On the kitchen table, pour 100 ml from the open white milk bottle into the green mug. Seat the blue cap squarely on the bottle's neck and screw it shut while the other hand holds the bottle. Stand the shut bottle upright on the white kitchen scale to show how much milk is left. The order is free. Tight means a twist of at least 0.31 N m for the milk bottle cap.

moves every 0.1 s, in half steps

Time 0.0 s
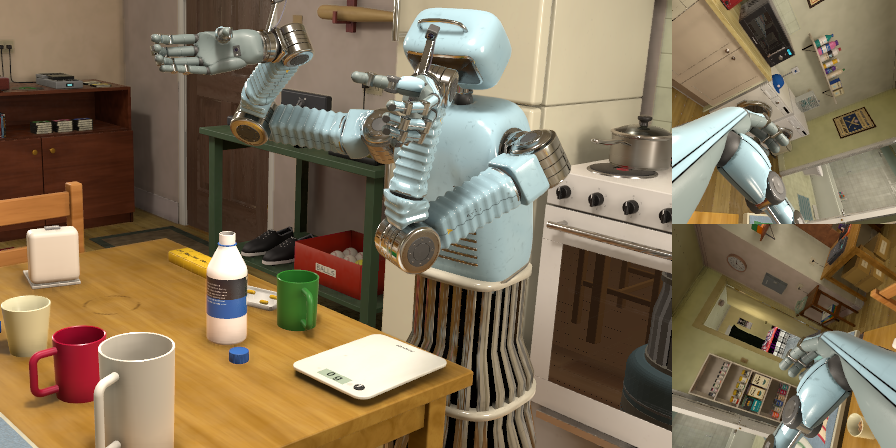C515 R434525662490483402402520507108t516523626i525655627m507655627r489656622l472656603e454574755 L516537574410483460465474590108t516477626i525345627m506345627r489344622l472344603e536610635

Lt500499500i500501500m500501500r500501500l500501501
R501506498502498501500 L496506502498502496500t500492502i500512500m500512500r500512500l500507503e509508492
R501518496502494504500 L492516504496506489500t500490502i500512500l500509503e523520477
R501534488502488507500 L485530506492508481500t500490500i500512500m500512500r500512500l500513501e540532465
R502548484504484508500 L477540510490512474500t500488500i500511500m500511500r500511500l500510499e553538455
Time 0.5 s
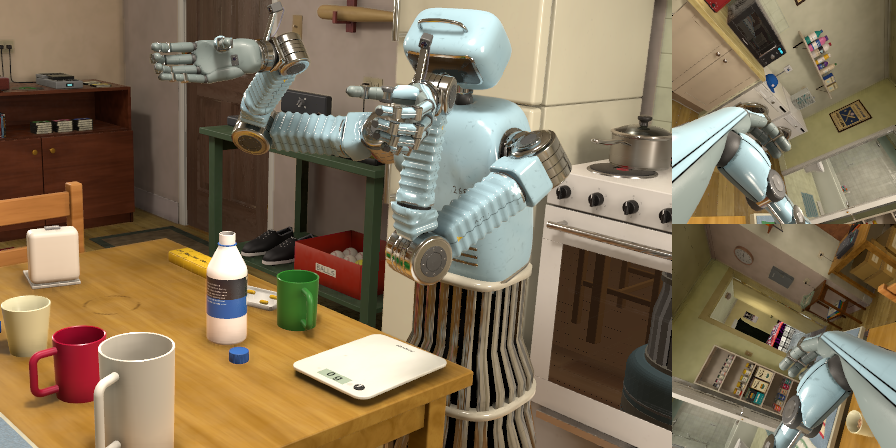C515 R434530661497484401401516501108t516523626i525655627m507655627r489656622l472656603e455580756 L513542575407491465467482593091t516466628i525359627m506359627r489358622l473358607e541614630

R501556483504482511500 L471546511489514471500t500490500i500505500m500505500r500505500l500504499e562536450
R502562481506480512500 L471548511489516469500t500492499i500504500m500505500r500504500l500502500e568530449
R502564481506480512500 L470550512488516467500t500502498m500501500r500502500l500501500e570524450
R502566481506480512500 L470548512488516467500t500495500i500510500m500506500e565518457
R500566480506480512500 L470550509489516469500t500498500i500502500m500501500e548518474
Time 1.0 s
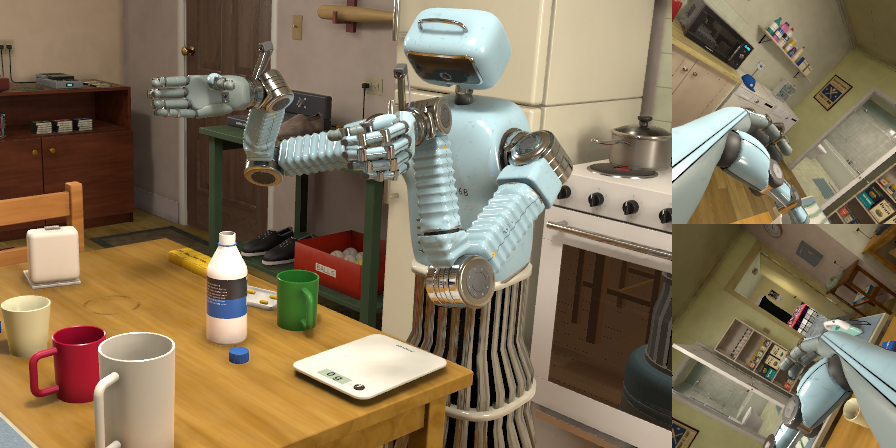C515 R435548655517490402402505482108t516523626i525655627m507655627r489656622l472656603e460600761 L504557579404516477477501597074t516458628i525370627m506367627r489365622l473362606e558622617

R502564481506480512500 L470548512489516469500t500489501i500506501m500504500e531522496
R503566480506478512500 L469548514489516469500t500499500i500496500m500498500e521522506
R500566480506478512500 L467546512488516467500
R502566478506480512500 L469548511488516467500
R503564477507480513500 L469548511488514470500
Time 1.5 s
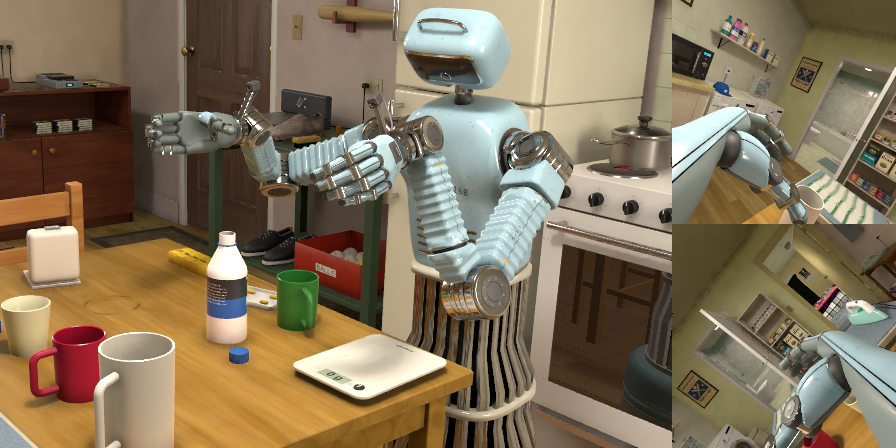C515 R437567649537499407407494463108t516523626i525655627m507655627r489656622l472656603e468609768 L495572582411543488494517598074t516456628i525366627m506366627r489365622l473362606e565627617

R505564478507478513500 L467548512488514470500i500499500
R502564478507478511500 L466548514489516469500
R502564478507480511500 L467548512489514469500
R502564478506480512500 L467548512489514469500
R502564478507480513500 L467548512489516469500e514494486
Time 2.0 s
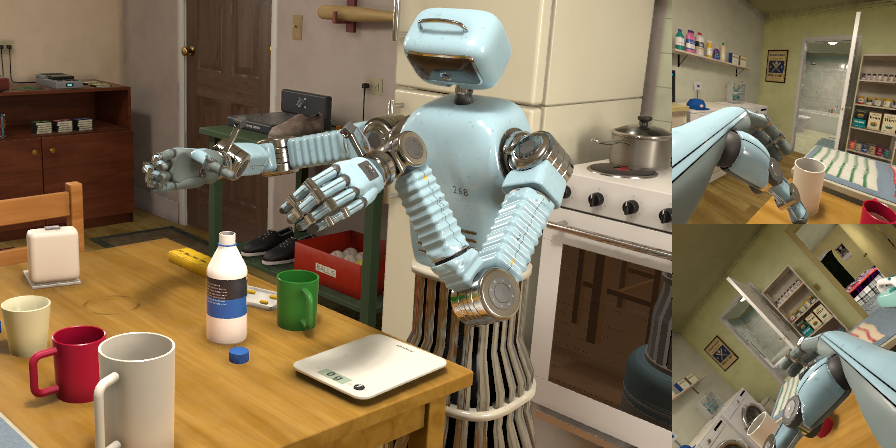C515 R438585644555509417418486444108t516523626i525655627m507655627r489656622l472656603e467599773 L486586586426567493514526595074t516456628i525366628m506366627r489365622l473362606e569628615

R503564477507480513500 L466548514488516470500e511492486
R503564477507480511500 L466550514488514470500e506492489
R500566480507480511500 L466550514489514469500
R502566481507480513500 L466550514489516469500
R503568480507482513500 L466552514488516470500
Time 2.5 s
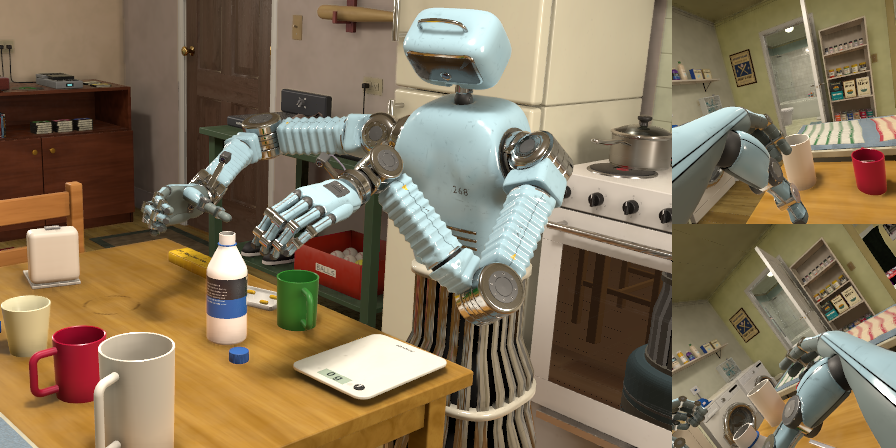C515 R439604638568521430433481428108t516523626i525655627m507655627r489656622l472656603e459585765 L478602590448585493536529588074t516456628i525366628m506366627r489365622l473362606e570625612

R503568480507482511500 L466556514488514470500
R503568480507482511500 L463560514489514469500
R504564482507484511500e483504454 L463564514489516469500
R505558484507486508500e483498454 L465566516488516470500
R504548485505488507500e487500459 L470562515490512474500
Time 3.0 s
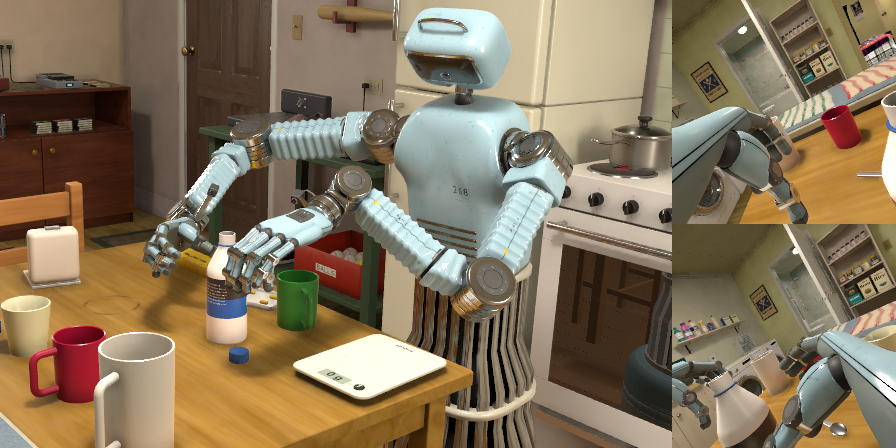C515 R441622634576531443447479418108t516523626i525655627m507655627r489656622l472656603e454588752 L469620594474596488556525579074t516456628i525366628m506366627r489365622l473362606e567623612

R501544488505490507500e490504464 L473554512491510475500
R502532491502492507500e494504469 L477542510492510481500
R502524494502494504500e496502476 L485532509496508486500
R501516496 L492518507498504493500
R501506498502500501500 L496506502
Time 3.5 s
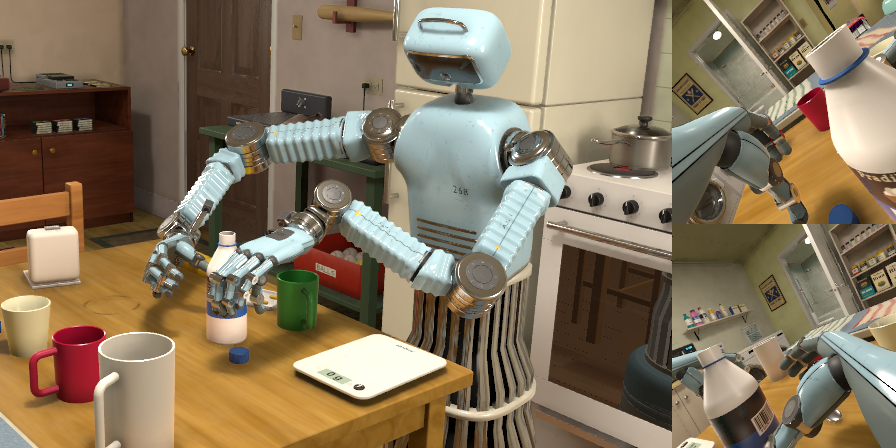C515 R441630632578535448453479414108t516523626i525655627m507655627r489656622l472656603e453589745 L465629596486598484564521574074t516456628i525366628m506366627r489365622l473362606e564622613

L500500500
L503498500500500500500
Rt500501500i500499500m500499500r500499500l500499501 Li500501500m500501500r500501500l500501500
R507506498t500508502i500488500m500489500r500489500l500493503 L500506503502500497500t500489500i500512500m500512500r500512500l500512500
R518514496t500509502r500489500l500492503e498500496 L498518506507500495500
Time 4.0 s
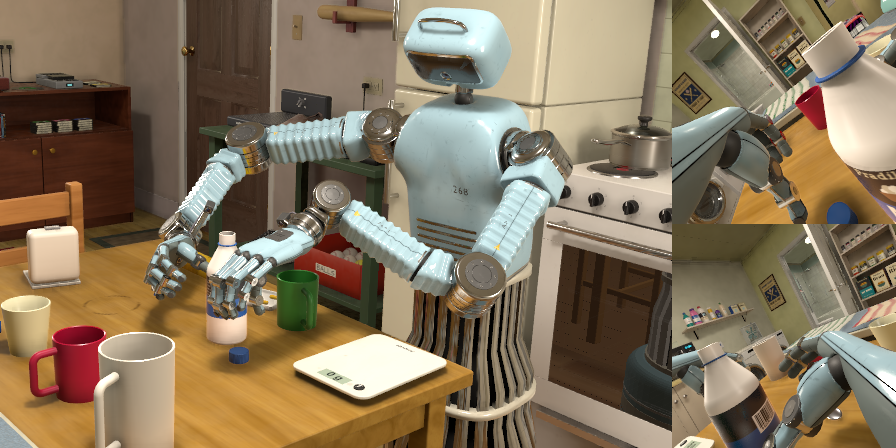C515 R442630632578535448453479414104t516527627i525647628m506648627r489649623l472651606e453589745 L465630596488598486564519574062t516451628i525373628m506373627r489372622l473370606e564622614

R532524495t500509500i500495500m500495500r500495500l500494501e499506494 L495530509512500491500t500490500i500505500m500505500r500505500l500505500
R542532492t500505500r500498500 L496538512516500487500t500495500i500503500m500502500r500503500l500503500
R546532488t500505500i500498501m500499501 L496544515516500487500m500502500
R546528480t500501500i500499500m500499500 L496550512514500488500t500495500i500506500m500504500
R541520477t500506501i500495501m500497500 L497548508509500492500t500501500i500501500m500501500
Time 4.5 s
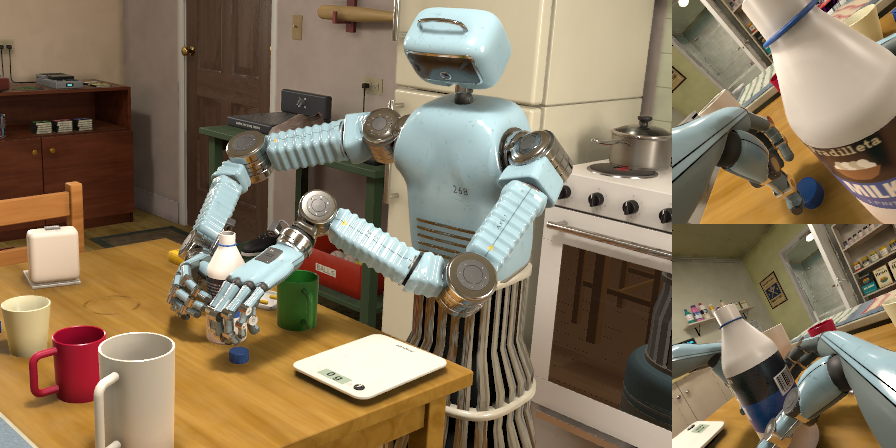C515 R453638628578535448453479414094t516534628i525644628m506645628r489645622l472647606e453594744 L464643600499600499565502576046t516442628i525380628m506378627r489377622l473375606e561623617

R535514479t500511502i499491501m500495500 L499542504505500497500t500494500i500505500m500503500e505508504
R528510484t500513502i499489502m500494501 L500536503t500502500i500498500m500499500
R523510487t500507500i500493501m500496500r500495500l500495500 L503528500m500499500
R513506493t500490496i501507498m500503499r500499500l501500500 L502516501m500499500
Ri501511497r500501500l500502500
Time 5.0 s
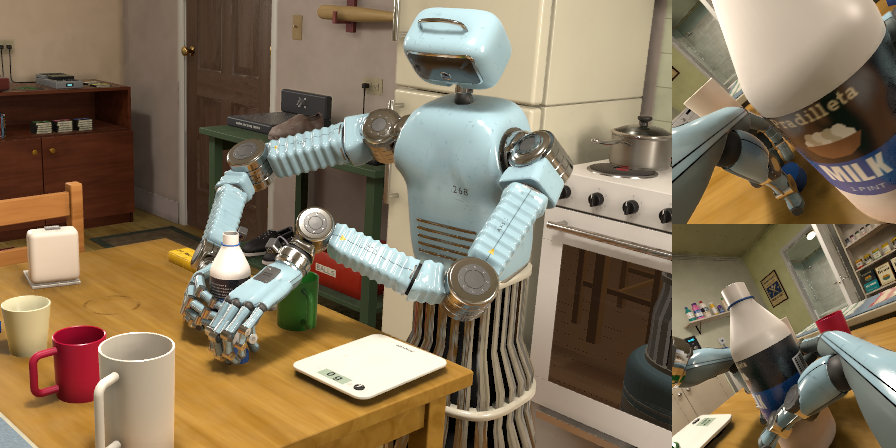C515 R459641624578535448453479414084t516539628i525640628m506641627r489643622l473646606e454599742 L464650600500600500565500576049t516443628i525378628m506378627r489377622l473375606e562625618

Rt500489497 L500500500
Rt500497499i500502500
Rt500501500i500498501m500498500r500499500l500499500 Li500501500m500501500r500501500l500501500
Rt500505501i500494501m500495501r500495500l500495500 Lt500490498i500512500m500512500r500512500l500512500
Rm500494500
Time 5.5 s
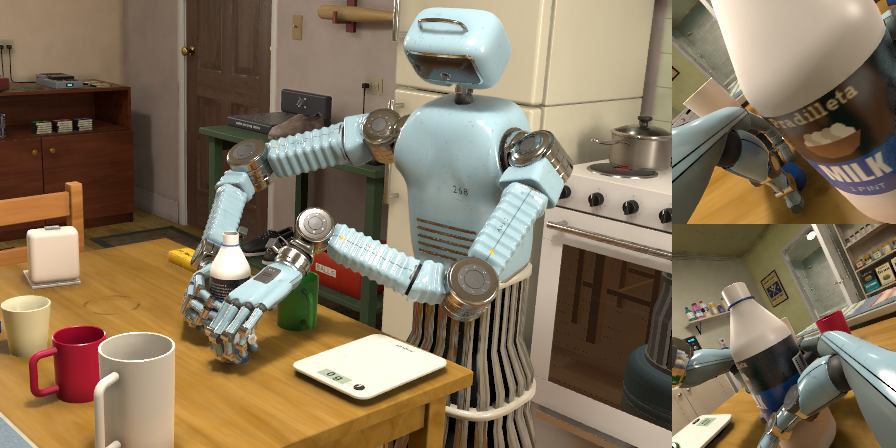C515 R459641624578535448453479414087t516537627i525641628m506640627r489641622l473644607e454599742 L464650600500600500565500576037t516439627i525385628m506385627r489384622l472382606e562625618

R503500500t500505501i500495500m500495500r500495500l500496500 Lt500490499i500510500m500510500r500510500l500510500
Rt500504500i500495500m500495500r500495500l500496500 Lt500499500i500501500
Rt500504500i500495500m500495500r500495500l500496500 Lt500499500i500501500m500499500r500505500l500504500
Rt500504500i500495500m500495500r500495500l500496499 Lt500496499i499503499m500500499
Rt500499500i499500500m500495500r500495500l500496499 Lt501494499
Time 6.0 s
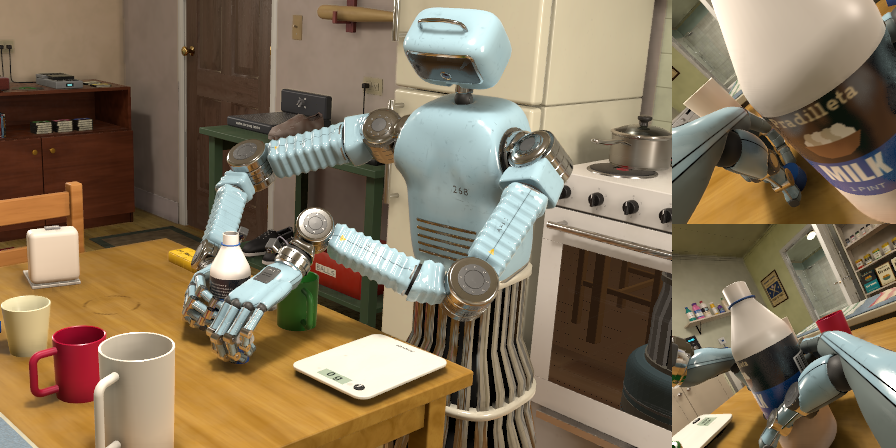C515 R459641624578535448453479414076t516542627i525635627m506633627r489633622l473637606e454599742 L464650600500600500565500576029t516434626i525389628m506389627r489393622l472390606e562625618

Rt500501500i500499500m500499500r500495500l500495500
Rt500504500i500498500 Lt500495500i500505499m500503500r500501500l500501500
Rt500507501i500496500m500499500 Li500506499
Rl500499500 Ll500501500
R500498500t500506501i500495501m500496500l500498500
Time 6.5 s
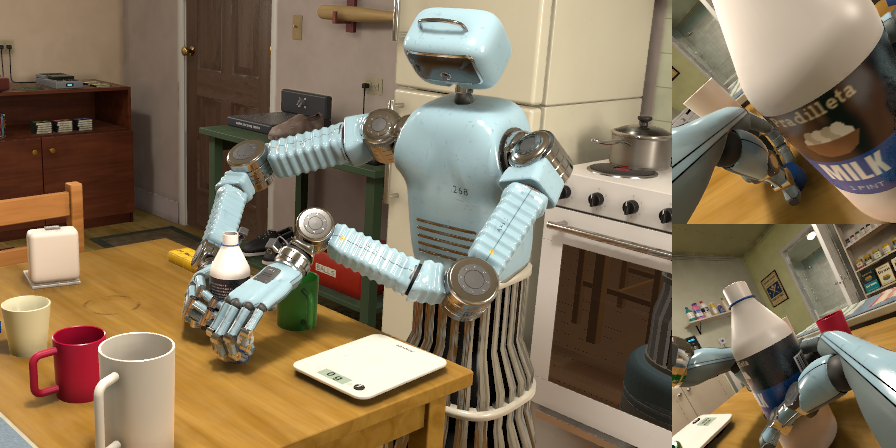C515 R459641624578535448453479414073t516544628i525634627m506633627r489631622l473632606e454599742 L464650600500600500565500576028t516433627i525389627m506389627r489394623l472391606e562625618

Lt501495499
Rr500498500
Rl500499500 Lt501494499
hold
R500496500r500498500 L502496501
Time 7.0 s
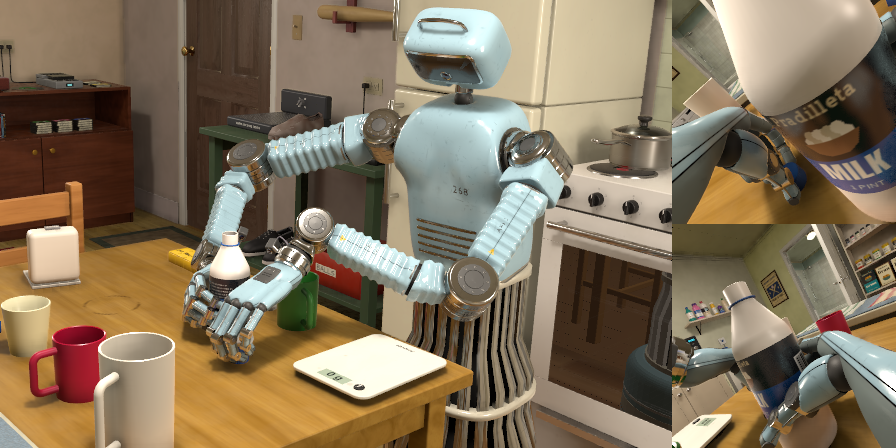C515 R459641624578535448453479414070t516545628i525633628m506631627r489630622l473630606e454599742 L464650600500600500565500576028t516433627i525389627m506389627r489394623l472392606e562625618

R500482500 L504482501500502500500
R500464500499498502500 L508464503500506500500
R500450500497496508500 L513446506499508502500
R500450503495496516500 L517432508499510502500
R498462503491494524500 L520426510499512502500
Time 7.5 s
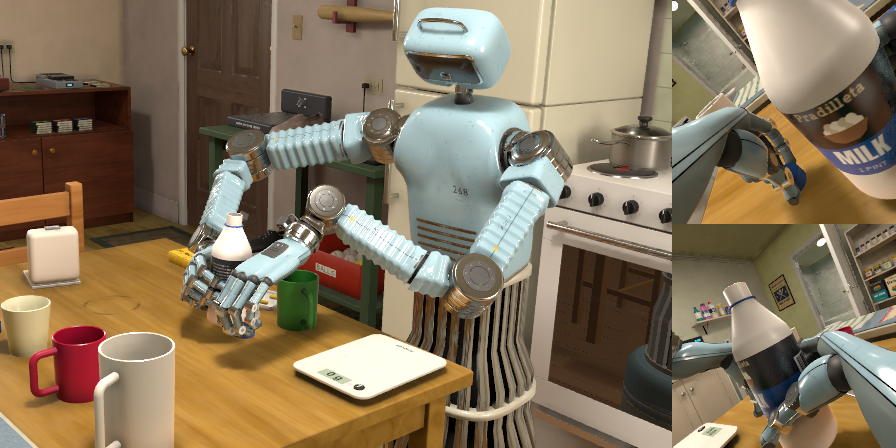C515 R458631624576540449457473414070t516545628i525632628m506631627r489629622l473630606e453593744 L467637602499600500571501571028t516433627i525389627m506389627r489394623l472392606e563623615

R498478503489490527500 L526424513499516502500
R496488502488490529500 L533428516499522504500e520480468
R499490502486490530500e496494489 L538432520499524504500
R499490502488490531500e494484485 L542436521499526504500
R496490505488490531500 L544440522499528504500
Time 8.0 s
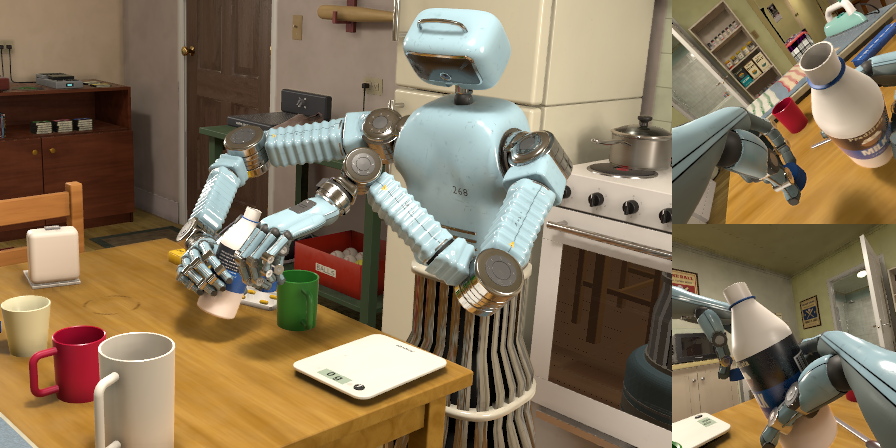C515 R457629625567555451476453415070t516545628i525632628m506631627r489629622l473630606e452591742 L476618606494600498584506554028t516433627i525389627m506389627r489394623l472392606e569618607

R496490505488490531500 L545444523498530503500
R498492503489490530500e496488486 L544442522498530503500
R499496502489490530500e495482483 L544442522499528504500
R498502503488490531500e495486481 L544442522499528504500
R499506504489490530500e495490481 L544442522499528504500
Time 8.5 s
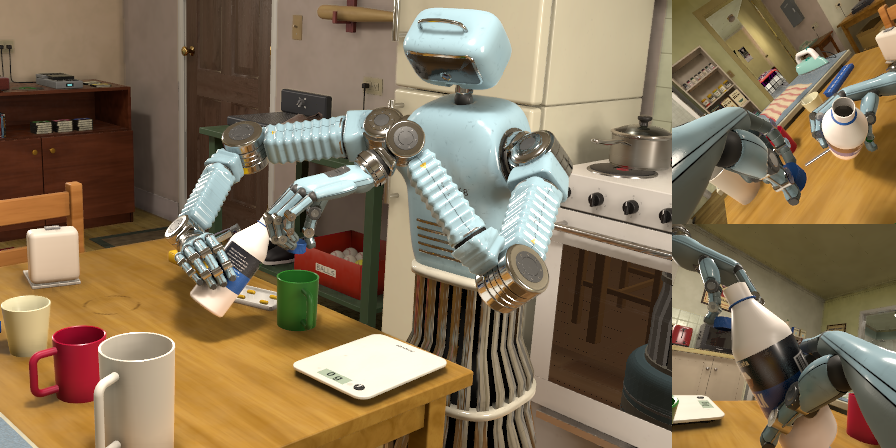C515 R456630626554568450500440420070t516545628i525632628m506631627r489629622l473630606e451588738 L488602612489599498595511529028t516433627i525389627m506389627r489394623l472392606e577614601

R499510504489492527500e496494482 L544442522499528504500
R499510504490492525500e498498486 L544442522499530504500
R499508504491492524500e498498486 L544442522500528503500
R499508504493494522500e497494488 L541444519500526503500
R499506502494496518500e497496488 L536450518499526504500
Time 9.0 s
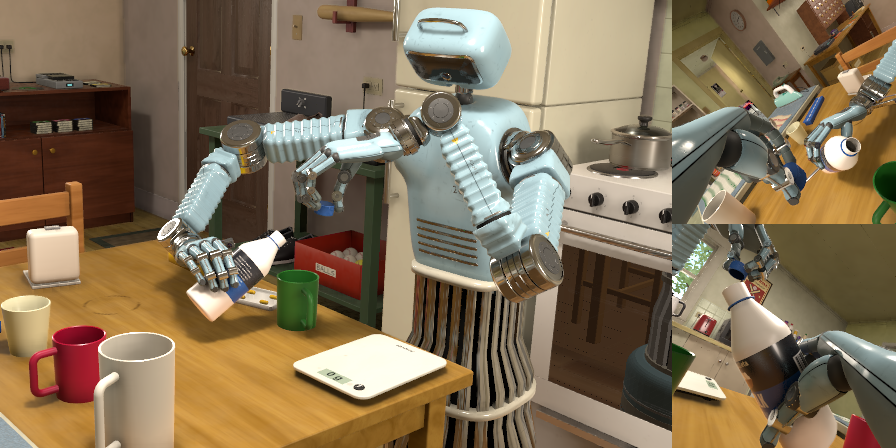C515 R454633627541574447519436426070t516545628i525632628m506631627r489629622l473630606e451587734 L499587618485599500599515503028t516433626i525389627m506389627r489394623l472392606e582608597

R499504502494496513500 L533456516499522504500
R500504503496496512500 L527464514500518503500
R500502503497496510500e497494490 L520472510502512501500
R500500503498498506500 L515480507500508500500
R500498500 L508490503500506500500
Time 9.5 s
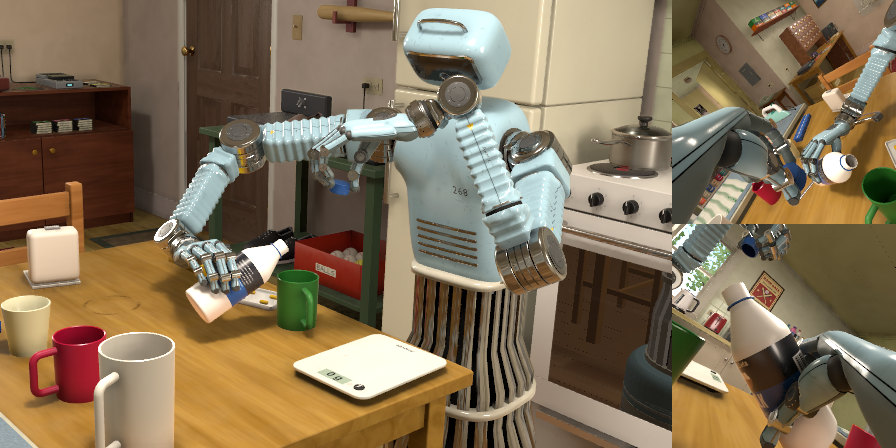C515 R454635627536575445527435429070t516545628i525632628m506631627r489629622l473630606e450586732 L505579621483598501598517490028t516433626i525389627m506389627r489394623l472392606e583604595

hold
hold
hold
hold
hold
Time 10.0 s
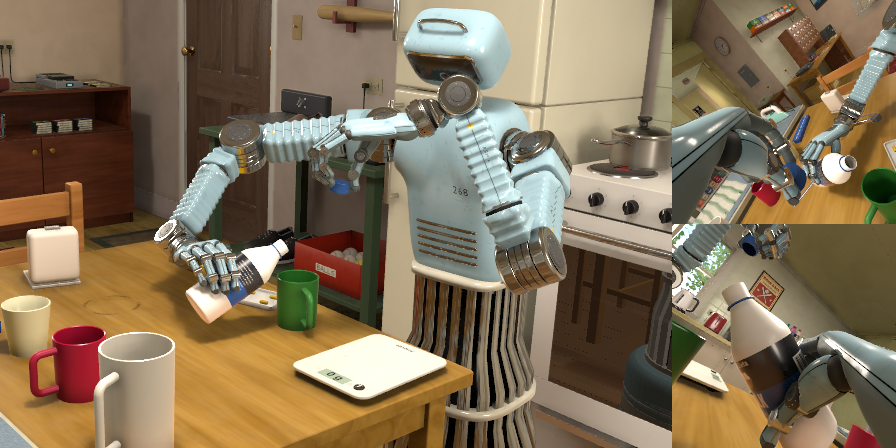C515 R454635627536576446527435429070t516545628i525632628m506631627r489629622l473630606e450586732 L505579621483598502598517489028t516433627i525389627m506389627r489394623l472392606e583604595

R500496503
hold
R502496501
hold
hold
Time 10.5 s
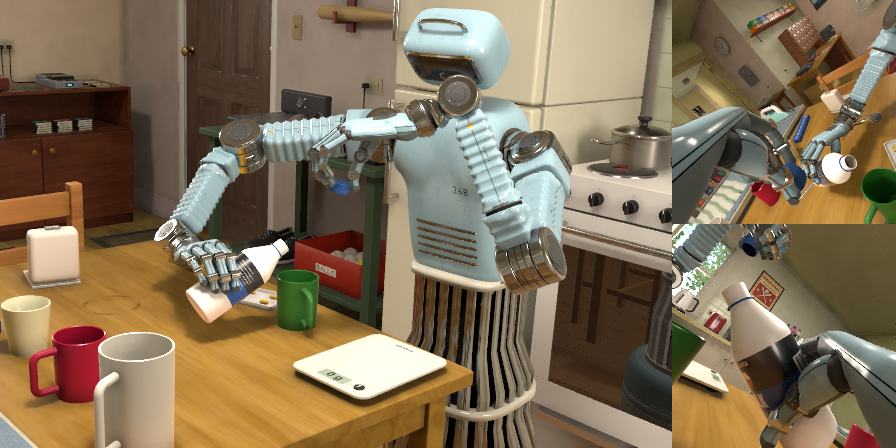C515 R454635627536576446527435429070t516545628i525632628m506631627r489629622l473630606e450586732 L505579621483598502598517489028t516433626i525389627m506389627r489394623l472392606e583604595

R502496501499500502500
R500496500498500503500t501505500i499496500
R500496500497500508500
R500496500494498511500
R500496500493498512500
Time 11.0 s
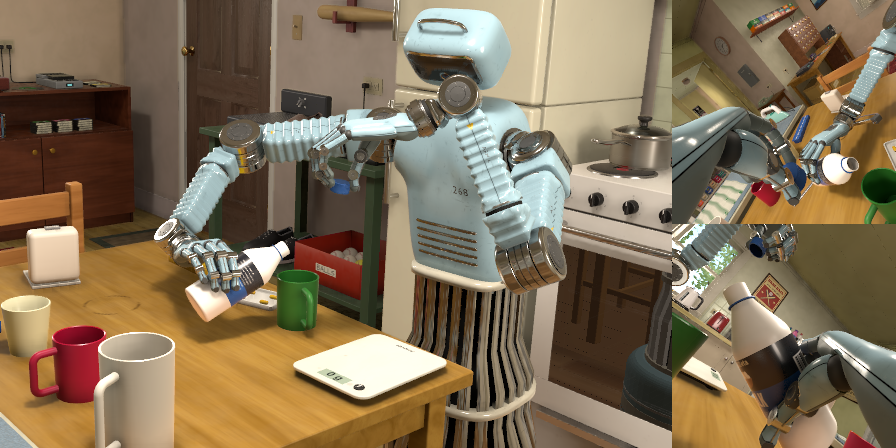C515 R454634626532576443532435431070t517545628i524632628m506631627r489629622l473630606e450586732 L505579621483598502598517489028t516433626i525389627m506389627r489394623l472392606e583604595

R500496500493500512500
R500496500492500514500
R502494501492500514500
R502494501492500514500
R502494501491500511500
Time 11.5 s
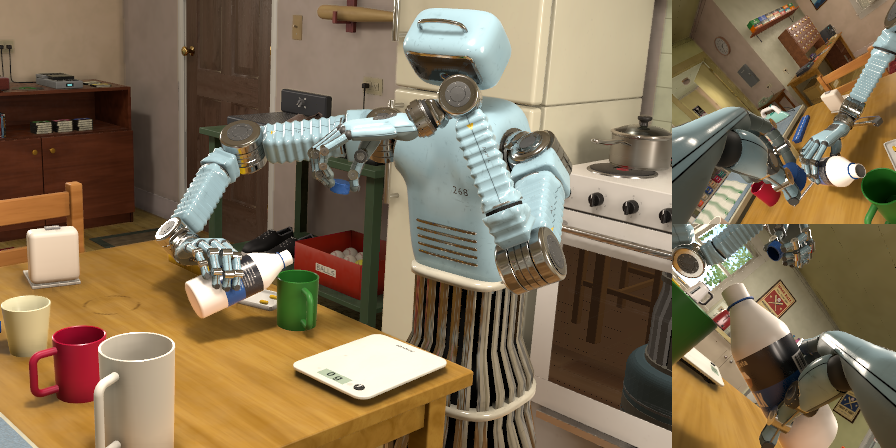C515 R453634626522575437540434436070t517545628i524632628m506631627r489629622l473630606e451587734 L505579621483598502598517489028t516433627i525389627m506389627r489394623l472392606e583604595

R500492500493500509500
R500492500495500509500t499506501i500496500m500497500l500499500
R500492500497500508500
R500492500495498506500
R500494500495498506500
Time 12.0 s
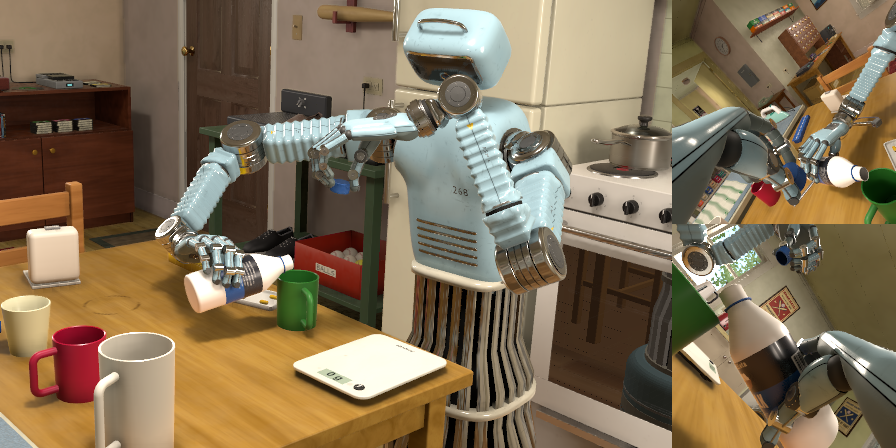C515 R453632625517573434545434440068t516546629i525632628m506630627r489629622l473630606e451587734 L505579621483598502598517489028t516433626i525389627m506389627r489394623l472392606e583604595

R500494500496500505500
R502492501499502504500
R500490503499500504500
R502490501498500503500
R500494500498500503500
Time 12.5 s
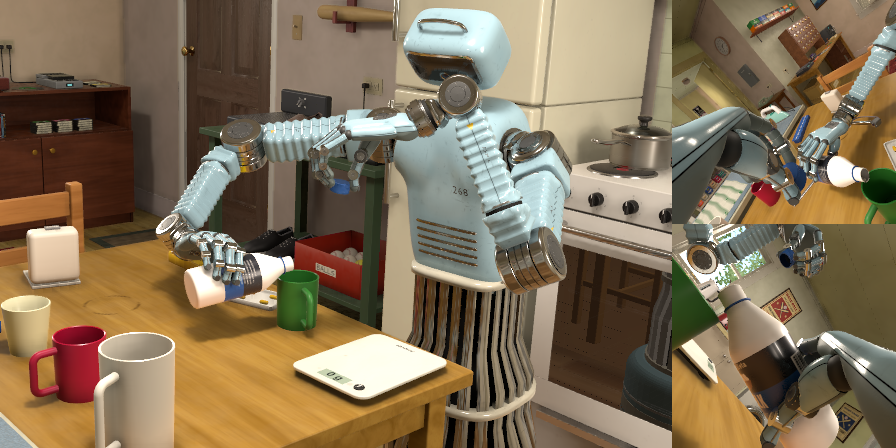C515 R453631625514572432548435441068t516546629i525632628m506630627r489629622l473630606e451586735 L505579621483598502598517489028t516433626i525389627m506389627r489394623l472392606e583604595

R502494501
R502494501499500502500
hold
hold
hold
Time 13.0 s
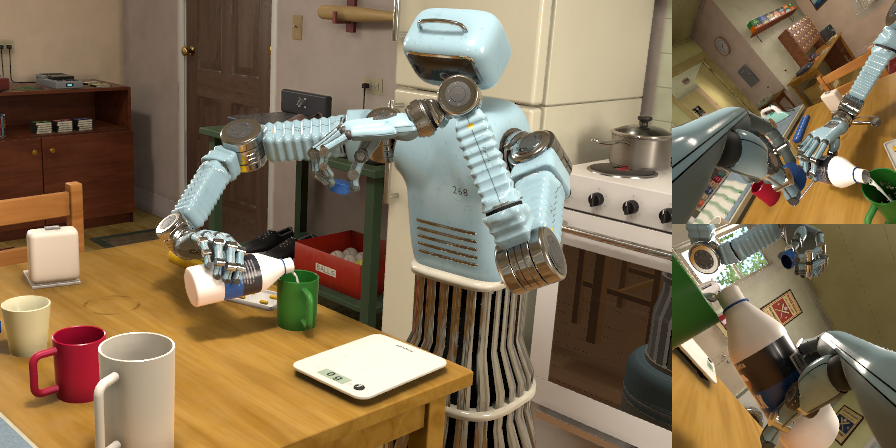C515 R453631625513572432549435441068t516546629i525632628m506630627r489629622l473630606e451586735 L505579621483598502598517489028t516433627i525389627m506389627r489394623l472392606e583604595

hold
hold
Lt502495500m500503499
hold
hold
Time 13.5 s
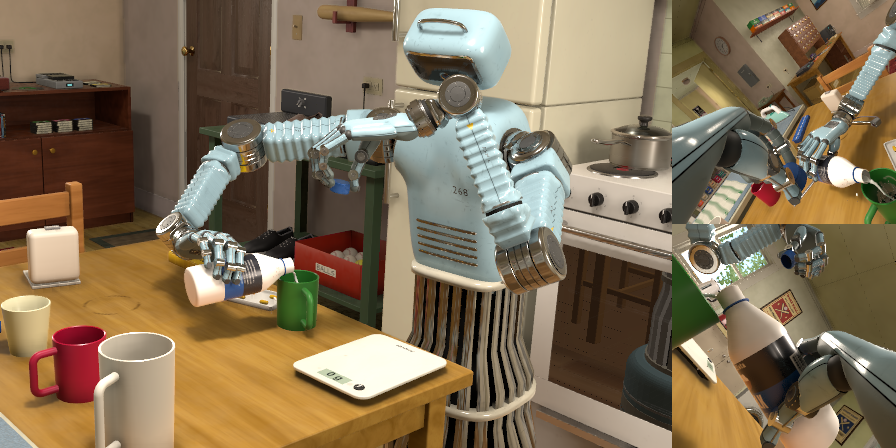C515 R453631625513572432549435441068t516546629i525632628m506630627r489629622l473630606e451586735 L505579621483598502598517489028t517433627i525389627m506389627r489394623l472392606e583604595

hold
hold
hold
hold
hold
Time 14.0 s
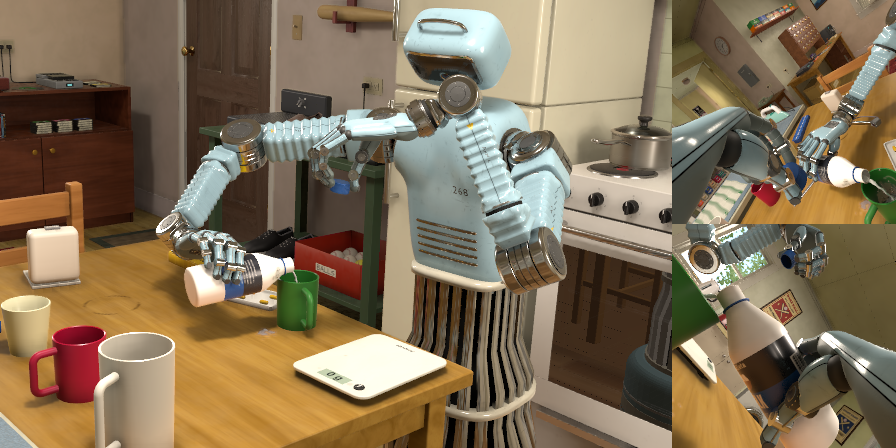C515 R453631625513572432548435441068t516546629i525632628m506630627r489629622l473630606e451586735 L505579621483598502598517489028t517433627i525389627m506389627r489394623l472392606e583604595

hold
hold
hold
R502494501498500503500
R502490501496500505500
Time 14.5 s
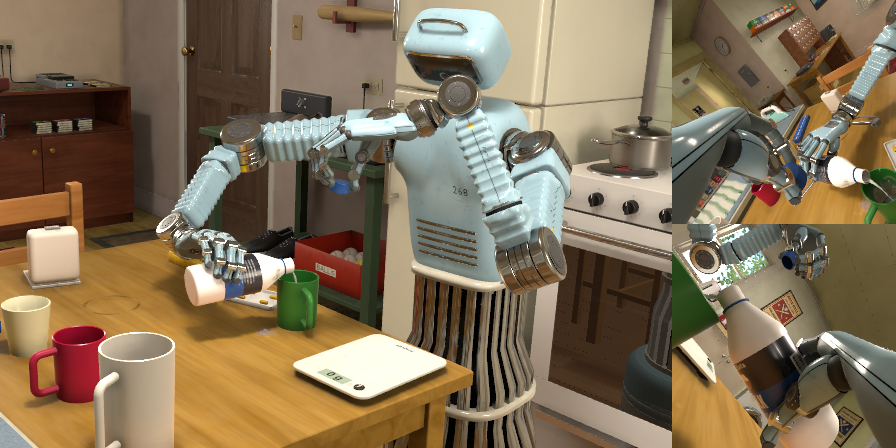C515 R453630625512571431549435442068t516546629i525632628m506630627r489629622l473630606e451586735 L505579621483598502598517489028t517433627i525389627m506389627r489394623l472392606e583604595

hold
R500494500499500502500 Lt500494499
hold
hold
hold
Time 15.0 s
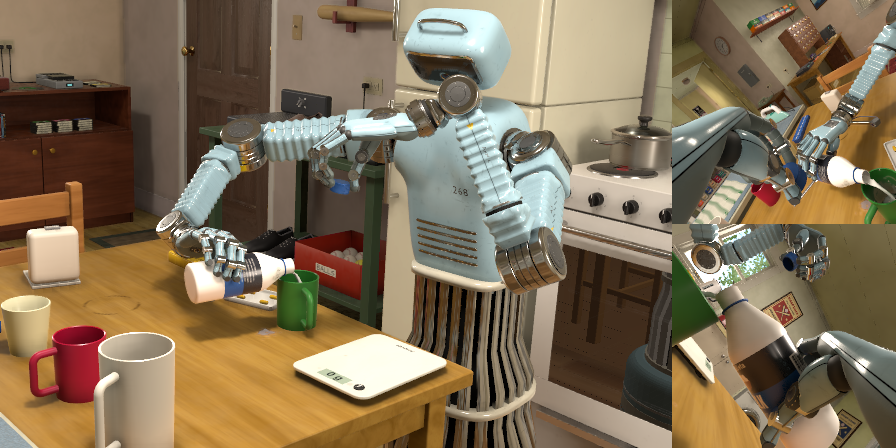C515 R453630625511571430550435443068t516546629i525632628m506630627r489629622l473630606e451586735 L505579621483598502598517489028t517433627i525389627m506389627r489394623l472392606e583604595

hold
hold
hold
hold
hold
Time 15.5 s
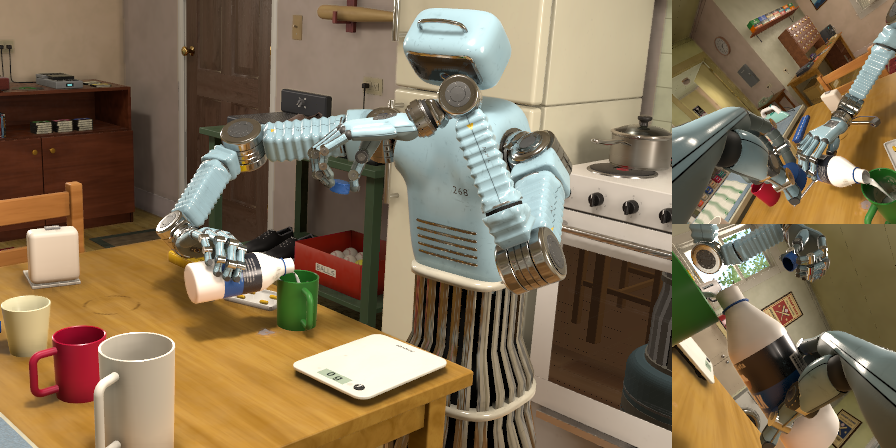C515 R453630625511571430550435443068t516546629i525632628m506630627r489629622l473630606e451586735 L505579621483598502598517489028t517433627i525389627m506389627r489394623l472392606e583604595

hold
hold
hold
hold
hold
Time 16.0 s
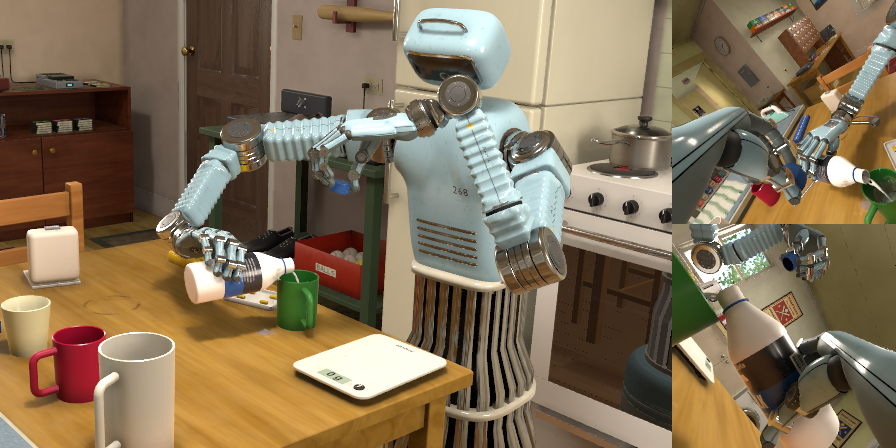C515 R453630625511571430550435443068t516546629i525632628m506630627r489629622l473630606e451586735 L505579621483598502598517489028t517433627i525389627m506389627r489394623l472392606e583604595

hold
hold
R500492503499500504500e498490499
R500488503498500506500e499488502
R502492501498500503500e498494499
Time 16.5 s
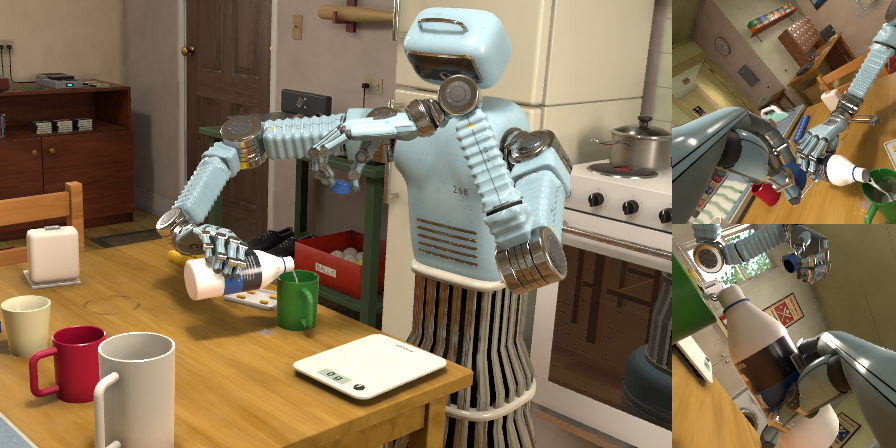C515 R452628625509570429552436444068t516546629i525632628m506630627r489629622l473630606e451585736 L505579621483598502598517489028t517433627i525389627m506389627r489394623l472392606e583604595

R502498501
hold
hold
hold
Lt499495499
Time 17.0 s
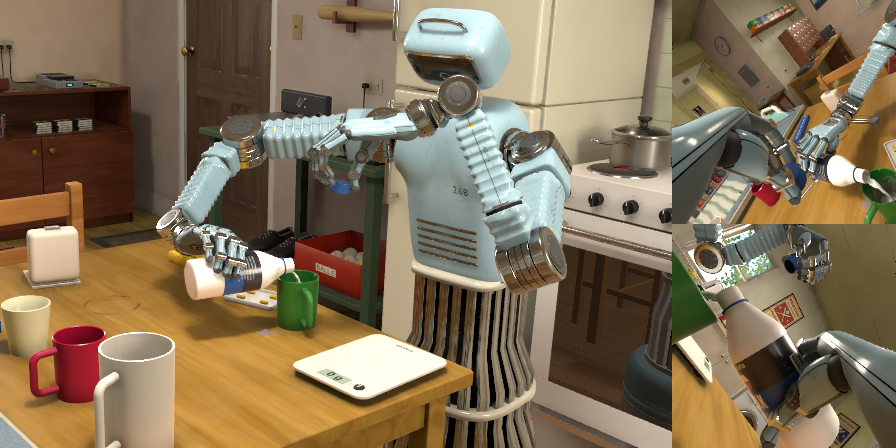C515 R452628625509570429552436444068t516546629i525632628m506630627r489629622l473630606e450584736 L505579621483598502598517489028t517433627i525389627m506389627r489394623l472392606e583604595

hold
hold
hold
hold
hold
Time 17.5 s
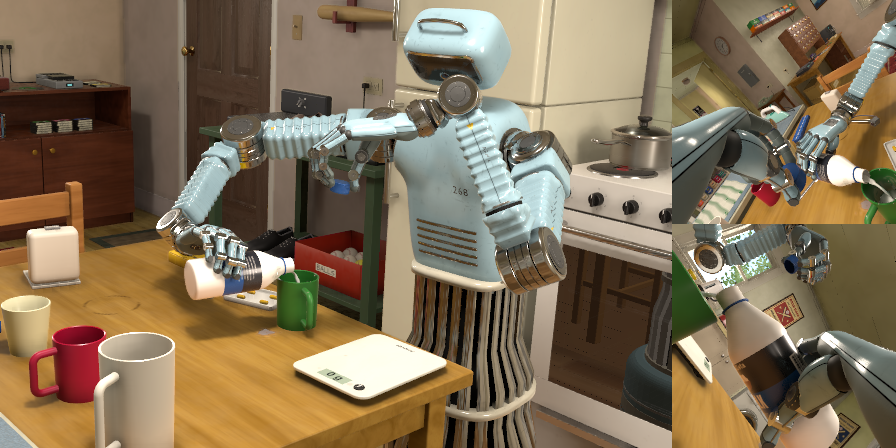C515 R453628625509570429552436444068t516546629i525632628m506630627r489629622l473630606e450584736 L505579621483598502598517489028t515434627i525389627m506389627r489394623l472392606e583604595

hold
hold
hold
L502498501
hold
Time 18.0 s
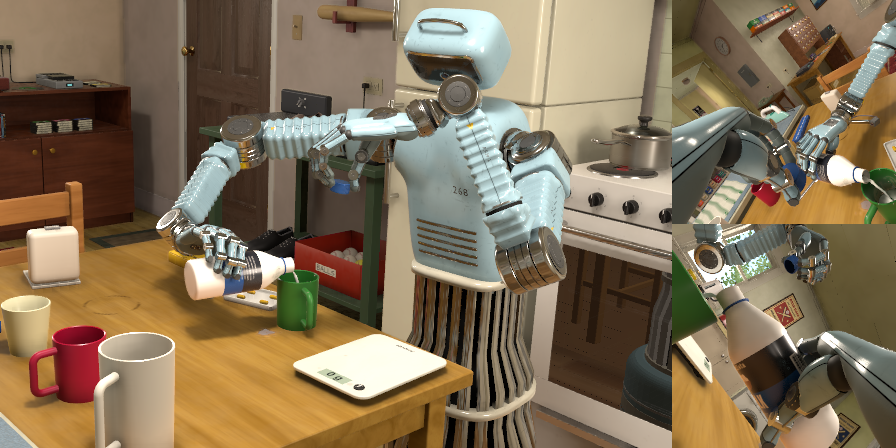C515 R453628625509570429552436444068t516546629i525632628m506630627r489629622l473630606e450584736 L505579621483598502598517489028t515434627i525389627m506389627r489394623l472392606e583604595

hold
Lt502494499i499505500
hold
hold
hold
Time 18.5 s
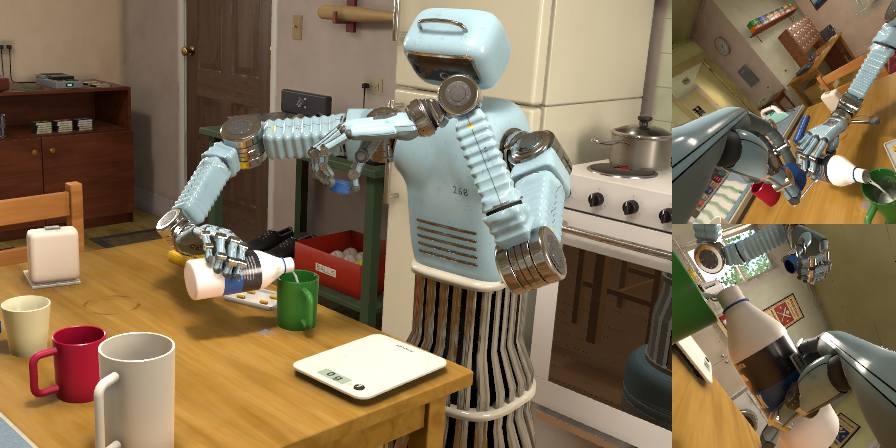C515 R453628625509570429552436444068t516546629i525632628m506630627r489629622l473630606e450584736 L505579621483598502598517489028t517433627i525389628m506389627r489394623l472392606e583604595

hold
hold
hold
hold
hold
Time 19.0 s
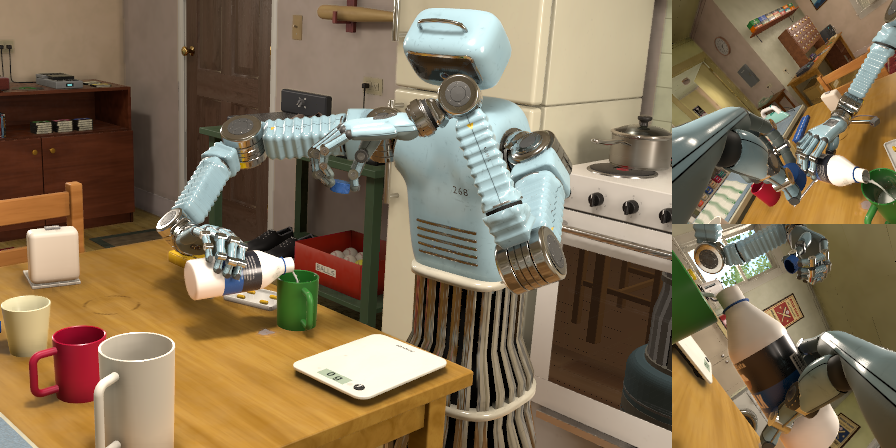C515 R453628625509570429552436444068t516546629i525632628m506630627r489629622l473630606e450584736 L505579621483598502598517489028t517433627i525389628m506389627r489394623l472392606e583604595

hold
hold
L503500500500498500500
R502506501506500492500 L502498497500494500500
R502514501511500483500 L505498494500490500500
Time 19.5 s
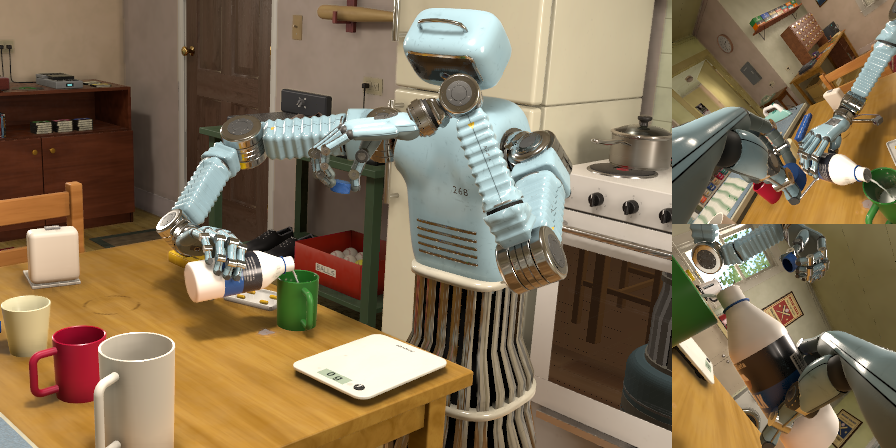C515 R453630626512571431549435442068t516546629i525632628m506630627r489629622l473630606e450584735 L505579621483598501598517492028t517433627i525389628m506389627r489394623l472392606e583604594

R502518501514500476500 L505498491501486498500
R502516501518500471500 L507496488502482497500
R502508501519500469500 L508494486502478497500e513478490
R502502501519500469500 L508496483501476498500e527470485
R504496498518500471500 L510496485501476498500e523470487
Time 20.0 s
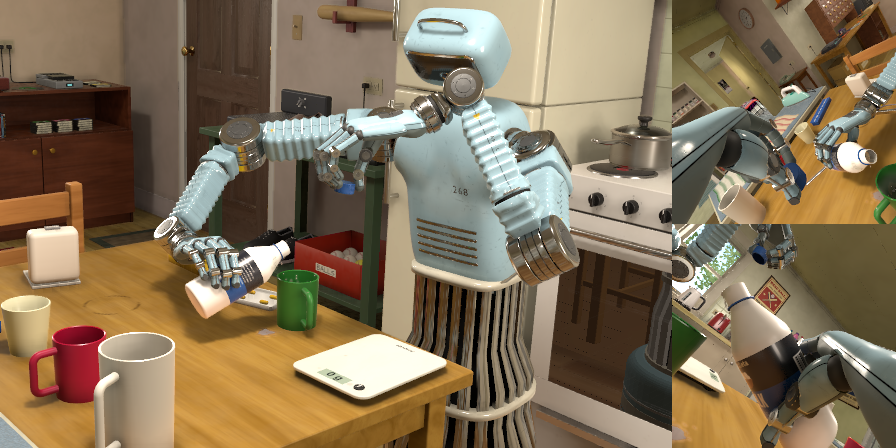C515 R454633626533576444531435431068t516546629i525632628m506630627r489629622l473630606e450585732 L507579616485599500598515512028t517433627i525389628m506389627r489394623l472392606e586599592

R509492495519498472500 L510496485501476498500e520466488
R528486484521494473500 L508496483502476497500e524458486
R549484473523490475500e498476468 L509496482502474497500e526454487
R564480464523486477500e499468456 L511494483501474498500e523454490
R569478460523486477500e500472452 L510496485501476498500e513460493
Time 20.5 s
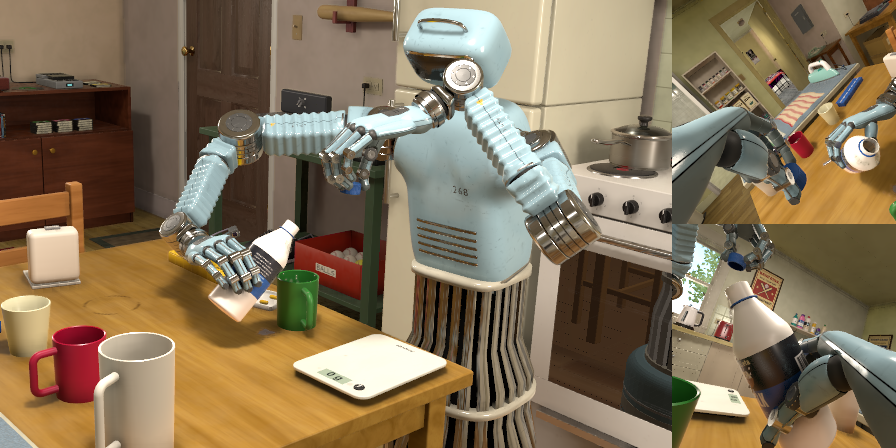C515 R467629620556574464522444420068t516546629i525632628m506630627r489629622l473630606e450580725 L509577612487599498593512536028t517433627i525389628m506389627r489394623l472392606e593588589

R572480460523486477500e502476448 L508496483502476497500e509462495
R572480460523484477500e507472439 L508496483502476497500e511456496
R575480460522484479500e511474435 L510494485500476497500e514450496
R573486459522486479500 L510496485500476497500t499495499e510452497
R572494460523486477500 L508496483502476497500e508452499
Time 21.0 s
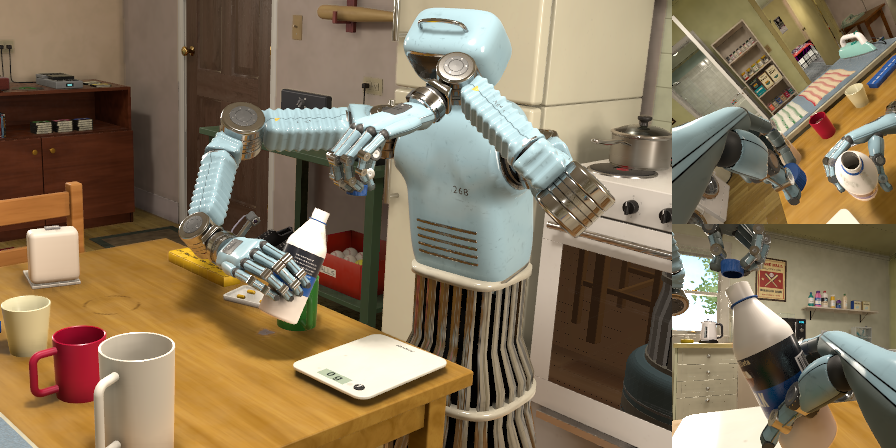C515 R488625610576565489523458412068t516546629i524632628m506630627r489629622l473630606e452574708 L512577607491600497582509557028t516433627i525389628m506389627r489394623l472392606e596576587

R572502460523484477500 L508494483502476497500e507452501
R573504459523484477500 L508494483501474498500e503454502
R573506459522486479500 L508496483501474498500e502454504
R572508460522486479500 L508496483502476497500e502458504
R570512463522486479500 L508496483502476497500e495460506
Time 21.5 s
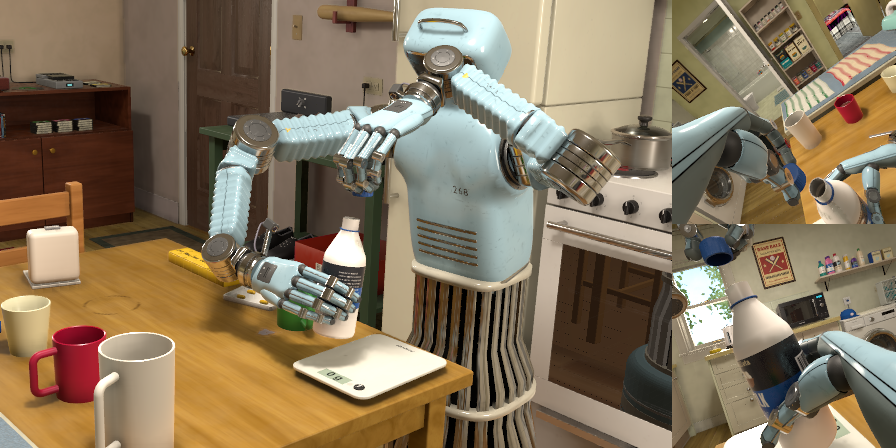C515 R508626599588546514529472409068t516546629i524632628m506630627r489629622l473630606e460578689 L514576602494600498566505575028t515434627i525389628m506389627r489394623l472392606e597564588

R564514467519488482500 L508494483501476498500e494460508
R555520472517490485500 L510496485501476498500e497464508
R538528481511494489500 L510498485501476498500e495464509
R521536489505498494500 L508504483501476496500e494466508
R508536496502500497500 L507518485501476496500e493476505
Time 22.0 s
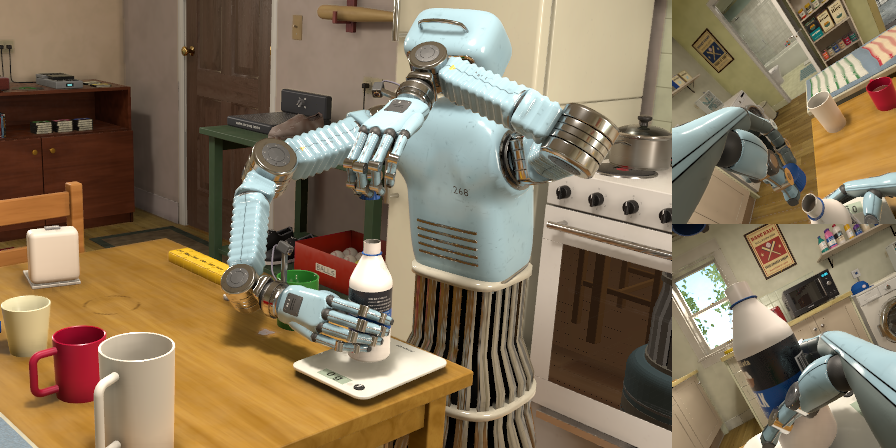C515 R520634594591534525533479408068t515546629i524632628m506630627r489629622l473630606e469587677 L516577597497600498547503588028t515434627i525389628m506389627r489394623l472392606e596554590

R501524498 L507532485501476498500e493484505
R500512500 L508542486501478498500t502494499e492490504
L507548488502480497500e494496501
L506544489501484498500e492494504
L503538490501488498500e493490505
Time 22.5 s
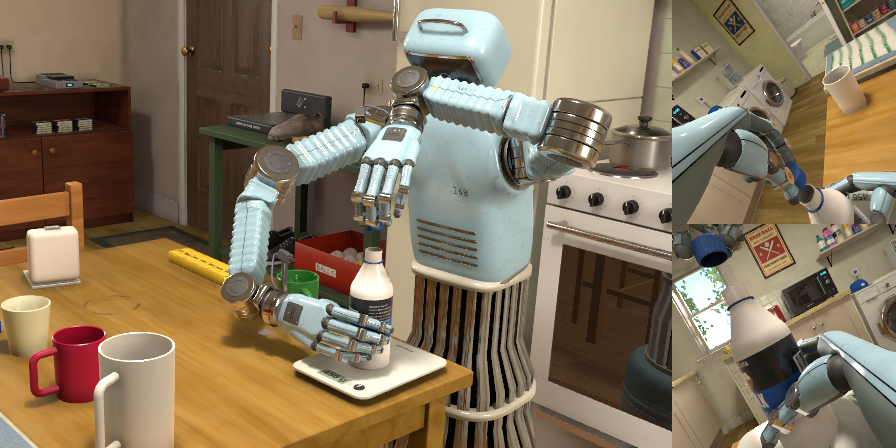C515 R520636594591533525533479408068t516546629i525632628m506630627r489629622l473630606e470590676 L518589593499600500529501596028t516433626i525389628m506389627r489394623l472392606e594551591

L503528492501490498500e495492503
L504522495500492500500e496496502
Le496498502
hold
L502498501500500500500
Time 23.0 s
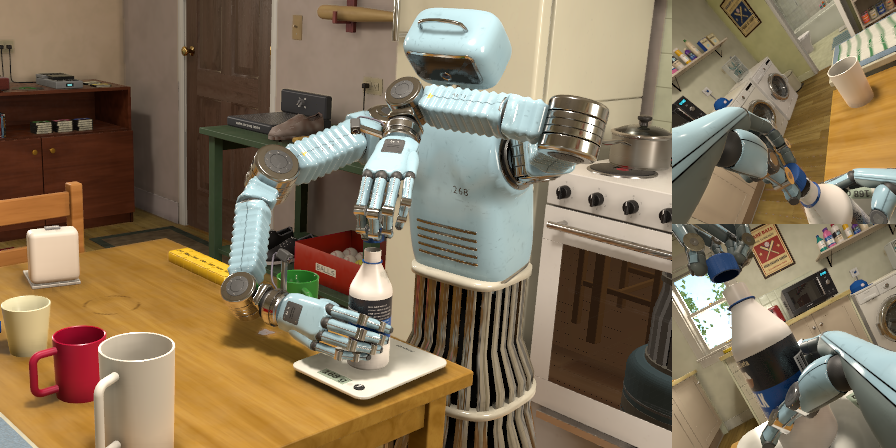C515 R520636594591533525533479408068t516546629i525632628m506630627r489629622l473630606e471590676 L518592592500600500525500597028t516433626i525389628m506389627r489394623l472392606e593550591

L500502503
hold
hold
hold
L500498500
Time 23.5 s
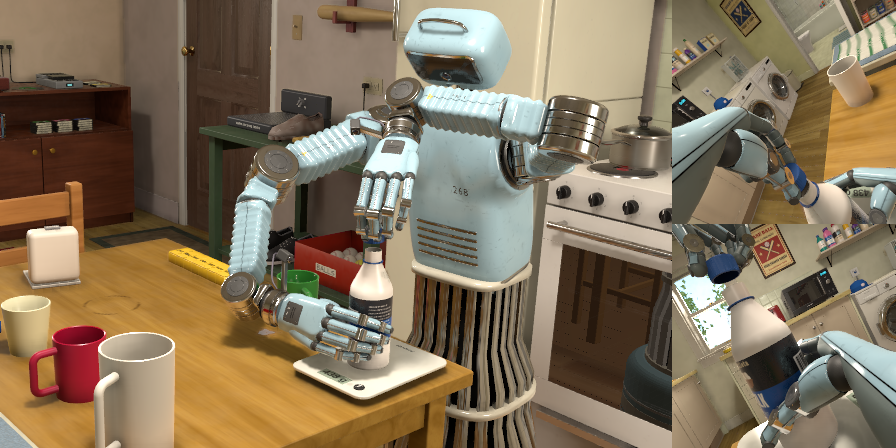C515 R520636594591533525533479408068t516546629i525632628m506630627r489629622l473630606e471590676 L518593592500600500525500597028t516433626i525389628m506389627r489394623l472392606e593550591

hold
hold
hold
hold
hold
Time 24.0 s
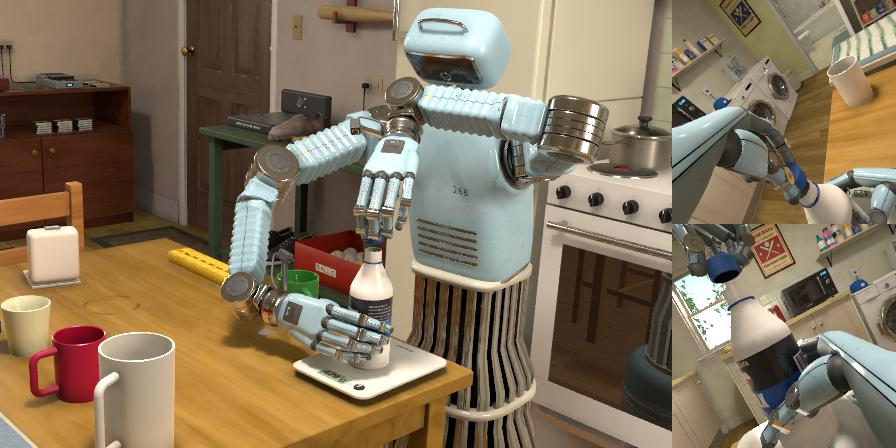C515 R520636594591533525533479408068t516546629i525632628m506630627r489629622l473630606e471590676 L518592592500600500525500597028t516433626i525389628m506389627r489394623l472392606e593550591

Rt501505500
hold
hold
hold
hold
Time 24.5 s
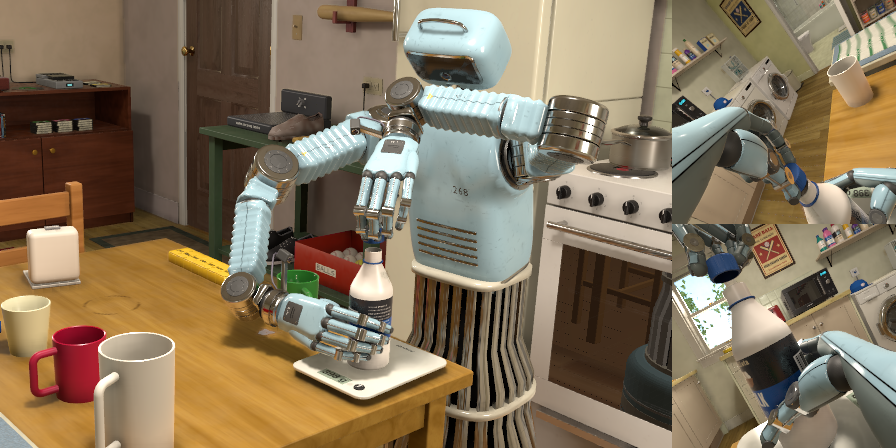C515 R520636594591533525533479408068t516546628i525632628m506630627r489629622l473630606e471590676 L518592592500600500525500597028t516433626i525389628m506389627r489394623l472392606e593550591

hold
hold
hold
hold
hold
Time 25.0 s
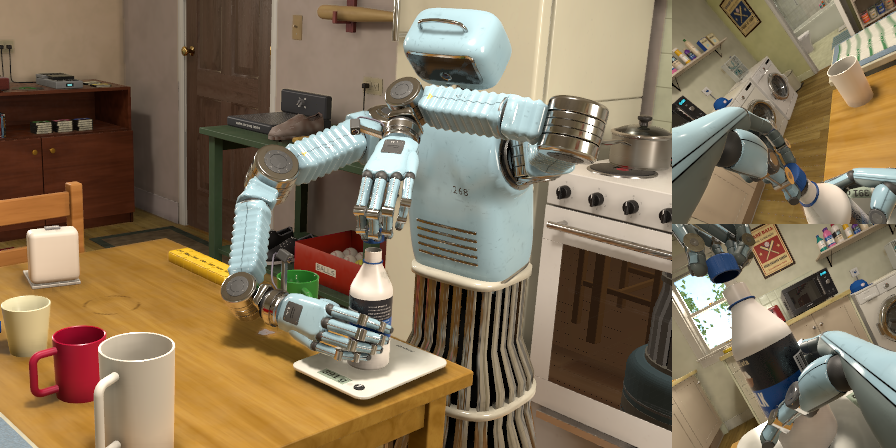C515 R520636594591533525533479408068t516546628i525632628m506630627r489629622l473630606e471590676 L518592592500600500525500597028t516433626i525389628m506389627r489394623l472392606e593550591

hold
hold
hold
hold
hold
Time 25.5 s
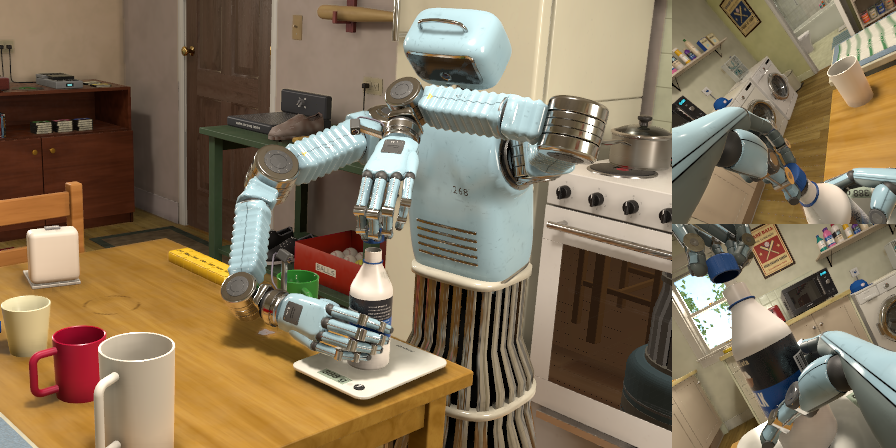C515 R520636594591533525533479408068t516546628i525632628m506630627r489629622l473630606e471590676 L518592592500600500525500597028t516433626i525389628m506389627r489394623l472392606e593550591

hold
hold
hold
hold
hold
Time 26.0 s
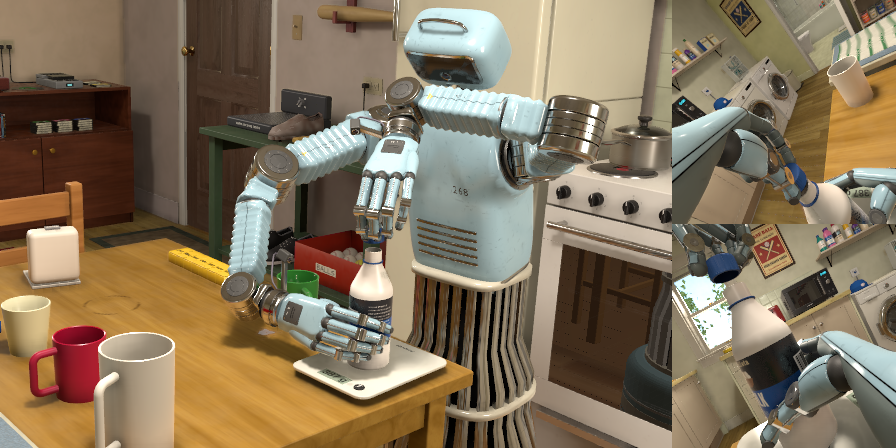C515 R520636594591533525533479408068t516546628i525632628m506630627r489629622l473630606e471590676 L518592592500600500525500597028t516433626i525389628m506389627r489394623l472392606e593550591

hold
hold
hold
hold
hold
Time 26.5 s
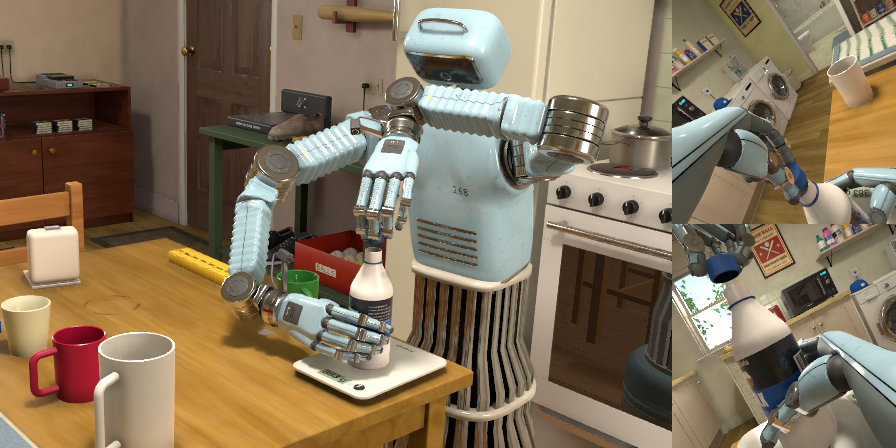C515 R520636594591533525533479408068t516546628i525632628m506630627r489629622l473630606e471590676 L518592592500600500525500597028t516433626i525389628m506389627r489394623l472392606e593550591

hold
hold
hold
hold
hold
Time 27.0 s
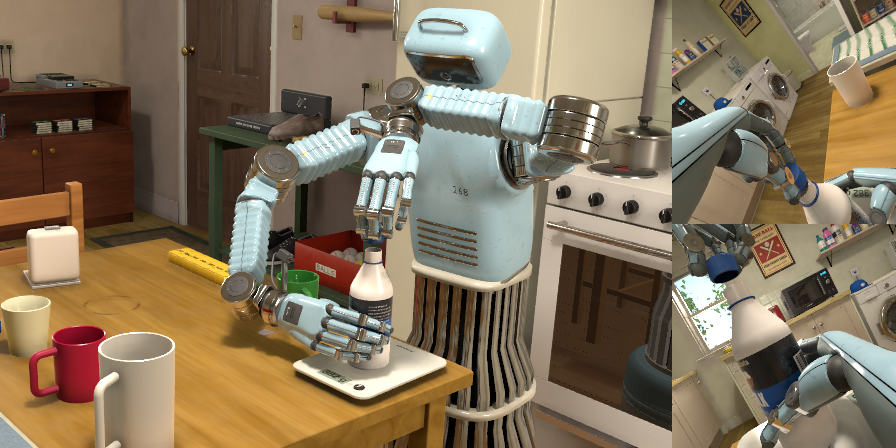C515 R520636594591533525533479408068t516546628i525632628m506630627r489629622l473630606e471590676 L518592592500600500525500597028t516433626i525389628m506389627r489394623l472392606e593550591

hold
hold
Lt500495499i499506498m500502500
hold
hold
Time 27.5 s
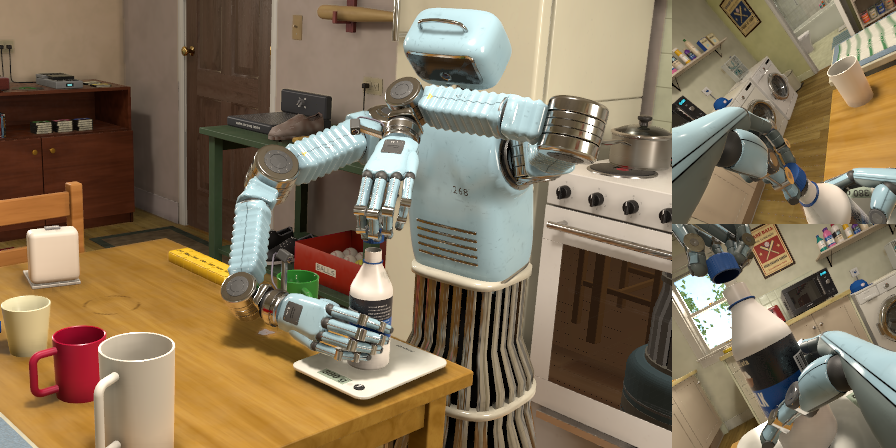C515 R520636594591533525533479408068t516546628i525632628m506630627r489629622l473630606e471590676 L518592592500600500525500597028t516433626i525389627m506389628r489394623l472392606e593550591

hold
hold
L502500501
L503504505490500503500e498490503
L505506509481500508500e496486505
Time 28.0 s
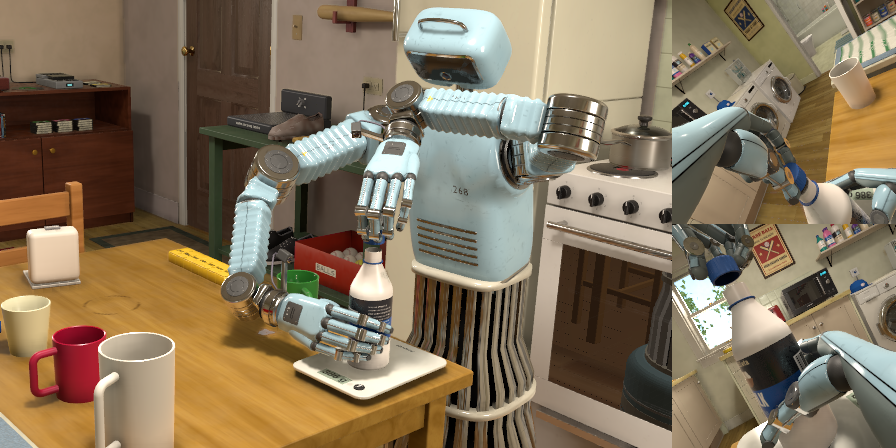C515 R520636594591533525533479408068t516546628i525632628m506630627r489629622l473630606e471590676 L518593592498600495524505597028t516433626i525389627m506389628r489394623l472392606e593549592

L506506512479500511500e492484507
L506508512479500511500e487484507
L505508509483500509500e487484507
L503510505e492492504
L502510501498500499500e496494502
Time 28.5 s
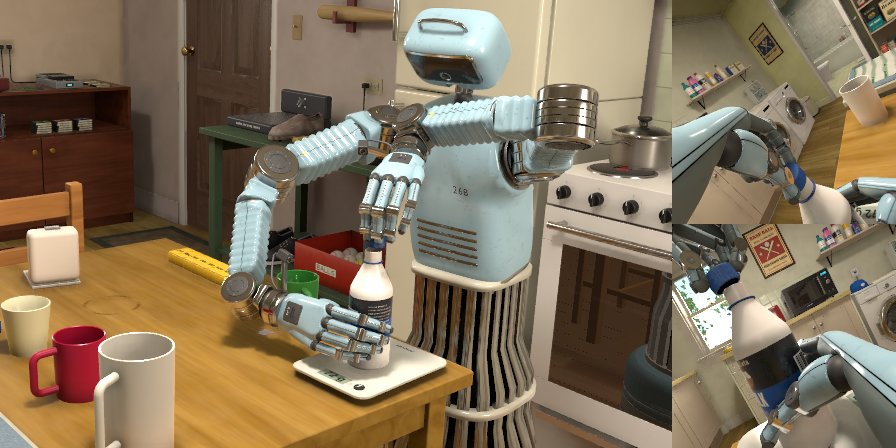C515 R520636594591533525533479408068t516546628i525632628m506630627r489629622l473630606e471590676 L519595594491598481524521595028t516433626i525389627m506389628r489394623l472392606e590545593

L501506496e499492504
L499502492503500500500e508492503
L497502490511500499500e516494502
L498500493519500495500
L499502494522500495500
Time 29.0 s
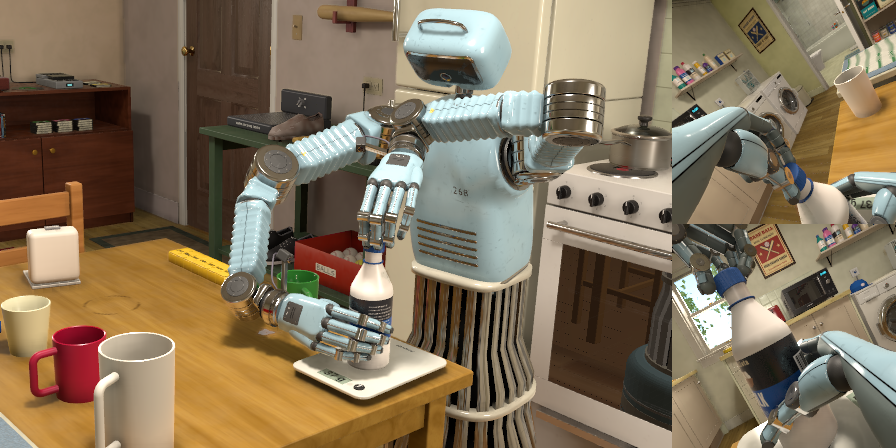C515 R520636594591533525533479408068t516546628i525632628m506630627r489629622l473630606e470590676 L519597592494599491524511597028t516433626i525389627m506389628r489394623l472392606e593543593

L499508494522500495500
L500510497515500497500
L500510500
L500508500
hold
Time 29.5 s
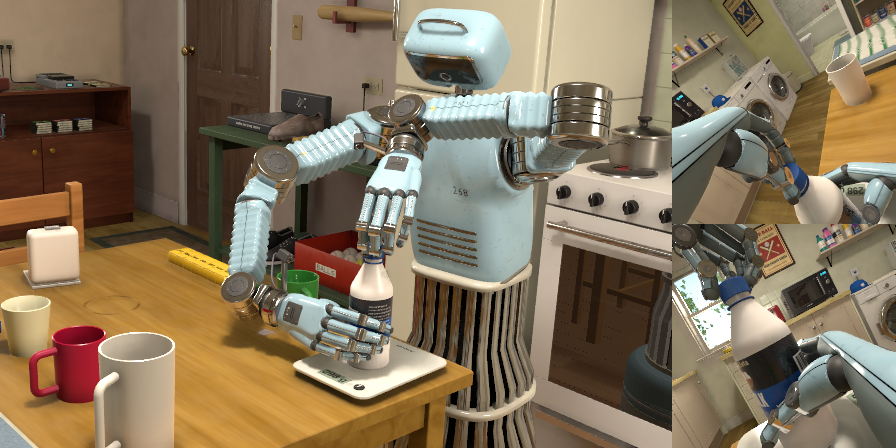C515 R520636594591533525533479408068t516546628i525632628m506630627r489629622l473630606e470590676 L519599592495600500524501597028t516433626i525389627m506389628r489394623l472392606e596545593

hold
hold
hold
L502500501500514500500
L502500501498530499500
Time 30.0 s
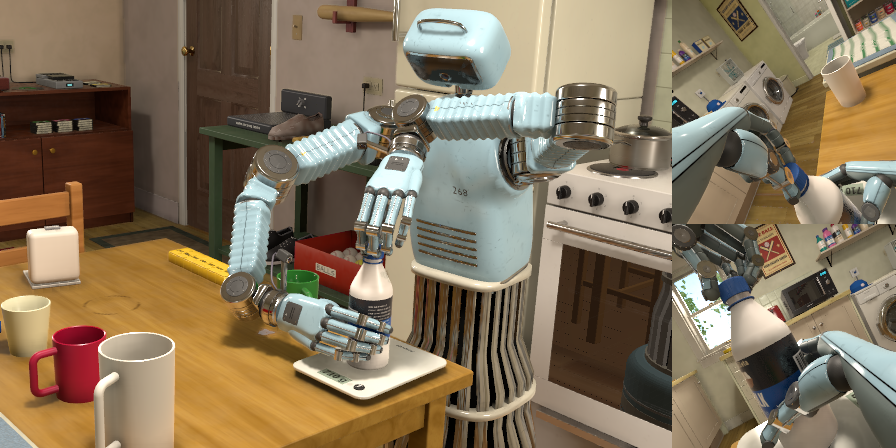C515 R519636594591533525533479408068t516546628i525632628m506630627r489629622l473630606e470590676 L519599592496600500531501595028t516433626i525389627m506389628r489394623l472392606e598545593

R502498501 L502500501498534496500
L500500500501534493500
L497500500501544493500
L500502500500556497500e584506513
L503504500500572500500
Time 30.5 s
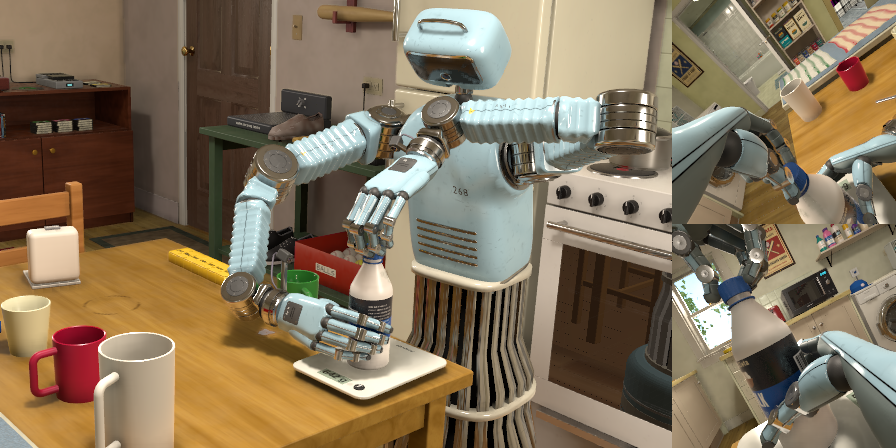C515 R520636594591533525533479408068t516546628i525632628m506630627r489629622l473630606e470590676 L519599592501600500569500572028t516433626i525389627m506389628r489394623l472392606e614546594

L504504501503584500500
L504502498502580501500
L502502497500570503500
L501502498502564501500
L501502498502562501500
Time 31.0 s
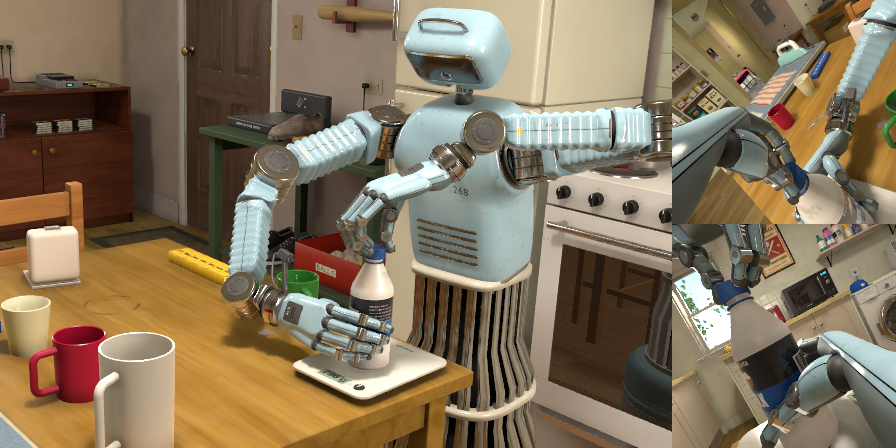C515 R520636594591533525533479408068t516546628i525632628m506630627r489629622l473630606e470590676 L519599592501600500599499510028t516433626i525389627m506389627r489394623l472392606e631550599

L500502497502564501500
L498502499500564500500e471540475
L500504500501572498500
L500502500503588500500
L499502502503600500500
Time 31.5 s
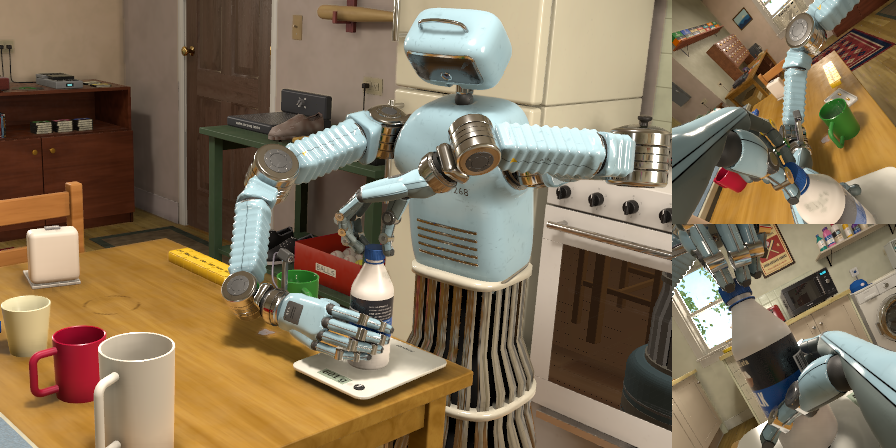C515 R520636594591534525533480408068t516547628i524632628m506630627r489629622l473630606e470590676 L519599591500600499581500442028t516433626i525389627m506389627r489394623l472392606e620560592

L499502502501602498500
L498502503501592498500e360520487
L499502504501574498500
L500502503500548497500m500503499
L502500501498522496500
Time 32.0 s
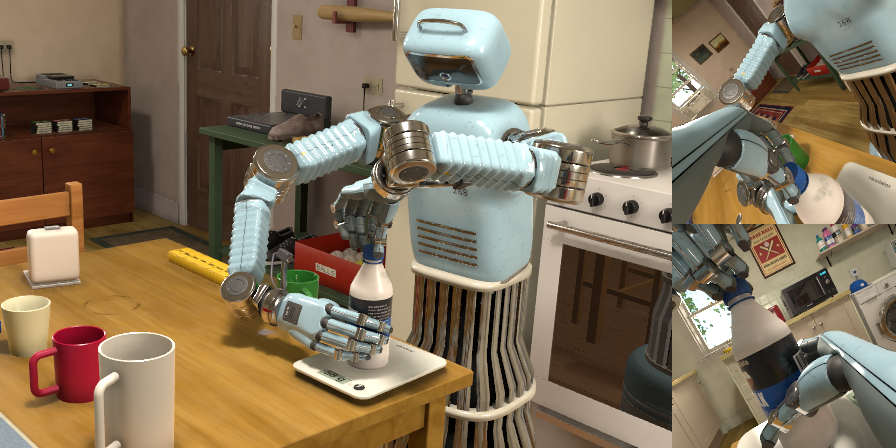C515 R519636594591533525533479408068t516547628i524632628m506630627r489629622l473630606e470590676 L518599591499600501528501404028t516433626i525389627m506389627r489394623l472392606e588566588

hold
Rt499504500i500496500
L500500503
Lt500496500i500505500
L502500501500500500500t500498500i500502500m500501500
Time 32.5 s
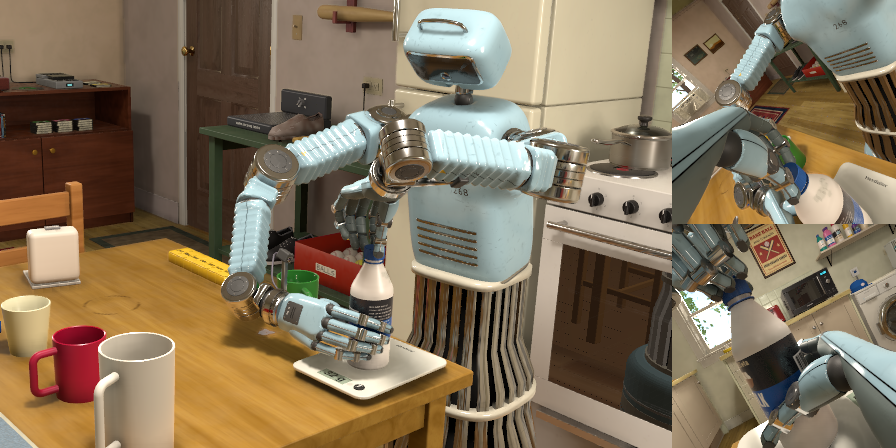C515 R520636594591533525533480408068t516546628i524632628m506630627r489629622l473630606e470590676 L519599591500600500527500404028t516433626i525389627m506389627r489394623l472392606e587565589

Lt500501500i500499500m500499500r500499500l500499500
Lt500502500i500497500m500497500r500497500l500497500
Lt500504501i500495500m500495500r500495500l500495500
Lt500507501i500493500m500493500r500487500l500488500
Li500495500r500489500
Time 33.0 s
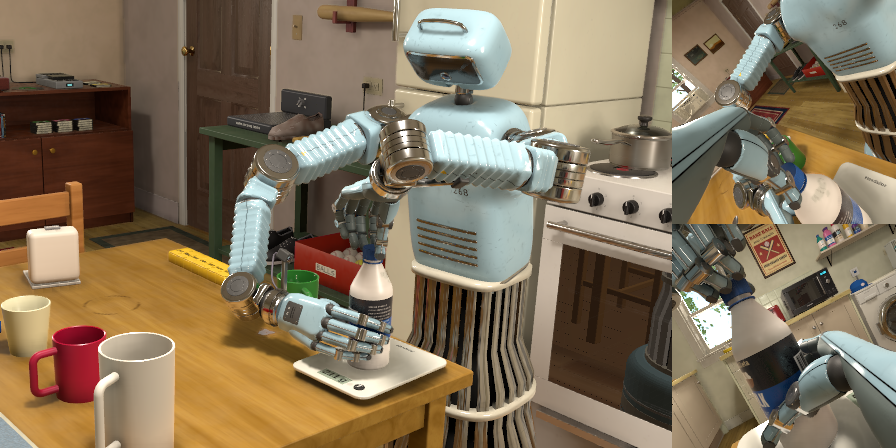C515 R520636594591533525533480408068t515546628i525632628m506630627r489629622l473630606e470590676 L519599591500600500528500404041t516439627i525382627m506382627r489385623l472382607e587565589

Lt500503500i500498500l500493500
L499500502500498500500m500499500
L500500500500480500500m500501500
L502500501500454500500
L503498502500430500500e618490502
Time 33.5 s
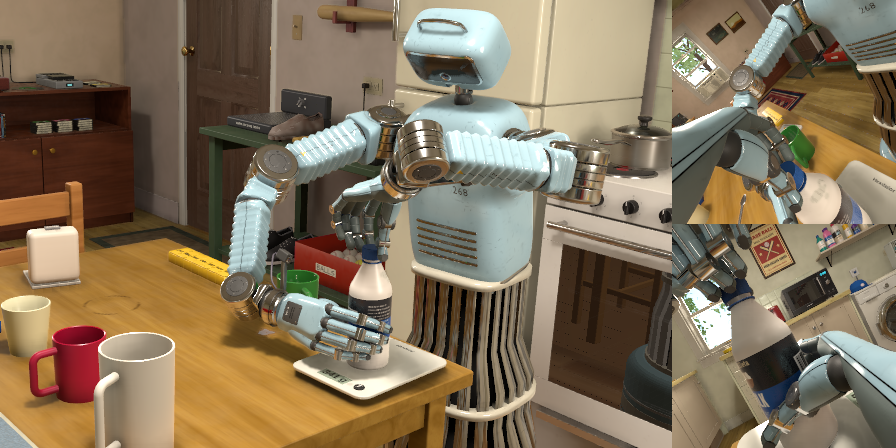C515 R519636594591533525533479408068t515546628i525632628m506630627r489629622l473630606e470590676 L519600591501600500549499413043t516441627i525381627m506381627r489381622l472378607e595566588

L503498502499410502500
L502498501500400503500e641466527
L502498501500400503500
L502498504500412503500
L502498504500426503500e557456535
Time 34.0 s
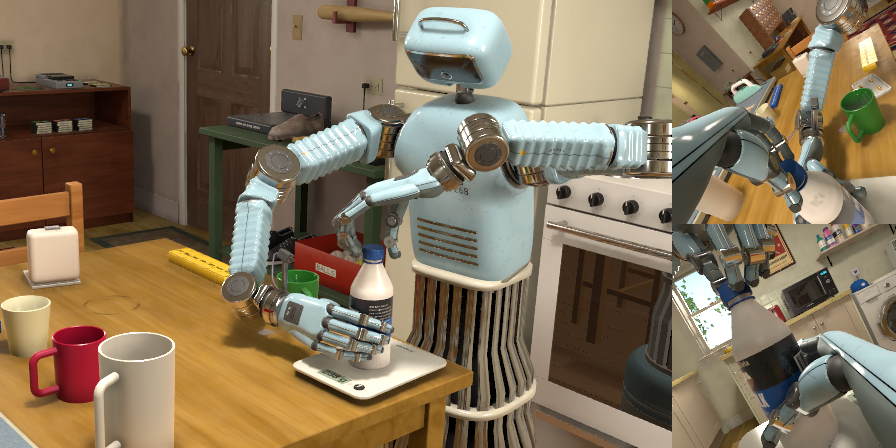C515 R520636594591533525533479408068t515546628i525632628m506630627r489629622l473630606e471590676 L519600591501600499598498482043t516441627i525381627m506382627r489381622l472378607e627557595

L500496503500432503500
R500498500 L499496504500436503500
L499496504499436502500
Rt501505500 L498498503499436502500
L498498503500428500500
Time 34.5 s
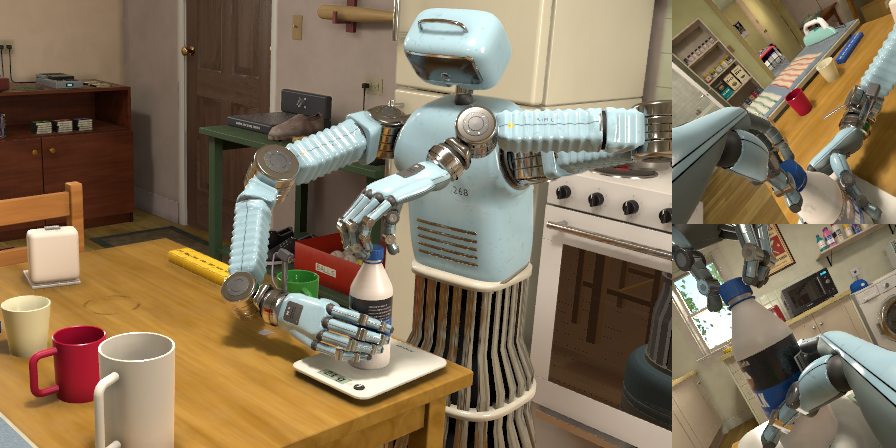C515 R520636594591533525533479408068t515546628i525632628m506630627r489629622l473630606e470590676 L519600592501600501590499543043t516441627i525381627m506382627r489381622l472378607e630550598

L499498502500418500500e422484476
L497496500497414500500
L497496500497418500500
L499496502497428500500
L499496502498440499500e397484498
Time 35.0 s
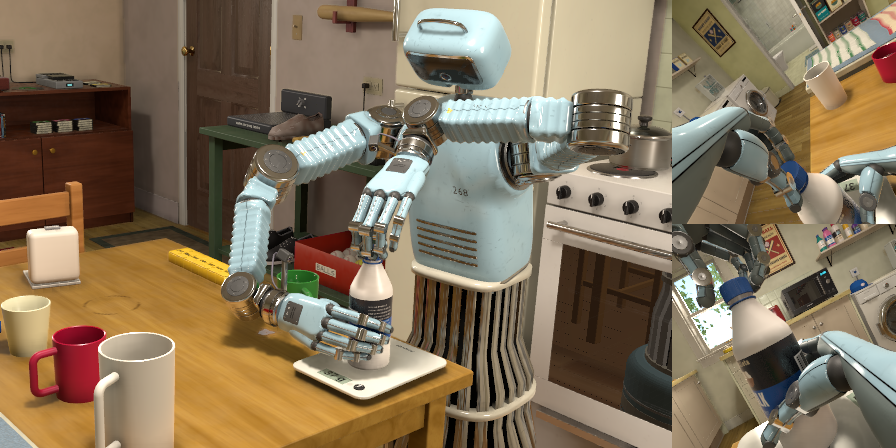C515 R520636594591533525533479408068t516546628i525632628m506630627r489629622l473630606e470590676 L519600592499600500537500593043t516441627i525381627m506382627r489381622l472378607e604547592

L499498502500458497500
L500498503500480497500
R500500500 L502500501
L502500501498500499500
hold
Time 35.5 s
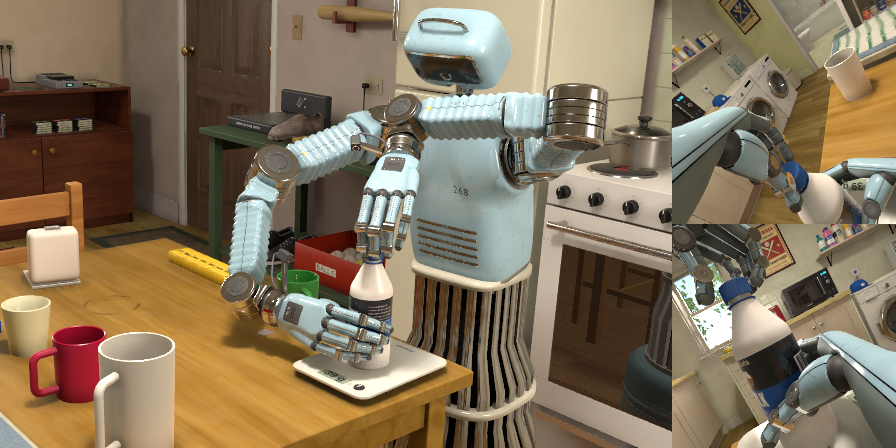C515 R520636594591533525533479408068t516546628i525632628m506630627r489629622l473630606e471590676 L519600592500600500524500597043t516441627i525381627m506382627r489381622l472378607e594545593

hold
hold
Lt501495499i500505500m500505500r500505500l500504500
hold
Lt500495499i500505500m500505500r500505500l500504500
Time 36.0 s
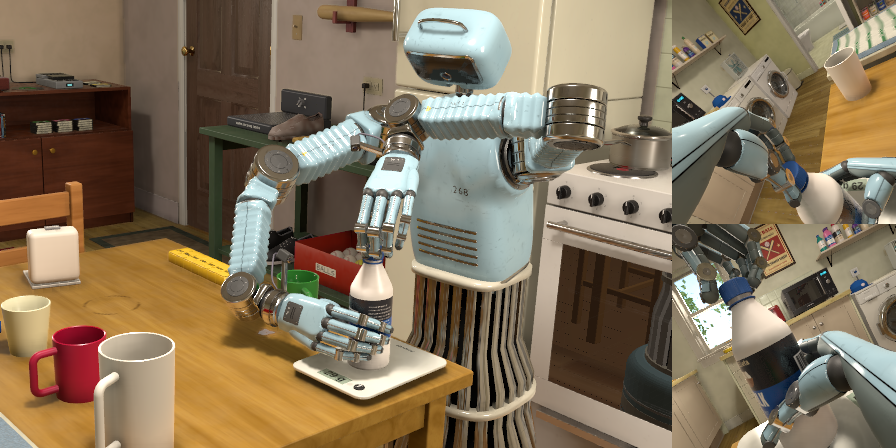C515 R520636594591533525533479408068t516546628i525632628m506630627r489629622l473630606e471590676 L519600592500600500524500597033t517435627i525385627m506386627r489385622l472382607e594545593

Lt500495501i500505500m500505500r500505500l500504500
Lt499496502i500501500m500505500r500505500l500505500
Lt500499500i500501500m501500500r500505500l500506500
Lt500493497i499505499m500501499
Lt501488496i499509499m500503499
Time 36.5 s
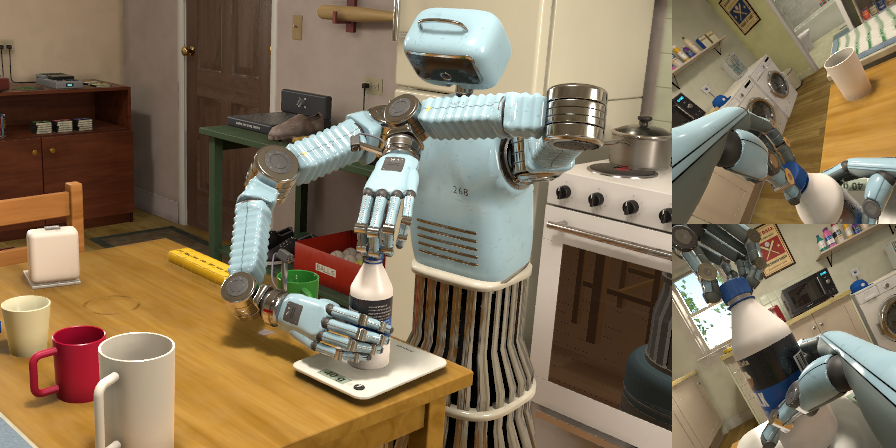C515 R520636594591533525533479408068t516546628i525632628m506631627r489629622l473630606e471590676 L519600592500600500524500597029t516432627i525387627m507388627r489391623l472389607e594545593

L500500500500510500500i499508499
L500500500500534500500t501488498i499510498m500506499r500502500l500501500
R502498501 L503500500500558500500
L503502500503580500500t501487498i499512498m500507499
L503502500503592500500t502485497i499513498e640514526
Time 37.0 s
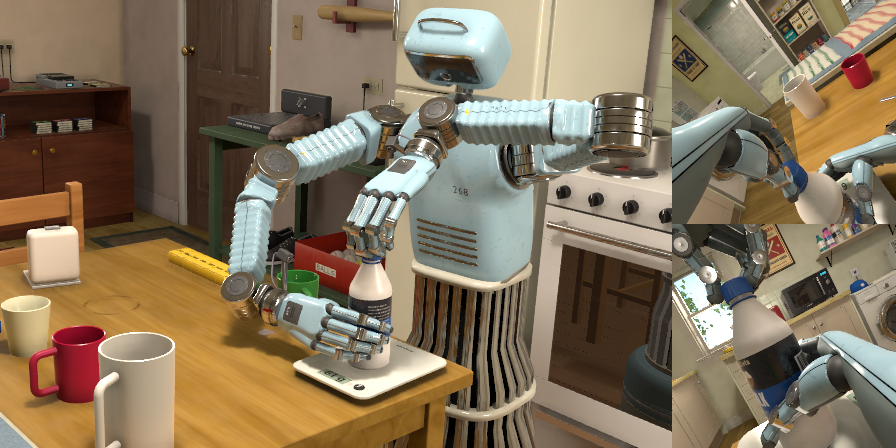C515 R520636594591533525533479408068t516546628i525632628m506631627r489629622l473630606e470590676 L519600592501600500568499574027t516430626i525387627m507388627r489393623l472390607e612548593

L504502501500588500500m500508498
L504502501502582501500t502485496
L503502500502574501500i498514497
L501502498500566503500
L500502497502562501500
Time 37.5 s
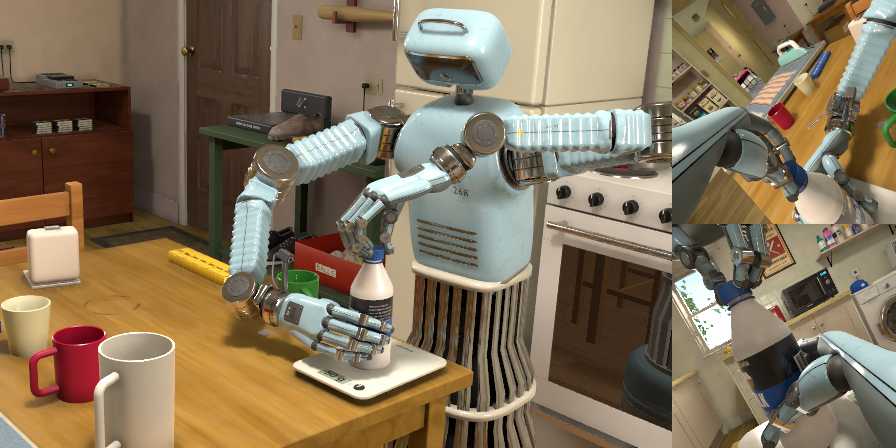C515 R520636594591533525533479408068t515546628i525632628m506631627r489629622l473630606e470590676 L519600592501600499599499511026t516430626i525387627m507388627r489393623l472390607e631550599

L500502497502564501500
L500500497500572500500e468544472
L500500500500576500500
L500500503503566500500
Rt502505500 L500498503500554500500
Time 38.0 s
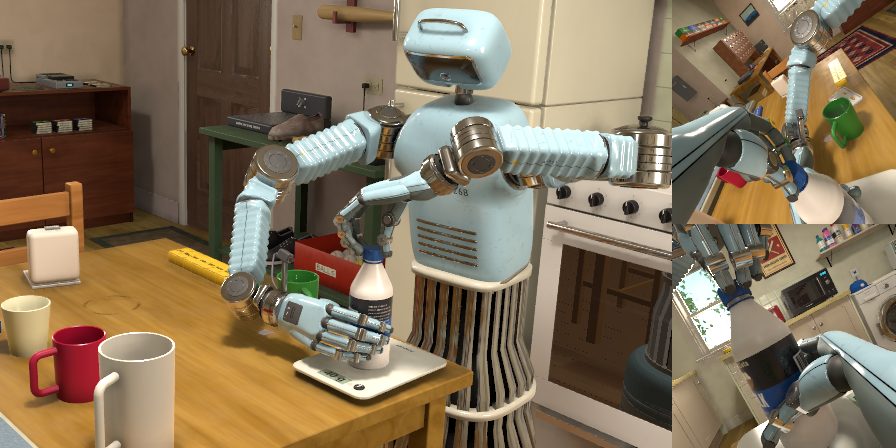C515 R520636594591533525533479408068t515546628i525632628m506631627r489629622l473630606e470590676 L519600591499600500586501450026t516430626i525387627m507388627r489393623l472390607e621560592

L500498503498548499500
L499500502500546497500
L499500502500544497500
L499500502498544499500
L499500502498546499500
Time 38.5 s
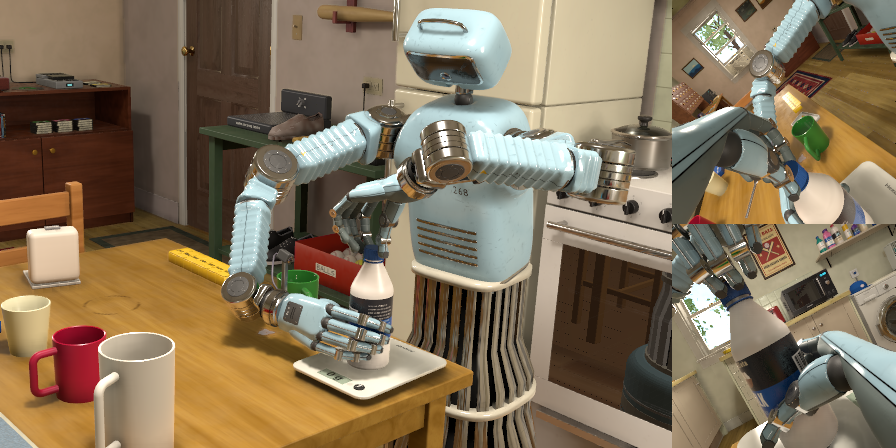C515 R520636594591533525533479408069t517546628i525632627m506631627r489629622l473630606e470590676 L519600591499600500557501418026t518430626i525387627m506389627r489393623l472390607e605565588

L500500503498546499500e424502496
L500502503500546497500
L502500501500542497500
Rt499504500m500498499 L502500501497526498500
L500502503497512498500
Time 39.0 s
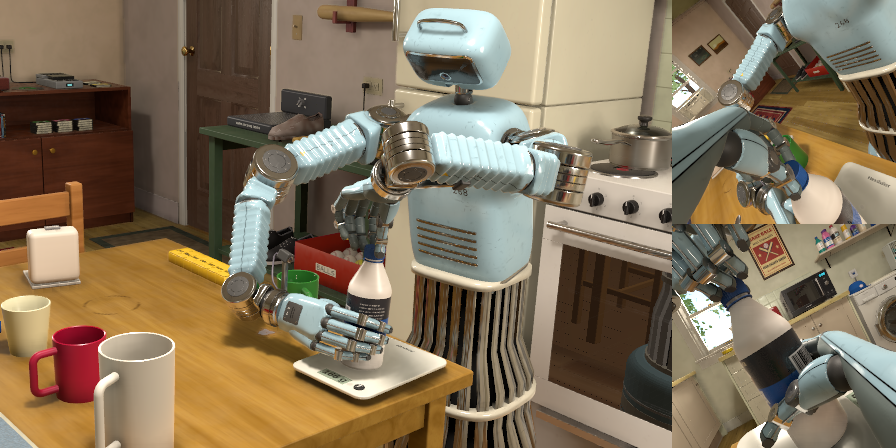C515 R520636594591533524532479408066t517548628i524631627m506630627r489630622l473630606e470590677 L519600591499600500528501404026t519430626i525387627m506389627r489393623l472390607e588566588

L502502501
hold
hold
Lt498489498i499510498m500504499
Lt499497500i500503500m500501500
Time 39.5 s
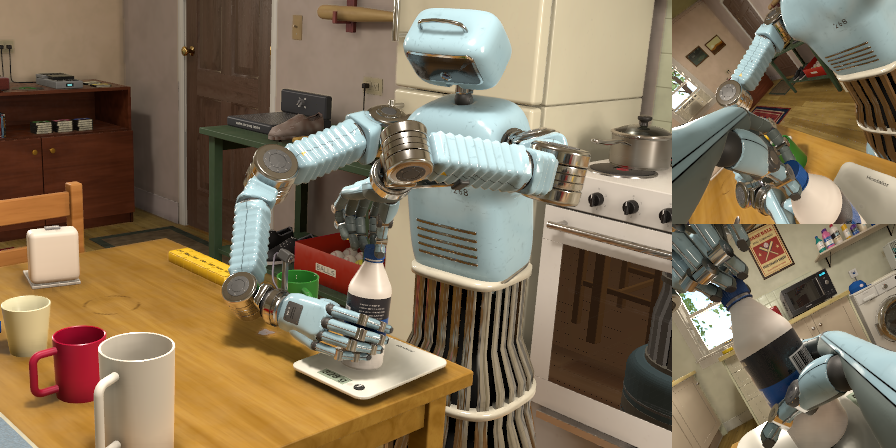C515 R520636594591533524532479408066t517548628i524631627m506630627r489630622l473630606e470590677 L519600591499600500528501404026t519430626i525386627m506389627r489393623l472390607e587566589

Lt500501500i500499500m500499500r500499500l500499500
Lt500504500i500497500m500497500r500496500l500496500
Lt500506501i500495500m500494500r500493500l500493500
Lt498507501i500495500m500494501r500490500l500490500
Lt497507501i500499500r500492500
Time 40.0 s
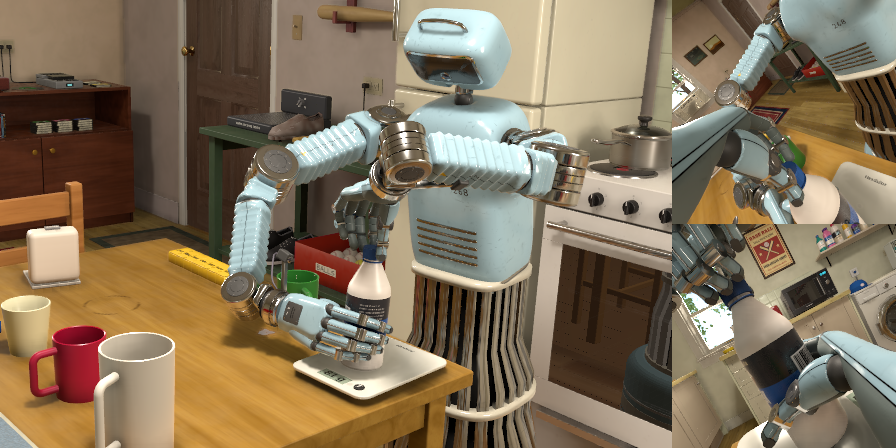C515 R520636594591533525533479408065t516548628i524630627m506630627r489630622l473630606e470590676 L519600591500600500527500404040t518438627i525380628m506382627r489384623l472381607e587566589

Lt497503500m501499500
Li500502500
hold
hold
hold
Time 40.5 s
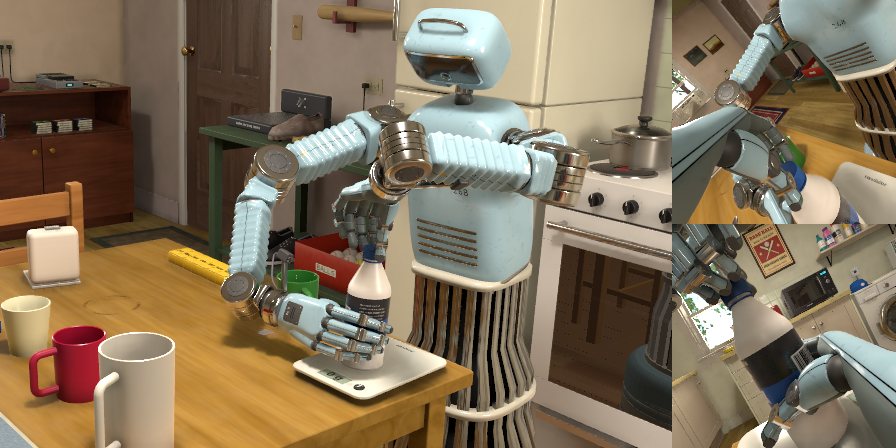C515 R520636594591533525533480408065t516548628i524630627m506630627r489630622l473630606e470590676 L519600591500600500527500404041t516440627i525382628m507382627r489382623l472379607e587566589

hold
hold
L500498503
hold
hold
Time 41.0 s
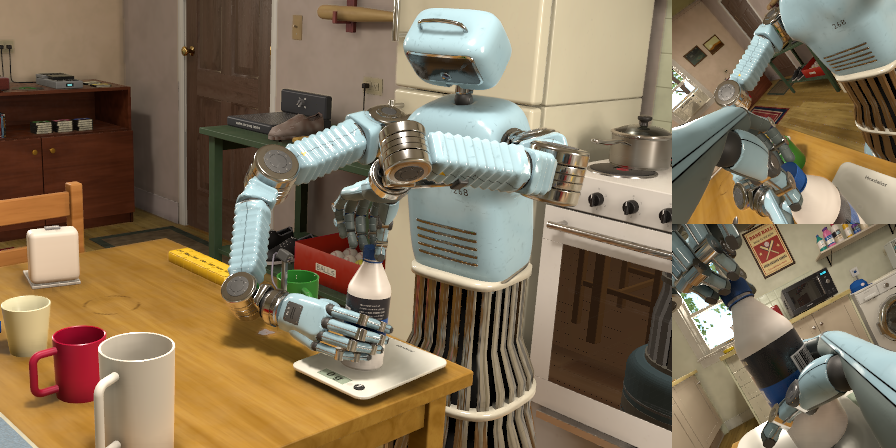C515 R520636594591533525533480408065t516548628i524630627m506630627r489630622l473630606e470590676 L519600591500600500527500404041t516440627i525382628m507382627r489382623l472379607e587566589

hold
L502500501500474500500t500501500i500499500m500499500r500499500l500499500
L502500501500448500500e588492495
L504498501500434500500
L503498502500428500500
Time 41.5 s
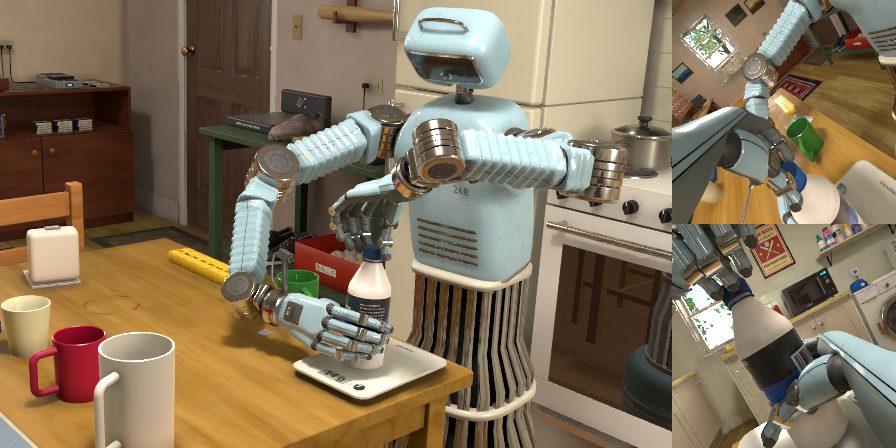C515 R520636594591533525533480408065t516548628i524630627m506630627r489630622l473630606e471590676 L519600591501600499562499421042t516440627i525382628m507382627r489381623l472378607e602565588

R499500502 L502500501502434501500
L502498501500450503500
L500498503500472503500
R500498500 L500498503
hold
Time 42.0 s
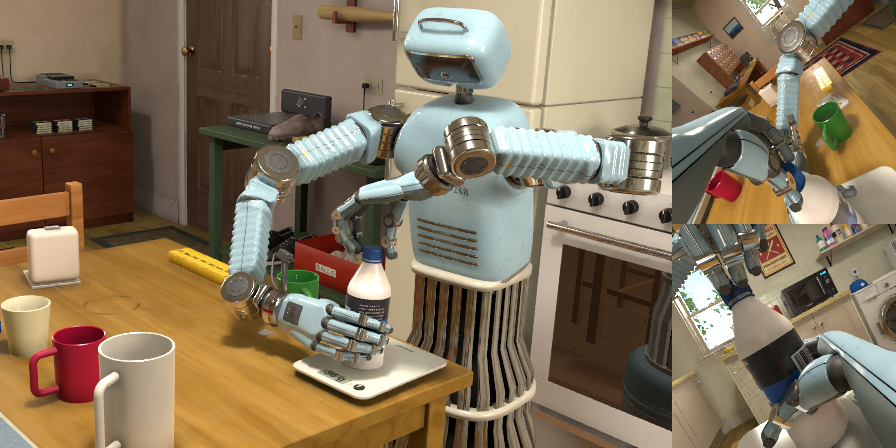C515 R520636594591533525533480408065t516548628i524630627m506630627r489630622l473630606e471590676 L519600592500600500583500444043t516440627i525381628m507382627r489381623l472378607e617562591

hold
hold
Lt500495499i500505500m500505500r500505500l500504499
hold
Lt500495499i500505500m500505500r500505500l500505500
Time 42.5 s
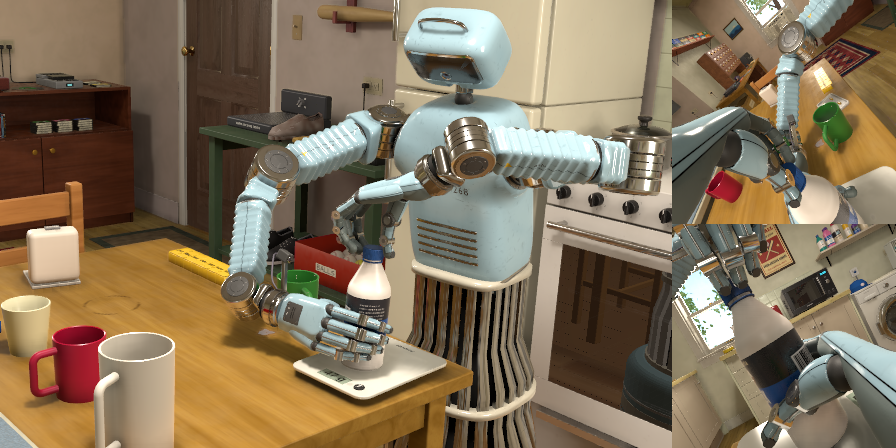C515 R520636594591533525533480408065t516548628i524630627m506630627r489630622l473630606e471590676 L519600592500600500583500444033t516435627i525386628m507386627r489385623l472382606e617562591

Lt500495500i500505500m500505500r500505500l500506500
Lt500498502i500505500m499500500r500505500
Lt500499500i500500499m499500500r500505500l500506500
Lt500493498i499504499m500503499
Lt501485496i499509498m500506499
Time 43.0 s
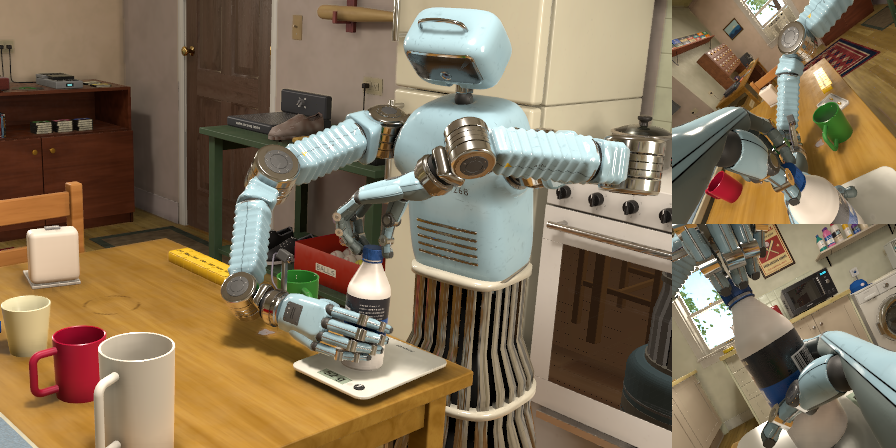C515 R520636594591533525533480408065t516548628i524630627m506630627r489630622l473630606e471590676 L519600592500600500583500444028t516432627i525389627m506387627r489392623l472390606e617562591

L500498500500502500500
L500498500500518500500t501486498i499510499m500507499r500502500l501501500
L500500500500536500500e453510488
R499500502 L499500502500544500500t501487497i499512498m500508498l500501500
L499500502500546500500t500485496i499514497m500509498
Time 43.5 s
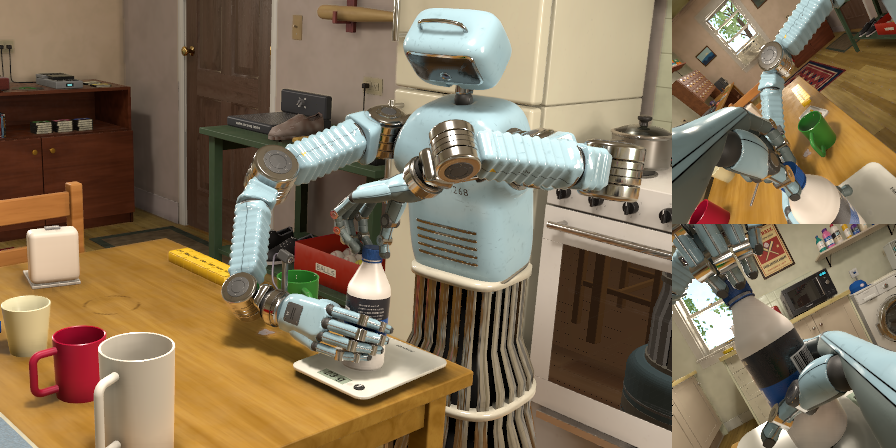C515 R520636594591533525533479408066t517548628i524630627m506630626r489630622l473630606e470590676 L519600591499600500565501424026t518430627i525388628m506387627r489394623l472391606e609564589

L500500503498548499500t499483495i498515497m500509498
L500500503500548497500t498482496i498516497m500510498
Rt498503501m501498501 L500500503500542497500e429498500
Ri500499500 L500500503498536499500
Rt498506500i500496500m500496501 L502500501498526499500
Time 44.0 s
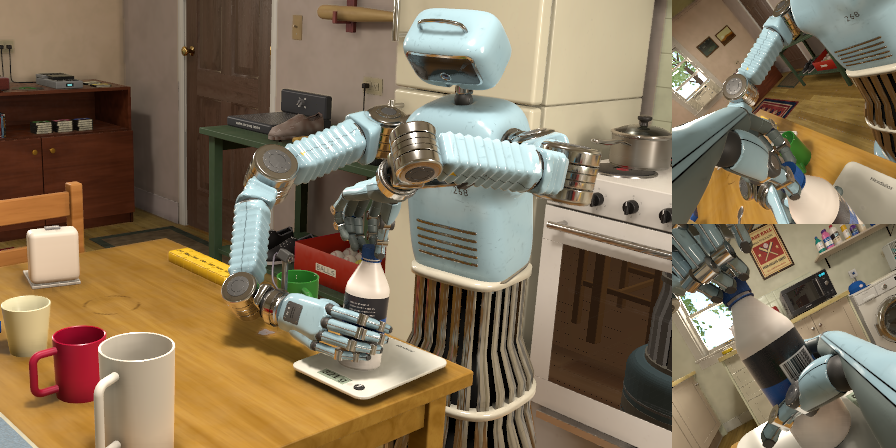C515 R520636594591533524532479408064t516549629i524629627m507629627r489630622l473630606e470590677 L519600592499600500533501406025t518429627i525388628m505387628r489394623l472391606e591566588

Rm500496500 L500500500500514497500
L502500501500508497500
L500500503498508499500
Rm500497500 L502500501498510499500
L500500500498510499500
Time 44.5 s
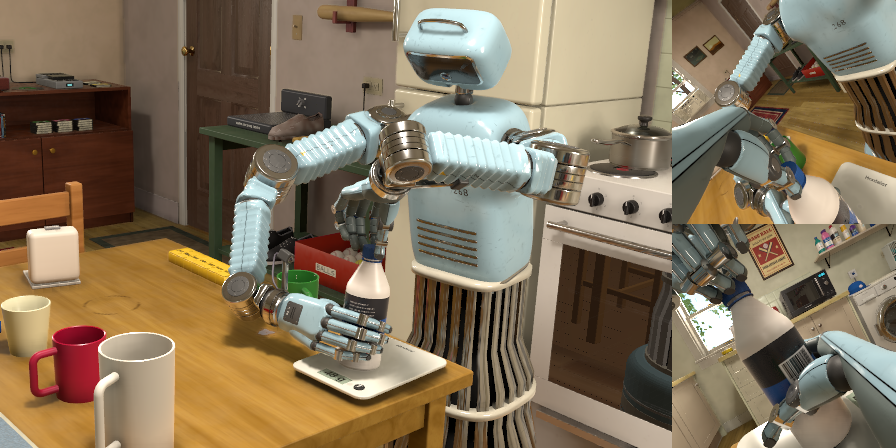C515 R520636594591533524532479408063t516549628i524629627m507628627r489630622l473630606e470590677 L519600591499600500526500403025t519428628i525388628m505387628r489394623l472391606e587566589

Lt497483494
hold
hold
hold
Lt497490497i499511498m501506499
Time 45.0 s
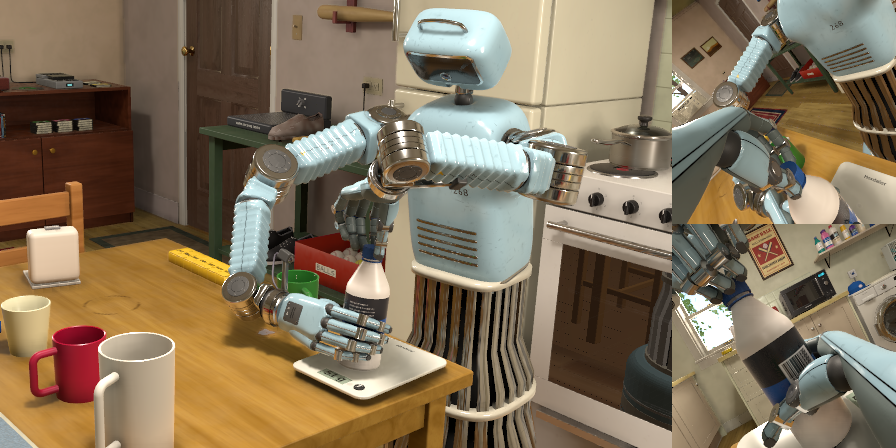C515 R520636594591533524532479408063t516549628i524629627m507628627r489630622l473630606e470590677 L519600591499600500525500403025t518429628i525388628m505388627r489394623l472391606e586566589

Lt500497499i500502500m500501500
Lt500501500i500498500m500498500r500498500l500498500
Lt500503500i500496500m500496500r500496500l500496500
Lt499505501i500494500m500493500r500492500l500492500
Lt498512500i500490499m501489500r500490500l500490500
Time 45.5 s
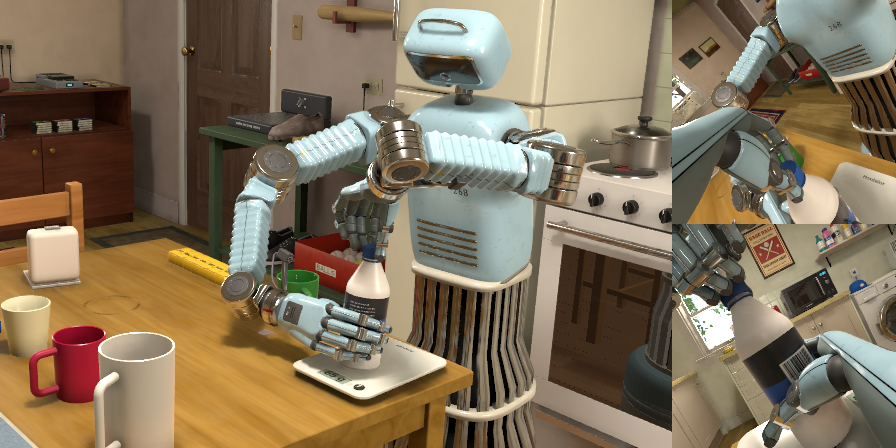C515 R520636594591533525533479408062t515549628i524629627m507628627r489629622l473630606e470590676 L519600591500600500524500403036t519434629i525382628m505382627r489388623l472385606e586566589

Lt498508499i500494499m501493500
Lt499502499i500501500m501501500
Lt499499499i500505500m500506500
Lm500505500
Rt501505500
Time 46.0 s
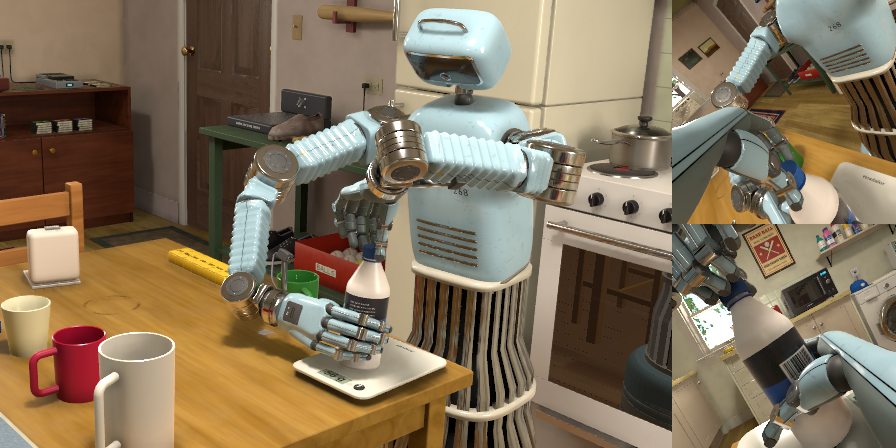C515 R520636594591533525533479408062t515549628i524629627m507628627r489629622l473630606e470590676 L519600591500600500524500403042t517440627i525382627m506382627r489382623l472379606e585566589

hold
hold
hold
hold
hold
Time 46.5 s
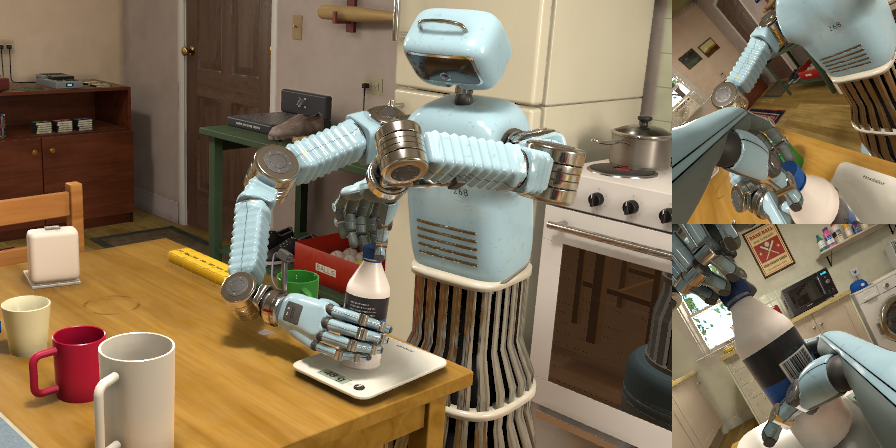C515 R520636594591533525533479408062t516549628i524629627m507628627r489629622l473630606e470590676 L519600591500600500524500403042t517440627i525382627m506382627r489382623l472379606e585566589

hold
hold
hold
hold
hold
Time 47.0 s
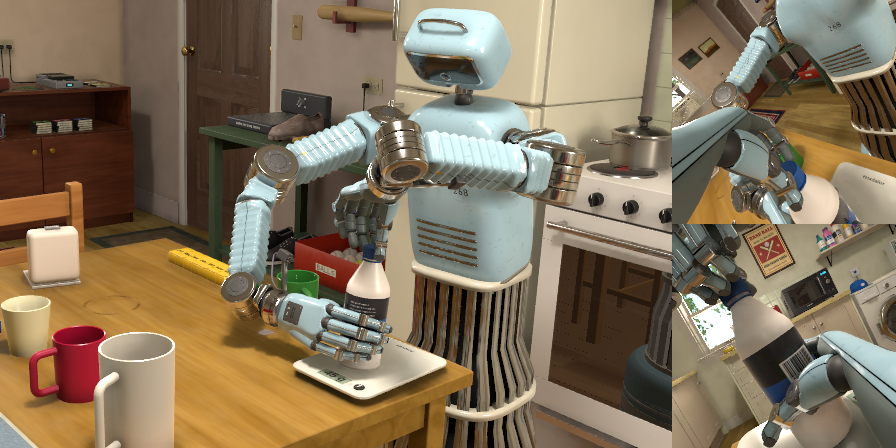C515 R520636594591533525533479408062t516549628i524629627m507628627r489629622l473630606e470590676 L519600591500600500524500403042t517440627i525382627m506382627r489382623l472379606e585566589

hold
hold
hold
hold
hold
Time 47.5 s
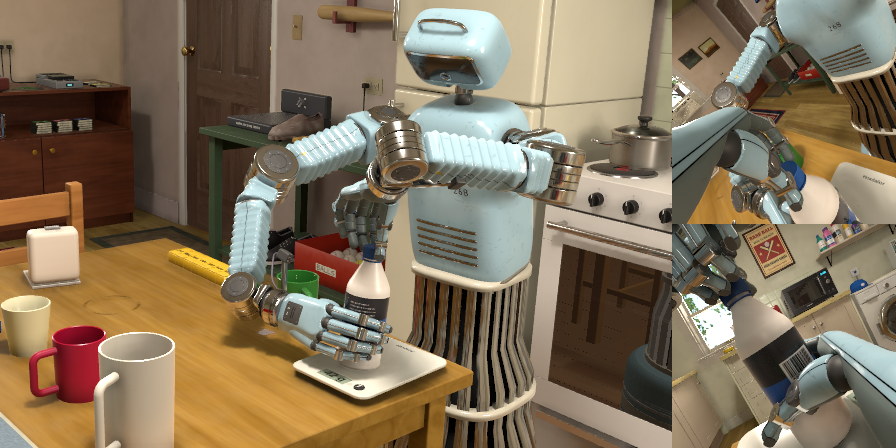C515 R520636594591533525533479408062t516549628i524629627m507628627r489629622l473630606e470590676 L519600591500600500524500403042t517440627i525382627m506382627r489382623l472379606e585566589

hold
hold
hold
hold
hold
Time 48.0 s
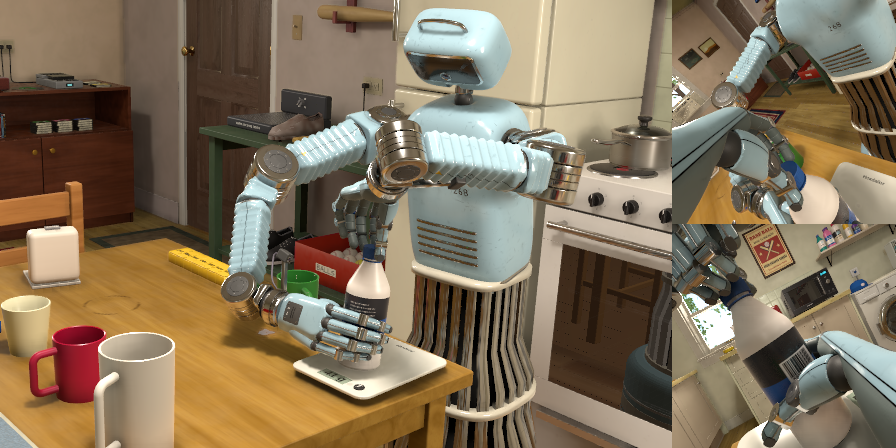C515 R520636594591533525533479408062t516549628i524629627m507628627r489629622l473630606e470590676 L519600591500600500524500403042t517440627i525382627m506382627r489382623l472379606e585566589

hold
hold
hold
hold
hold
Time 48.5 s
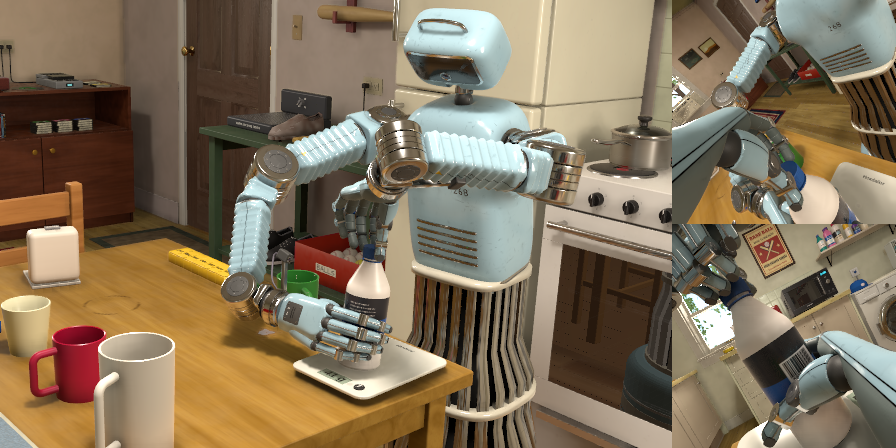C515 R520636594591533525533479408062t516549628i524629627m507628627r489629622l473630606e470590676 L519600591500600500524500403042t517440627i525382627m506382627r489382623l472379606e585566589

hold
hold
hold
hold
hold
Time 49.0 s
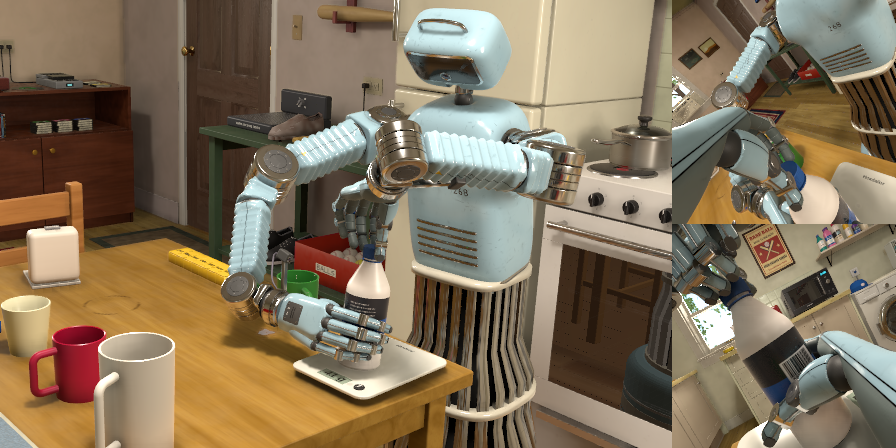C515 R520636594591533525533479408062t516549628i524629627m507628627r489629622l473630606e470590676 L519600591500600500524500403042t517440627i525382627m506382627r489382623l472379606e585566589

hold
hold
hold
hold
hold
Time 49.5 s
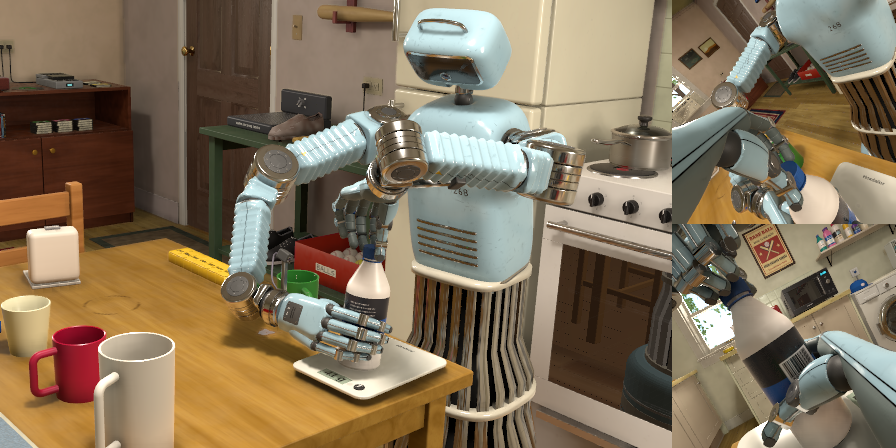C515 R520636594591533525533479408062t516549628i524629627m507628627r489629622l473630606e470590676 L519600591500600500524500403042t517440627i525382627m506382627r489382623l472379606e585566589

hold
hold
hold
hold
hold
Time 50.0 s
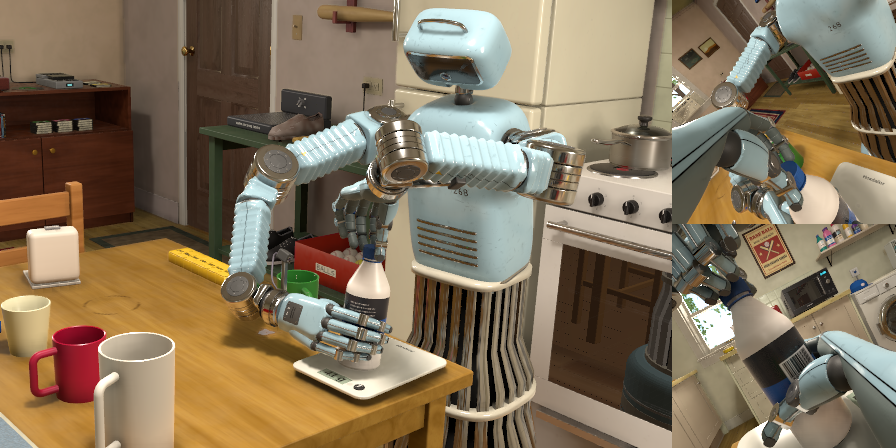C515 R520636594591533525533479408062t516549628i524629627m507628627r489629622l473630606e470590676 L519600591500600500524500403042t517440627i525382627m506382627r489382623l472379606e585566589

hold
hold
hold
hold
hold
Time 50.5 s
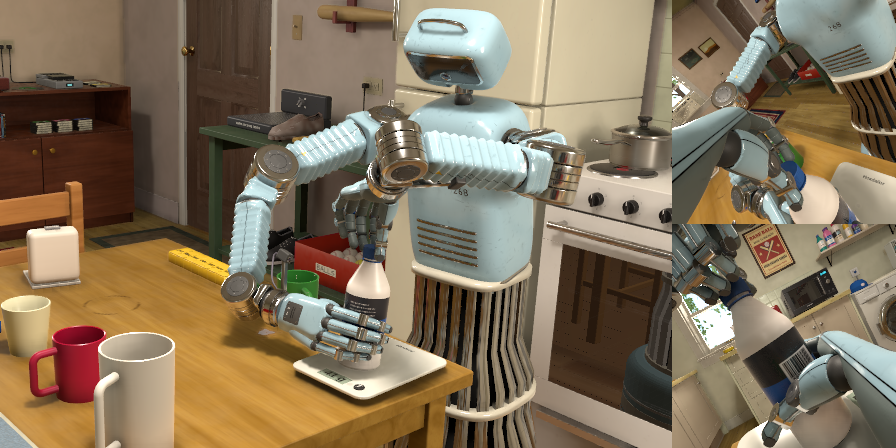C515 R520636594591533525533479408062t516549628i524629627m507628627r489629622l473630606e470590676 L519600591500600500524500403042t517440627i525382627m506382627r489382623l472379606e585566589

hold
hold
hold
hold
hold
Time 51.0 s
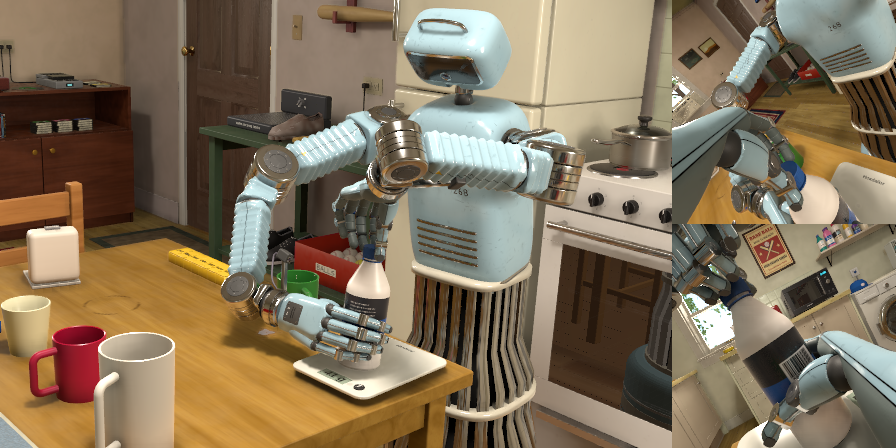C515 R520636594591533525533479408062t516549628i524629627m507628627r489629622l473630606e470590676 L519600591500600500524500403042t517440627i525382627m506382627r489382623l472379606e585566589

hold
hold
hold
hold
hold
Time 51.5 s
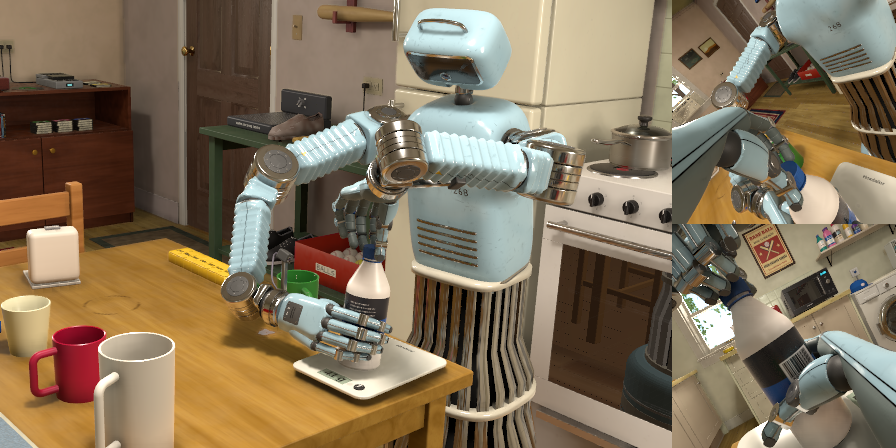C515 R520636594591533525533479408062t516549628i524629627m507628627r489629622l473630606e470590676 L519600591500600500524500403042t517440627i525382627m506382627r489382623l472379606e585566589

Rm499497500l501500500
hold
hold
hold
hold
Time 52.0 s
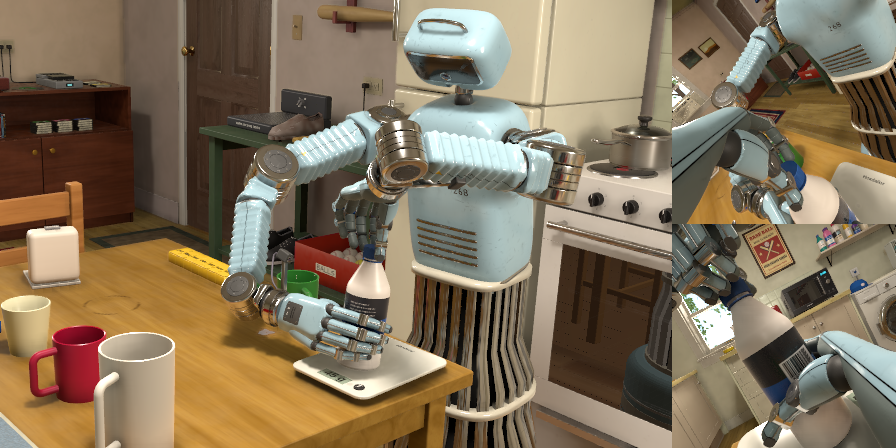C515 R520636594591533525533479408062t516549628i524629627m506628627r489629622l473630606e470590676 L519600591500600500524500403042t517440627i525382627m506382627r489382623l472379606e585566589

hold
hold
hold
hold
hold
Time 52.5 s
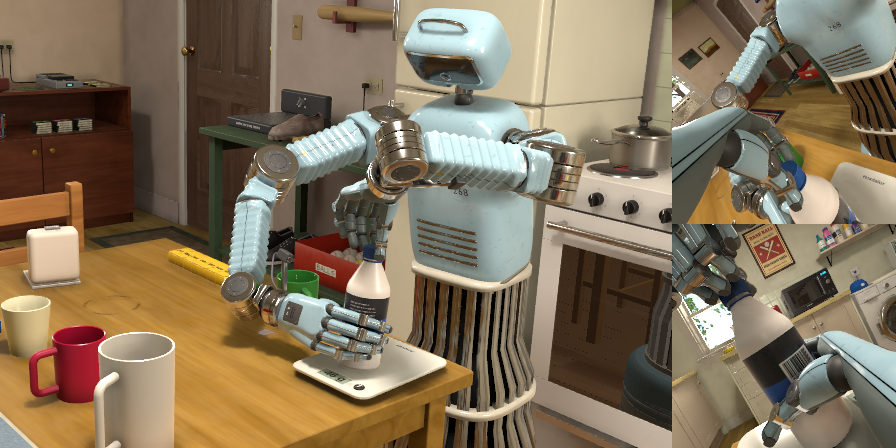C515 R520636594591533525533479408062t516549628i524629627m506628627r489629622l473630606e470590676 L519600591500600500524500403042t517440627i525382627m506382627r489382623l472379606e585566589

hold
hold
hold
hold
hold
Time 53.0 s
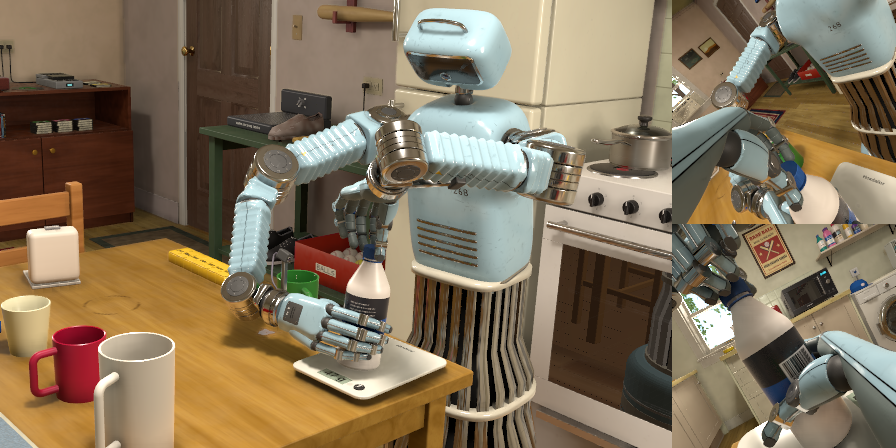C515 R520636594591533525533479408062t516549628i524629627m506628627r489629622l473630606e470590676 L519600591500600500524500403042t517440627i525382627m506382627r489382623l472379606e585566589

hold
hold
hold
hold
hold
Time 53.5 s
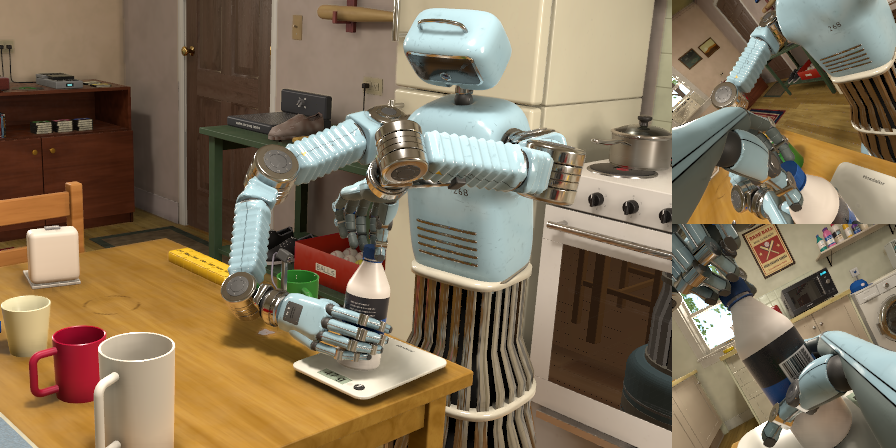C515 R520636594591533525533479408062t516549628i524629627m506628627r489629622l473630606e470590676 L519600591500600500524500403042t517440627i525382627m506382627r489382623l472379606e585566589

hold
hold
hold
hold
hold
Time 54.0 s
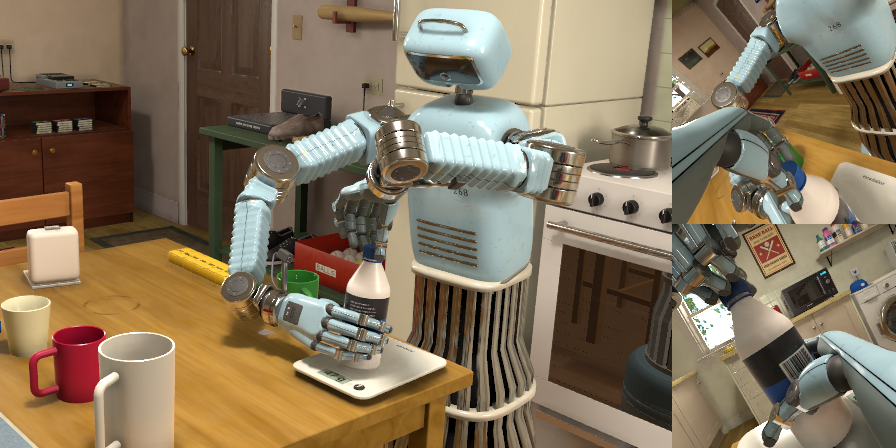C515 R520636594591533525533479408062t516549628i524629627m506628627r489629622l473630606e470590676 L519600591500600500524500403042t517440627i525382627m506382627r489382623l472379606e585566589

hold
Rm500497499l499500500
L502498501500498500500
R503500502501498498500 L502498501500480500500
R508500503504494495500i500496501r500498499l500499500 L502500501500456500500
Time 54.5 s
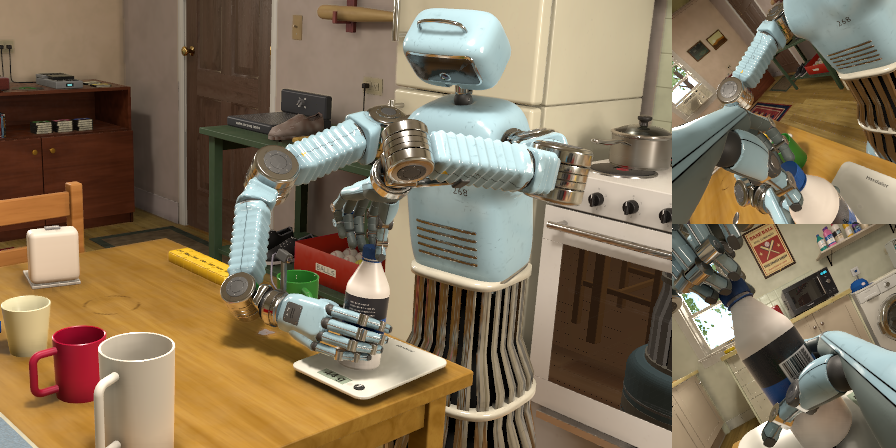C515 R520636594591532526534480408062t516549628i524629627m506628627r489629622l472631606e471590676 L518600592500600499534499406042t517440627i525382627m506382627r489382623l472379606e588566588

R512500504505492491500 L502500501502442501500e596492497
R512500507506492489500t501506501r500497500 L502498501502436501500
R511500509506492489500 L502498501502442501500
R511502506505492491500 L503498502500454503500
L502500501499472502500
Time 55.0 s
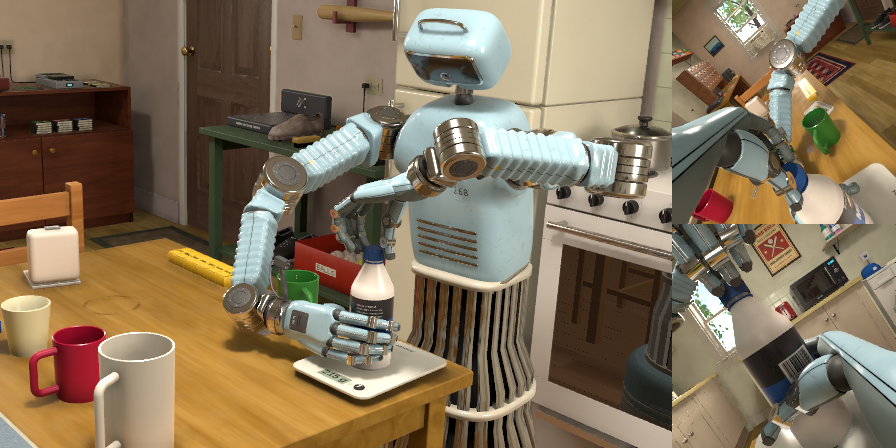C515 R523636596591522535539481410060t517551629i524628627m506627627r489628622l473630606e475595673 L519600592500600500575500434042t517440627i525382627m506382627r489382623l472379606e612563589

R503500502501498498500
hold
L500498500502500501500
hold
hold
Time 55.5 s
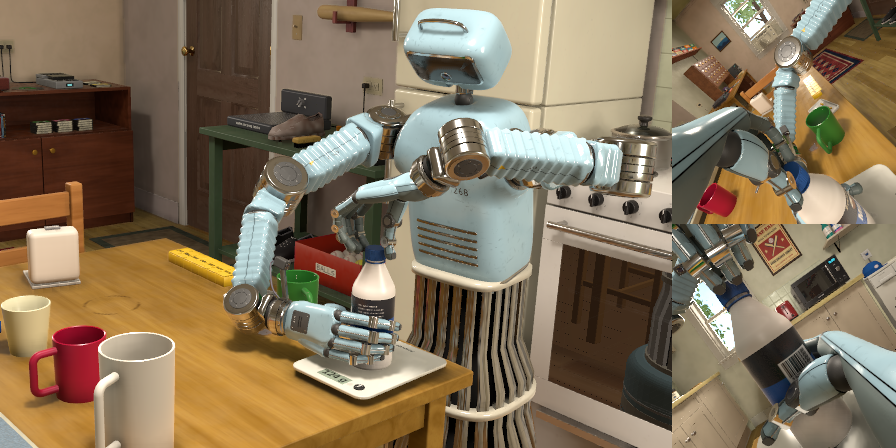C515 R523636596591522535540481410060t517551629i525628627m506627627r489628622l473630606e475595673 L519600592500600500577500436042t517440627i525382627m506382627r489382623l472379606e614563590

L499500502
Rt499504499l500499500
hold
hold
hold
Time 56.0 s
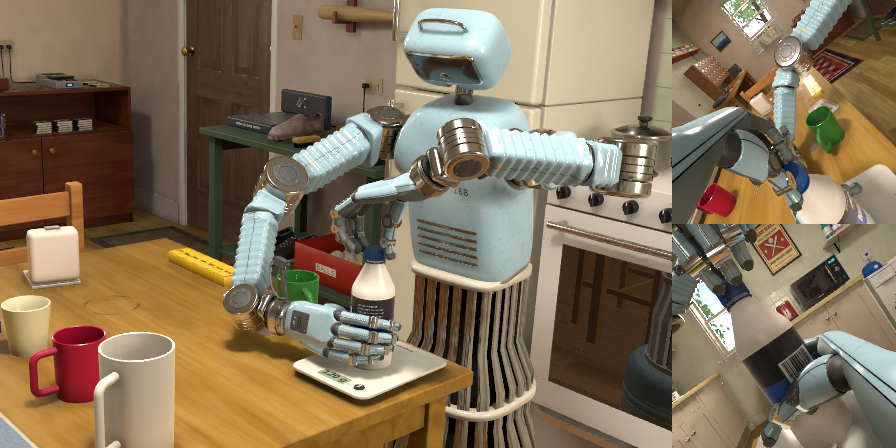C515 R523636596591522535539481410062t516549628i525628627m506627627r489628622l473629606e475595673 L519600592500600500577500436042t517440627i525382627m506382627r489382623l472379606e614563590

hold
L500500503t500496499i500505500m500505500r500505500l500505500
L502502504
L502500504t500495499i500505500m500505500r500505500l500505500
Lt500501500i500505500m500505500r500505500l500505500
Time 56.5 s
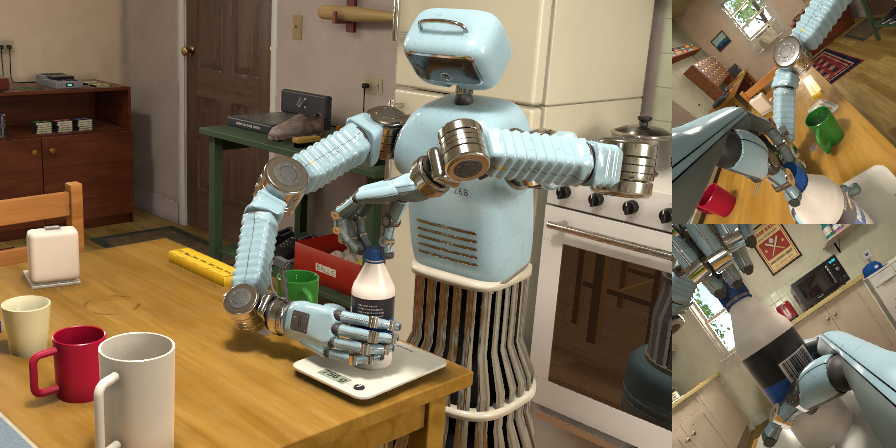C515 R523636596591522535540481410062t516549628i525628627m506627627r489628622l473630606e475595673 L519600592500600500577500436031t517435627i525387627m506388628r489387623l472385606e614563590

Li500505500m500505500r500505500l500505500
L499500502500502500500i499500500m500505500r500505500l500505500
L500502500500508500500t500495499i499502499m500500499r500504500
L500504500500516500500t500485498i499507499m500502499
L500504500500524500500t501478496i499512497m500505498
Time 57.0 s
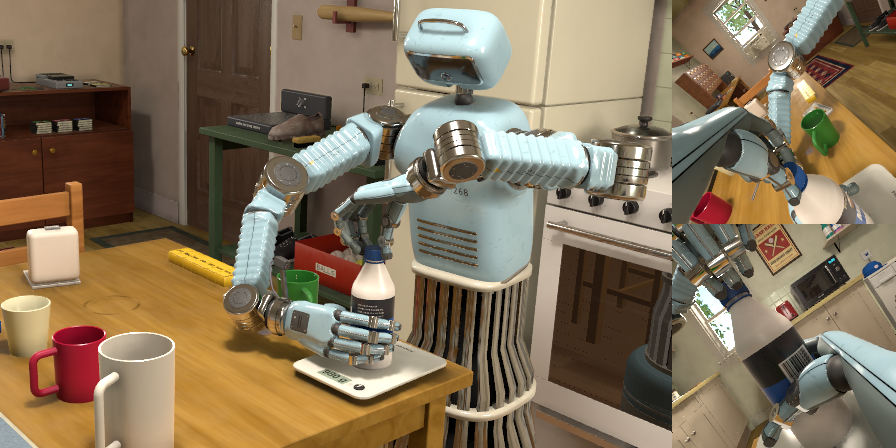C515 R523636596591522535539481410062t516549628i525628627m506627627r489628622l473630606e475595673 L519600592499600500571501430028t517433627i525389627m506390627r489394623l472391606e612564589

L499504502498530499500t501479496i499514497m500507498
L499504502498534499500t500480496i499516497m500508498
L500504503500536497500m500509498e447502496
L502506501500528497500
L500506503500520497500
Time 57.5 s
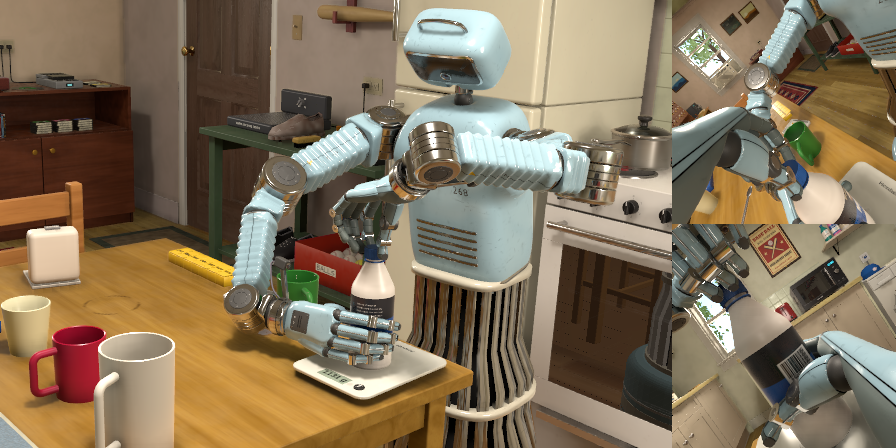C515 R523636596591522534538480410062t516549628i525628628m506628627r489629622l473630606e475595673 L519600592499600500550501414025t519430628i525387627m505390627r489394623l472391606e600566588

L502506501498516499500
L502504501498516499500
L502504501500516497500
L502504501500516497500t496482494i498518496m501507498
R500498500500500500500 L500500500500498500500
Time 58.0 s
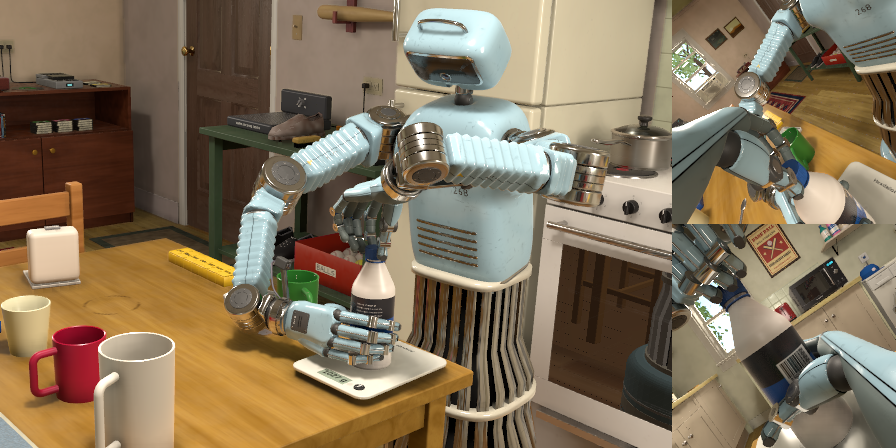C515 R523636596592522533538481409062t517549628i525628628m506628626r489628622l473630606e474595674 L518600592499600500542501409024t520430628i525387627m505391627r489394623l472391606e595566588

hold
hold
hold
Lt496482494
hold
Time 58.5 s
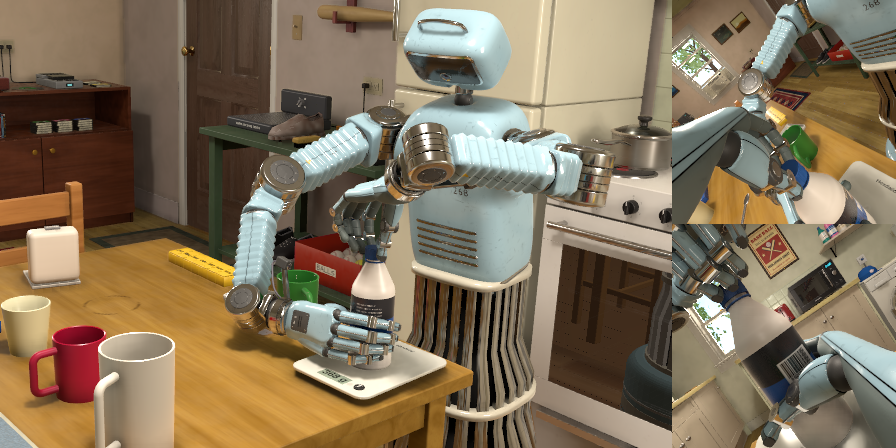C515 R523636596592522533537481409062t517549628i524628628m506628626r489628622l473630606e474595674 L519600592498600500545501411025t519430628i524388627m506391627r489394623l472391606e597567588

Lt497490497i499510498m500504499
Lt500499500i500501500m500501500
Lt500502500i500498500m500498500r500498500l500498500
Lt500504500i500496500m500496500r500495500l500495500
Lt499506501i500491500m500490500r500489500l500490500
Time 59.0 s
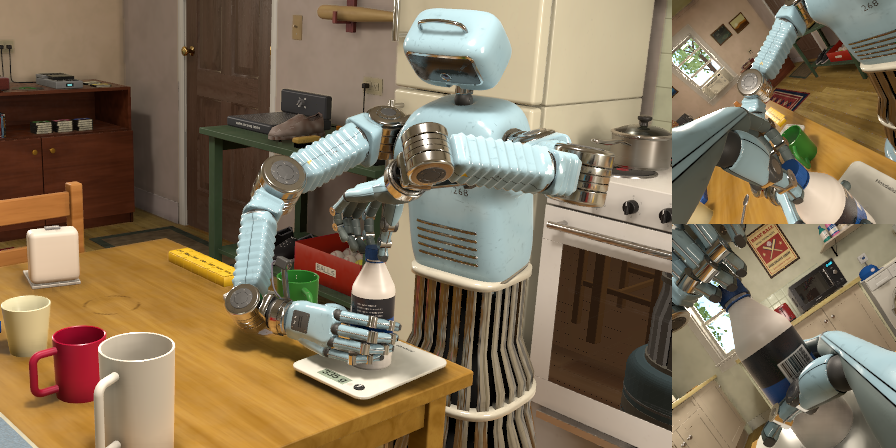C515 R523636596592522533538481409062t516549628i524628628m506628627r489628622l473630606e474595674 L519600592499600500545501410032t519434629i524384627m505388627r489390623l472387606e597566588

Lt498510498i500489500m501488500r500490500l500490500
L500500503500500500500t498506498i500496500m501494500
Lt498502498i500503500m501501500
Lt499498500i500506500
L500498500t499499500
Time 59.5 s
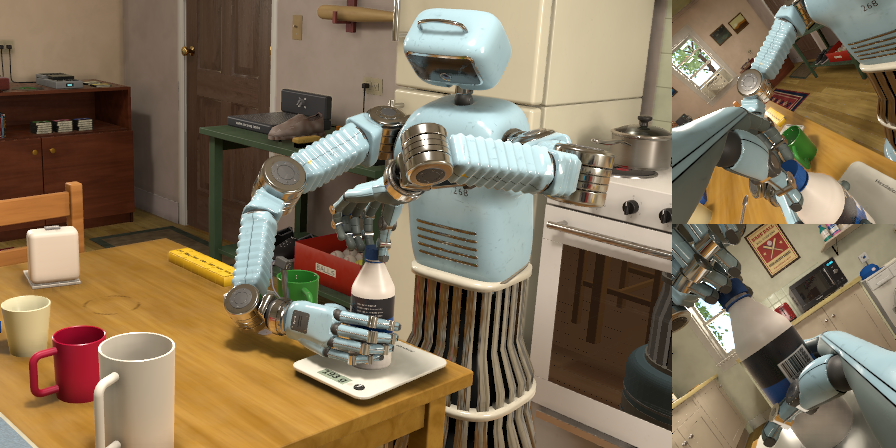C515 R523636596592522534538481410062t516549628i524628628m506628627r489628622l473630606e474595674 L519600592499600500544501410042t517440627i524381627m507382627r489382623l472379606e596567588

Ll501500500
hold
hold
hold
hold
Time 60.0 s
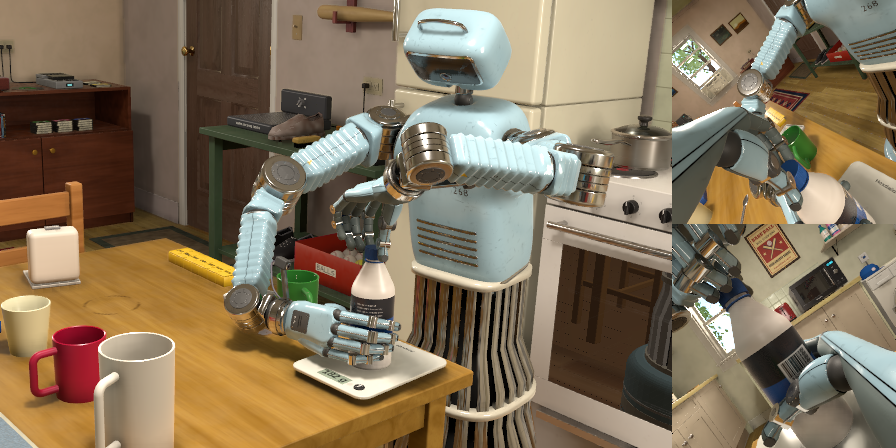C515 R523636596592522534538481410062t516549628i524628628m506628627r489628622l473630606e474595674 L519600592499600500544501410041t516439627i524382627m507382627r489382623l473379606e596566588

hold
hold
hold
hold
hold
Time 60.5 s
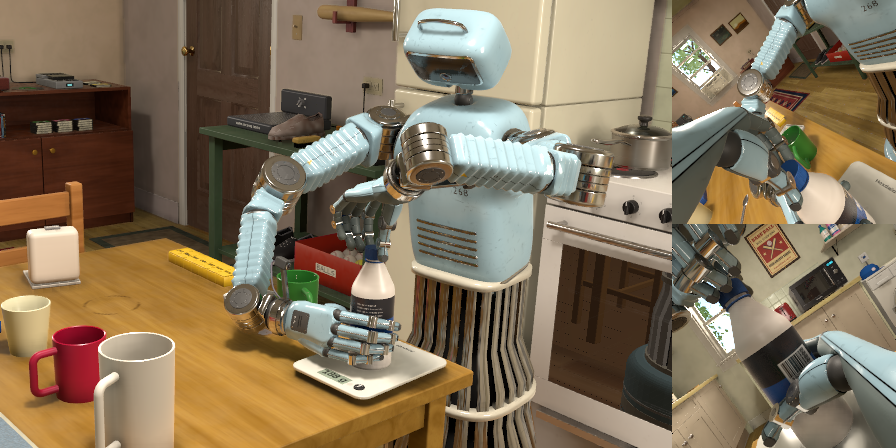C515 R523636596592522534538481410062t516549628i524628628m506628627r489628622l473630606e474595674 L519600592499600500544501410041t516439627i524382627m507382627r489382623l473379606e596566588

hold
hold
hold
hold
hold
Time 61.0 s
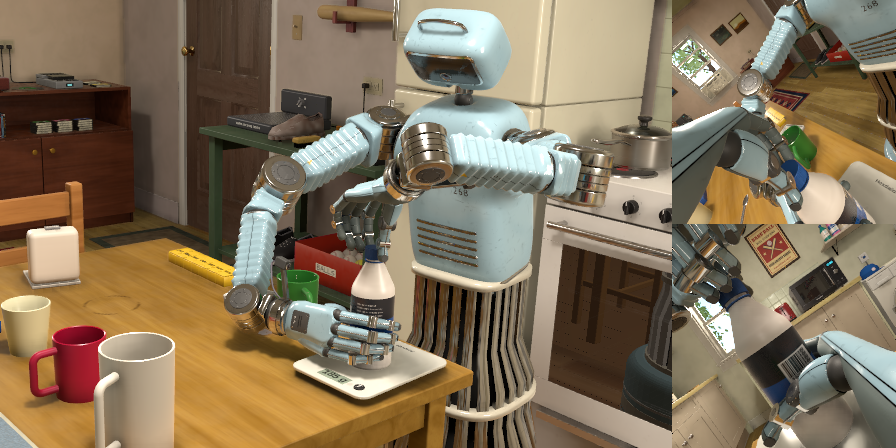C515 R523636596592522534538481410062t516549628i524628628m506628627r489628622l473630606e474595674 L519600592499600500544501410041t516439627i524382627m507382627r489382623l473379606e596566588

hold
hold
hold
hold
hold
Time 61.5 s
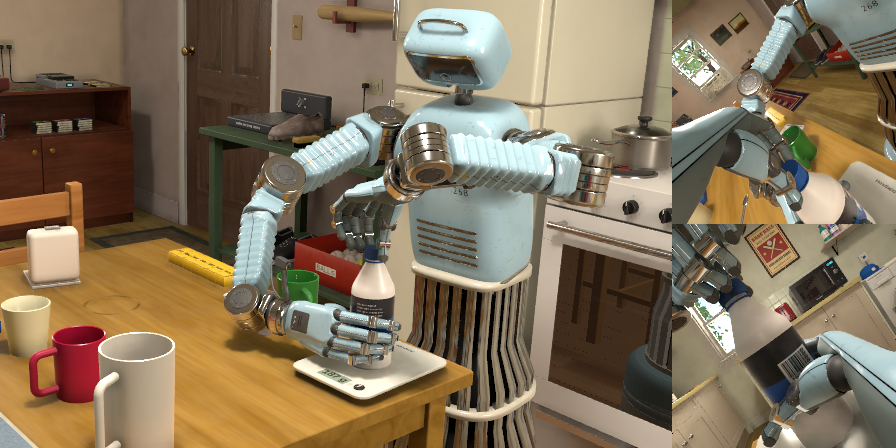C515 R523636596592522534538481410062t516549628i524628628m506628627r489628622l473630606e474595674 L519600592499600500544501410041t516439627i524382627m507382627r489382623l473379606e596566588

hold
hold
hold
hold
hold
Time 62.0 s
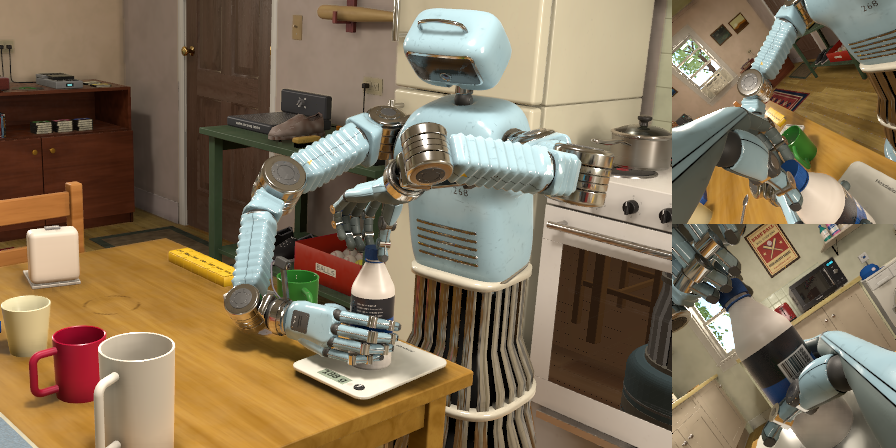C515 R523636596592522534538481410062t516549628i524628628m506628627r489628622l473630606e474595674 L519600592499600500544501410041t516439627i524382627m507382627r489382623l473379606e596566588

hold
hold
hold
hold
hold
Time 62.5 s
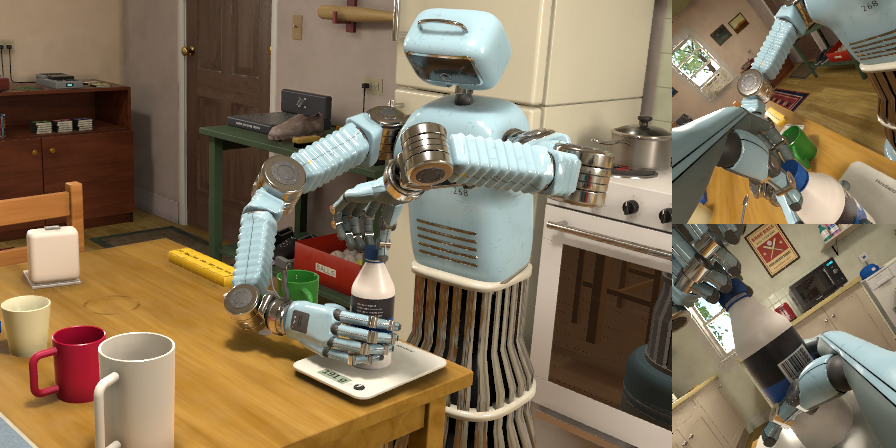C515 R523636596592522534538481410062t516549628i524628628m506628627r489628622l473630606e474595674 L519600592499600500544501410041t516439627i524382627m507382627r489382623l473379606e596566588

hold
hold
hold
hold
hold
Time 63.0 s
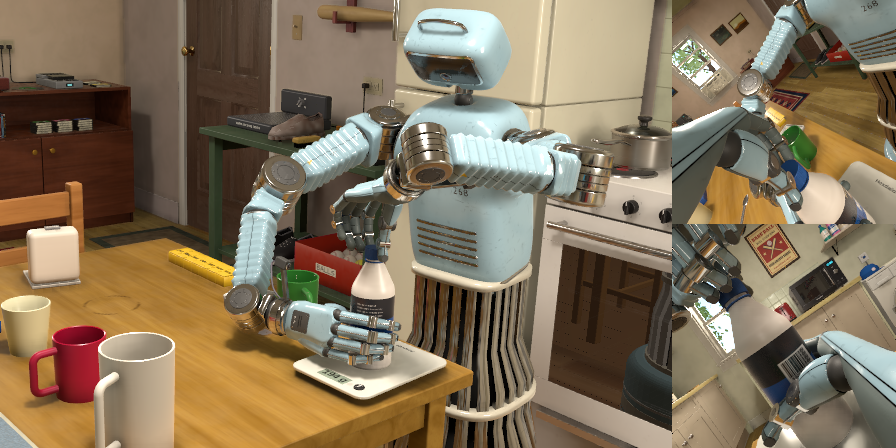C515 R523636596592522534538481410062t516549628i524628628m506628627r489628622l473630606e474595674 L519600592499600500544501410041t516439627i524382627m507382627r489382623l473379606e596567588

hold
hold
hold
hold
hold
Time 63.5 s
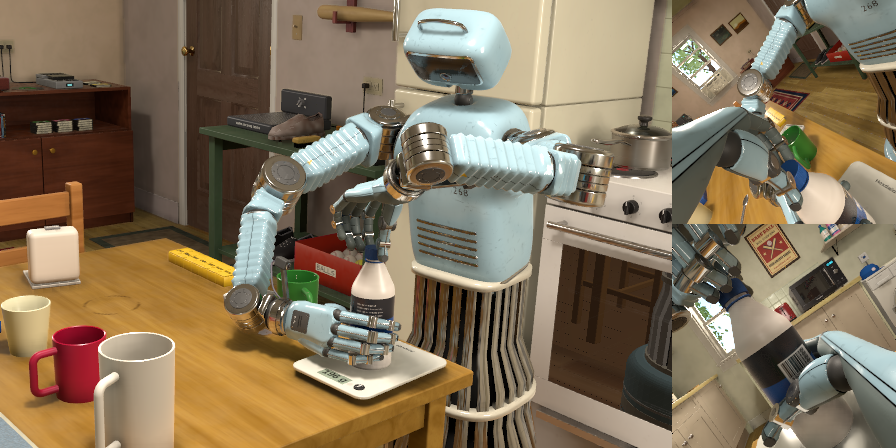C515 R523636596592522534538481410062t516549628i524628628m506628627r489628622l473630606e474595674 L519600592499600500544501410041t516439627i524382627m507382627r489382623l473379606e596567588

Rt499506500i500497500m500497501r501498500
hold
hold
hold
hold
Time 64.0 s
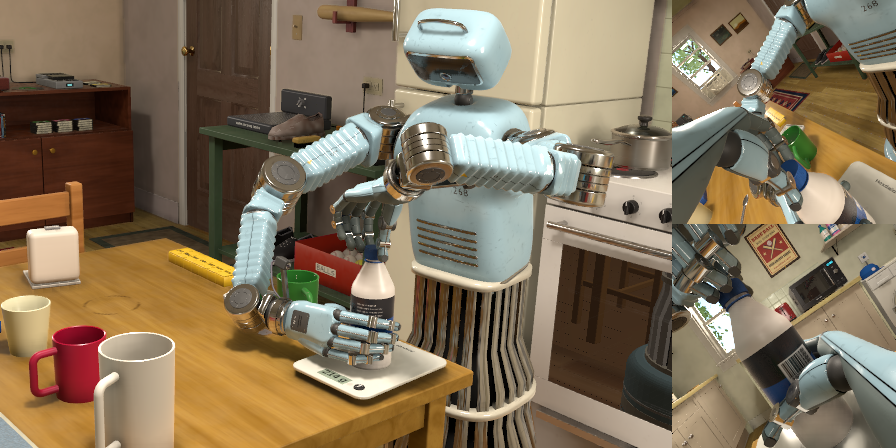C515 R523636596592522534538481409061t516549628i524628627m506627627r489628622l473630606e474595674 L519600592499600500544501410041t516439627i524382627m507382627r489382623l473379606e596566588

hold
hold
hold
hold
hold
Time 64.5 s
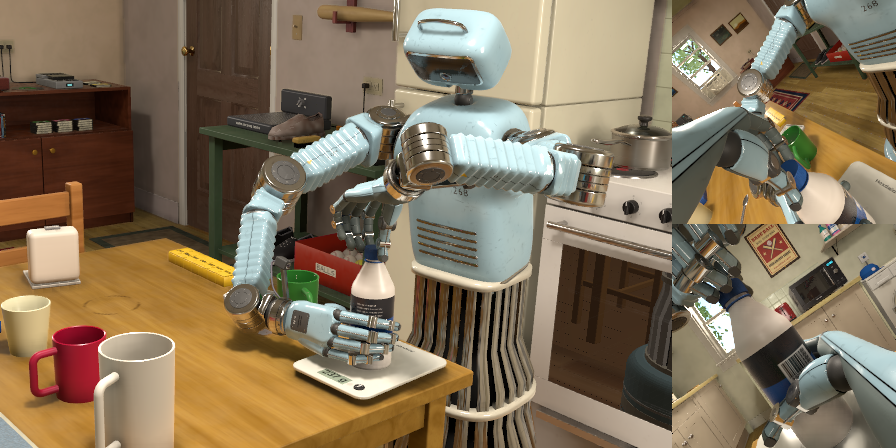C515 R523636596592522534538481409061t516549628i524628627m506627627r489628622l473630606e474595674 L519600592499600500544501410041t516439627i524382627m507382627r489382623l473379606e596567588

hold
hold
hold
hold
hold
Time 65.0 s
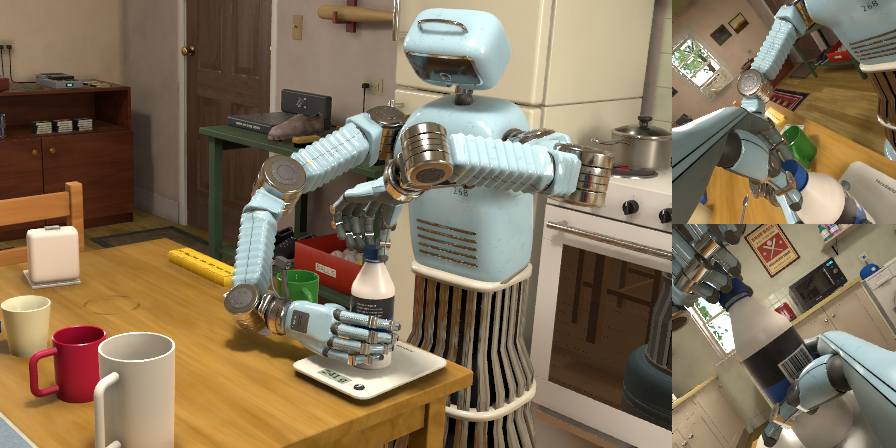C515 R523636596592522534538481409061t516550628i524628627m506627627r489628622l473630606e474595674 L519600592499600500544501410041t516439627i524382627m507382627r489382623l473379606e596567588

hold
hold
hold
hold
hold
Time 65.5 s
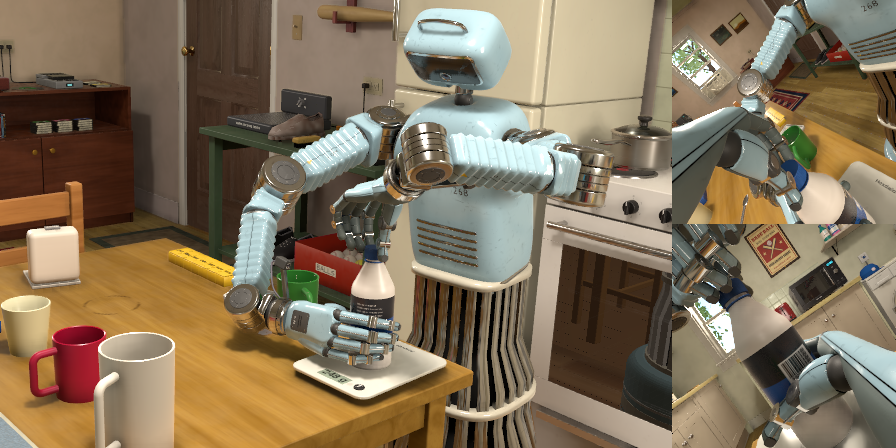C515 R523636596592522534538481409061t516550628i524628627m506627627r489628622l473630606e474595674 L519600592499600500544501410041t516439627i524382627m507382627r489382623l473379606e596567588

hold
hold
hold
hold
hold
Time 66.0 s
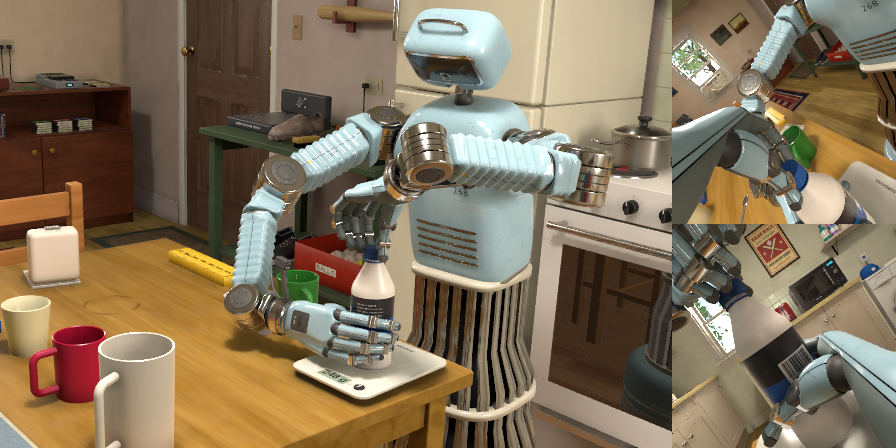C515 R523636596592522534538481409061t516550628i524628627m506627627r489628622l473630606e474595674 L519600592499600500544501410041t516439627i524382627m507382627r489382623l473379606e596567588

hold
hold
hold
hold
hold
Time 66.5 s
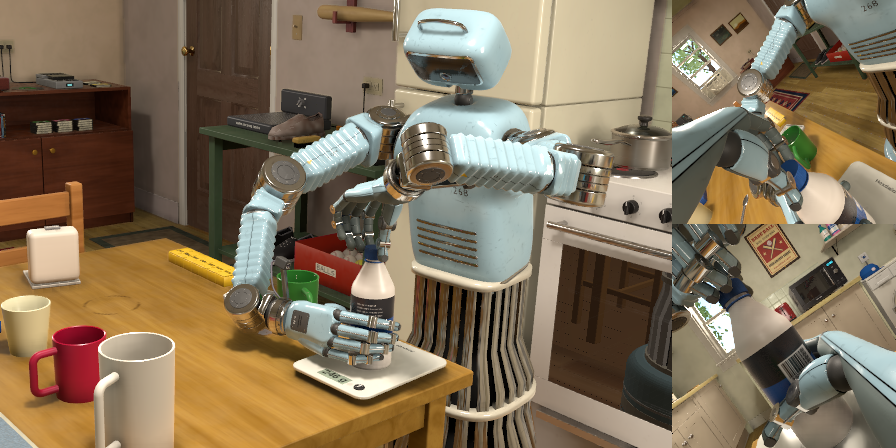C515 R523636596592522534538481409061t516550628i524628627m506627627r489628622l473630606e474595674 L519600592499600500544501410041t516439627i524382627m507382627r489382623l473379606e596567588

Rt501506501r500498500
hold
hold
hold
hold
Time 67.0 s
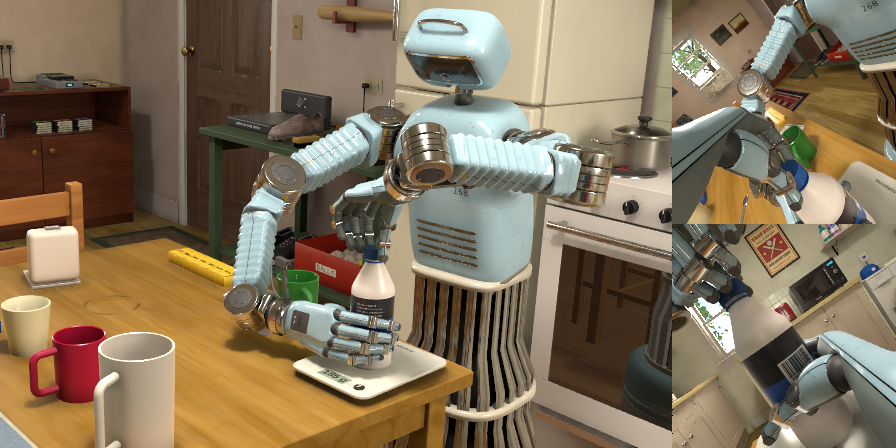C515 R523636596592522534538481410060t516551629i524628627m506627627r489628622l473630606e474595674 L519600592499600500544501410041t516439627i524382627m507382627r489382623l473379606e596567588

hold
hold
hold
hold
hold
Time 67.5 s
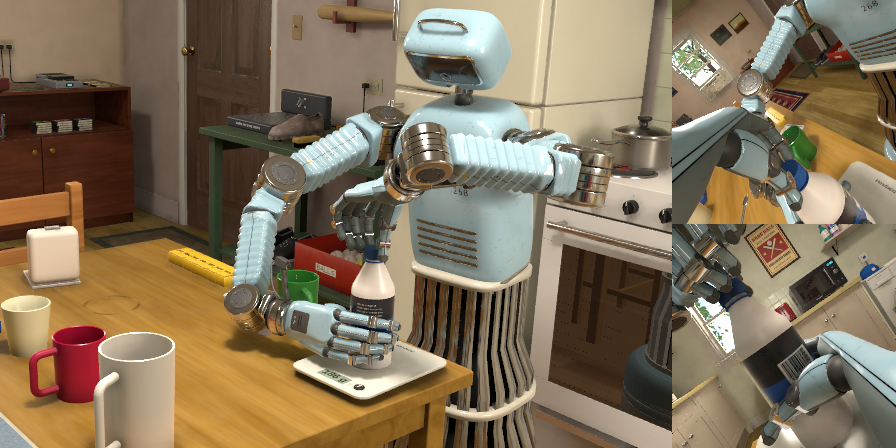C515 R523636596592522534538481410060t516551629i524628627m506627627r489628622l473630606e474595674 L519600592499600500544501410041t516439627i524382627m507382627r489382623l473379606e596566588

hold
hold
hold
hold
hold
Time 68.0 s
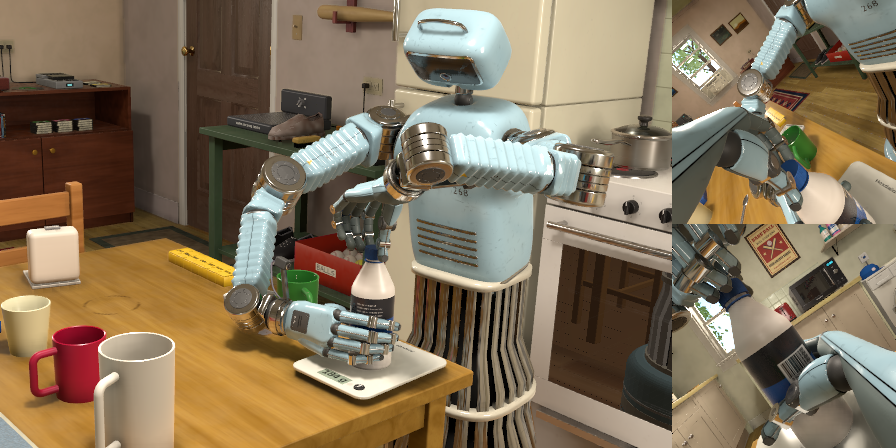C515 R523636596592522534538481410060t516551629i524628627m506627627r489628622l473630606e474595674 L519600592499600500544501410041t516439627i524382627m507382627r489382623l473379606e596567588

hold
Rt499504500l501500500
hold
hold
hold
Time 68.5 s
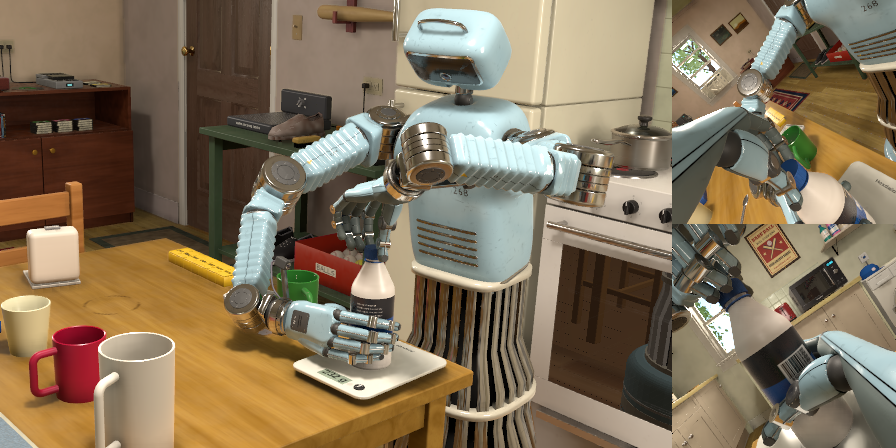C515 R523636596592522534538481410060t516551629i524628627m506627627r489628622l473630606e474595674 L519600592499600500544501410041t516439627i524382627m507382627r489382623l473379606e596566588

hold
hold
hold
hold
hold
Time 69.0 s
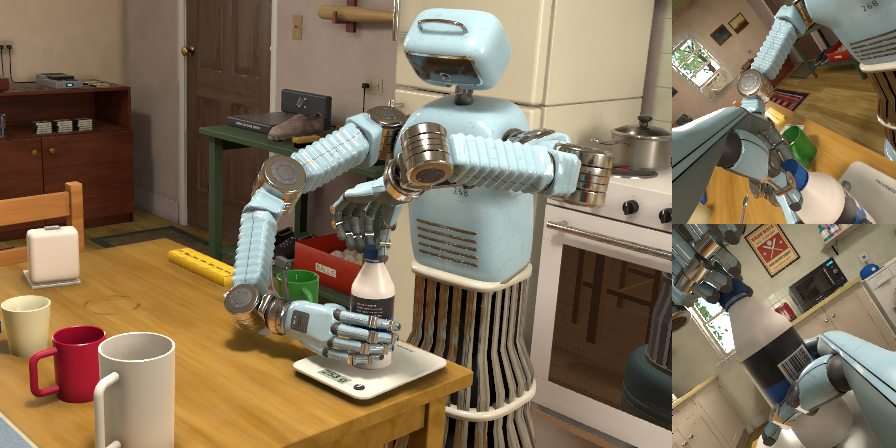C515 R523636596592522534538481410060t516551629i524628627m506627627r489628622l473630606e474595674 L519600592499600500544501410041t516439627i524382627m507382627r489382623l473379606e596567588

hold
hold
hold
hold
hold
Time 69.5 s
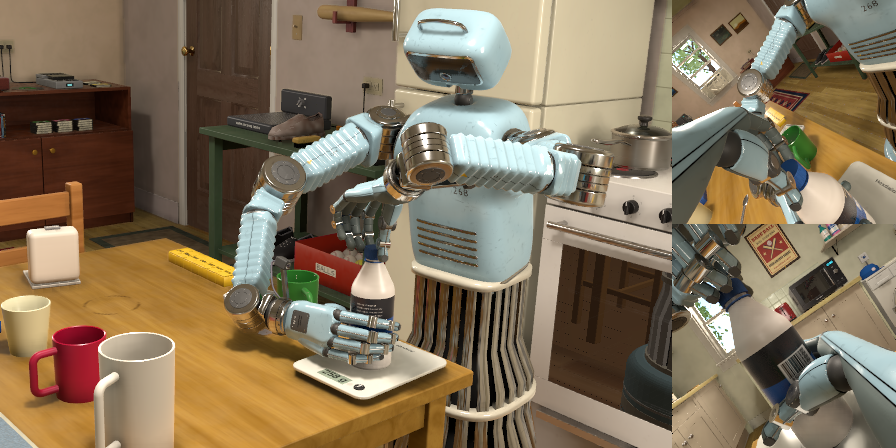C515 R523636596592522534538481409060t516551629i524628627m506627627r489628622l473630606e474595674 L519600592499600500544501410041t516439627i524382627m507382627r489382623l473379606e596567588

hold
hold
hold
hold
hold
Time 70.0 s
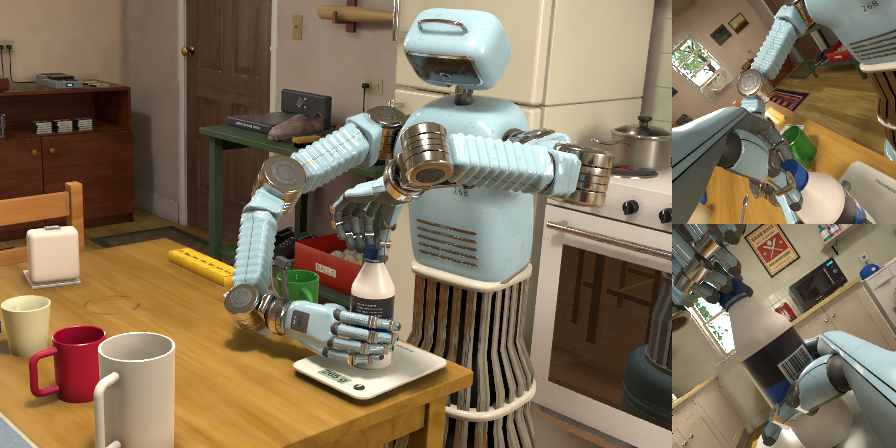C515 R523636596592522534538481409060t516551629i524628627m506627627r489628622l473630606e474595674 L519600592499600500544501410041t516439627i524382627m507382627r489382623l473379606e596567588

hold
hold
hold
hold
hold
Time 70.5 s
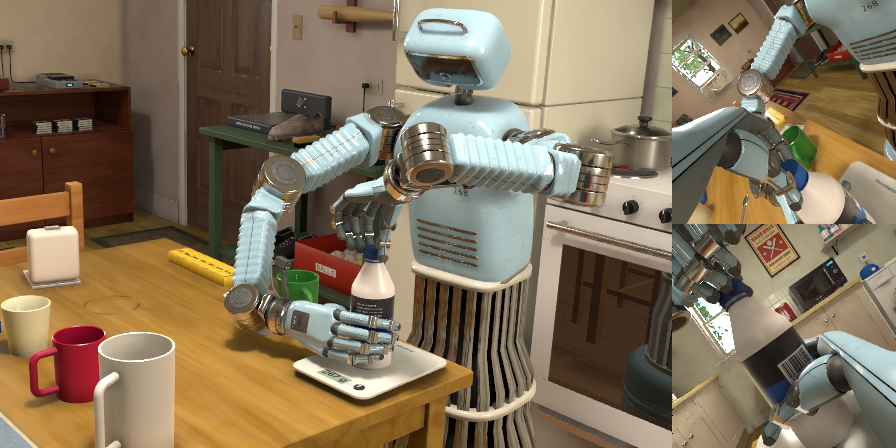C515 R523636596592522534538481410060t516551629i524628627m506627627r489628622l473630606e474595674 L519600592499600500544501410041t516439627i524382627m507382627r489382623l473379606e596567588

hold
Rr499497500l499500500
hold
hold
hold
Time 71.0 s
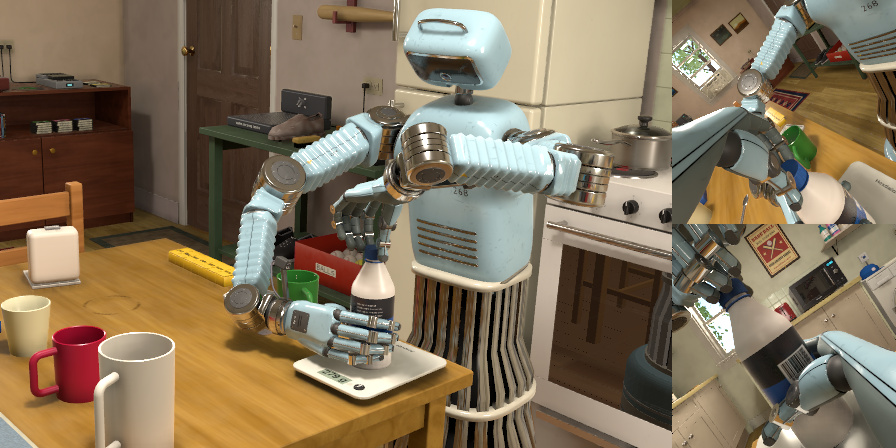C515 R523636596592522534538481410060t516551629i524628627m506627627r488628622l472630606e474595674 L519600592499600500544501410041t516439627i524382627m507382627r489382623l473379606e596567588

hold
hold
hold
hold
hold
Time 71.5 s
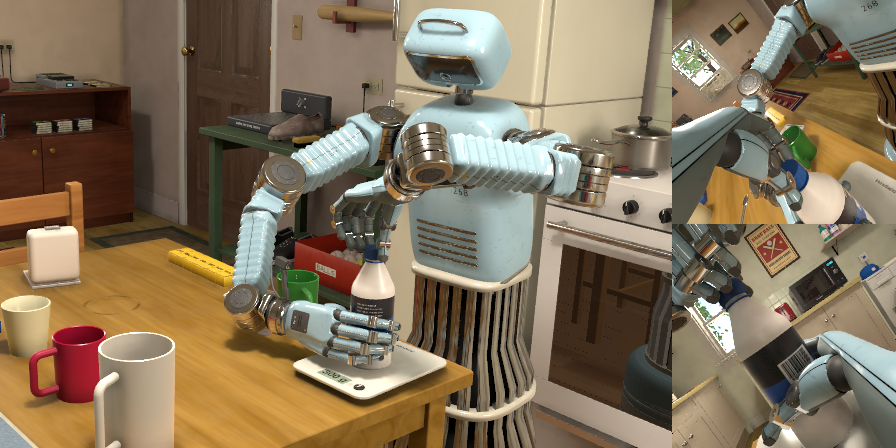C515 R523636596592522534538481410060t516551629i524628627m506627627r488628622l472630606e474595674 L519600592499600500544501410041t516439627i524382627m507382627r489382623l473379606e596567588

hold
hold
R500498500
hold
hold
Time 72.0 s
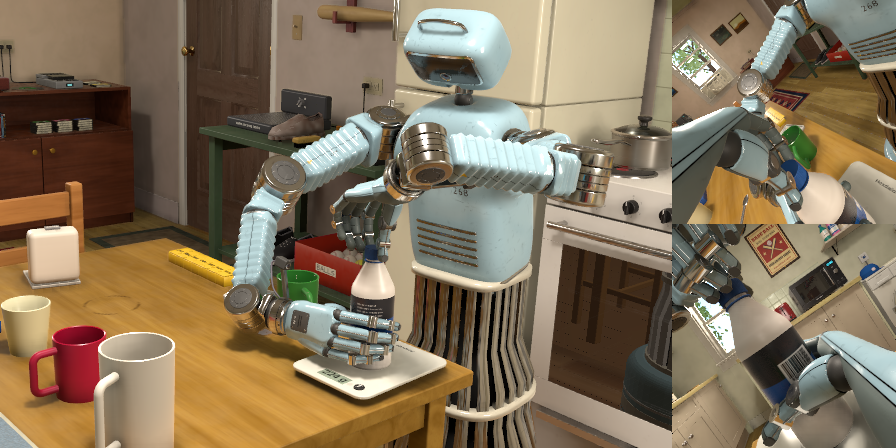C515 R523636596592522534538481409060t516551629i524628627m506627627r488628622l472630606e474595674 L519600592499600500544501410041t516439627i524382627m507382627r489382623l473379606e596567588

hold
Rl500498501
hold
hold
hold
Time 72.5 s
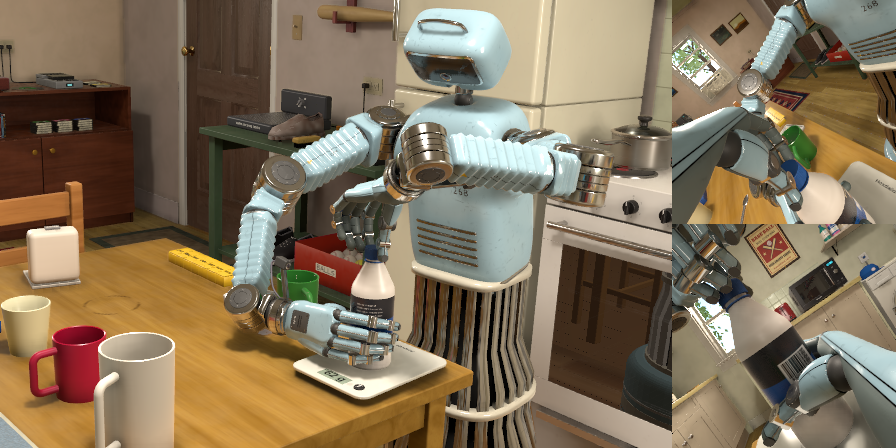C515 R523636596592522534538481409060t516551629i524627627m506627627r488628622l472629606e474595674 L519600592499600500544501410041t516439627i524382627m507382627r489382623l473379606e596566588

hold
Rt500502500i500499500m500499500r500499500l501500500 L502488501t500513500i501488500m500488500r500487500l500489500
Rt501500500i500501500m500500501r500501500l500501500 L502476501t500521500i501480500m500480500r500482500l500481500
Rt500498500i500502500m500502500r500502500l500502500 L503466500500498500500t500518500i500483500r500483499
Rt500496500i500504500m500504500r500504500l500502500 L508460496502496501500
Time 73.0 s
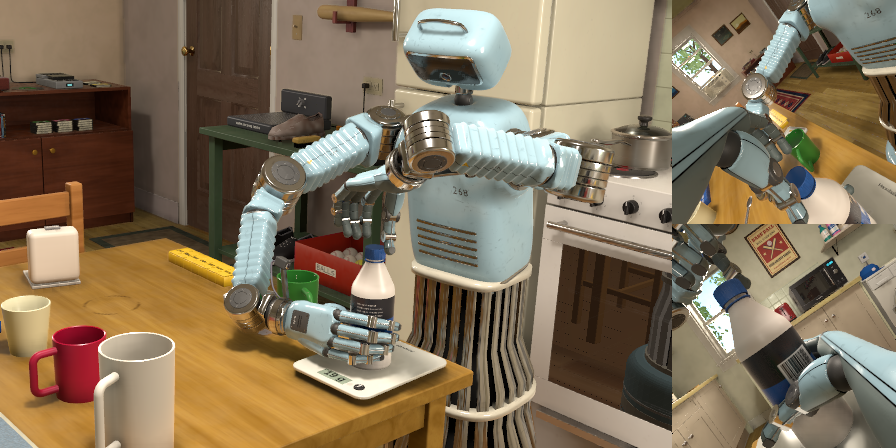C515 R523636596592522534538481410064t516548629i524630627m506629628r488630622l472631606e474595673 L519595592499600501545501411079t516458628i525363628m507363627r489364623l473360606e596565588

Rt500489499i500512500m500513499r500510499l500513500 L523458490506492505500l500498500
Rt500480499i500526499m500524499r500524500l499525496 L535464484509488507500l500499500
R502500501t500478497i500525498m500522499r500519500l499522495 L542476479511486506500r500499500
Rt500484498i500518498l501508498 L543490478512484507500
Rt500491498i500503500r501505500l502497503 L543496478511484509500e556500506
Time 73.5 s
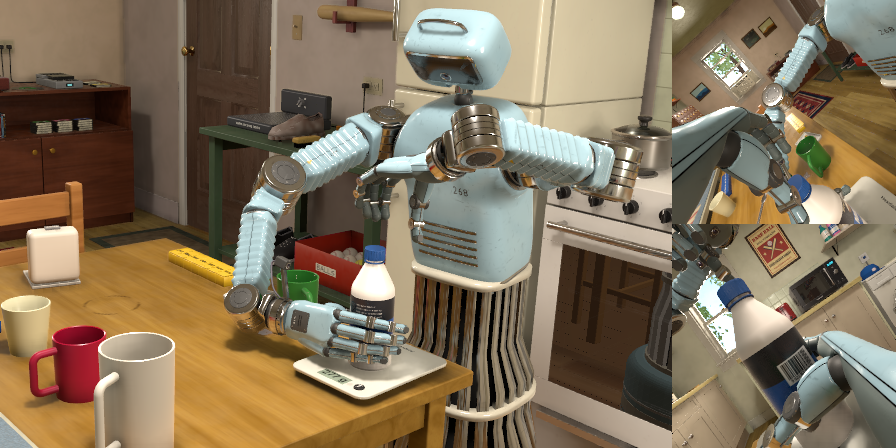C515 R523636596592522534538481410108t516524627i524660626m506655627r488652622l472656603e474595674 L529588587491599509556513418081t516460628i525362628m507362627r489361622l473359606e607564589

Ri500497501m500501500l501499501 L545496479511484509500e557500509
L543494481512484507500e551510510
Rt501500500 L542496479512484507500e547518509
L538498481511486506500e538522507
R497500500 L531498484509490505500e529518508
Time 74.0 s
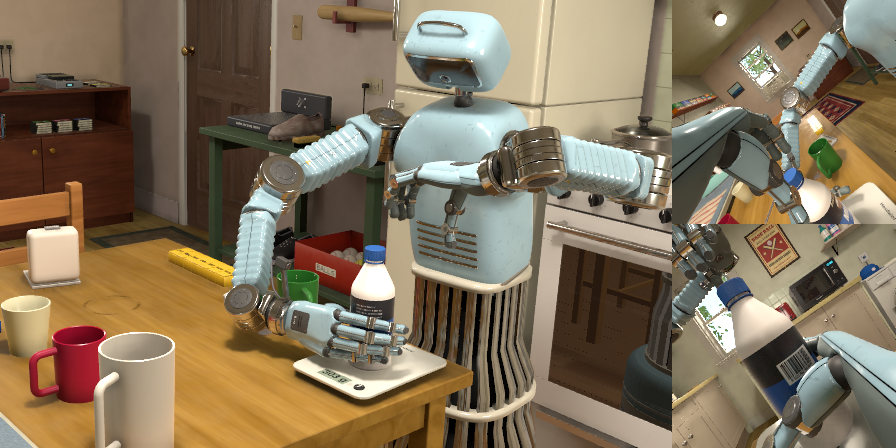C515 R523636596592522534538481410108t517523626i524656627m506655627r489656622l472656603e473595674 L539587581482597518565525429081t516460628i525362628m507362627r489361622l473359606e621567591

R479494494500506500500 L526496487506492505500e524512509
R460490489500512500500 L523496490505492504500e521510506
R436482488500520500500t499500500 L518500494504494501500e516508505
R416476490500526500500 L512502494504496501500e512508504
R409460502498530499500 Le506502502
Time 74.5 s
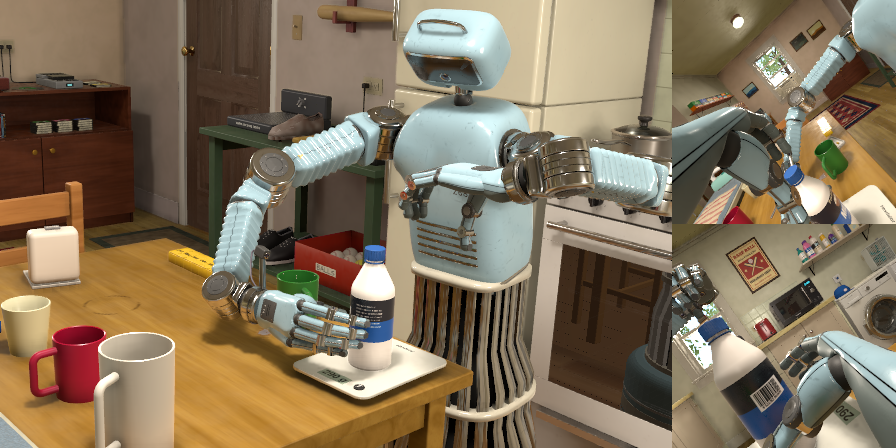C515 R507631593596522517522480404108t516522626i524656627m506655627r489656622l472656603e469592678 L544586579478595521569530434081t516460628i525362628m507362627r489361622l473359606e626570593

R417458518500532500500 L503498502500498500500
R426464523500530500500
R440462521500526500500
R458474518500520500500
R469482514500512500500
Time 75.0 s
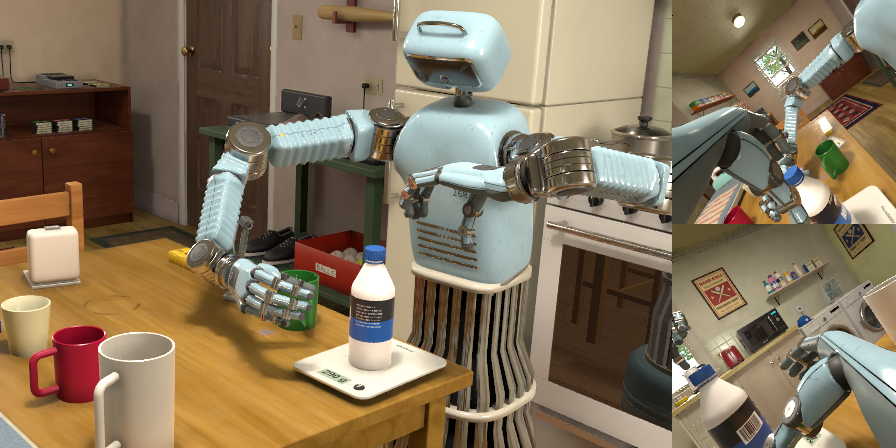C515 R490623597597522493498481402108t516522626i524656627m506655627r489656622l472656603e456582696 L544586579478595521569530435081t516460628i525362628m507362627r489361622l473359606e627570593

R484492508500506500500 L500500500
R496496502
hold
hold
hold
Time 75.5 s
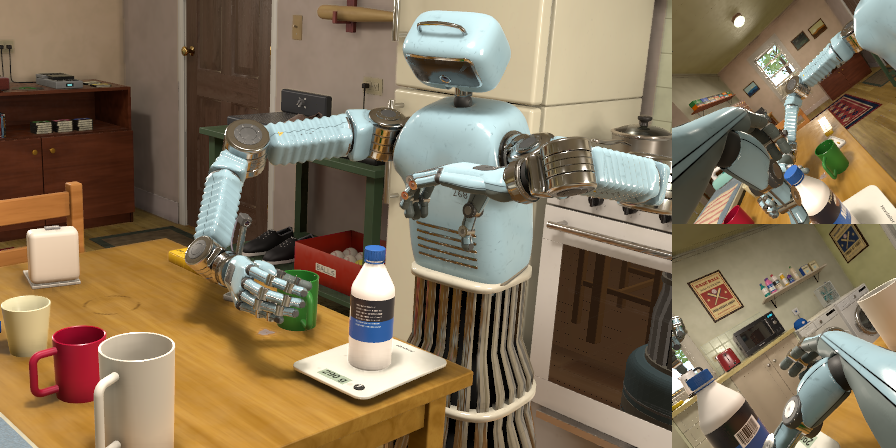C515 R489622597597522492496481402108t516522626i524656627m506655627r489656622l472656603e455581698 L544586579478595521569530435081t516460628i525362628m507362627r489361622l473359606e627570593

hold
hold
hold
hold
hold
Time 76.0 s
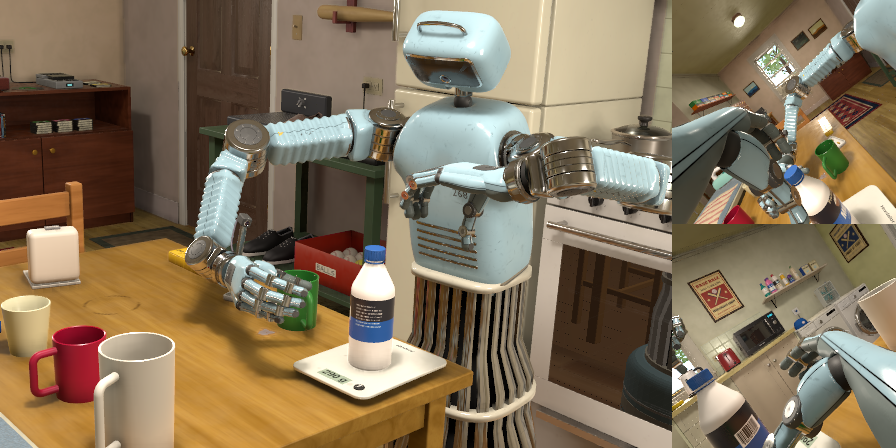C515 R489622597597522492496481402108t516522626i524656627m506655627r489656622l472656603e455581698 L544586579478595521569530435081t516460628i525362628m507362627r489361622l473359606e627570593

hold
hold
hold
hold
hold
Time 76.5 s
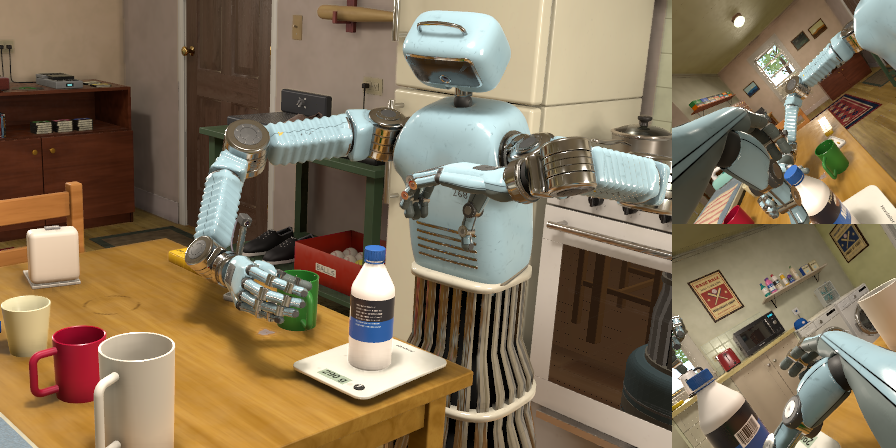C515 R489622597597522492496481402108t516522626i524656627m506655627r489656622l472656603e455581698 L544586579478595521569530435081t516460628i525362628m507362627r489361622l473359606e627570593

hold
hold
hold
hold
hold
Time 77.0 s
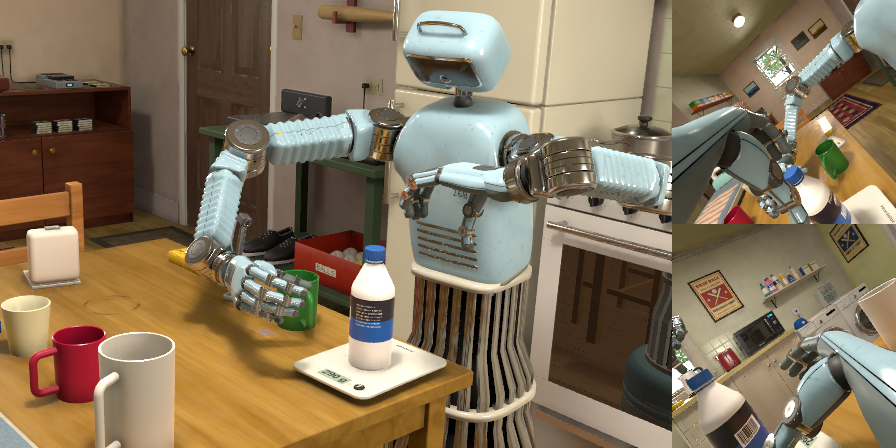C515 R489622597597522492496481402108t516522626i524656627m506655627r489656622l472656603e455581698 L544586579478595521569530435081t516460628i525362628m507362627r489361622l473359606e627570593

hold
hold
hold
hold
hold
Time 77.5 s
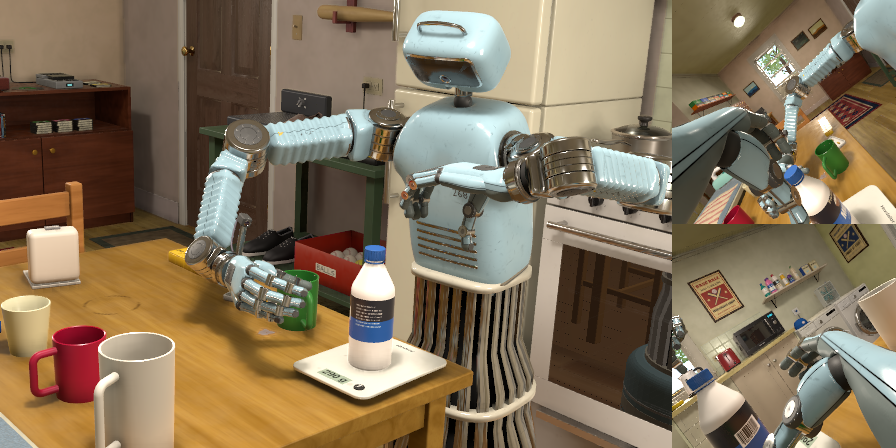C515 R489622597597522492496481402108t516522626i524656627m506655627r489656622l472656603e455581698 L544586579478595521569530435081t516460628i525362628m507362627r489361622l473359606e627570593

done
